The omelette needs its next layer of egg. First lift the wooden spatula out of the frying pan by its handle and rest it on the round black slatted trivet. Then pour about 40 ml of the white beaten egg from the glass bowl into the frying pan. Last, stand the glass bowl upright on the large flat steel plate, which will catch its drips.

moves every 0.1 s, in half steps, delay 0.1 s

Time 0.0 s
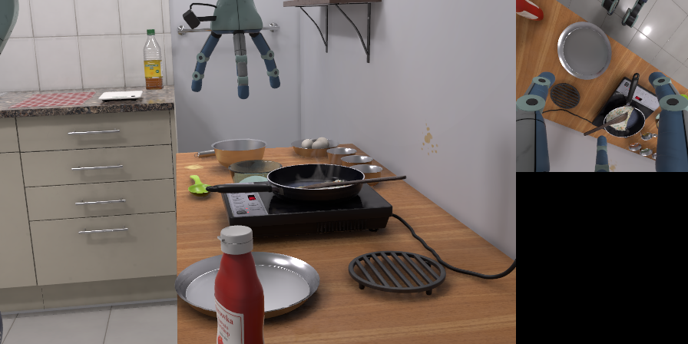C515 R490533515500600500487500599142t500418647i571541647m429541647e406479494

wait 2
R500502500e500492500
Re498484500
Re498478500
Re498474500
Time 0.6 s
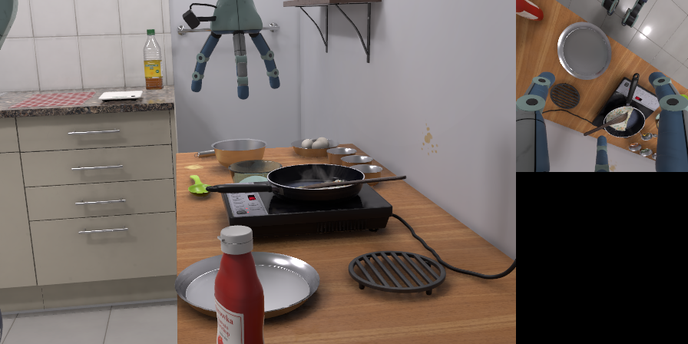C515 R490533515500600500487500599142t500418647i571541647m429541647e406477494

R500502500e498468500
Re498464500
Re500460500
Re500458500
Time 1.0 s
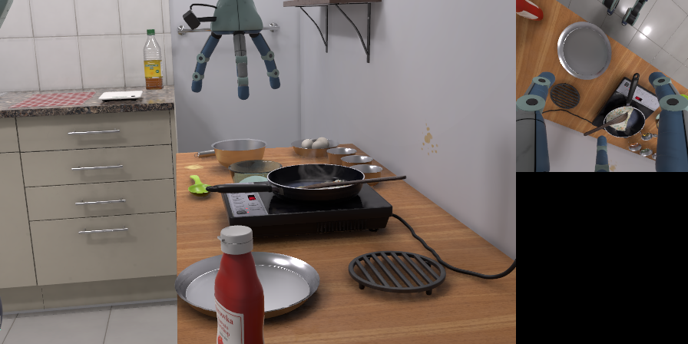C515 R490533515500600500487500599142t500418647i571541647m429541647e405471494

Re502458500
Re502460500
Re504462500
Re504466502
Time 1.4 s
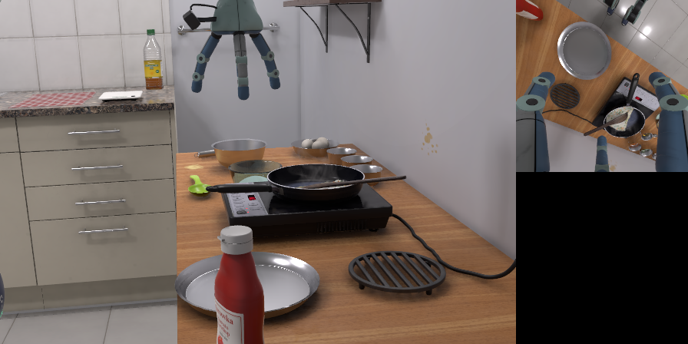C515 R490533515500600500487500599142t500418647i571541647m429541647e406462494

R500498500e504470502
Re504476502
R500498500e502480500
Re502488500
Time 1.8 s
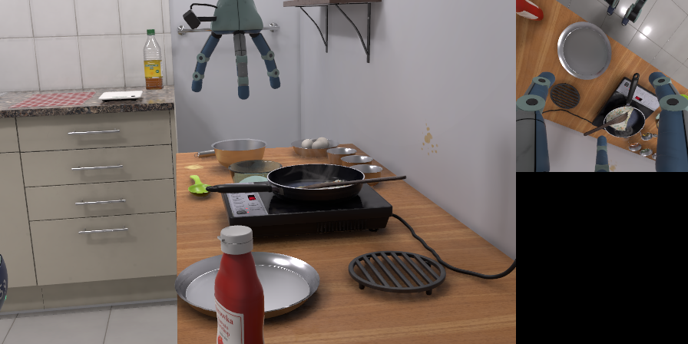C515 R490533515500600500487500599142t500418647i571541647m429541647e407455495

hold
hold
hold
hold
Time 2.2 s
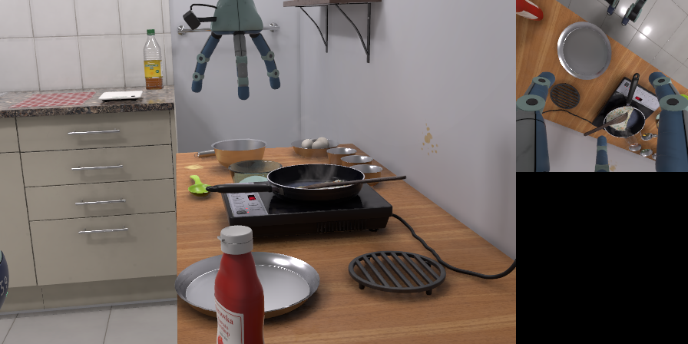C515 R490533515500600500487500599142t500418647i571541647m429541647e407454495

hold
hold
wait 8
R503506512502504498500t500509500i492495500m508495500
R508516525504508496500t500512500i490494500m510494500
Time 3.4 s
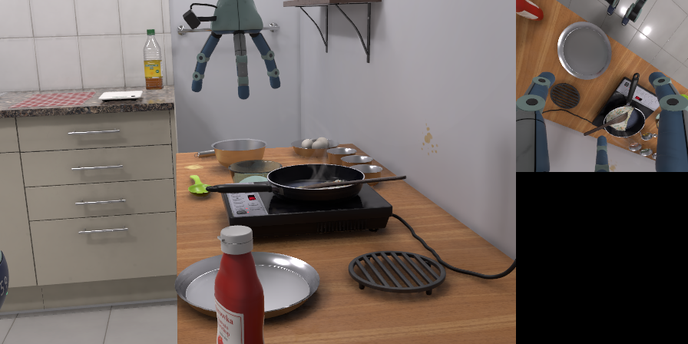C515 R490533515500600500488500599142t500419647i570541647m430541647e407454495

R513528543508512493500t500511500i491495500m509495500
R517536559509516491500t500508499i491495499m509495499
R519542571511518491500t500506500i491495500m509495500
R522548579513520489500t500505500i497498500m503498500
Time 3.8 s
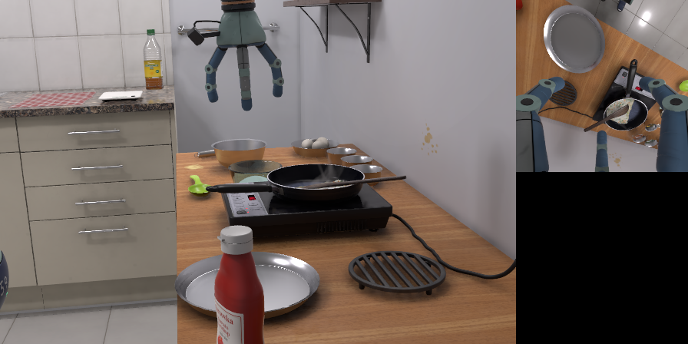C515 R494541528506600506500494600113t500434647i555532647m445532647e410456498

R522548581515522487500t500506500i496498500m504498500
R522548581515522487500t500498500i495497500m505497500
R522548581515522487500t500507501i482490499m518490499
R524550582515524487500t500503500i499500500m501500500
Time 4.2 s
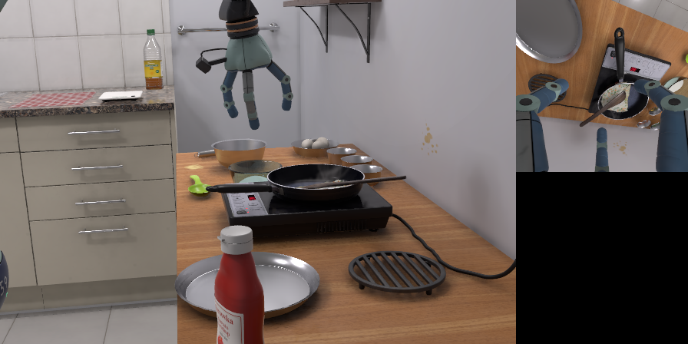C515 R498551544515598513513485598104t500437647i551529647m449529647e413458502

R524550580513522489500t500511500i492495500m508495500
R522548579513522489500t500499499i508505500m492505500
R520546575513520487500
R517540567513518489500
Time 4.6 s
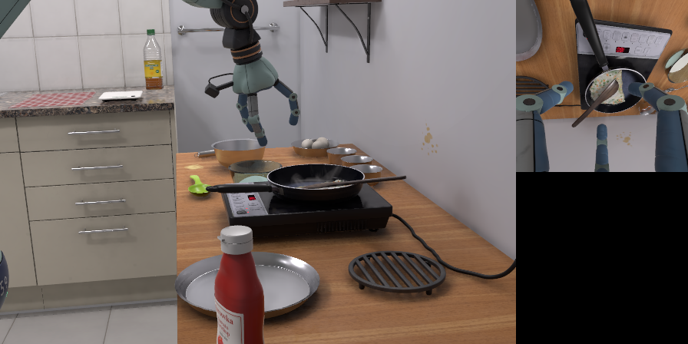C515 R504561561526595519528474592094t500443647i547527647m453527647e418464510

R514530549509514491500
R511520533508510493500i501500500
R505508518
hold
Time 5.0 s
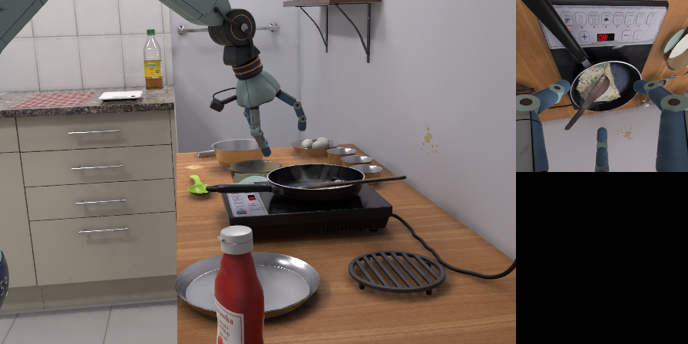C515 R507567571533592522535467588103t500440646i551530647m449530647e421468515

hold
R500500498
R502500498t500507500i495497500m505497500
R514502495t500513500i490494500m510494500
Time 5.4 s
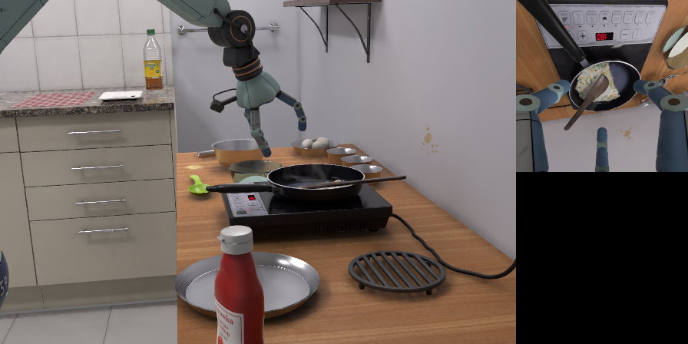C515 R507567571533592522535466588103t500440646i551530647m449530647e421469516

R529506490502502498500i490494500m510494500
R551510482504504498500t500507500i490494498m510494498
R568514477504506498500t500503500i490494493m510494493
R584516471504506496500t500509494i490494490m510494490
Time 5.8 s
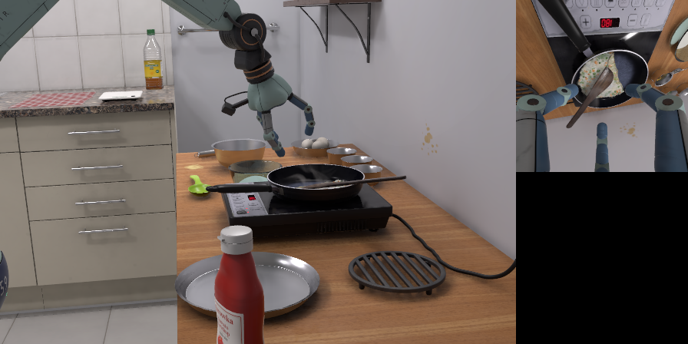C515 R515569568535591523536465586076t500453646i539522646m461523646e425472515

R590516469506506494500t500511490i495497494m505497494
R592516469508506493500t500508494i499500500m501499500
R592516469506508494500t500505499i493496497m507496497
R594518469506508494500t500498502i498499497m502499497
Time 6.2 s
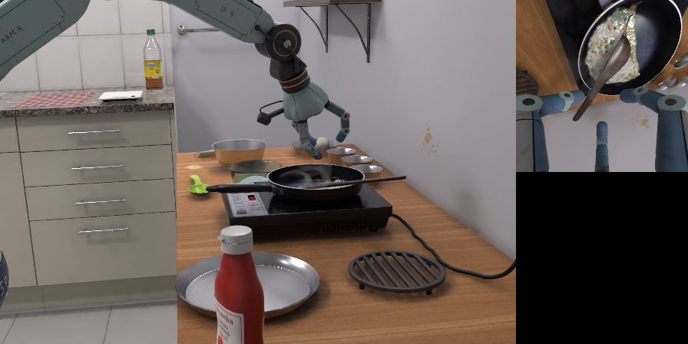C515 R535572561539589525539460583057t500464639i532518639m468518639e435482514

R592520469506506494500t500501497
R587532477506506496500t500505497i496497498m504497498
R579546488506504496500t500501498i502501500m498501500
R558554502t500499499
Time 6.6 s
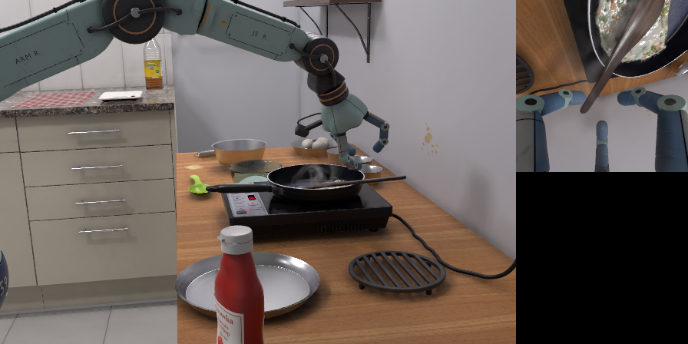C515 R554578556542587526542456580048t500467637i527516635m473516635e446500512

R535552511i503502501m497502501
R521542512500502498500
R513528509
R506514506
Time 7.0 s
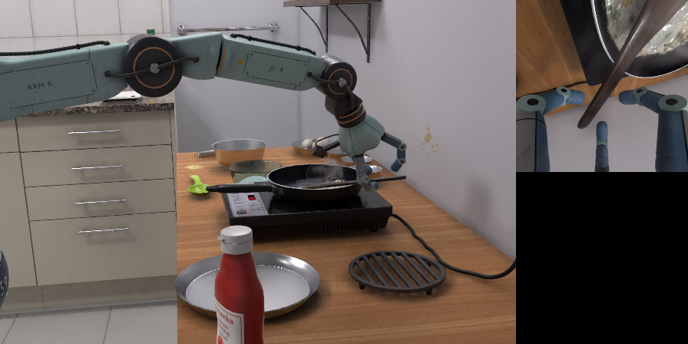C515 R561588557543586526542455579054t500465636i530517636m470517636e452522514

Rt500501499
hold
Rt500500501
Rt500499501
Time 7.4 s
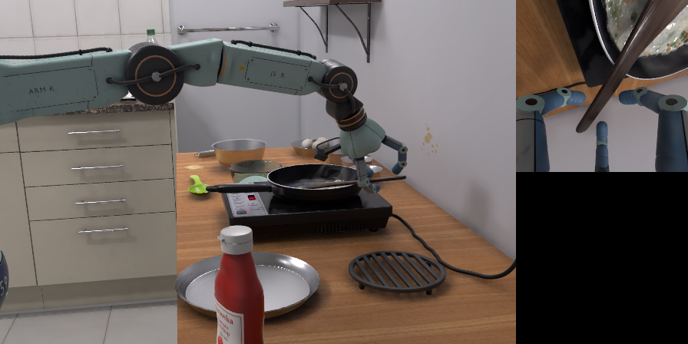C515 R562589558543586526542455579054t500465636i530517636m470517636e452526514

R502498500496500498500
R502498500492502495500
R502498500485502493500
R502496498477504490500
R502496498471506488500
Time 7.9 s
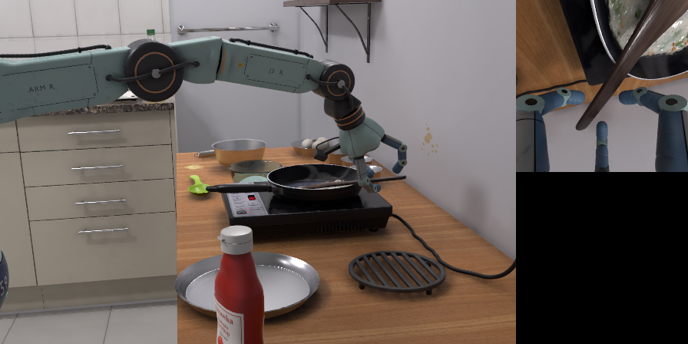C515 R562589557547586518541460582054t500465636i530517636m470517636e451524517

R502494500469506486500
R504494498469504484500
R504494496469500486500
R500496494478494496500
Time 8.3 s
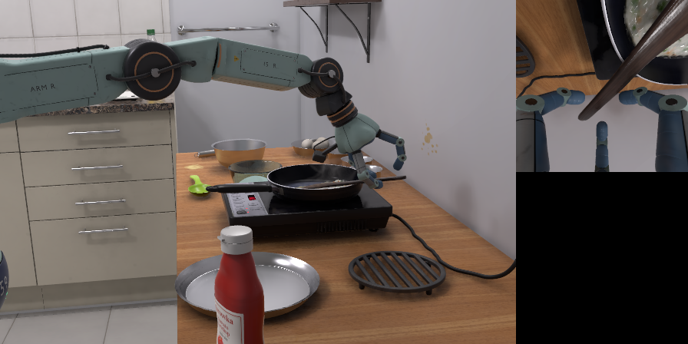C515 R563588556555584500541473587054t500465636i530517636m470517636e449525522

R495500490488492505500
R489498481494504506500
R482500473497518508500
R476500474499528508500
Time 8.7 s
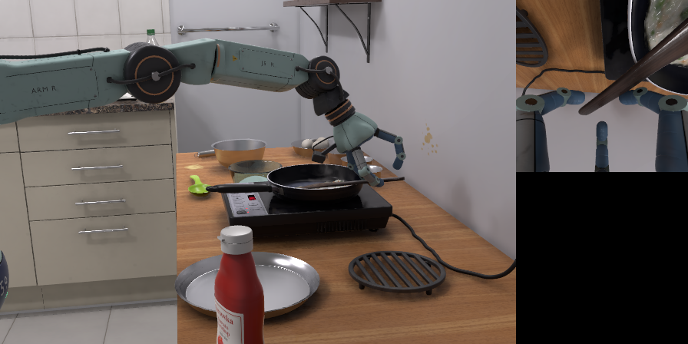C515 R561587553554584491541484590054t500465636i530518636m470517636e449525523

R474502474501532508500
R474500478500532506500
R477500482500528504500
R483500487500520504500
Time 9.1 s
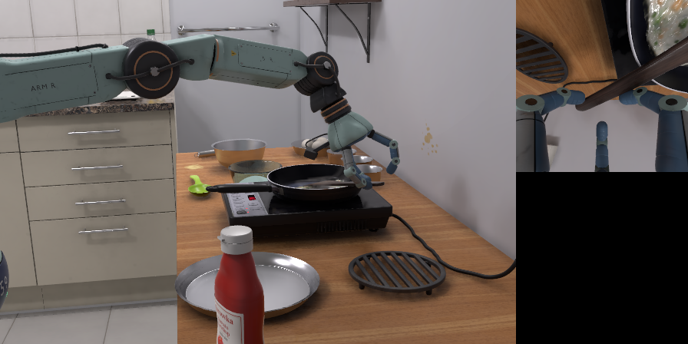C515 R557587548547586481559486580054t500465636i530518636m470517636e449524524

R487500491500512504500
R494502496500506502500
hold
hold
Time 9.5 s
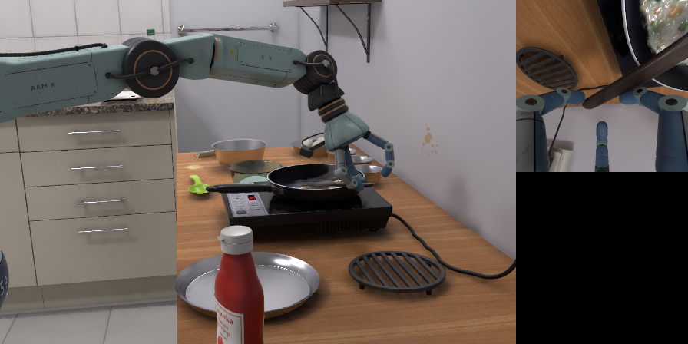C515 R554588546543587476567487573054t500465636i530518636m470517636e448524524

hold
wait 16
R498500500502504500500
R498502500506508498500
R498504502510512495500
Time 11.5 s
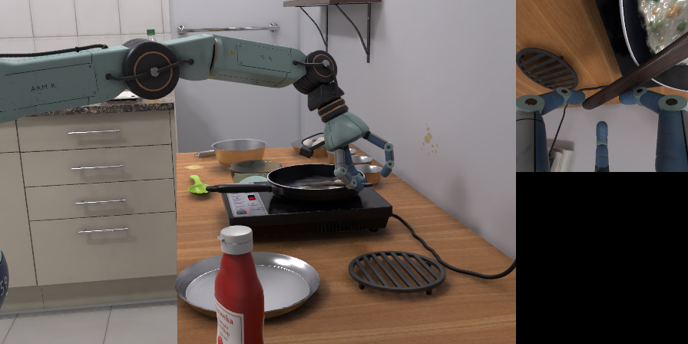C515 R553588546543587476568487572054t500465636i530518636m470517636e448525524

R496504502514518493500
R496508504519516492500
R498510506525512490500
R498512506529508488500
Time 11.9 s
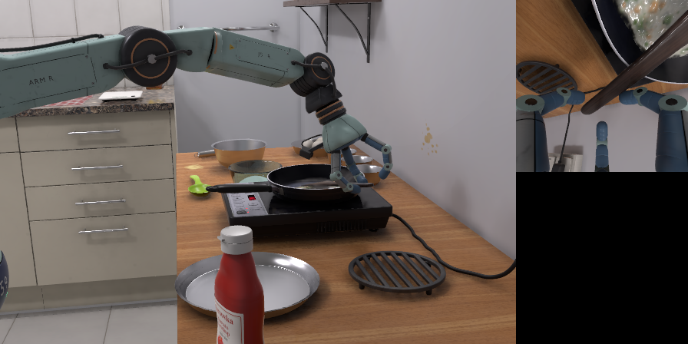C515 R553589547544587480575476562054t500465636i530517636m470517636e448518523

R498512506529506488500
R496510506527506490500
R498510506525504490500
R500508504519502492500
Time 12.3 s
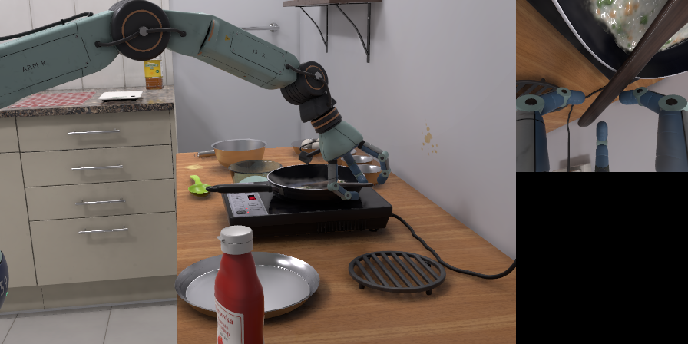C515 R553592549551586495575458551054t500465636i530517636m470517636e446507519

R500504502512502495500
hold
R498500500502500500500
hold
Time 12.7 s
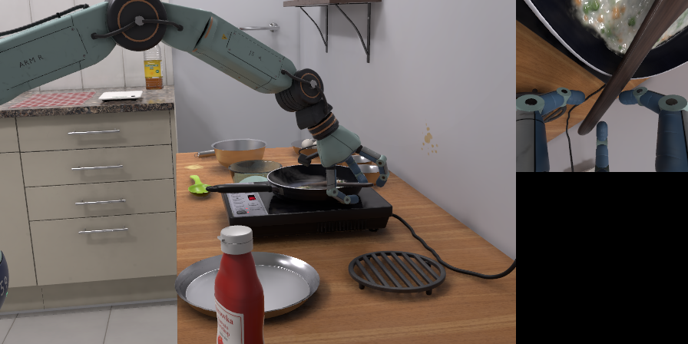C515 R553592549555583503574450545054t500465636i530517636m470517636e446503517

hold
Rt500504497i495497496m505497496
Rt500512496i490494496m510494496
Ri490494497m510494497
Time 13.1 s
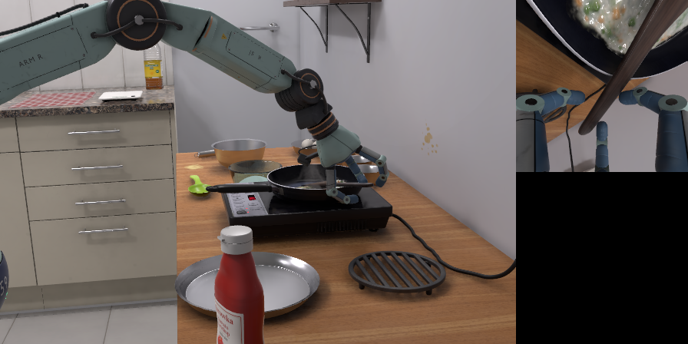C515 R553592549555583503574450545052t500466636i529517635m471517635e446503517

Rm510494499
Ri495497500m504497500
Rt500503500i496498500m503498500
Rt500504499i499499499m501500499
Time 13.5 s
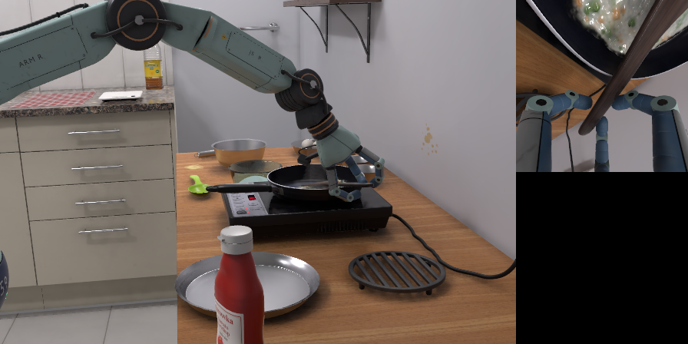C515 R553593549555584503574450545027t500477633i519511633m482510633e446503517

Rt500505498i497498497m504498497
Rt500499500i499499500m501500500
Rt500500499i496498499m503498499
Rt500499501i500500501m500500501
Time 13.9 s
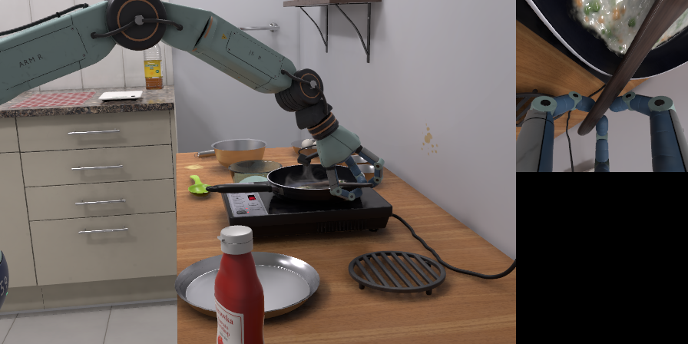C515 R553593549555584503574450545021t500481631i516509631m485509631e446503517

Rt500503500i498499499m503499499
Rt500500501i500500501m500500501
R500496502t500501501i501501501m498501501
R502494502
R502492500
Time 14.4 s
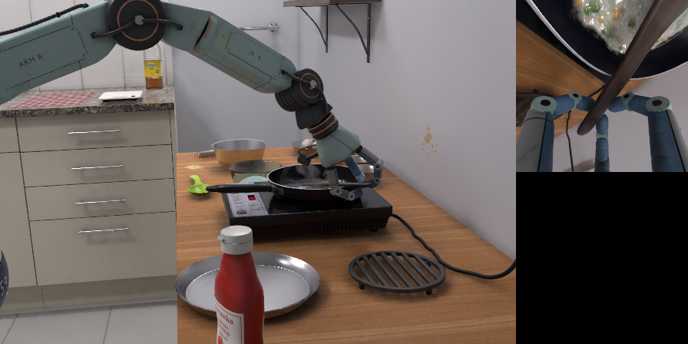C515 R553592550555584503574450545020t500481632i515509632m485509632e445503517

R500492498
hold
R500498500
hold
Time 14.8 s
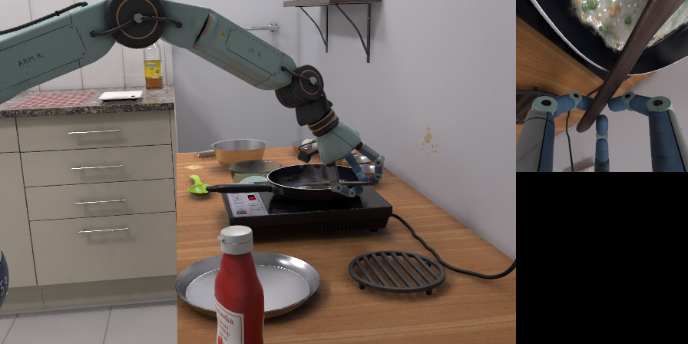C515 R553591549555584503574450545021t500481633i516509632m484510632e445502517

hold
R494498498500504500500
R488498495500508500500
R479498492500512500500
R473498488500516500500
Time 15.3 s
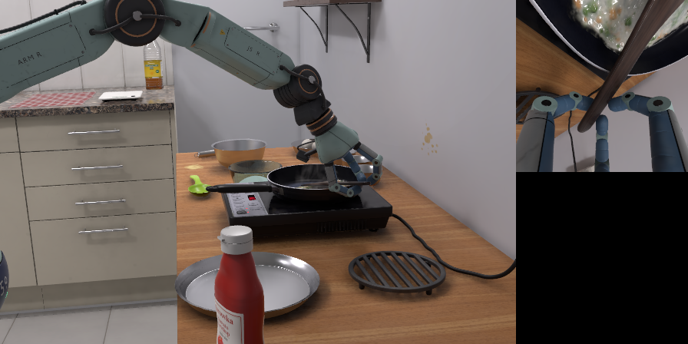C515 R552591549555584502575450543021t500481633i516509632m484510632e445501517

R465498485500520500500
R461498483500524500500
R457500485500524500500
R455500489500526500500
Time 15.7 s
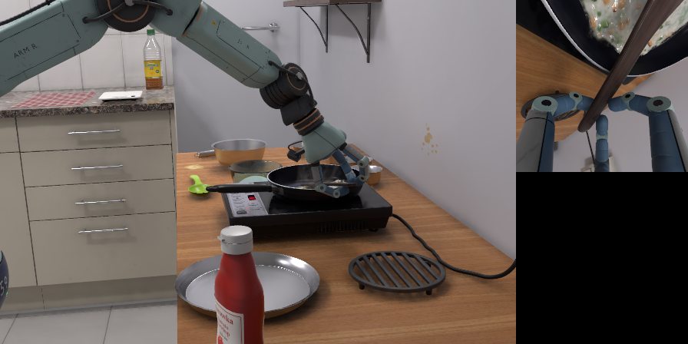C515 R544590546555583494580449531021t500481633i516509632m484510632e441495518

R455500489498526502500
R455502491498526502500
R459500493500524500500
R465500495500520500500
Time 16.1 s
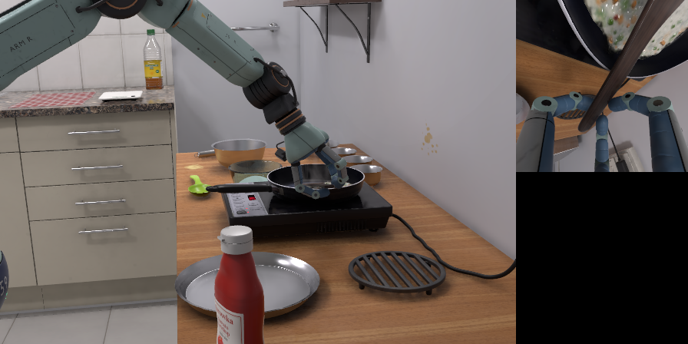C515 R534590543553583483585450516021t500481633i516509632m484510632e437489519

R472504498500514502500
R480506500500510502500
R492510501500506500500
R498512500
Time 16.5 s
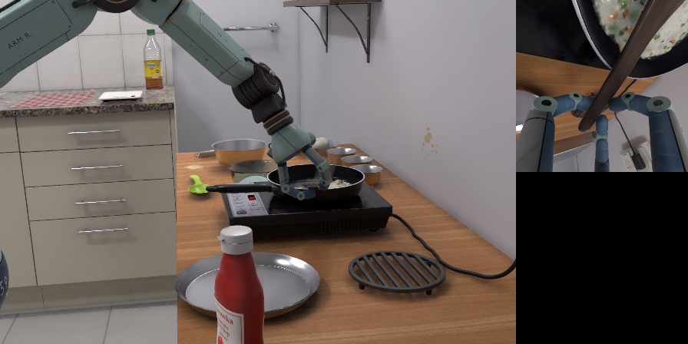C515 R528591542550584478586450505021t500481633i516509632m484510632e435487521

R500508500
hold
hold
R500500500500500504500t500488501i511506500m490506500
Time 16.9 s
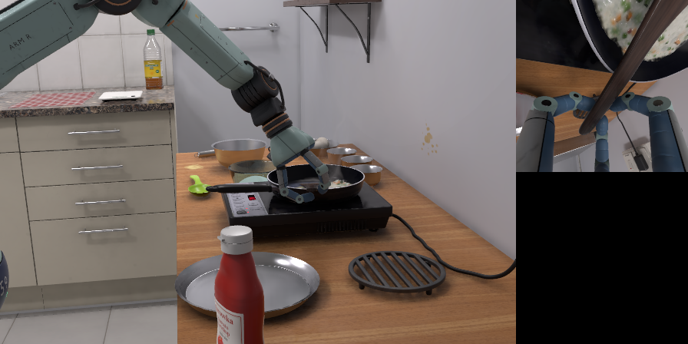C515 R528592542550583477586450505021t500481633i516509632m484510632e436488521

R500500500500502506500t500487500m489506501
R500500498499502508500m491505500
R498500500499502512500
R498498500501504516500
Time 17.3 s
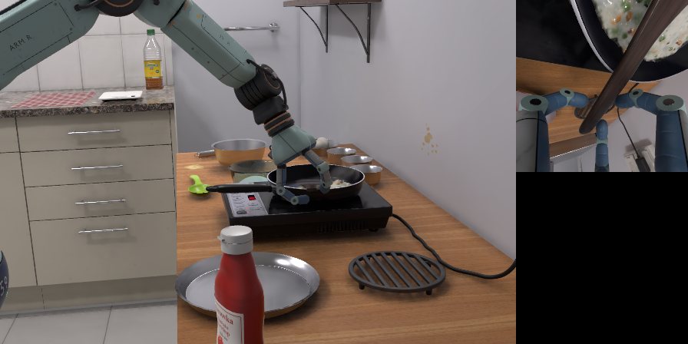C515 R528592542547585477588453504044t500469633i525515632m474515633e436489521

R498498500501504518500
R500498500501504518500
R500498500502504520500
R498498500502504522500
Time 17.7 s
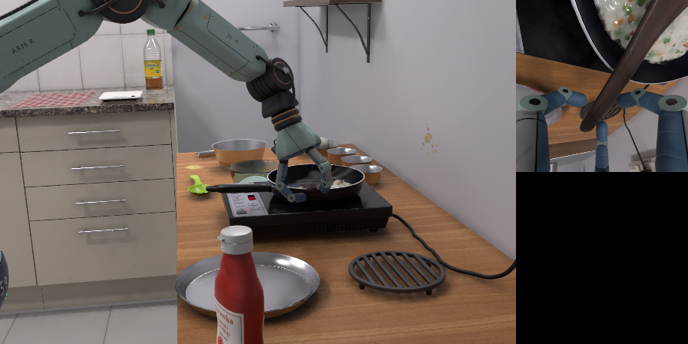C515 R527592542535591476593464501047t500468633i527515632m473516632e439492521

R498496502502504522500
R500496502502506522500
R500498500502506524500
R500498500502504524500
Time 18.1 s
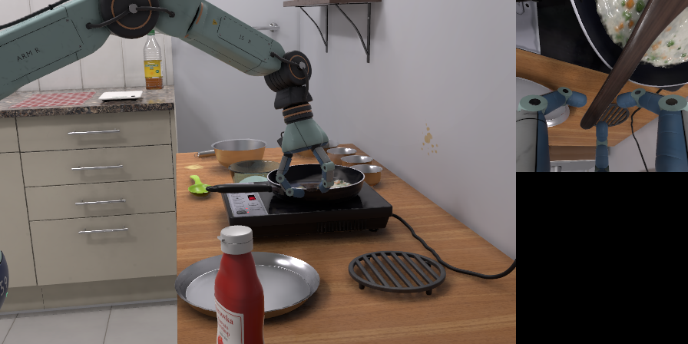C515 R526591543518595476598480497047t500468633i527515632m473516632e442499521

R500498500502504520500
R500498500501504518500
R500498500501504516500
R500500500499502512500
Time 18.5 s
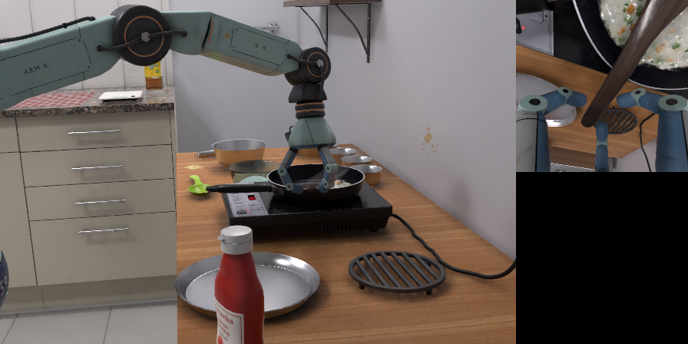C515 R526591543502597477600496494047t500468633i527515632m473516632e447512521

R498500500499502508500
hold
hold
hold
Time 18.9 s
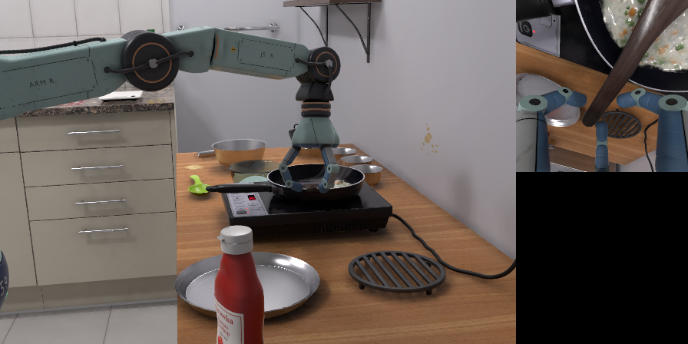C515 R525591543496597477600503492047t500468633i527515632m473516632e449521522

Rt500505500i495497500m505497500
R500498500t500511500i490494500m510494500
Ri490494500m510494500
Rt500509500i493496500m508496500
Rt500501498i498499498m502499498
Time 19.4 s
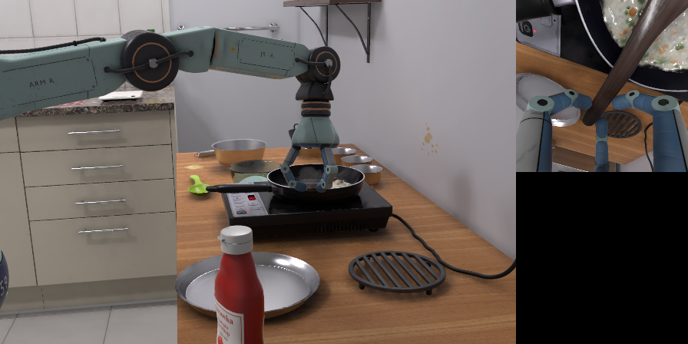C515 R525590543496597477600503492029t500477633i519511633m481511633e449521522

Rt500503497i497498497m503498496
Rt500505497i495496496m505496496
Ri495496497
Ri495496497m505496497
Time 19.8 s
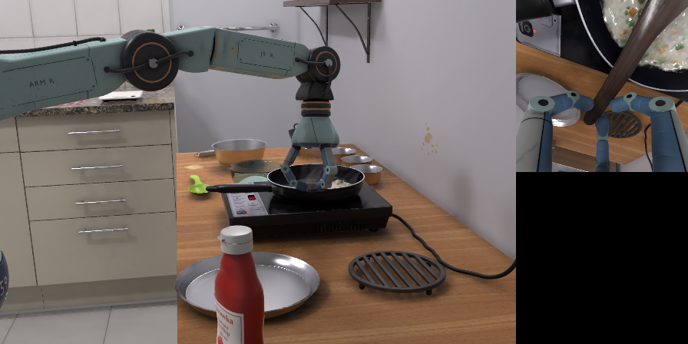C515 R525590543496597477600503492025t500478632i516511631m484511631e449521522

Rt500506497i495495497m505495497
Rt500507496i494495497m506495496
hold
Rt500509496i494494497m506494496
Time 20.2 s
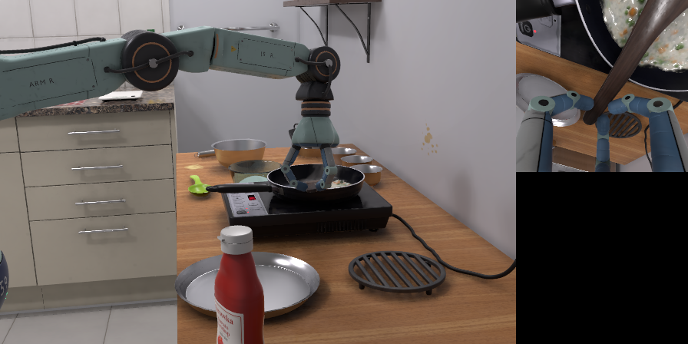C515 R525590543496597477600503492021t500478633i513510630m486510631e449521522

hold
Rt500509495i495494496m505494495
hold
R502494500502500500500
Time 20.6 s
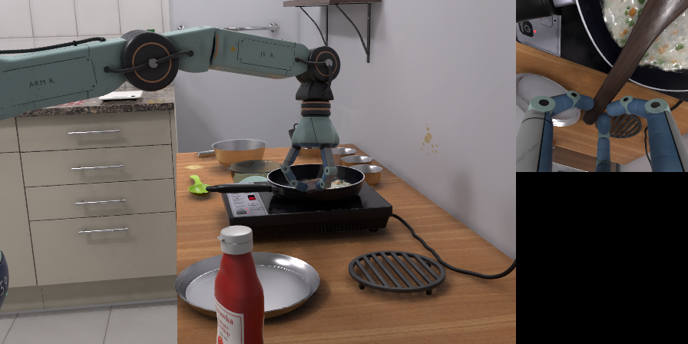C515 R525590543496597477600503492018t500479633i510510629m489510630e449521522

R500482500
R500472500506500500500
R500466500516500497500
R500462498522500496500
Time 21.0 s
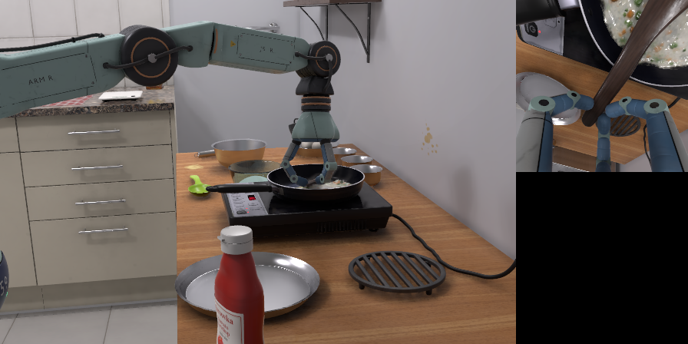C515 R525587543496598479600503492016t500478634i509509628m490509628e448518521

R498464496524500496500i499495498m502496499
R500470496522500496500
R500476498516500497500
R500486498510500497500
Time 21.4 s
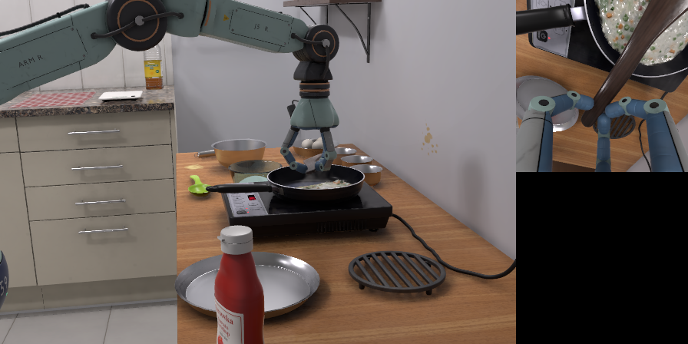C515 R525580543499600495600501493015t500478634i508509628m491509628e446502515

hold
R500498500
hold
hold
hold
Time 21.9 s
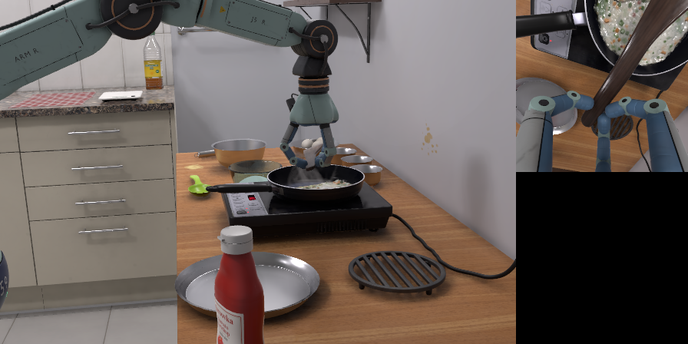C515 R525578543500600500600500493015t500478634i508509628m491509628e445498513

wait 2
R502500498
R503500488502504502500
R504500476502510502500
R507500455502516504500
R509500437504522504500
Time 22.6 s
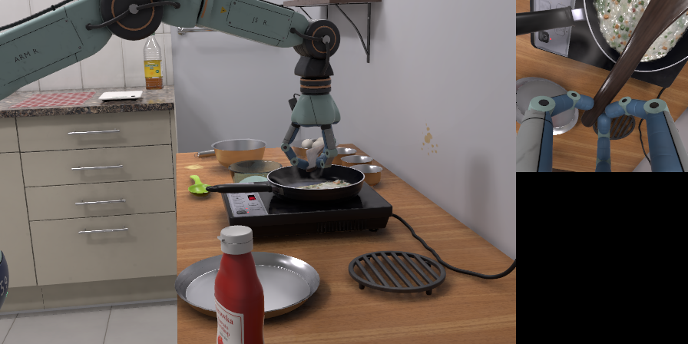C515 R526578540500600500599500489015t500478634i508509628m491509628e445498512

R512500421506528506500
R513500407507532508500
R514500399505534508500
R514500397504536506500
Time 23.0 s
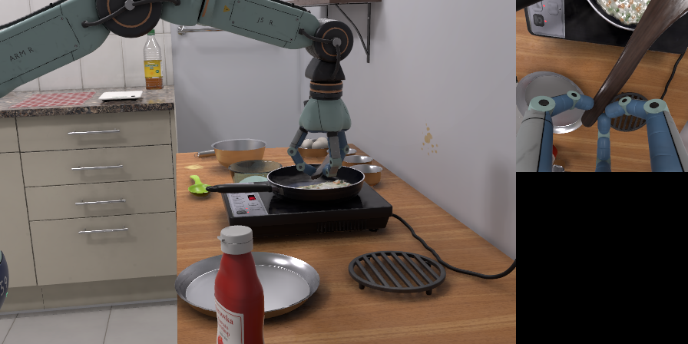C515 R528578524496600505595505470015t500478634i508509628m491509628e447498503

R514502399506536506500
R514506401507534508500
R514518401505534508500t500510494i500494499
R515530403504532506500
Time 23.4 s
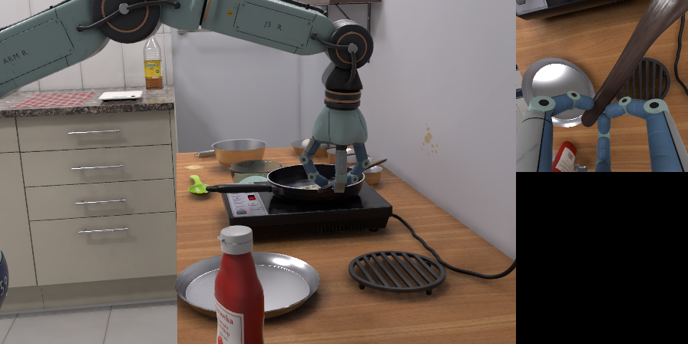C515 R531578502493599511583512446015t500478634i508509628m491509628e450500490

R512548417504526504500
R509568431504522504500
R508586451502512502500
R506592473500504500500
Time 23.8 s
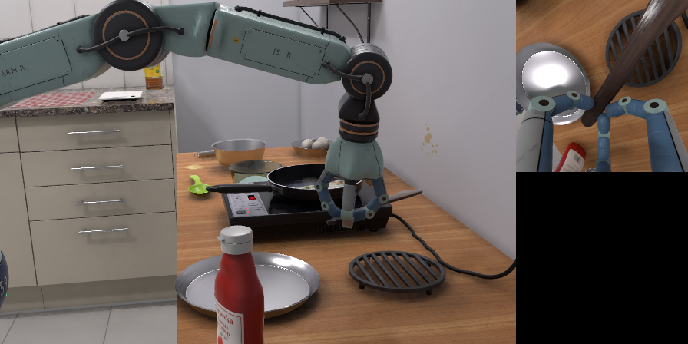C515 R533589483492598516569517430015t500478634i509509628m491509628e454511480

R503586484
R501578488
R501560492
R502542498
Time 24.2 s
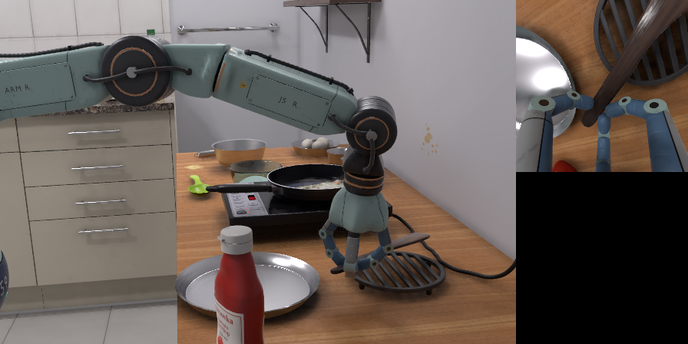C515 R534608478491598516568518429015t500478634i509509628m491509628e456523477

R502528500
R500522500
R502512500
hold
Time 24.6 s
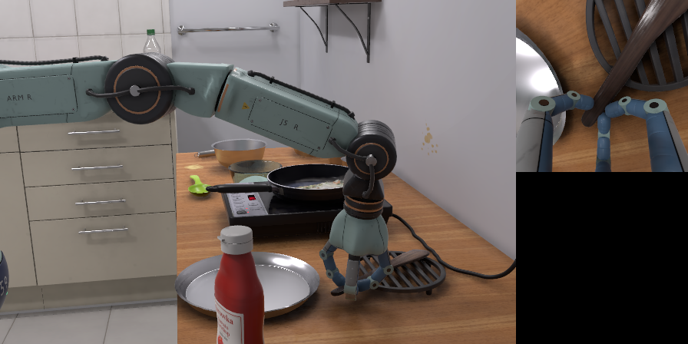C515 R534615478492598516568517429015t500479634i509509628m491509628e457529477

hold
hold
Rt500505497i500497500m500498500
Rt500499500i499500500m501500500
R498502500t500498500i502501500m498501500
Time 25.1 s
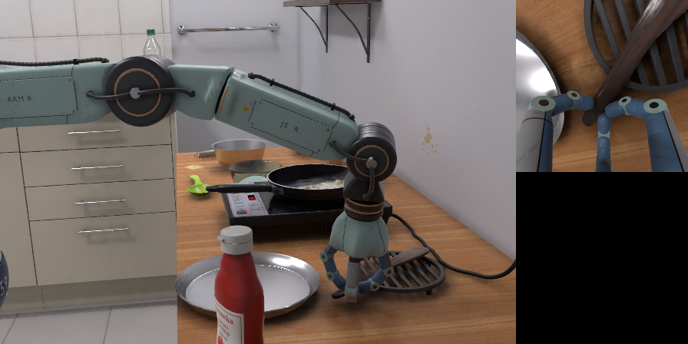C515 R534615478492598516568517429015t500478634i508509628m491509628e457529477

Rt500496500i504502500m496502500
R500500500t500491500i512505502m489505502
Rt500484504i520509510m480510512
Rt500484507i521509512m480509512
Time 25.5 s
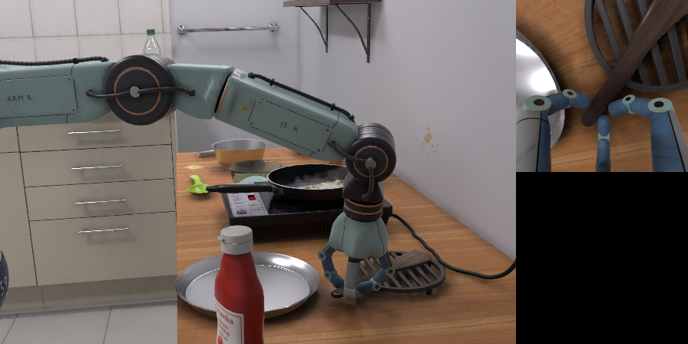C515 R534616478492598516568517429030t500471634i516512630m484512630e457528477

Rt500491506
Rt500498504m493502503
hold
Rt500499502i503500502
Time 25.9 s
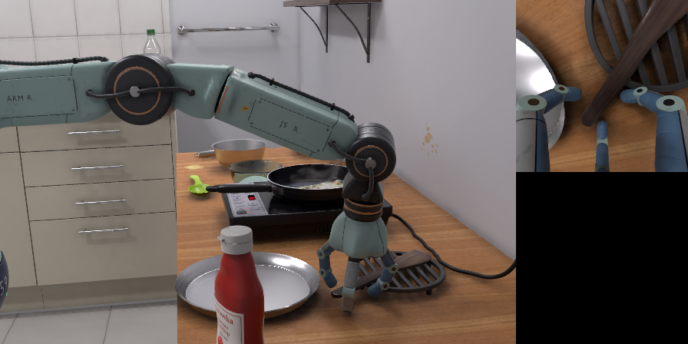C515 R534615478492598516568517429061t500459642i532520640m467519641e457528477

Rt500500499i504500501
Rt500501499i504500501
Ri504501501
Ri505501501
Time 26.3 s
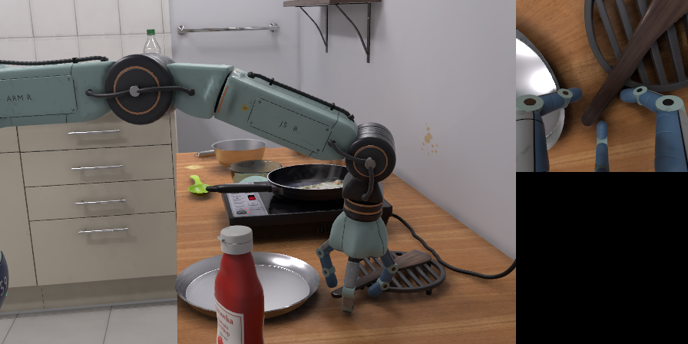C515 R534615478492598516568517429061t500460641i532519641m467519641e457528477

R498500500
Ri505501501
R498500502
R498500502
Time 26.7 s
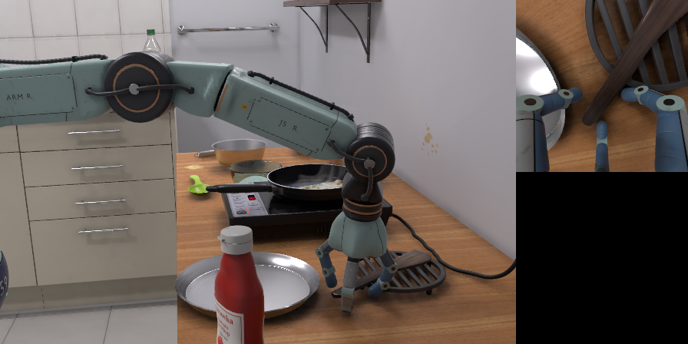C515 R534615478492598516568517429062t500461641i534520642m467519641e457527477

R496500502
R496498500
R498498500i503499500
R500490500i502499500
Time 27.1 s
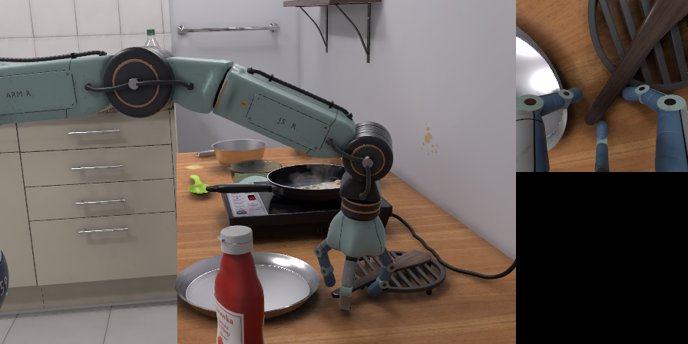C515 R533615478492598516568517429064t500461641i536520642m467519641e456525477

R500476500i501499500
R498452502i498500499
R498426504500498500500i497500499
R495406514500492498500
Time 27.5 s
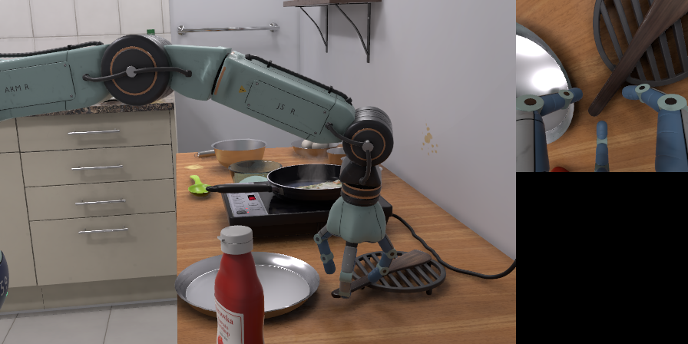C515 R533607478492598516568517429063t500461641i536520642m467519641e456521477

R490392527500484496500
R483392541500478494500
R480394552500474494500
R477406566498472494500
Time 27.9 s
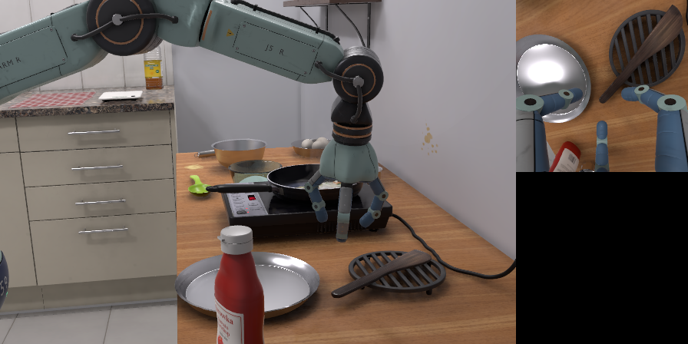C515 R531585485494599515578514438062t500461641i535520641m467519641e451503480

R472428584497468492500
R466448601499466490500
R462468609499466492500
R462484611499468492500
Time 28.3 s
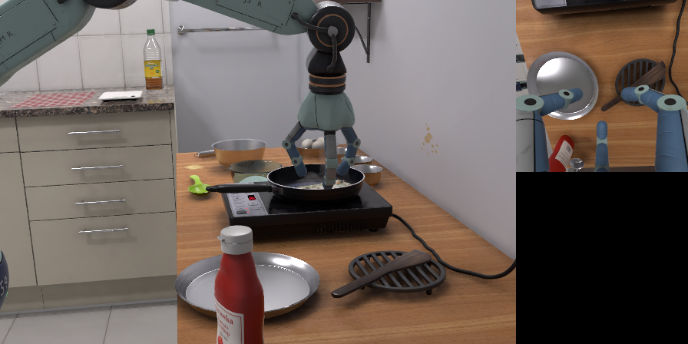C515 R524570504498599512591507459062t500461641i535520641m467519641e443486490

R463494613499468492500
R461498615499468492500
R461498615499468490500
R461500613499468490500
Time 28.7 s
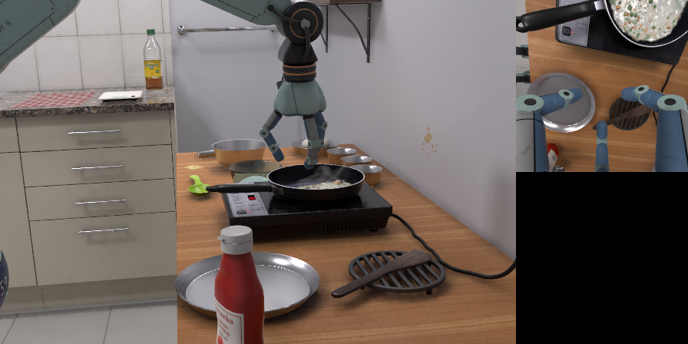C515 R516569529501599511598501482062t500461641i535520641m467519641e436479501

R461500615501468492500
R461500613501468492500
R461500613499468490500
R461500613499468490500
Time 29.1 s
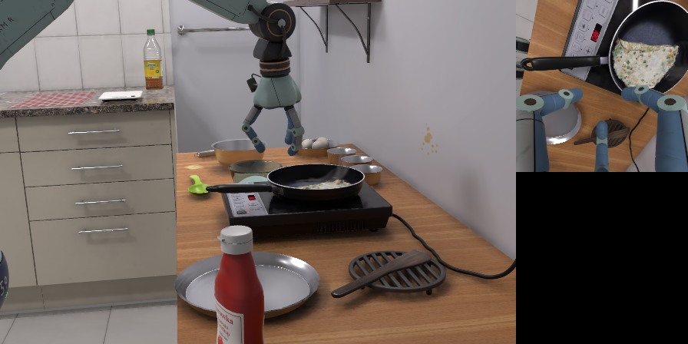C515 R508569554506599511600493506062t500461641i535520641m467519641e431476511

R461500613499468492500
R463500613499468492500
R463500613501468490500
R461502615501468490500
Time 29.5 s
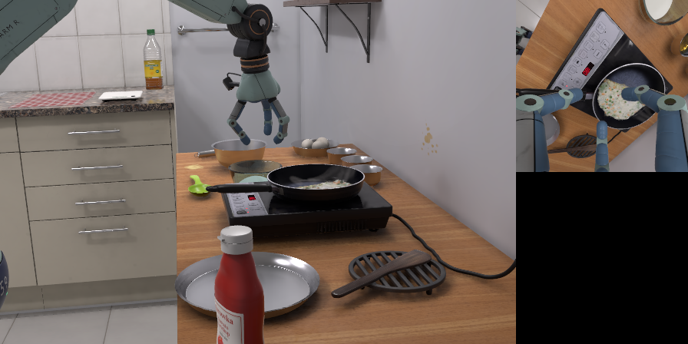C515 R500569579510599512594487530062t500461641i535520641m467519641e427478522

R461502615499468492500
R462512611499468492500
R462526609501470490500
R464542605501472490500
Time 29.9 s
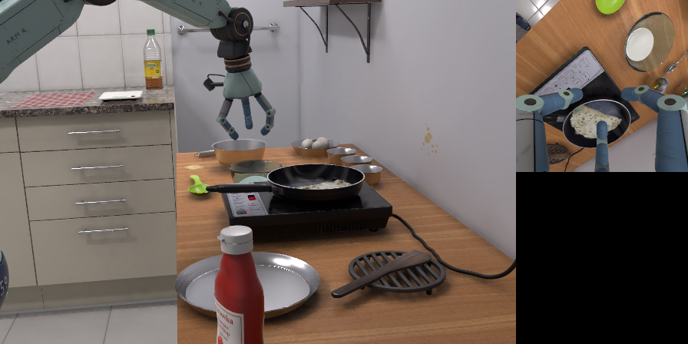C515 R491571604513598514583481552062t500461641i535520641m467519641e424484535

R467556599499474492500
R473566586500478494500
R475570570502482494500
R480560554502486496500
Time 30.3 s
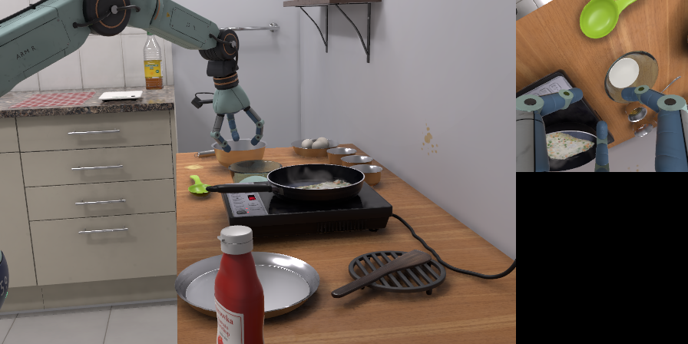C515 R485583625516597516571478567062t500461641i535520641m467519641e422497548

R487542535502492498500
R495524518502496498500
R499512508
hold
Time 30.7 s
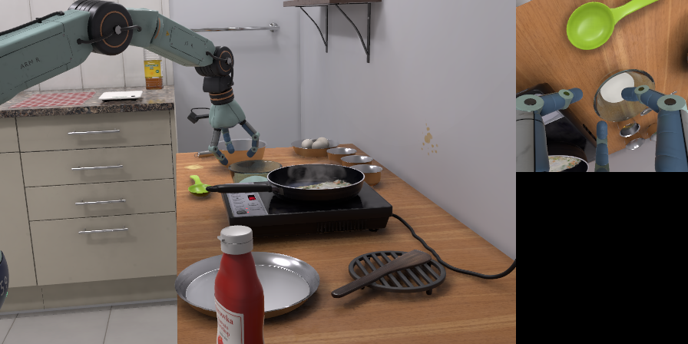C515 R482591631516597517567476571062t500461641i535520641m467519641e422506553

hold
hold
R502512502t500504496i495498494m508495491
R504526506t500505494
R505540510i495498494m503498494
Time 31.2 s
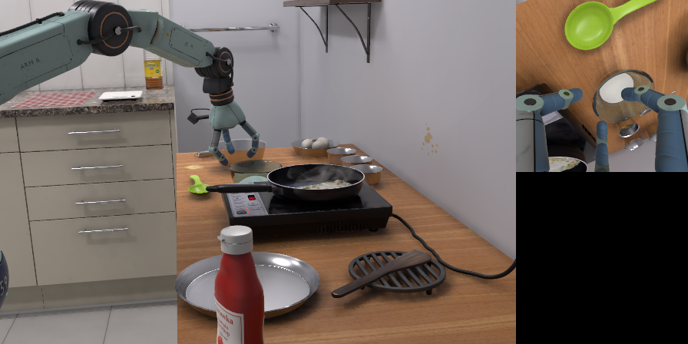C515 R482592632517597518567476571059t500462640i533519640m469518639e422508554

R507546512t500502497i496498496m501499498
R507542510i496497497
R506534506t500502498
R504530506t500503498
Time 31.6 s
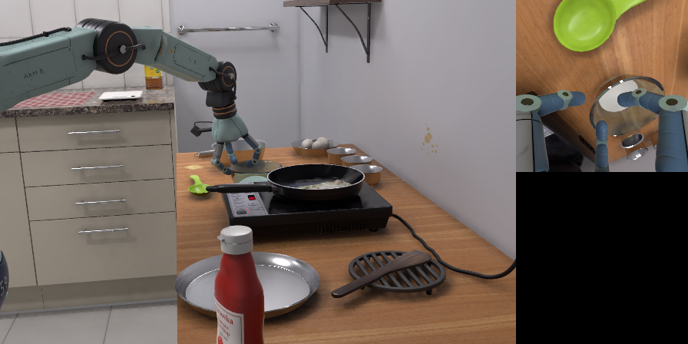C515 R484601634516597517567476571048t500466635i527516633m474515633e423517556

R504524506t500503498
R502516502t500500501i498499499m502499499
Rt500502500i494497498m506497497
Rt500500499i499500500m502499499
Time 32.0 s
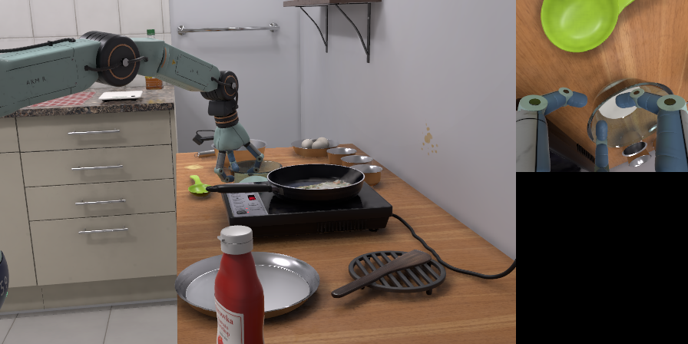C515 R484606635516597518567476571044t500469633i525514632m474514633e423522557

Rt500504498i496498499m504498499
Rt500504500i497498502m503499502
R500502502t500506500i497498501
R500504502t500505500i497498501m503498501
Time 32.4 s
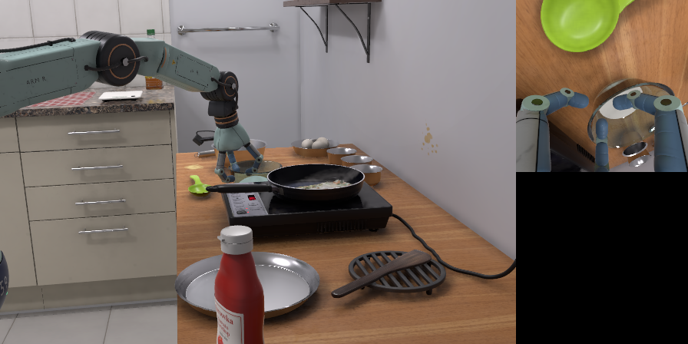C515 R484606635517597518567476571035t500472632i521512632m479512631e423522557

R500504500t500504500i496498500m504497500
R500504500t500504500i496498500m504497500
Rt500504500i496498500m504498500
R500502498t500504500i496497500m504498500
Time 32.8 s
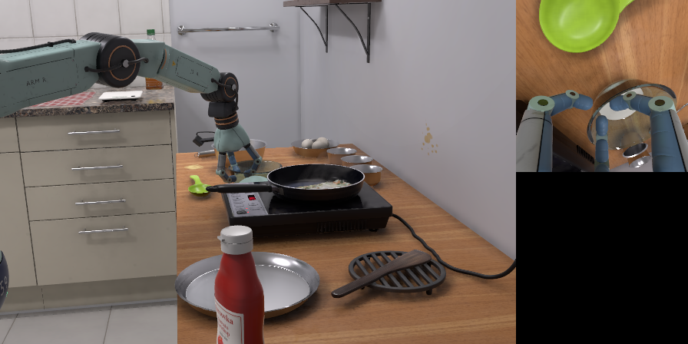C515 R484607635517597518567476571025t500478633i517510633m483510633e423523557

R498500498t500504500i496497500m505498500
R498500498t500504500i496497500m504498500
R498500498t500504500i496498500m504497500
Rt500505500i495498500m504497500
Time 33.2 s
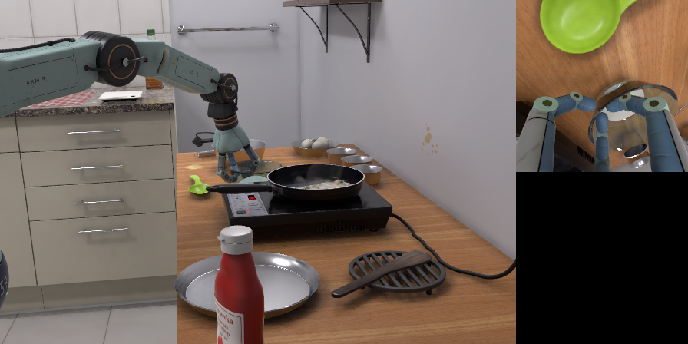C515 R484607634517597518567476571014t500483633i512507633m488507633e423522557

Rt500505500i495497500m504497500
R500502498t500500499i495497500m505497500
R496502494t500499499i495496499m505497499
R489500487t500502499i498498498m502499498
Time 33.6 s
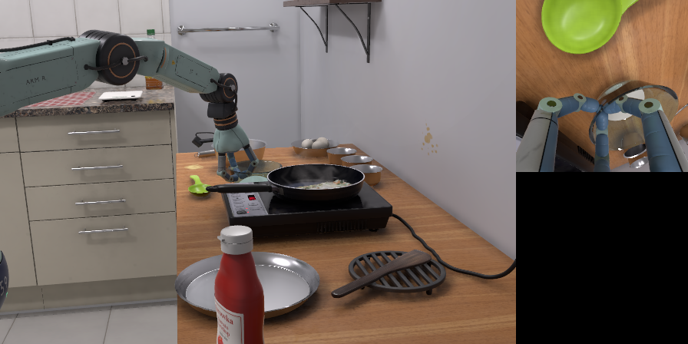C515 R484607634517597518567476571006t500486633i508506634m492505633e423521557

R481498481t500506497i496496495m504497495
R476500476t500508496i493495492m507496493
R476500476t500508496i492494492m508495493
R478498476i492494493
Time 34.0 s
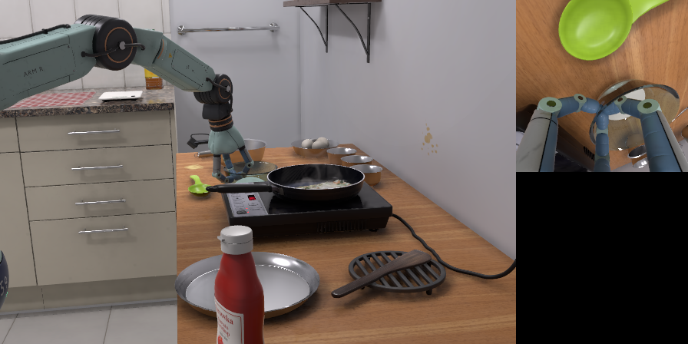C515 R480608631517597518567475570003t500487632i506505632m494504632e422512555

R478498476
R478498476
R480498479
R485498485
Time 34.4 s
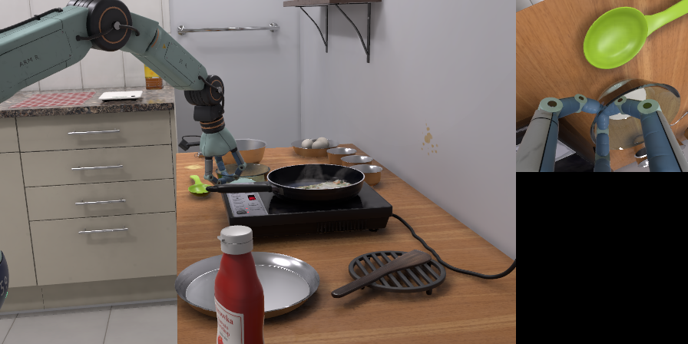C515 R476608625517597518567475570002t500488632i506505632m494505632e421504552

R491498491
hold
hold
hold
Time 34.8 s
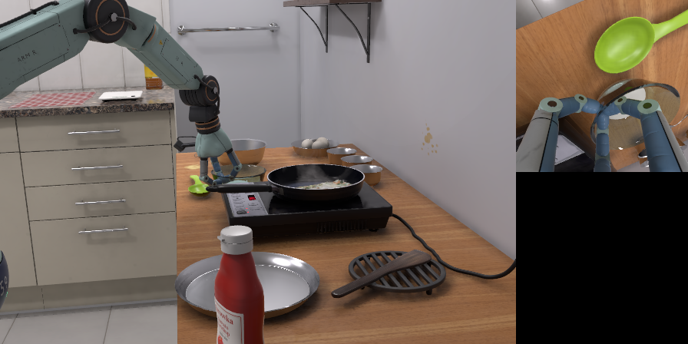C515 R474607623517597518567475570002t500488632i506505632m494505632e421501551

Rt500503498i496497497m504497497
Rt500501500i499500500m501500500
Rt500498500i502501500m498501500
R500500500t500496500i504502500m496502500
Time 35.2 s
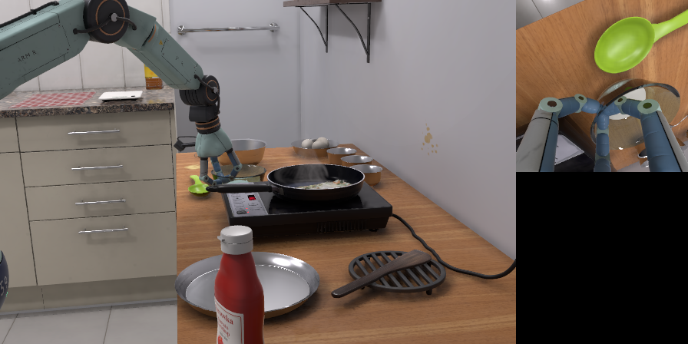C515 R474607623517597518567476571003t500487633i506506632m494505632e421501551

Rt500490500i510505500m489506500
Rt500480501i520510502m479511502
Rt500479509i525513513m475514513
Rt500471513i529516514m472515514
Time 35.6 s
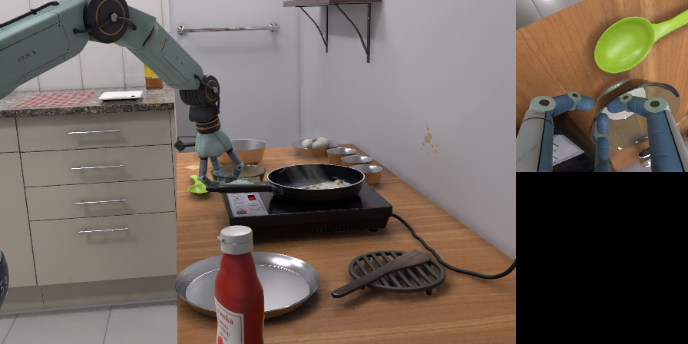C515 R474607623517597518567476571026t500476633i516511633m483510633e421501551

Rt500480511
Ri512506503m485508504
Rt500497501i508502500m487505501
Ri506501499m490503500
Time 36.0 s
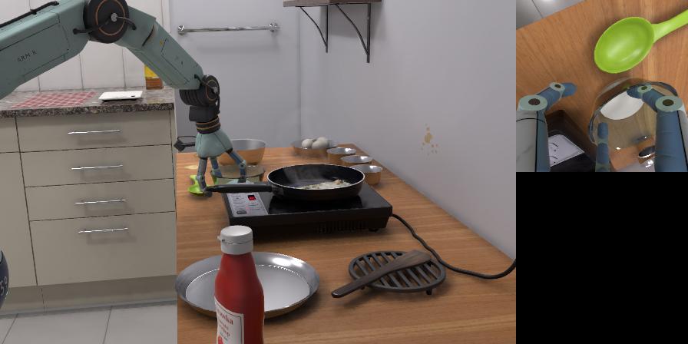C515 R474607623517597518567476571084t500449647i542526647m459526647e421501551

Ri505501500m492501500
hold
R500500500i506500500m493500499
R502500502
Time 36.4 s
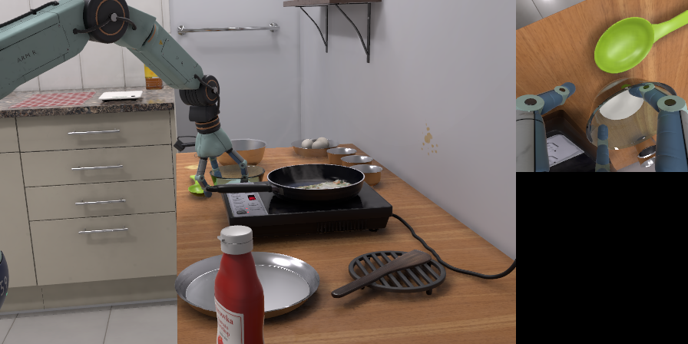C515 R473607623517597518567476571089t500448647i544527647m455528648e421501551

Rm493499499
R502500502i506500499
R502494502
R498484498i506500499m494499499
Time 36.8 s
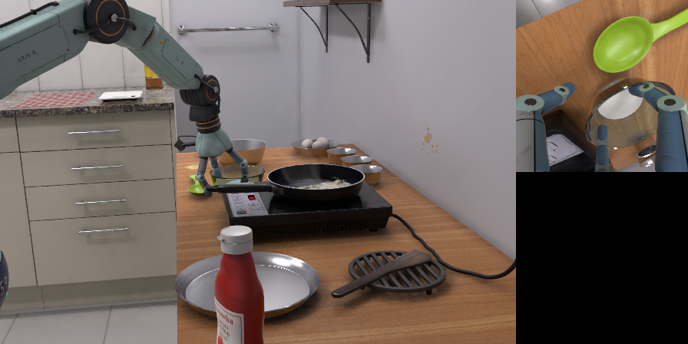C515 R474607624517597518566476571089t500448647i544526647m454527647e421501551

R496466494
R496448494i499500500m500499499
R505440508498496502500i496500501m504500500
R524442530496494502500m505500500
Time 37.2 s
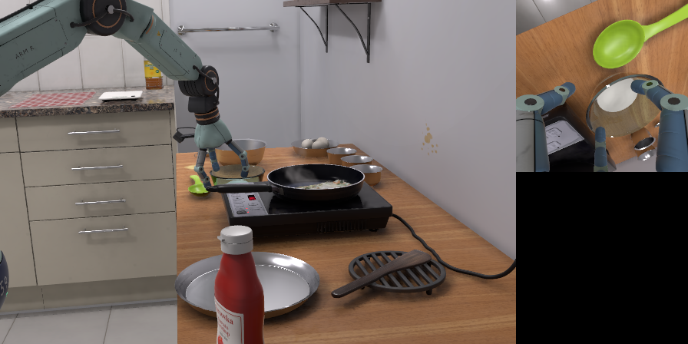C515 R473600623517597518567475570094t500448647i550526646m449526646e419496549

R538448545496492502500
R540460549498492502500i499500500m503500500
R535472541498492502500
R526482530
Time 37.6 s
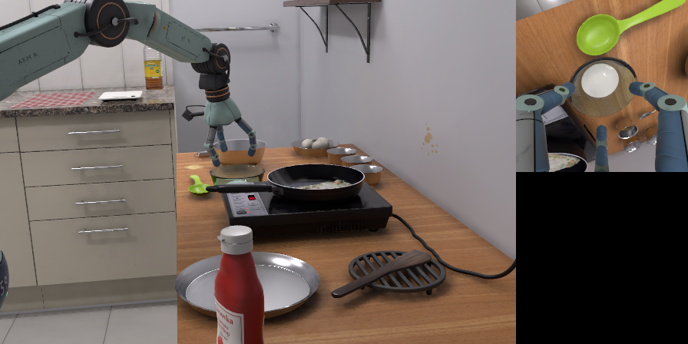C515 R481588632514598516562479575089t500448647i546526647m454526646e422510555

R515490517500498500500
hold
R502500502
hold
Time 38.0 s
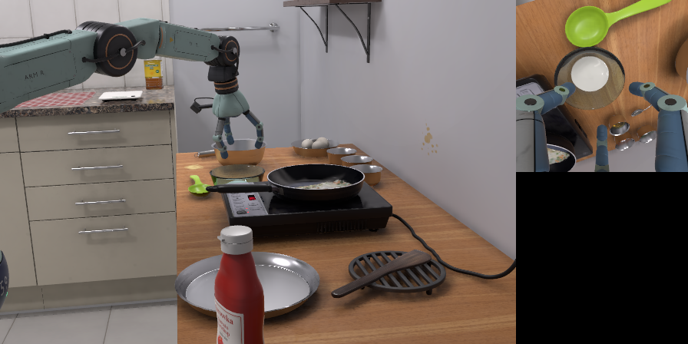C515 R483586635513598516561479576089t500448647i546526647m455526646e422517556

hold
hold
Rt500496500i503502500m497501500
Rt500482500i515509500m484509500
Rt500462494i532519494m466519494
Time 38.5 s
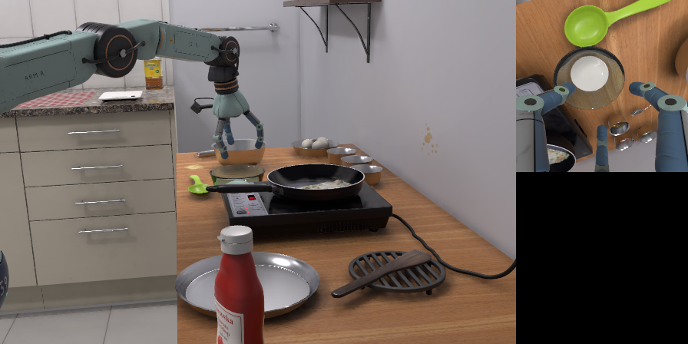C515 R484586635513598516561479576090t500447647i546526647m454527646e422518557

Rt500454484i542524484m461523487
Rt500462481i534520482m466520482
Rt500480486i520512486
hold
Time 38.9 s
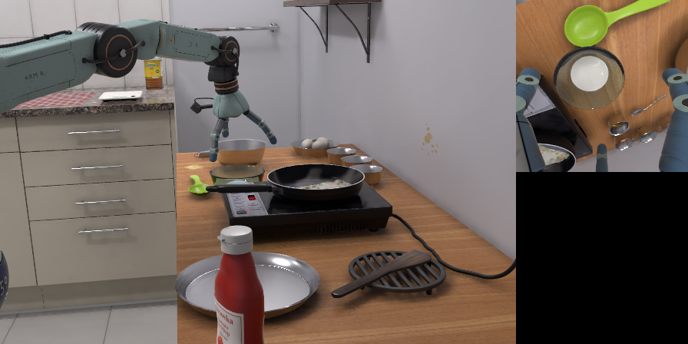C515 R484586635513598516561479576142t500400635i587550635m414550636e422518557

hold
hold
hold
R500514498t500511509i490494507m510494507
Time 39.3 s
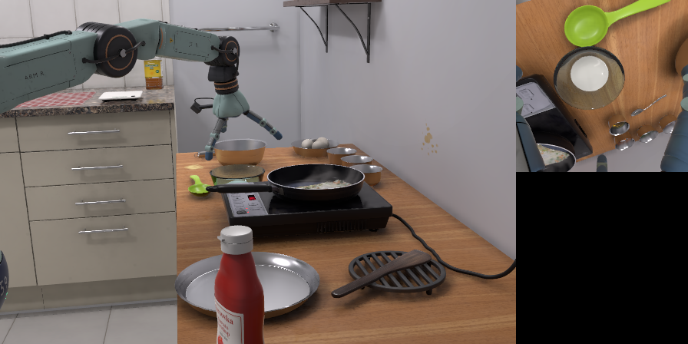C515 R484586635513598516561479576142t500391627i595555629m405555629e422518557

R498528496500500502500t500503502i497498503m503498503
R498548494498500502500t500503503i497498503m503498502
R498562494t500505504i496498502m503498502
R500564496t500505504i497498501m503498501
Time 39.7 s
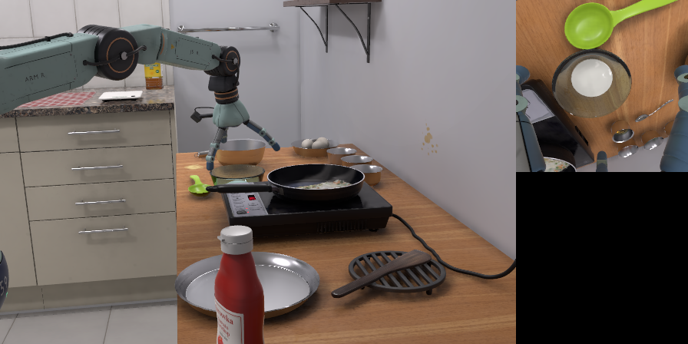C515 R483594634512598516561480576142t500396632i590553633m410552633e423519557

R500558496t500504503i497498501m504498502
R500544498500500500500m501500500
R500532500t500505503i494496504m505497504
R500516502t500499500i500500501m500500501
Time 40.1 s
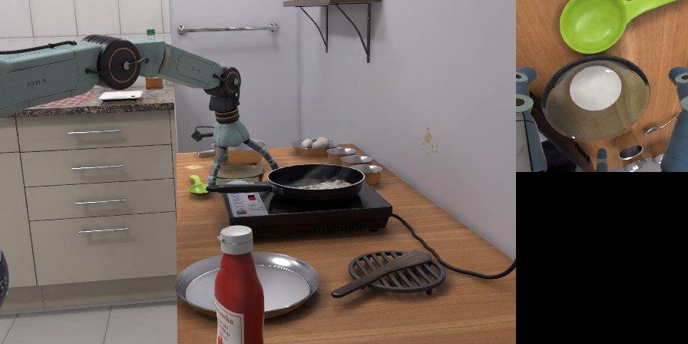C515 R483605634512598515561481577142t500401636i586550635m414550635e423524557

R500506500t500503501i495497503m505497503
Rt500499499i501501499m500500499
Ri501500500
Rt500502502i499499502m502499502
Ri497498503m502499502
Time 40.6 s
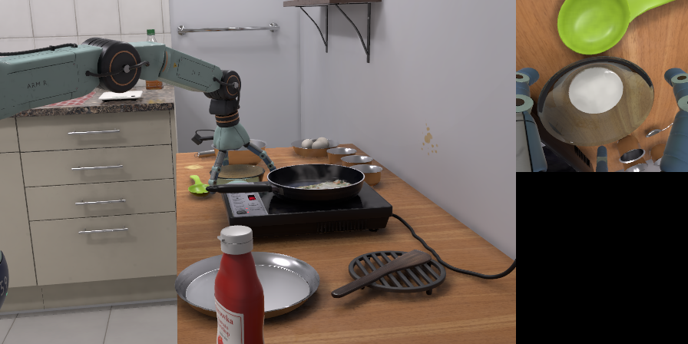C515 R483606634512598515561481576142t500403636i584549636m416548636e424525557

Rt500503503i495497504
Rt500503503i495498504m503498503
Rt500504503i496498503
Rt500505503i495498503m503498503
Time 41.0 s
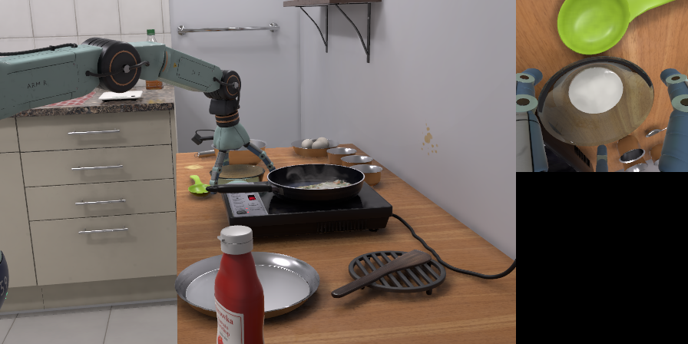C515 R483606634512598515561481576142t500406640i580546640m418547639e424525557

Rt500505503i495497503m504498503
Rt500504502i496497503m504498503
Rt500503502i497498502m504498503
Rt500503502i497498502m504497503
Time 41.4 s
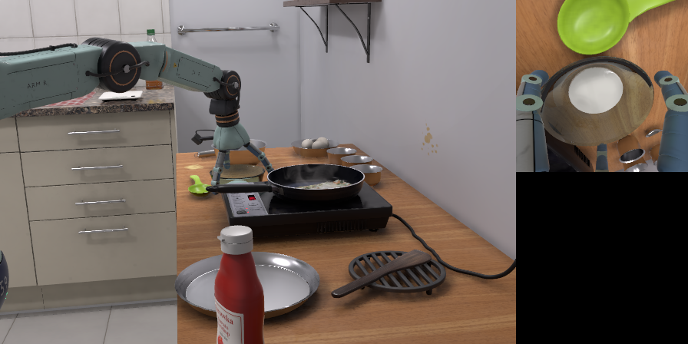C515 R483606634512598515561481576142t500413643i574543644m423544643e424525557

Rt500498499i496498502m505497503
Rm505497503
Ri497498501m505497502
Rt500499499i495497501m504498501
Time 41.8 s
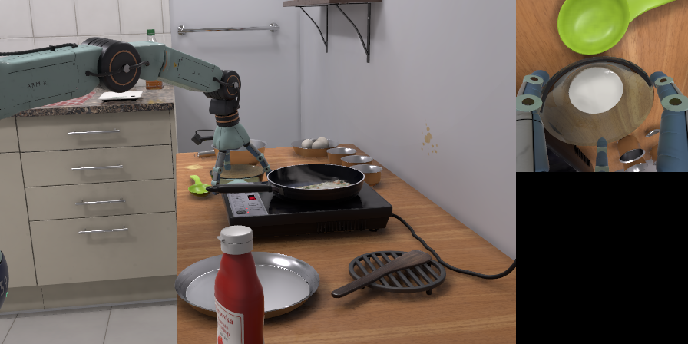C515 R483606634512598515561480576142t500412643i571541646m428542646e424525557

Ri495497500m505497500
R500500500t500505503i499500501m501500501
Rt500511505i492496503m508496503
Rt500519507i480489506m520489506
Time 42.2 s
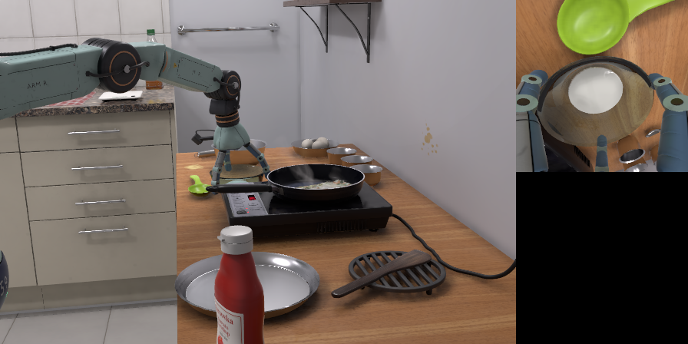C515 R483606634512598515561481577142t500412643i568539646m431540646e424525557

Rt500525507i467481505m533481505
Rt500524506i465480504m535480505
Rm534479504
R500490500t500520505i467482504m533480505
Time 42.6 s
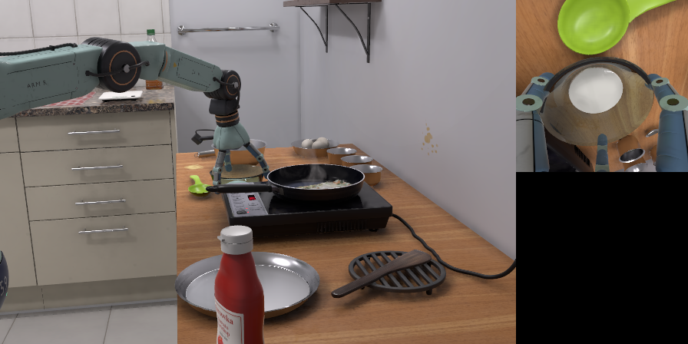C515 R483606634512598515561481576139t500420646i566538647m433539647e424525557

R500478500
R500460500
R500446500
R500438500
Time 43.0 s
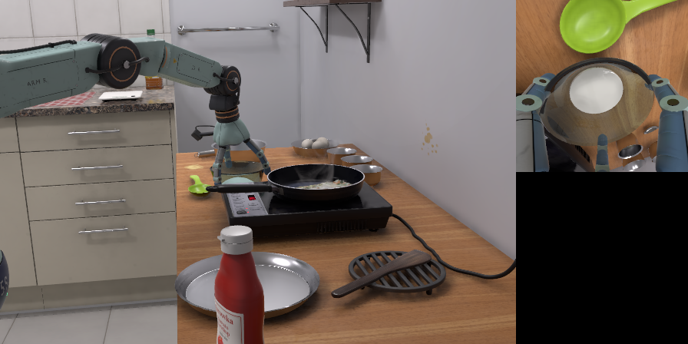C515 R483602634512598515561480576139t500422647i565539647m433540647e423522557

R500440500t500518505i467482504m534481505
R500454498
R500468498
R500484500
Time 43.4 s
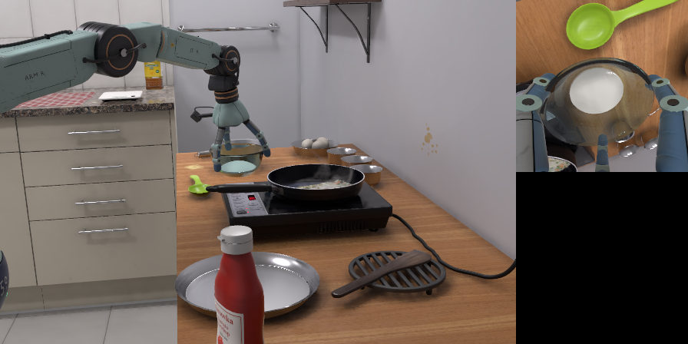C515 R483590634512598515561480576139t500421647i565539647m433540647e423516556

Ri466483504m535481505
R498498500
hold
hold
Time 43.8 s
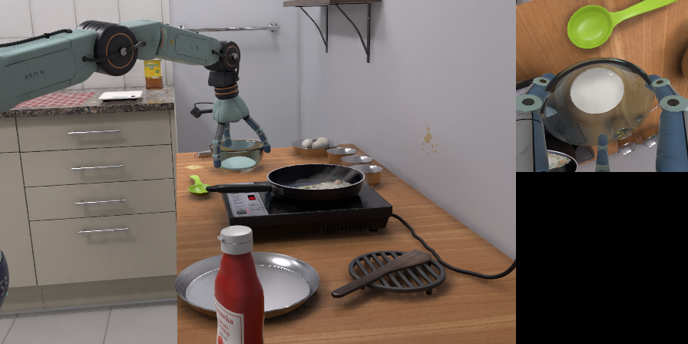C515 R483589634512598515561481576139t500421647i565539647m433540647e423517556

R504486498
R508472493502502502500t500517505i465483504m536482505
R513454487506502504500
R523440480510504503500
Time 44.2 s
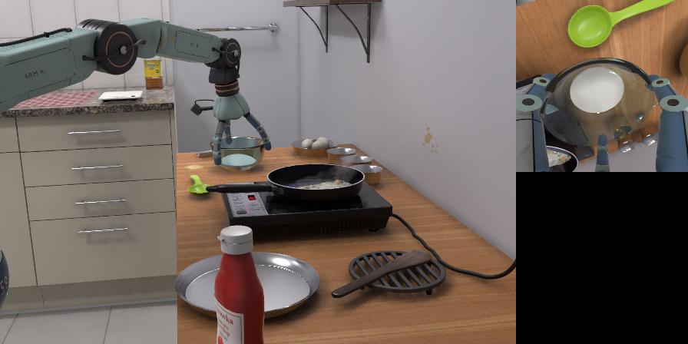C515 R484586633512598516562480576139t500421647i565539647m433540647e423515555

R540436467514506503500
R557442454519508507500i464484504
R574460442521510506500
R581482436521510506500t500517504m537483504
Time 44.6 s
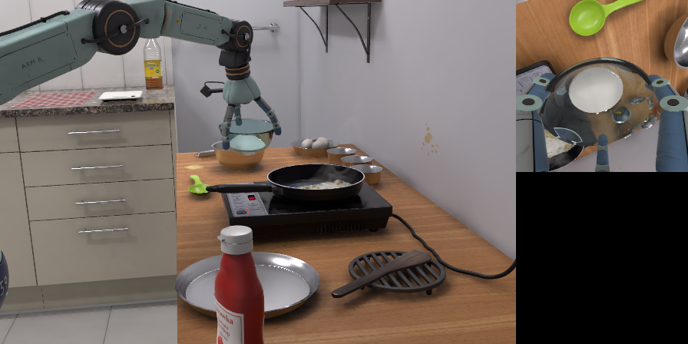C515 R492574627509596526566475571139t500421647i565540647m433540647e427505548

R583494435521508506500
R583500435521508506500
R581500438523510506500
R576500444525508506500t500515504i464485503
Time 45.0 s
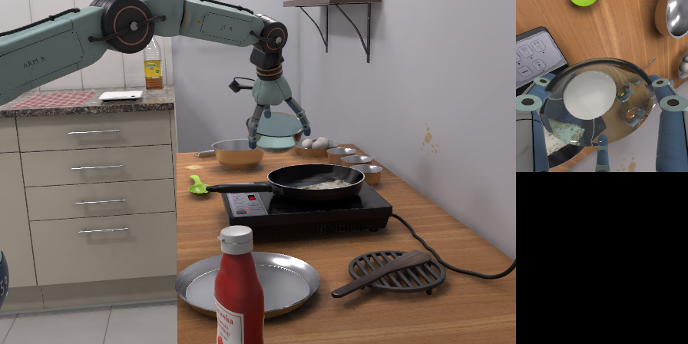C515 R512572612507591542573467560139t500422647i565540647m433540647e439507534

R559502457527506506500
R538502473529504506500i463485503m538483504
R521500486527502506500
R514500493524500504500
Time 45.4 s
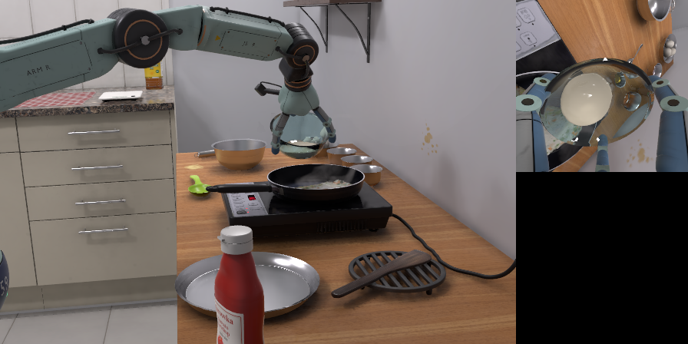C515 R523572604504581559577460549138t500422647i564540647m433540647e445512526

R508500495518500503500
R504500498512500503500t499514504m540484505
R502498498
hold
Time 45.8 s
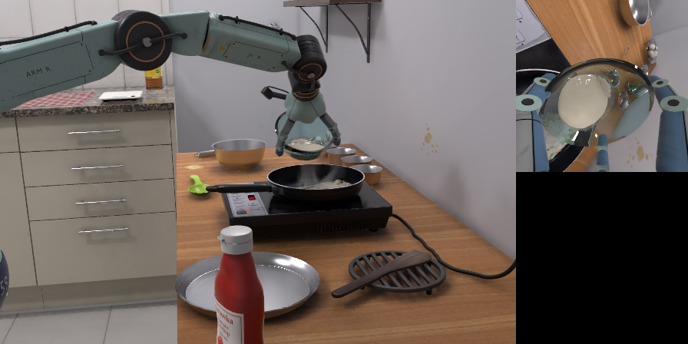C515 R525572604503574568578456545139t500422647i564540647m433540647e446512524

Rt499513504
hold
hold
hold
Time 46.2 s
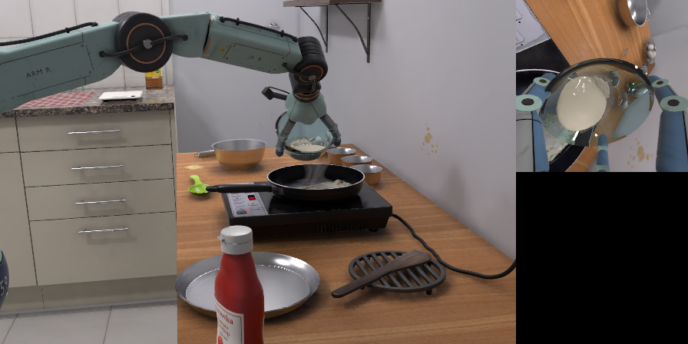C515 R525573604502573568578456544139t500422647i564540647m433540647e446513524

Rt499513504i463485504m541484505
hold
Rt499512503m541484504
hold
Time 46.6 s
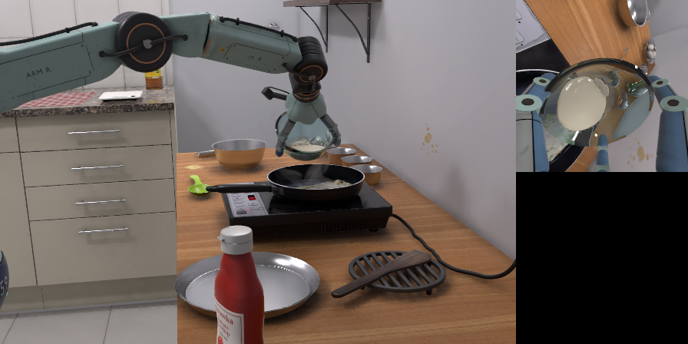C515 R525573604502573568578456544139t500421646i564540647m433540647e446513524

hold
R500498498506500502500
R500498496512500503500
R501500492516500503500t499511504i462486503m542485504
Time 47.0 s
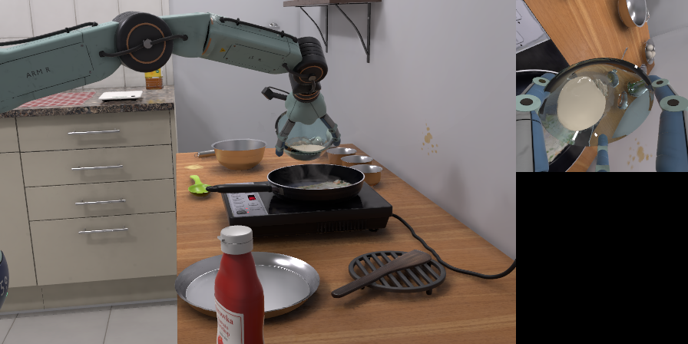C515 R525573604502572569578456544139t500422646i565540647m433540647e446513523

R501500492518500503500
R501500492518500505500
R501498492518500505500t499511504
R501498492518500503500
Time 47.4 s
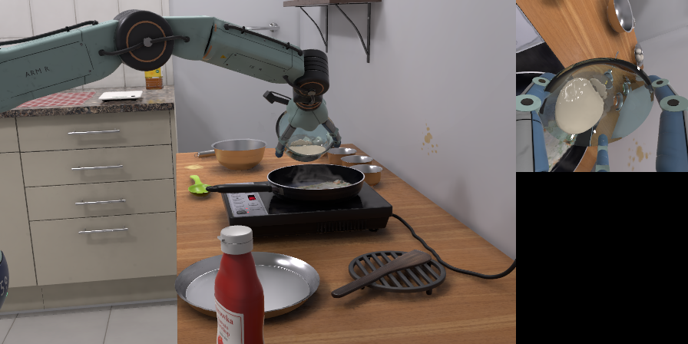C515 R525573603501563578580452538139t500420646i564540647m433540647e447512520

R501498490518500503500
R501498490518500505500
R501498492518500505500
R502498494512500503500
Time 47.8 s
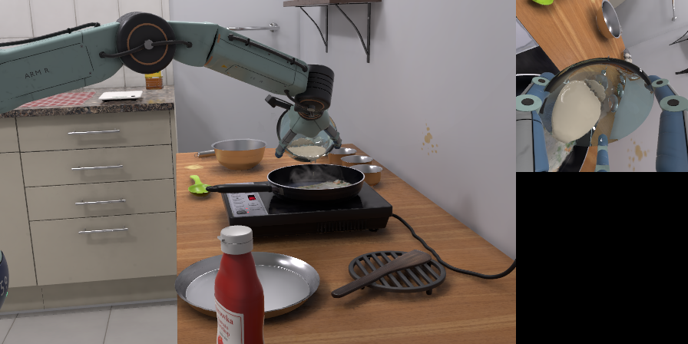C515 R526572601499551586581450531140t500420646i564540647m433540647e449513517

R500498496506500502500
hold
hold
hold
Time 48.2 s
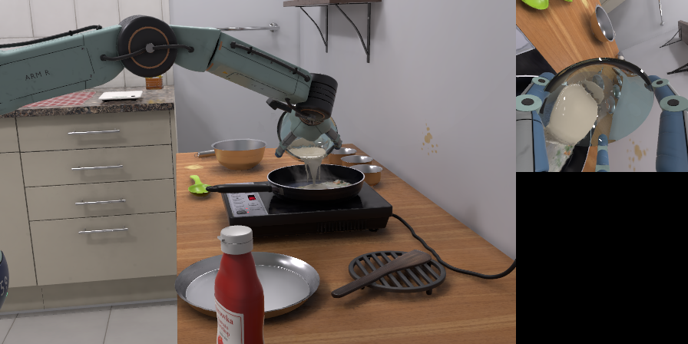C515 R526572601499546589582449528140t500420646i564540647m433540647e450514516

hold
Rt499512504m543485504
hold
hold
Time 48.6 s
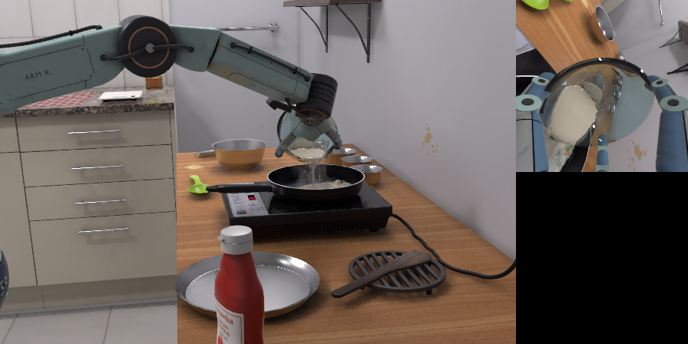C515 R526572601499546589582449528140t500420646i564540647m433540647e450514516

hold
hold
hold
hold
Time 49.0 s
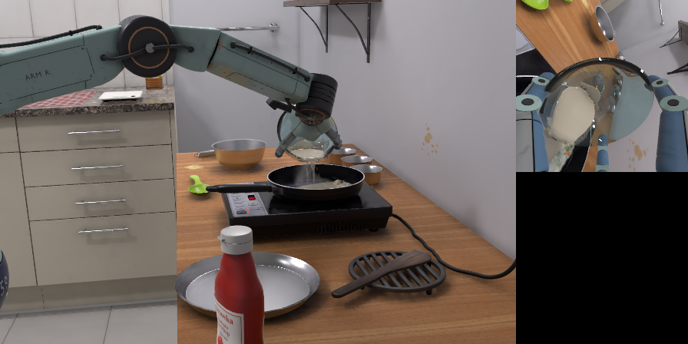C515 R526572601499546589582449528140t500420646i564540647m433540647e450514516

hold
R500498502496500498500
R498496506486500497500
R497494510476500496500
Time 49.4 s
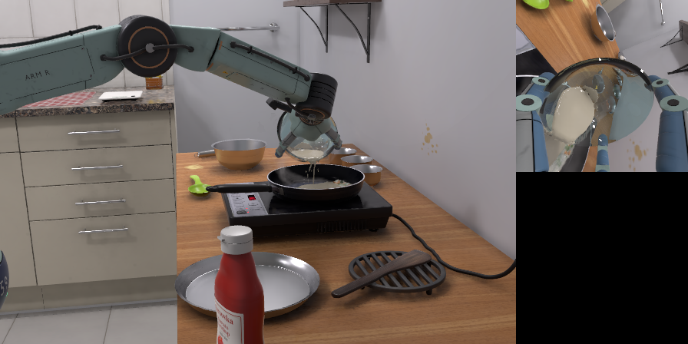C515 R526572601499547588581449528140t500420646i564540647m433540647e449514516

R495494512469500492500
R495494514465500493500
R497490512465500493500t499512503i461486503m543484504
R495492510463500493500t499512503
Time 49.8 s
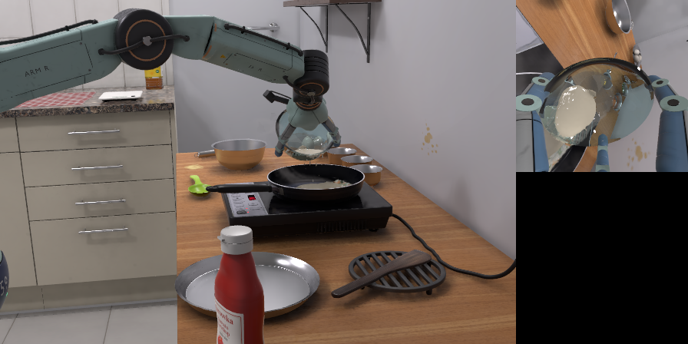C515 R525572603501565576579453539140t500420646i564540647m433540647e447512521

R492492507463500493500t499512503
R486494505465500493500t499511504i461487503
R482496499465500491500
R479496494465500491500
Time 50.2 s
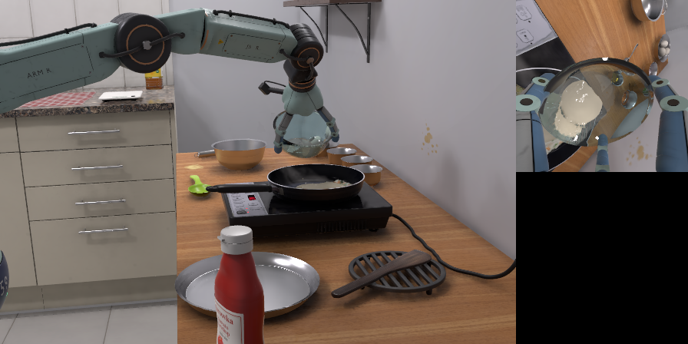C515 R523571604505583555577461551139t500421646i564540647m434540647e444513528

R477496492463500493500
R475500488463500493500t499511504
R475504484463500493500t499511503i460487503
R477500484467500494500t499512503
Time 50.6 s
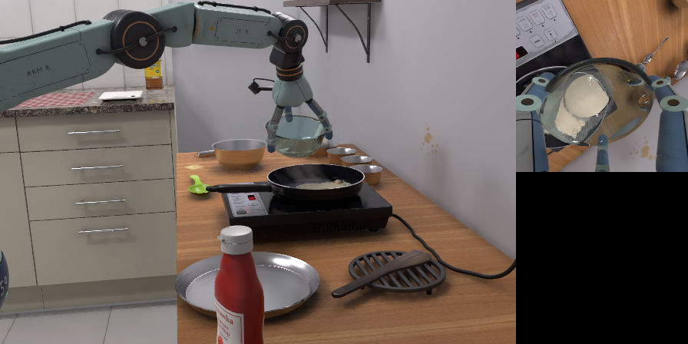C515 R519572602510594532574472560140t500420646i564540647m434540647e440511534

R483502487476500496500t499512504
R489502493486500497500
R494500496
Rt499511503
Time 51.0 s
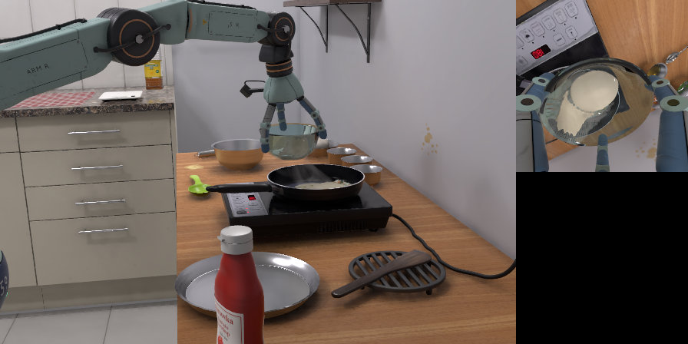C515 R516573599514598514574480565139t500420646i564540647m434540647e437511538

R500498498t499511503
Rt499511503
Rt499511504
hold
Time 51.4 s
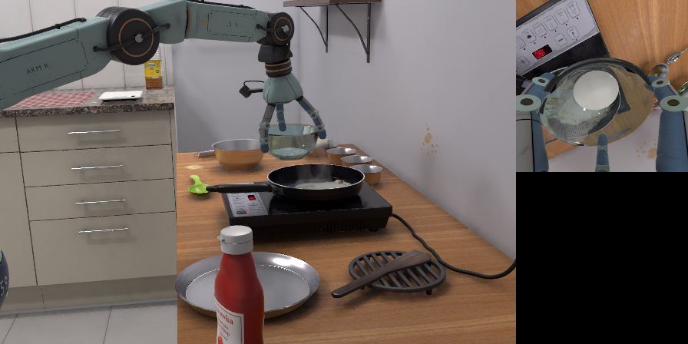C515 R516573599514598514574481565139t500421646i564540647m434540647e437510538

hold
hold
Rt499512503
Rt499512503i460486503
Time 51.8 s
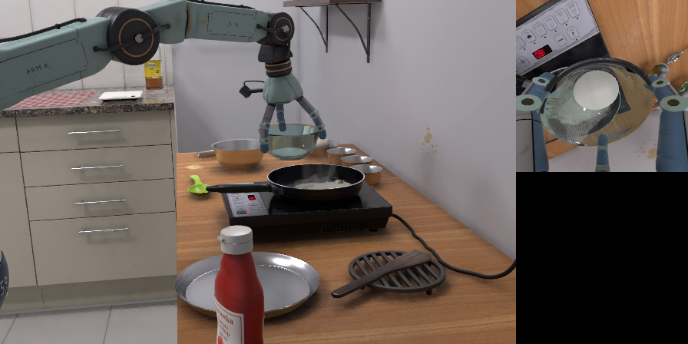C515 R516573599514598514574481565140t500420646i564540647m434540647e437510538

Rt499511503
Rt499511504
hold
Rt499511504
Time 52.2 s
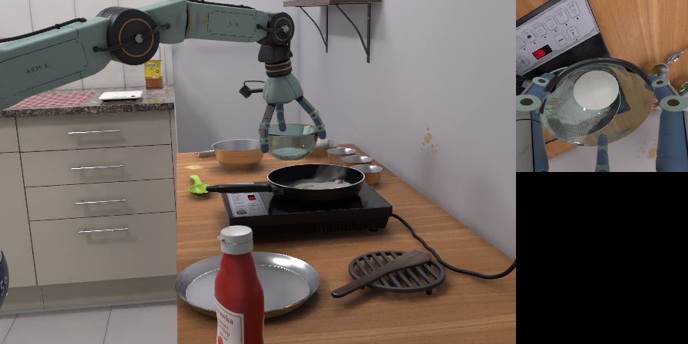C515 R516573599514598514574481565139t500420646i564540647m434540647e437510538

Rt499511504
Rt499511504
Rt499512504
Rt499512503m542484504
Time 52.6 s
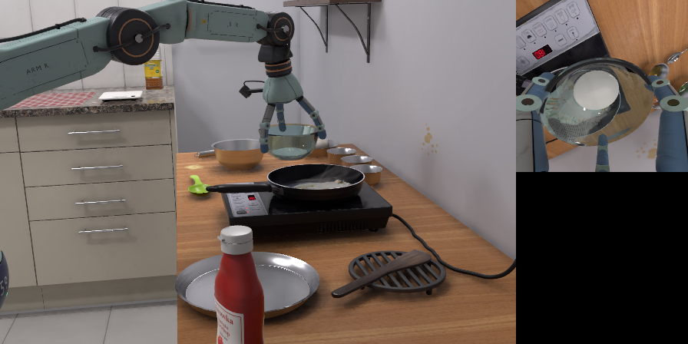C515 R516573599514598514574481565140t500419646i564540647m434540647e437510538

Rt499512503
Rt499512503
Rt499511504
hold
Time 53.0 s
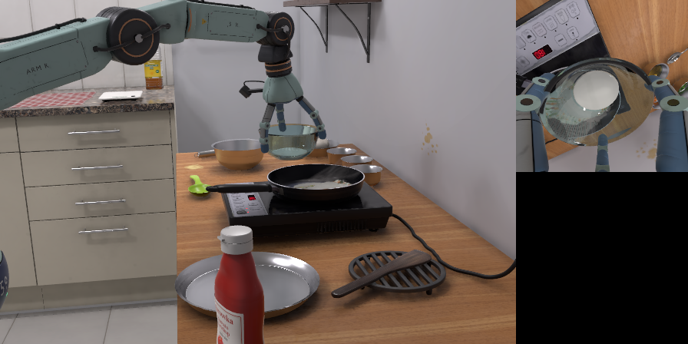C515 R516573599514598514574481565139t500421646i564540647m434540647e437510538

hold
Rt499511504
Rt499512504
Rt499512504
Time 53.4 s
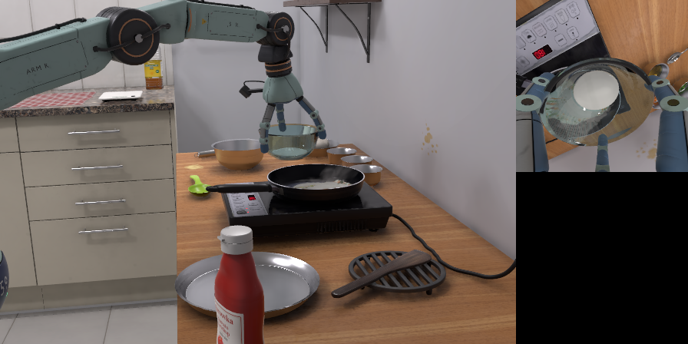C515 R516573599514598514574481565140t500420646i564540647m434540647e437510538

Rt499512503
Rt499512503
Rt499512503
Rt499511504
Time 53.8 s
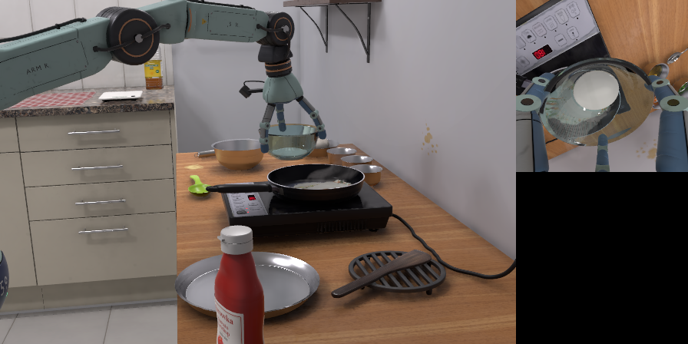C515 R516573599514598514574481565139t500421646i564540647m434540647e437510538

hold
Rt499511504
Rt499511504
Rt499512504
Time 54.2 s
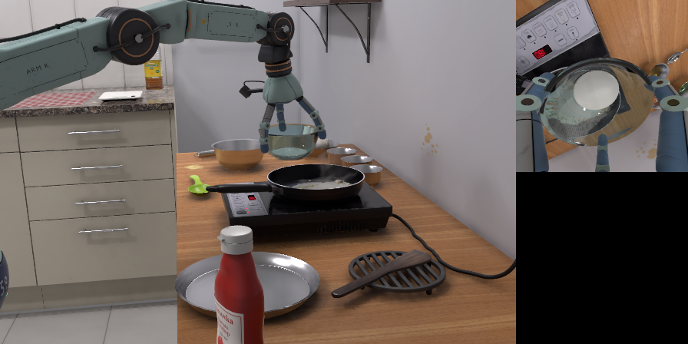C515 R516573599514598514574481565139t500420646i564540647m434540647e437510538

Rt499512504
Rt499512504
Rt499512503
Rt499512503
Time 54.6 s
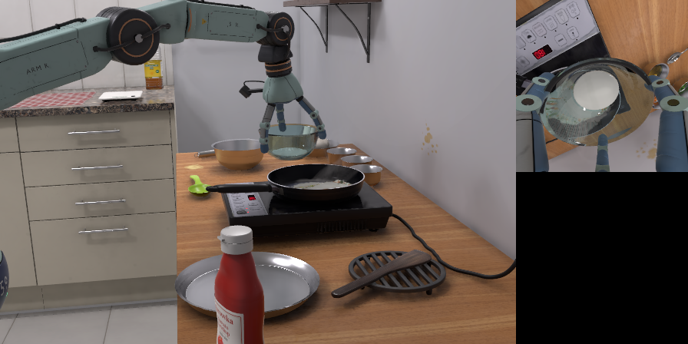C515 R516573599514598514574481565140t500420646i564540647m434540647e437510538

Rt499512504
Rt499511504
Rt499511504
Rt499511504
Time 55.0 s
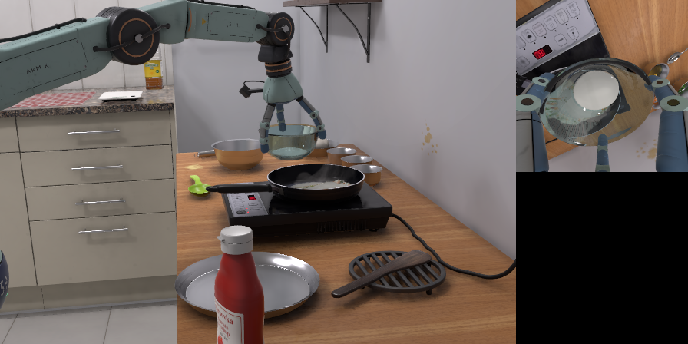C515 R516573599514598514574481565139t500420646i564540647m434540647e437510538

Rt499512504
Rt499512504
Rt499512504
Rt499512504
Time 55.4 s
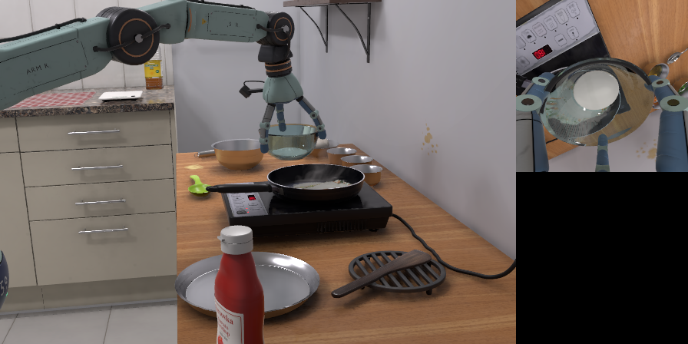C515 R516573599514598514574481565140t500420646i564540647m434540647e437510538

Rt499512504
Rt499512504
Rt499512504
Rt499512504
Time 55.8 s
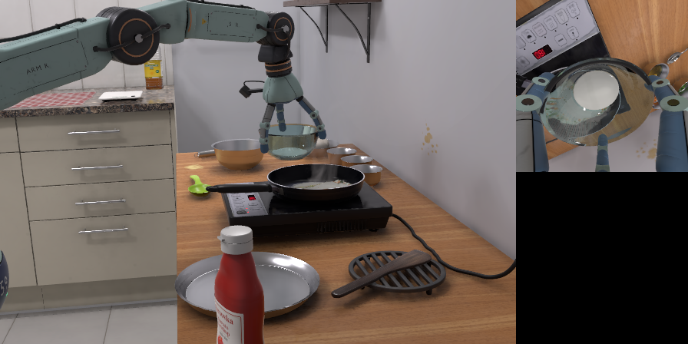C515 R516573599514598514574481565140t500420646i564540647m434540647e437510538

Rt499512504
Rt499512504
Rt499512504
Rt499512504
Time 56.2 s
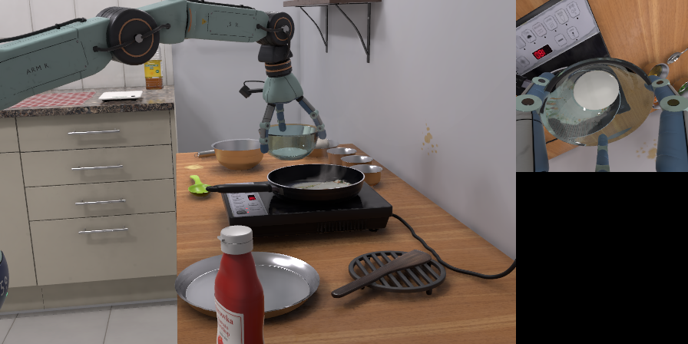C515 R516573599514598514574481565140t500420646i564540647m434540647e437510538

Rt499512504
Rt499512504
Rt499512504
Rt499512504
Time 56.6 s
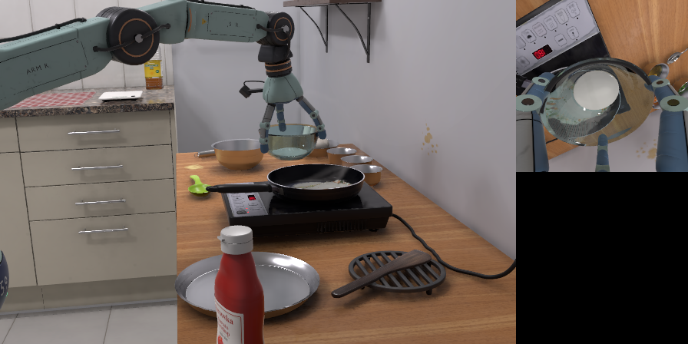C515 R516573599514598514574481565140t500420646i564540647m434540647e437510538

Rt499512504
Rt499512504
Rt499512504
Rt499512504
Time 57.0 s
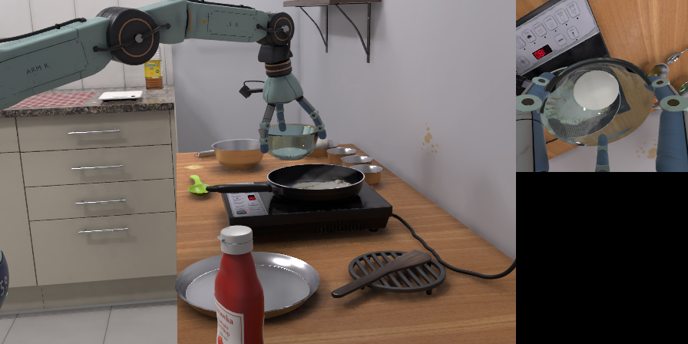C515 R516573599514598514574481565140t500420646i564540647m434540647e437510538

R497494490t499512504
R494492476t499512504i460485503
R491486455t499512504
R485482435t499512504
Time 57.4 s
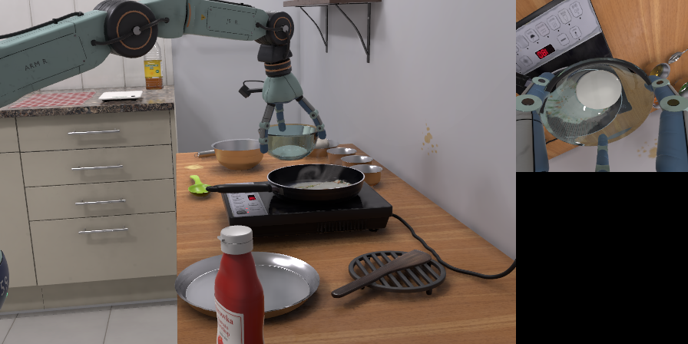C515 R515572596514598514574481565140t500420646i564540647m434540647e436505536

R479478415t499512504
R476478402498500500500t499512504
R476480398t499512504
R476484398t499512504
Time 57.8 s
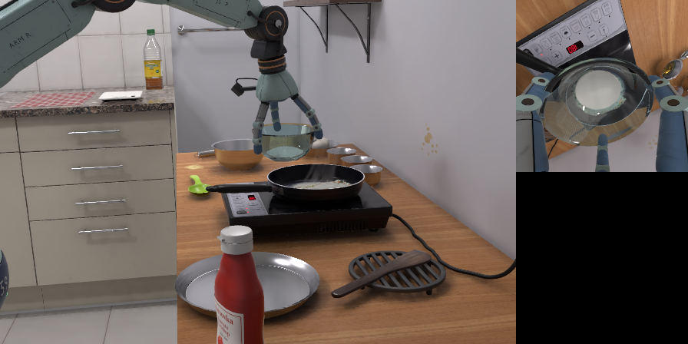C515 R511569579515598514573480565140t500419646i564540647m434540647e432485524

R476488396t499512504
R476492396t499512504
R476494396t499512504m542483504
R476496396t499512504
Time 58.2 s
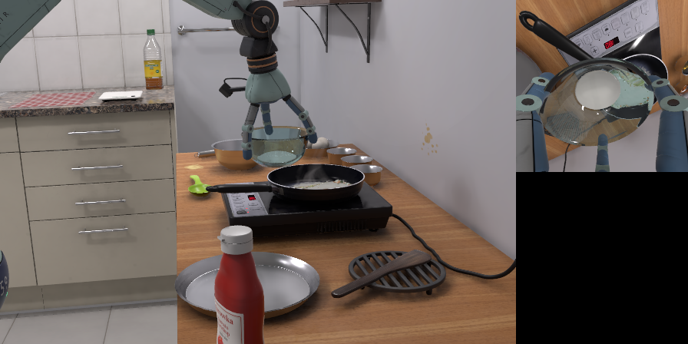C515 R506567556515598514573480565140t500419646i564540647m434540647e425471512

R478498397t499512504
R478498395t499512504
R478496397t499512504
R476496398t499513504
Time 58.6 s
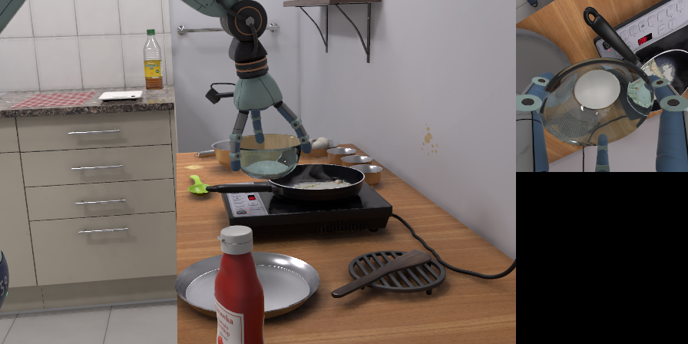C515 R501566533515598514573480565140t500419646i564540647m433540647e419462501

R476500398t499513504
R476504396t499512504
R478514399t499512504
R479530403t499512504
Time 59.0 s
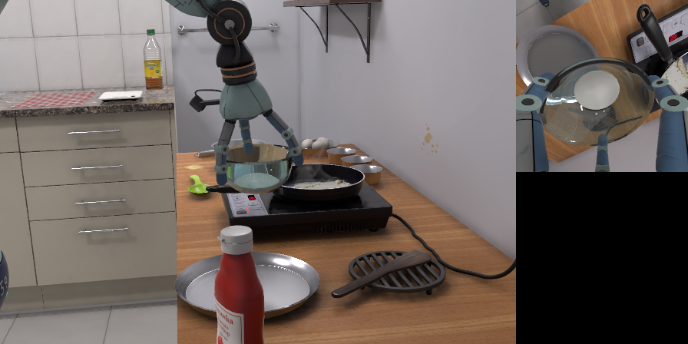C515 R496567511514598514573480565140t500420646i564540647m433540647e414458492

R482554421t499512504
R487576441t499512504
R493592466t499512504
R499598488t499513504
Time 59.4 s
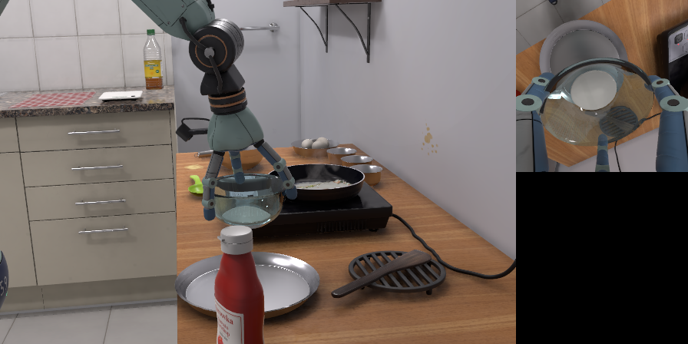C515 R492581492514598514573480565140t500419646i564540647m433540647e420461486

R500590498t499513504
R500574500t499512504
R498552500t499512504
R498534500t499512504
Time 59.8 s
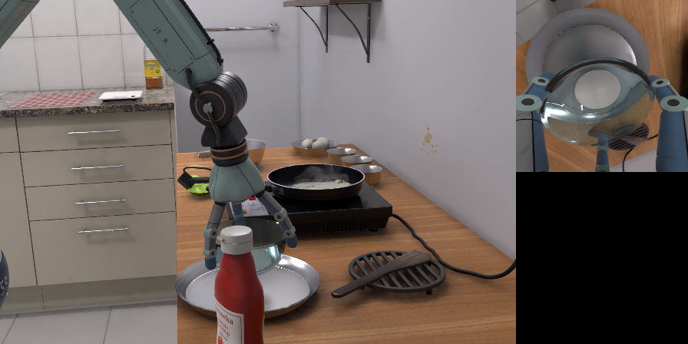C515 R492598492514598513574481565140t500420646i564540647m433540647e428468486

R498524502t499512504
R500518500t499512504
R500510500t499513504
Rt499513504
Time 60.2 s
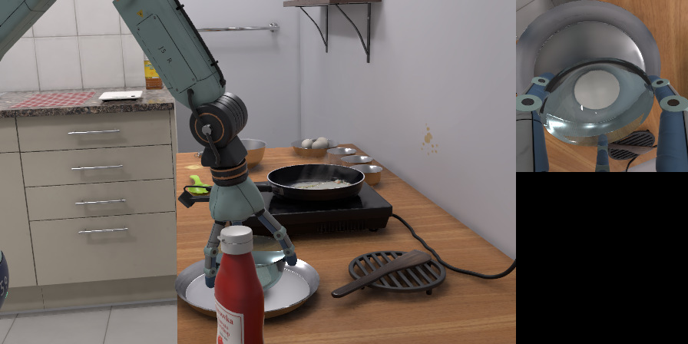C515 R492605492514598513574481565140t500420646i564540647m433540647e432472486

Rt499513504
Rt499512504
Rt499512504
Rt499512504
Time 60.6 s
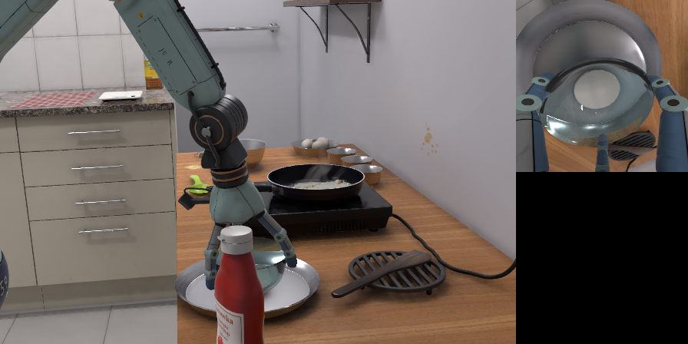C515 R492605492514598513574481565140t500420646i564540647m433540647e432472486

Rt499512504
Rt499512504
Rt499513504
Rt499513504
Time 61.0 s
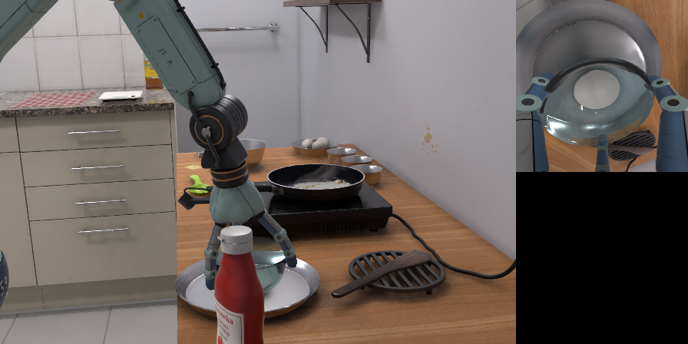C515 R492605492514598513574481565140t500420646i564540647m433540647e432472486

Rt499513504
Rt499512504
Rt499512504
Rt499512504
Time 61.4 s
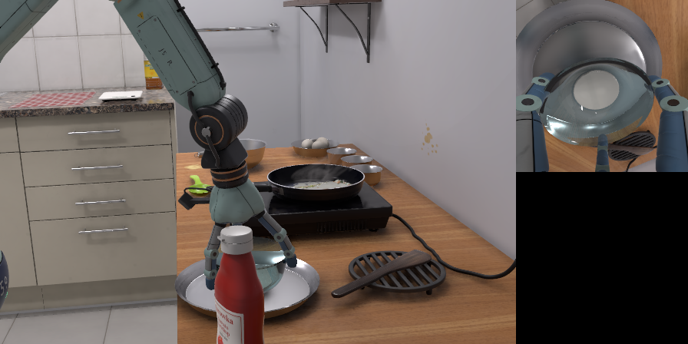C515 R492605492514598513574481565140t500420646i564540647m433540647e432472486

Rt499513504
Rt499513504
Rt499513504
Rt499512504
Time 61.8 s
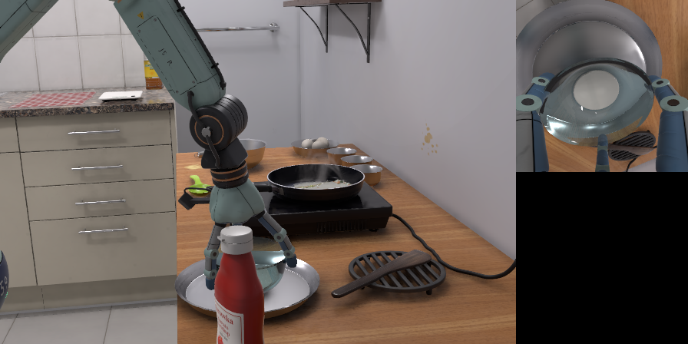C515 R492605492514598513574481565140t500420646i564540647m433540647e432472486

Rt499512504
Rt499512504
Rt499513504
Rt499513504
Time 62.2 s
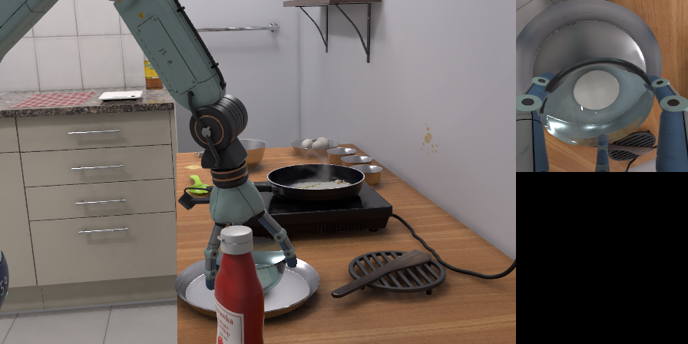C515 R492605492514598513574481565140t500420646i564540647m433540647e432472486

Rt499513504i460484503
Rt499512504
Rt499512504
Rt499512504
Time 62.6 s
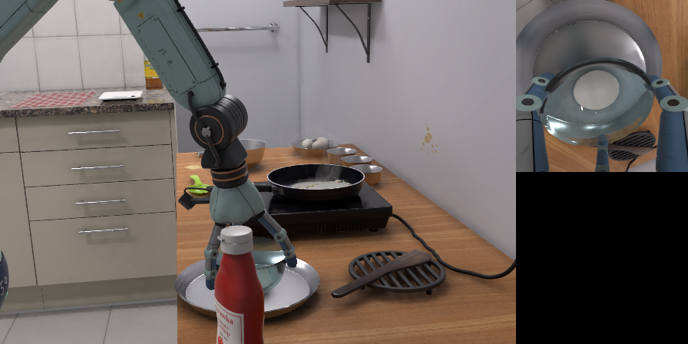C515 R492605492514598513574481565140t500420646i564540647m433540647e432472486

Rt499513504
Rt499513504
Rt499513504
Rt499513504
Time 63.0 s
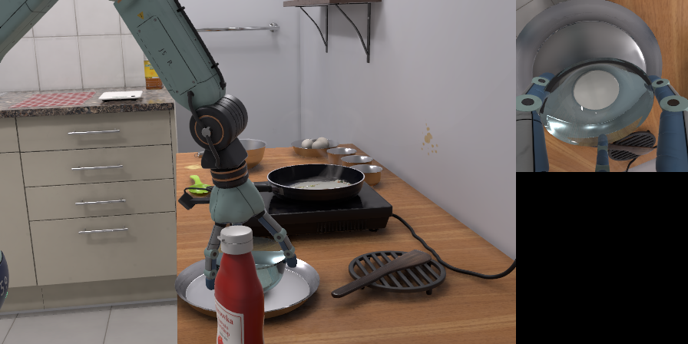C515 R492605492514598513574481565140t500420646i564540647m433540647e432472486

Rt499512504
Rt499512504
Rt499512504
Rt499513504
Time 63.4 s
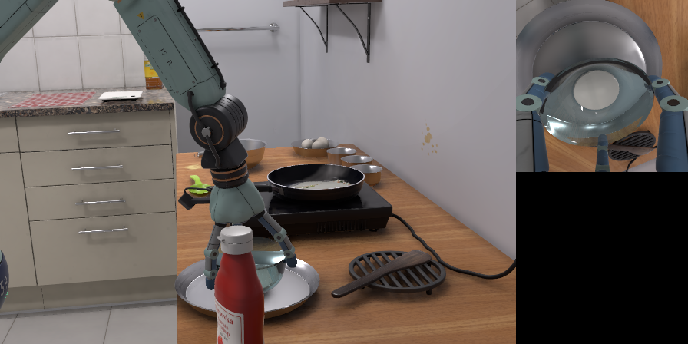C515 R492605492514598513574481565140t500420646i564540647m433540647e432472486

Rt499513504
Rt499513504
Rt499513504
Rt499513504
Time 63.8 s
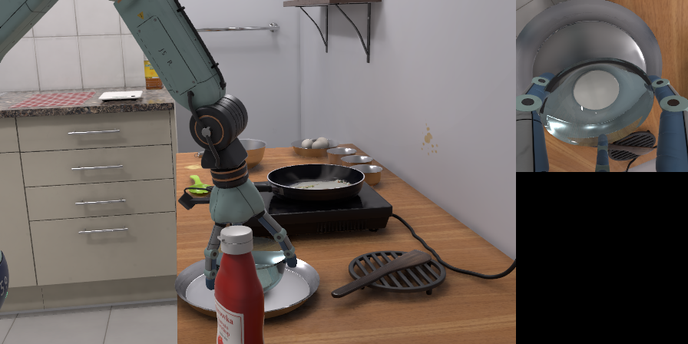C515 R492605492514598513574481565140t500420646i564540647m433540647e432472486

Rt499512504
Rt499512504
Rt499512504
Rt499513504
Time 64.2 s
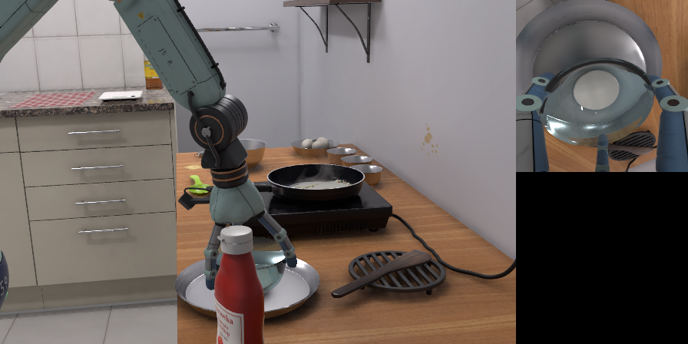C515 R492605492514598513574481565140t500420646i564540647m433540647e432472486

Rt499513504
Rt499513504
Rt499513504
Rt499513504
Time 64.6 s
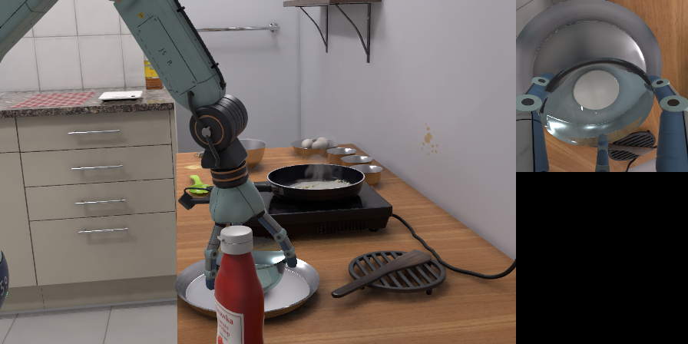C515 R492605492514598513574481565140t500420646i564540647m433540647e432472486

Rt499513504
Rt499512504
Rt499512504
Rt499513504
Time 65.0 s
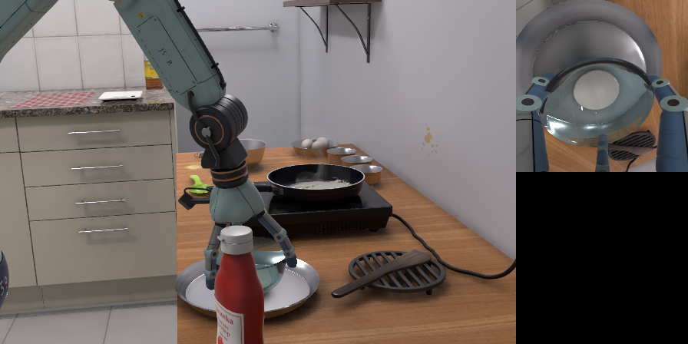C515 R492605492514598513574481565140t500420646i564540647m433540647e432472486

Rt499513504
Rt499513504
Rt499513504
Rt499513504
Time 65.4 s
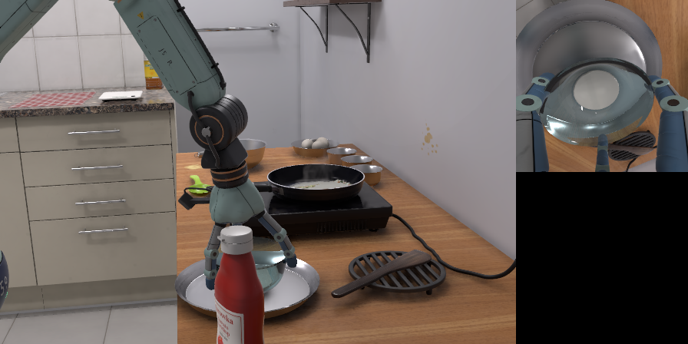C515 R492605492514598513574481565140t500420646i564540647m433540647e432472486

Rt499513504
Rt499512504
Rt499512504
Rt499513504
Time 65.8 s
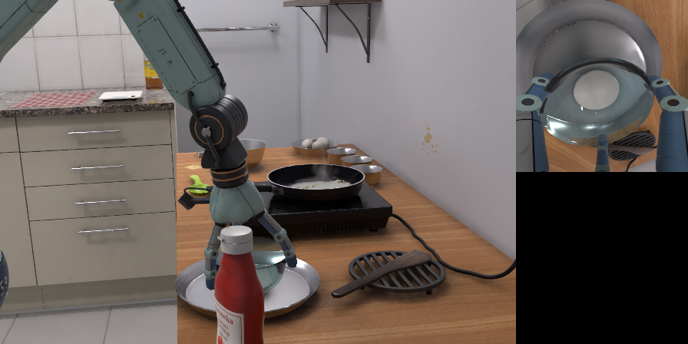C515 R492605492514598513574481565140t500420646i564540647m433540647e432472486

Rt499513504
Rt499513504
Rt499513504
Rt499513504
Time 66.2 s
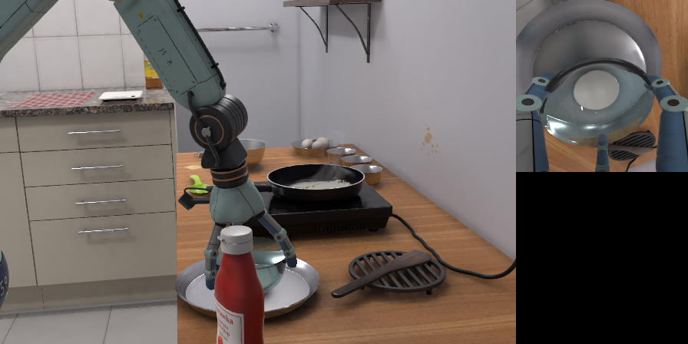C515 R492605492514598513574481565140t500420646i564540647m433540647e432472486

Rt499513504
Rt499513504
Rt499512504
Rt499512504
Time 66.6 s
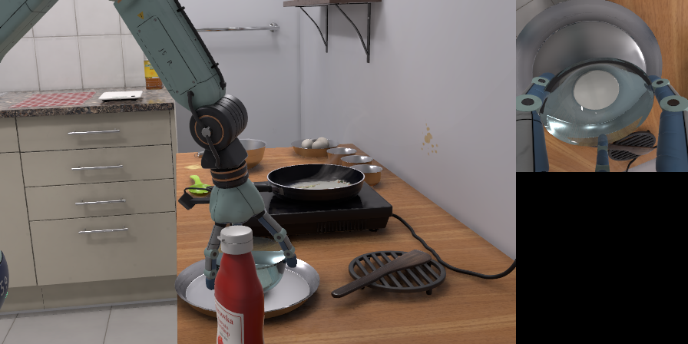C515 R492605492514598513574481565139t500420646i564540647m433540647e432472486

Rt499513504
Rt499513504
Rt499513504
Rt499513504
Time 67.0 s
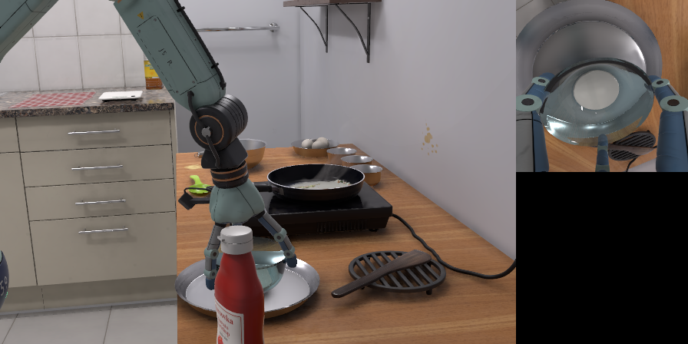C515 R492605492514598513574481565140t500420646i564540647m433540647e432472486

Rt499513504
Rt499513504
Rt499513504
Rt499513504
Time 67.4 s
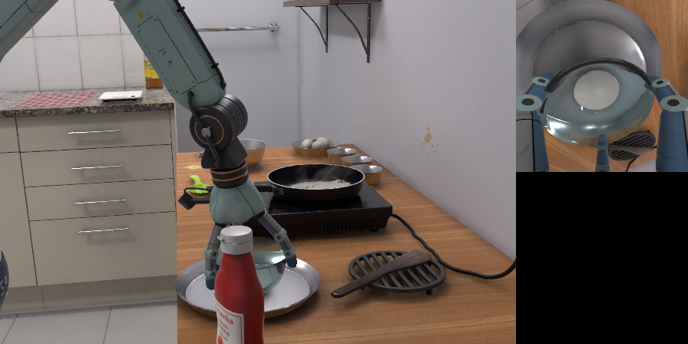C515 R492605492514598513574481565139t500420646i564540647m433540647e432472486

Rt499513504
Rt499513504
R500500500t499506502i480492504m521492505
Rt500499500i500500501m500500501
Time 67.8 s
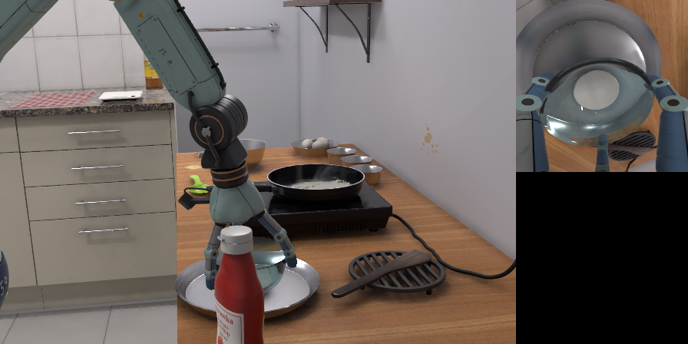C515 R492605492514598513574481565139t500420646i564540647m433540647e432472486

Rt500498500i502501500m498501500
Rt500497499i502502500m498501499
Rt500491496i508504496m493504496
Rt500482489i518509488m483509488
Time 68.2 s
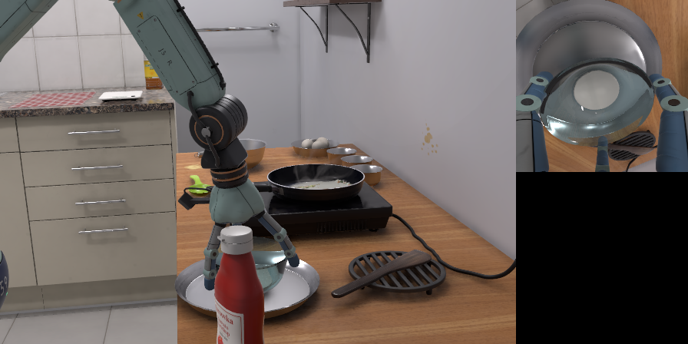C515 R492605492514598513574481565142t500416645i568542647m430542646e432472486

Rt500484489m485507489
Rt500492494i510504493m491504493
Rt500500499m498501498
Rt500503502
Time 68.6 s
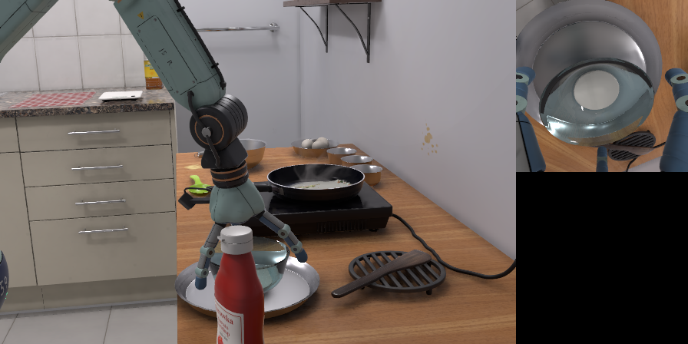C515 R492605492514598513574481565142t500399634i585549636m415549636e432472486

hold
Rt500501501
R500494500
R500482500
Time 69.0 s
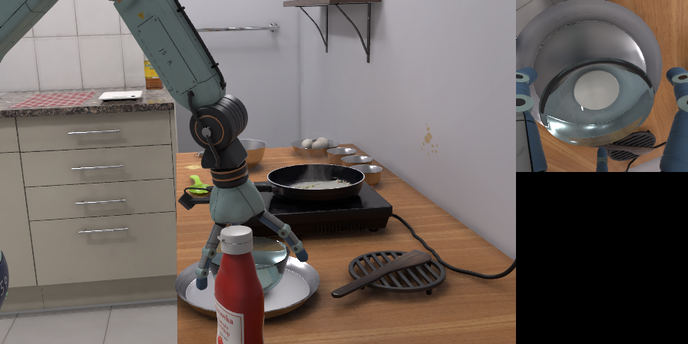C515 R492605492514598513574481565142t500402636i585549636m415550636e432472486

R500468500
R500456500
R500440500
R500424500
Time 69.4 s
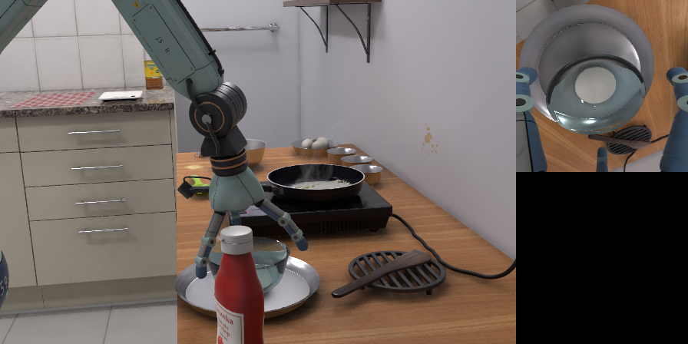C515 R492599492514598513574481565142t500402636i585549636m415550636e428469486

R500418500
R500422500
R500436500
R500456500
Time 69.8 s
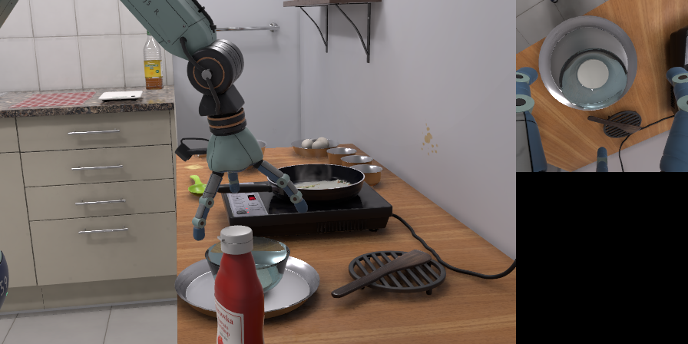C515 R492582492514598513574481565142t500402636i585549636m415550636e419461486

R500474500
hold
hold
hold
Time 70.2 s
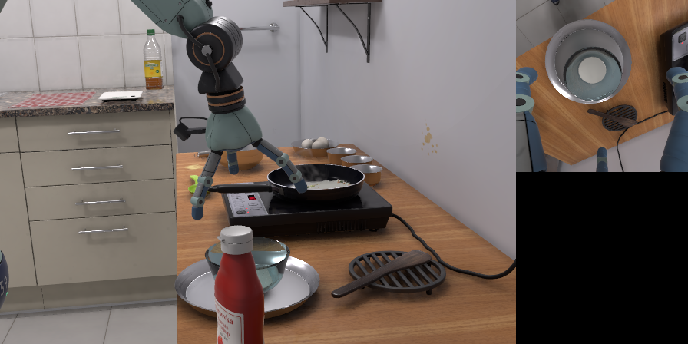C515 R492575492514598513574481565142t500402636i585549636m415550636e415458486

R500500500
hold
hold
hold
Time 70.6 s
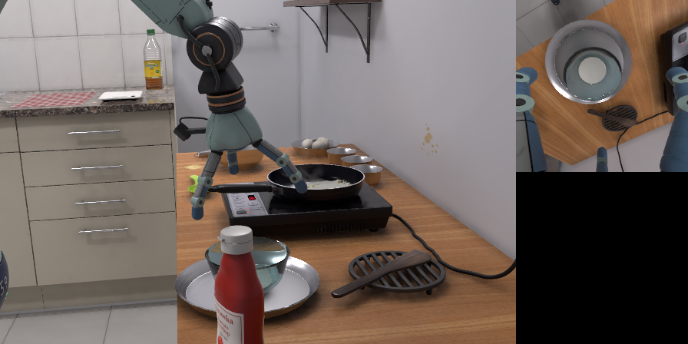C515 R492575492514598513574481565142t500402636i585549636m415550636e415458486

hold
hold
hold
hold
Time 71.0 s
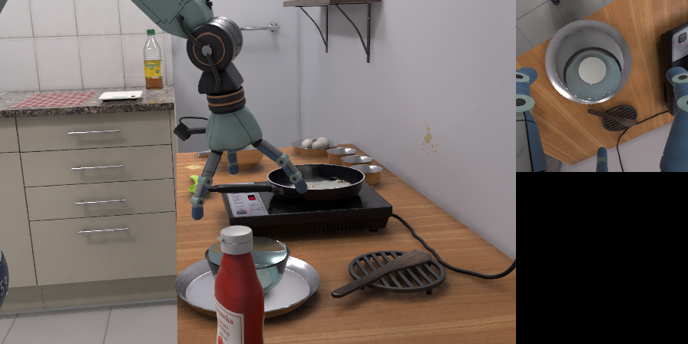C515 R492575492514598513574481565142t500402636i585549636m415550636e415458486

hold
hold
hold
hold
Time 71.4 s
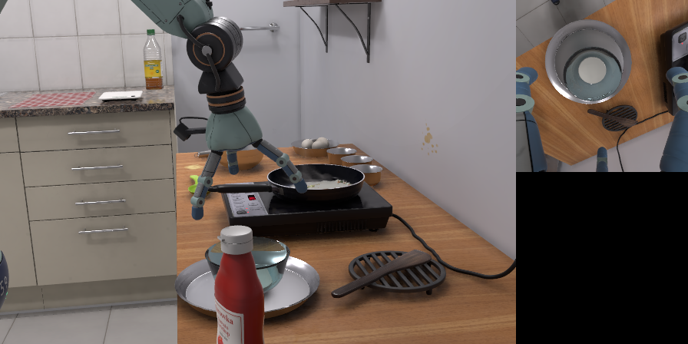C515 R492575492514598513574481565142t500402636i585549636m415550636e415458486

hold
hold
hold
hold
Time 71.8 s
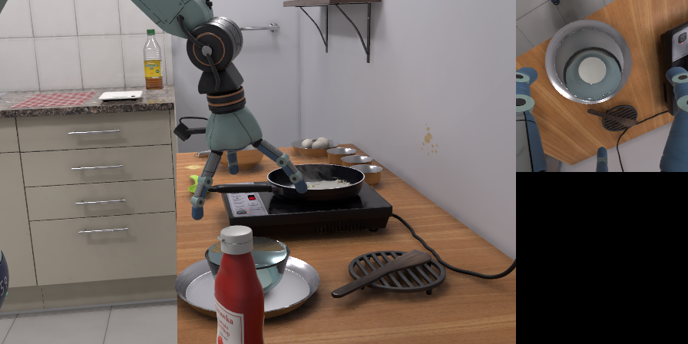C515 R492575492514598513574481565142t500402636i585549636m415550636e415458486

hold
hold
hold
hold
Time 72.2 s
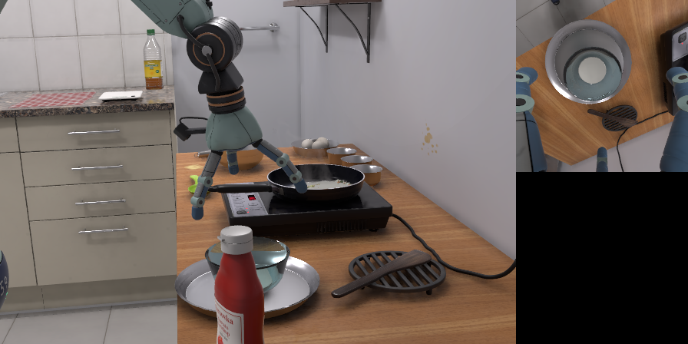C515 R492575492514598513574481565142t500402636i585549636m415550636e415458486

hold
hold
hold
hold
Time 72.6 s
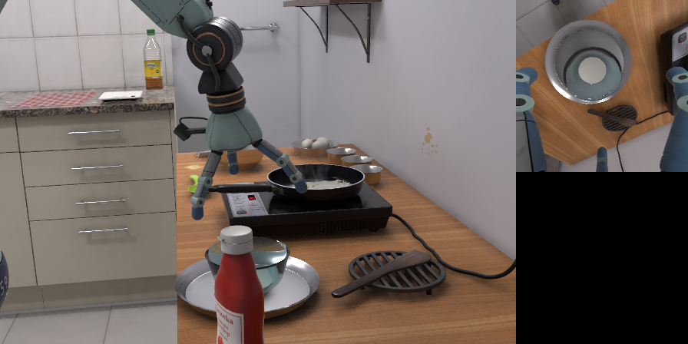C515 R492575492514598513574481565142t500402636i585549636m415550636e415458486

hold
hold
hold
hold
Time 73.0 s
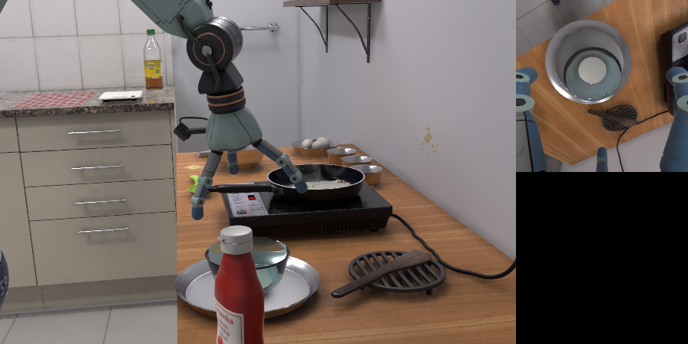C515 R492575492514598513574481565142t500402636i585549636m415550636e415458486

hold
hold
hold
hold
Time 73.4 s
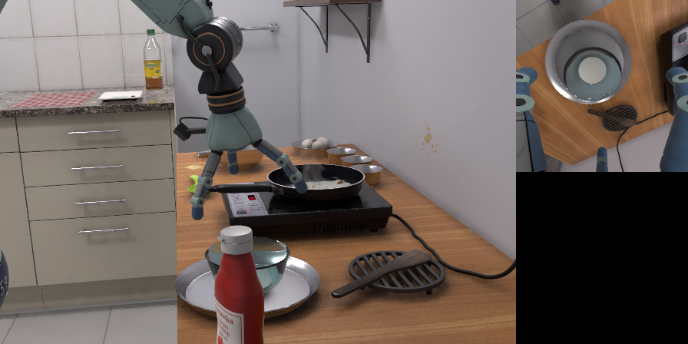C515 R492575492514598513574481565142t500402636i585549636m415550636e415458486

hold
hold
hold
hold
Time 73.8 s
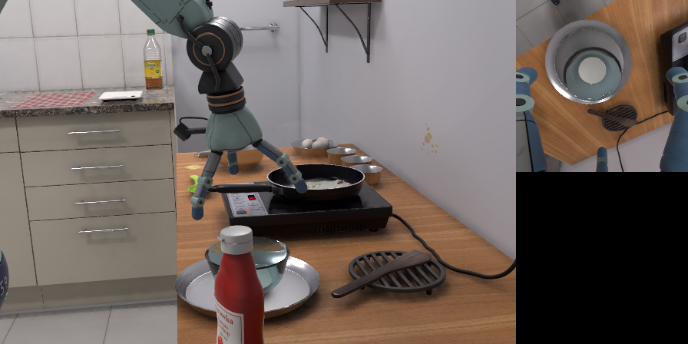C515 R492575492514598513574481565142t500402636i585549636m415550636e415458486

hold
hold
hold
hold
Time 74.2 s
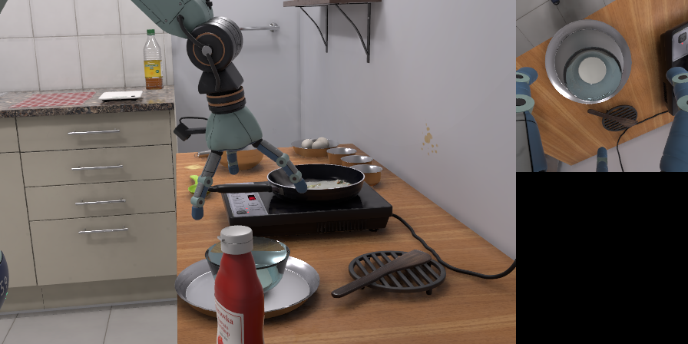C515 R492575492514598513574481565142t500402636i585549636m415550636e415458486

hold
hold
hold
hold
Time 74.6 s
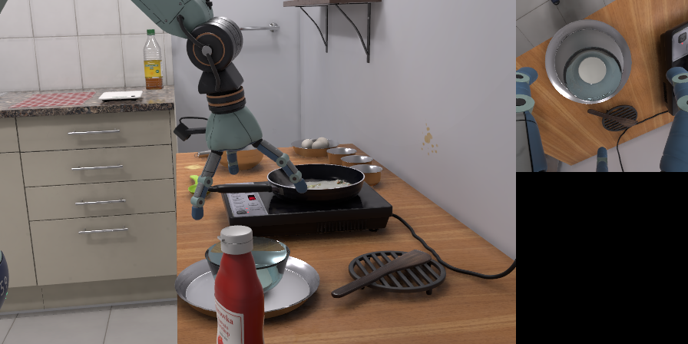C515 R492575492514598513574481565142t500402636i585549636m415550636e415458486

done
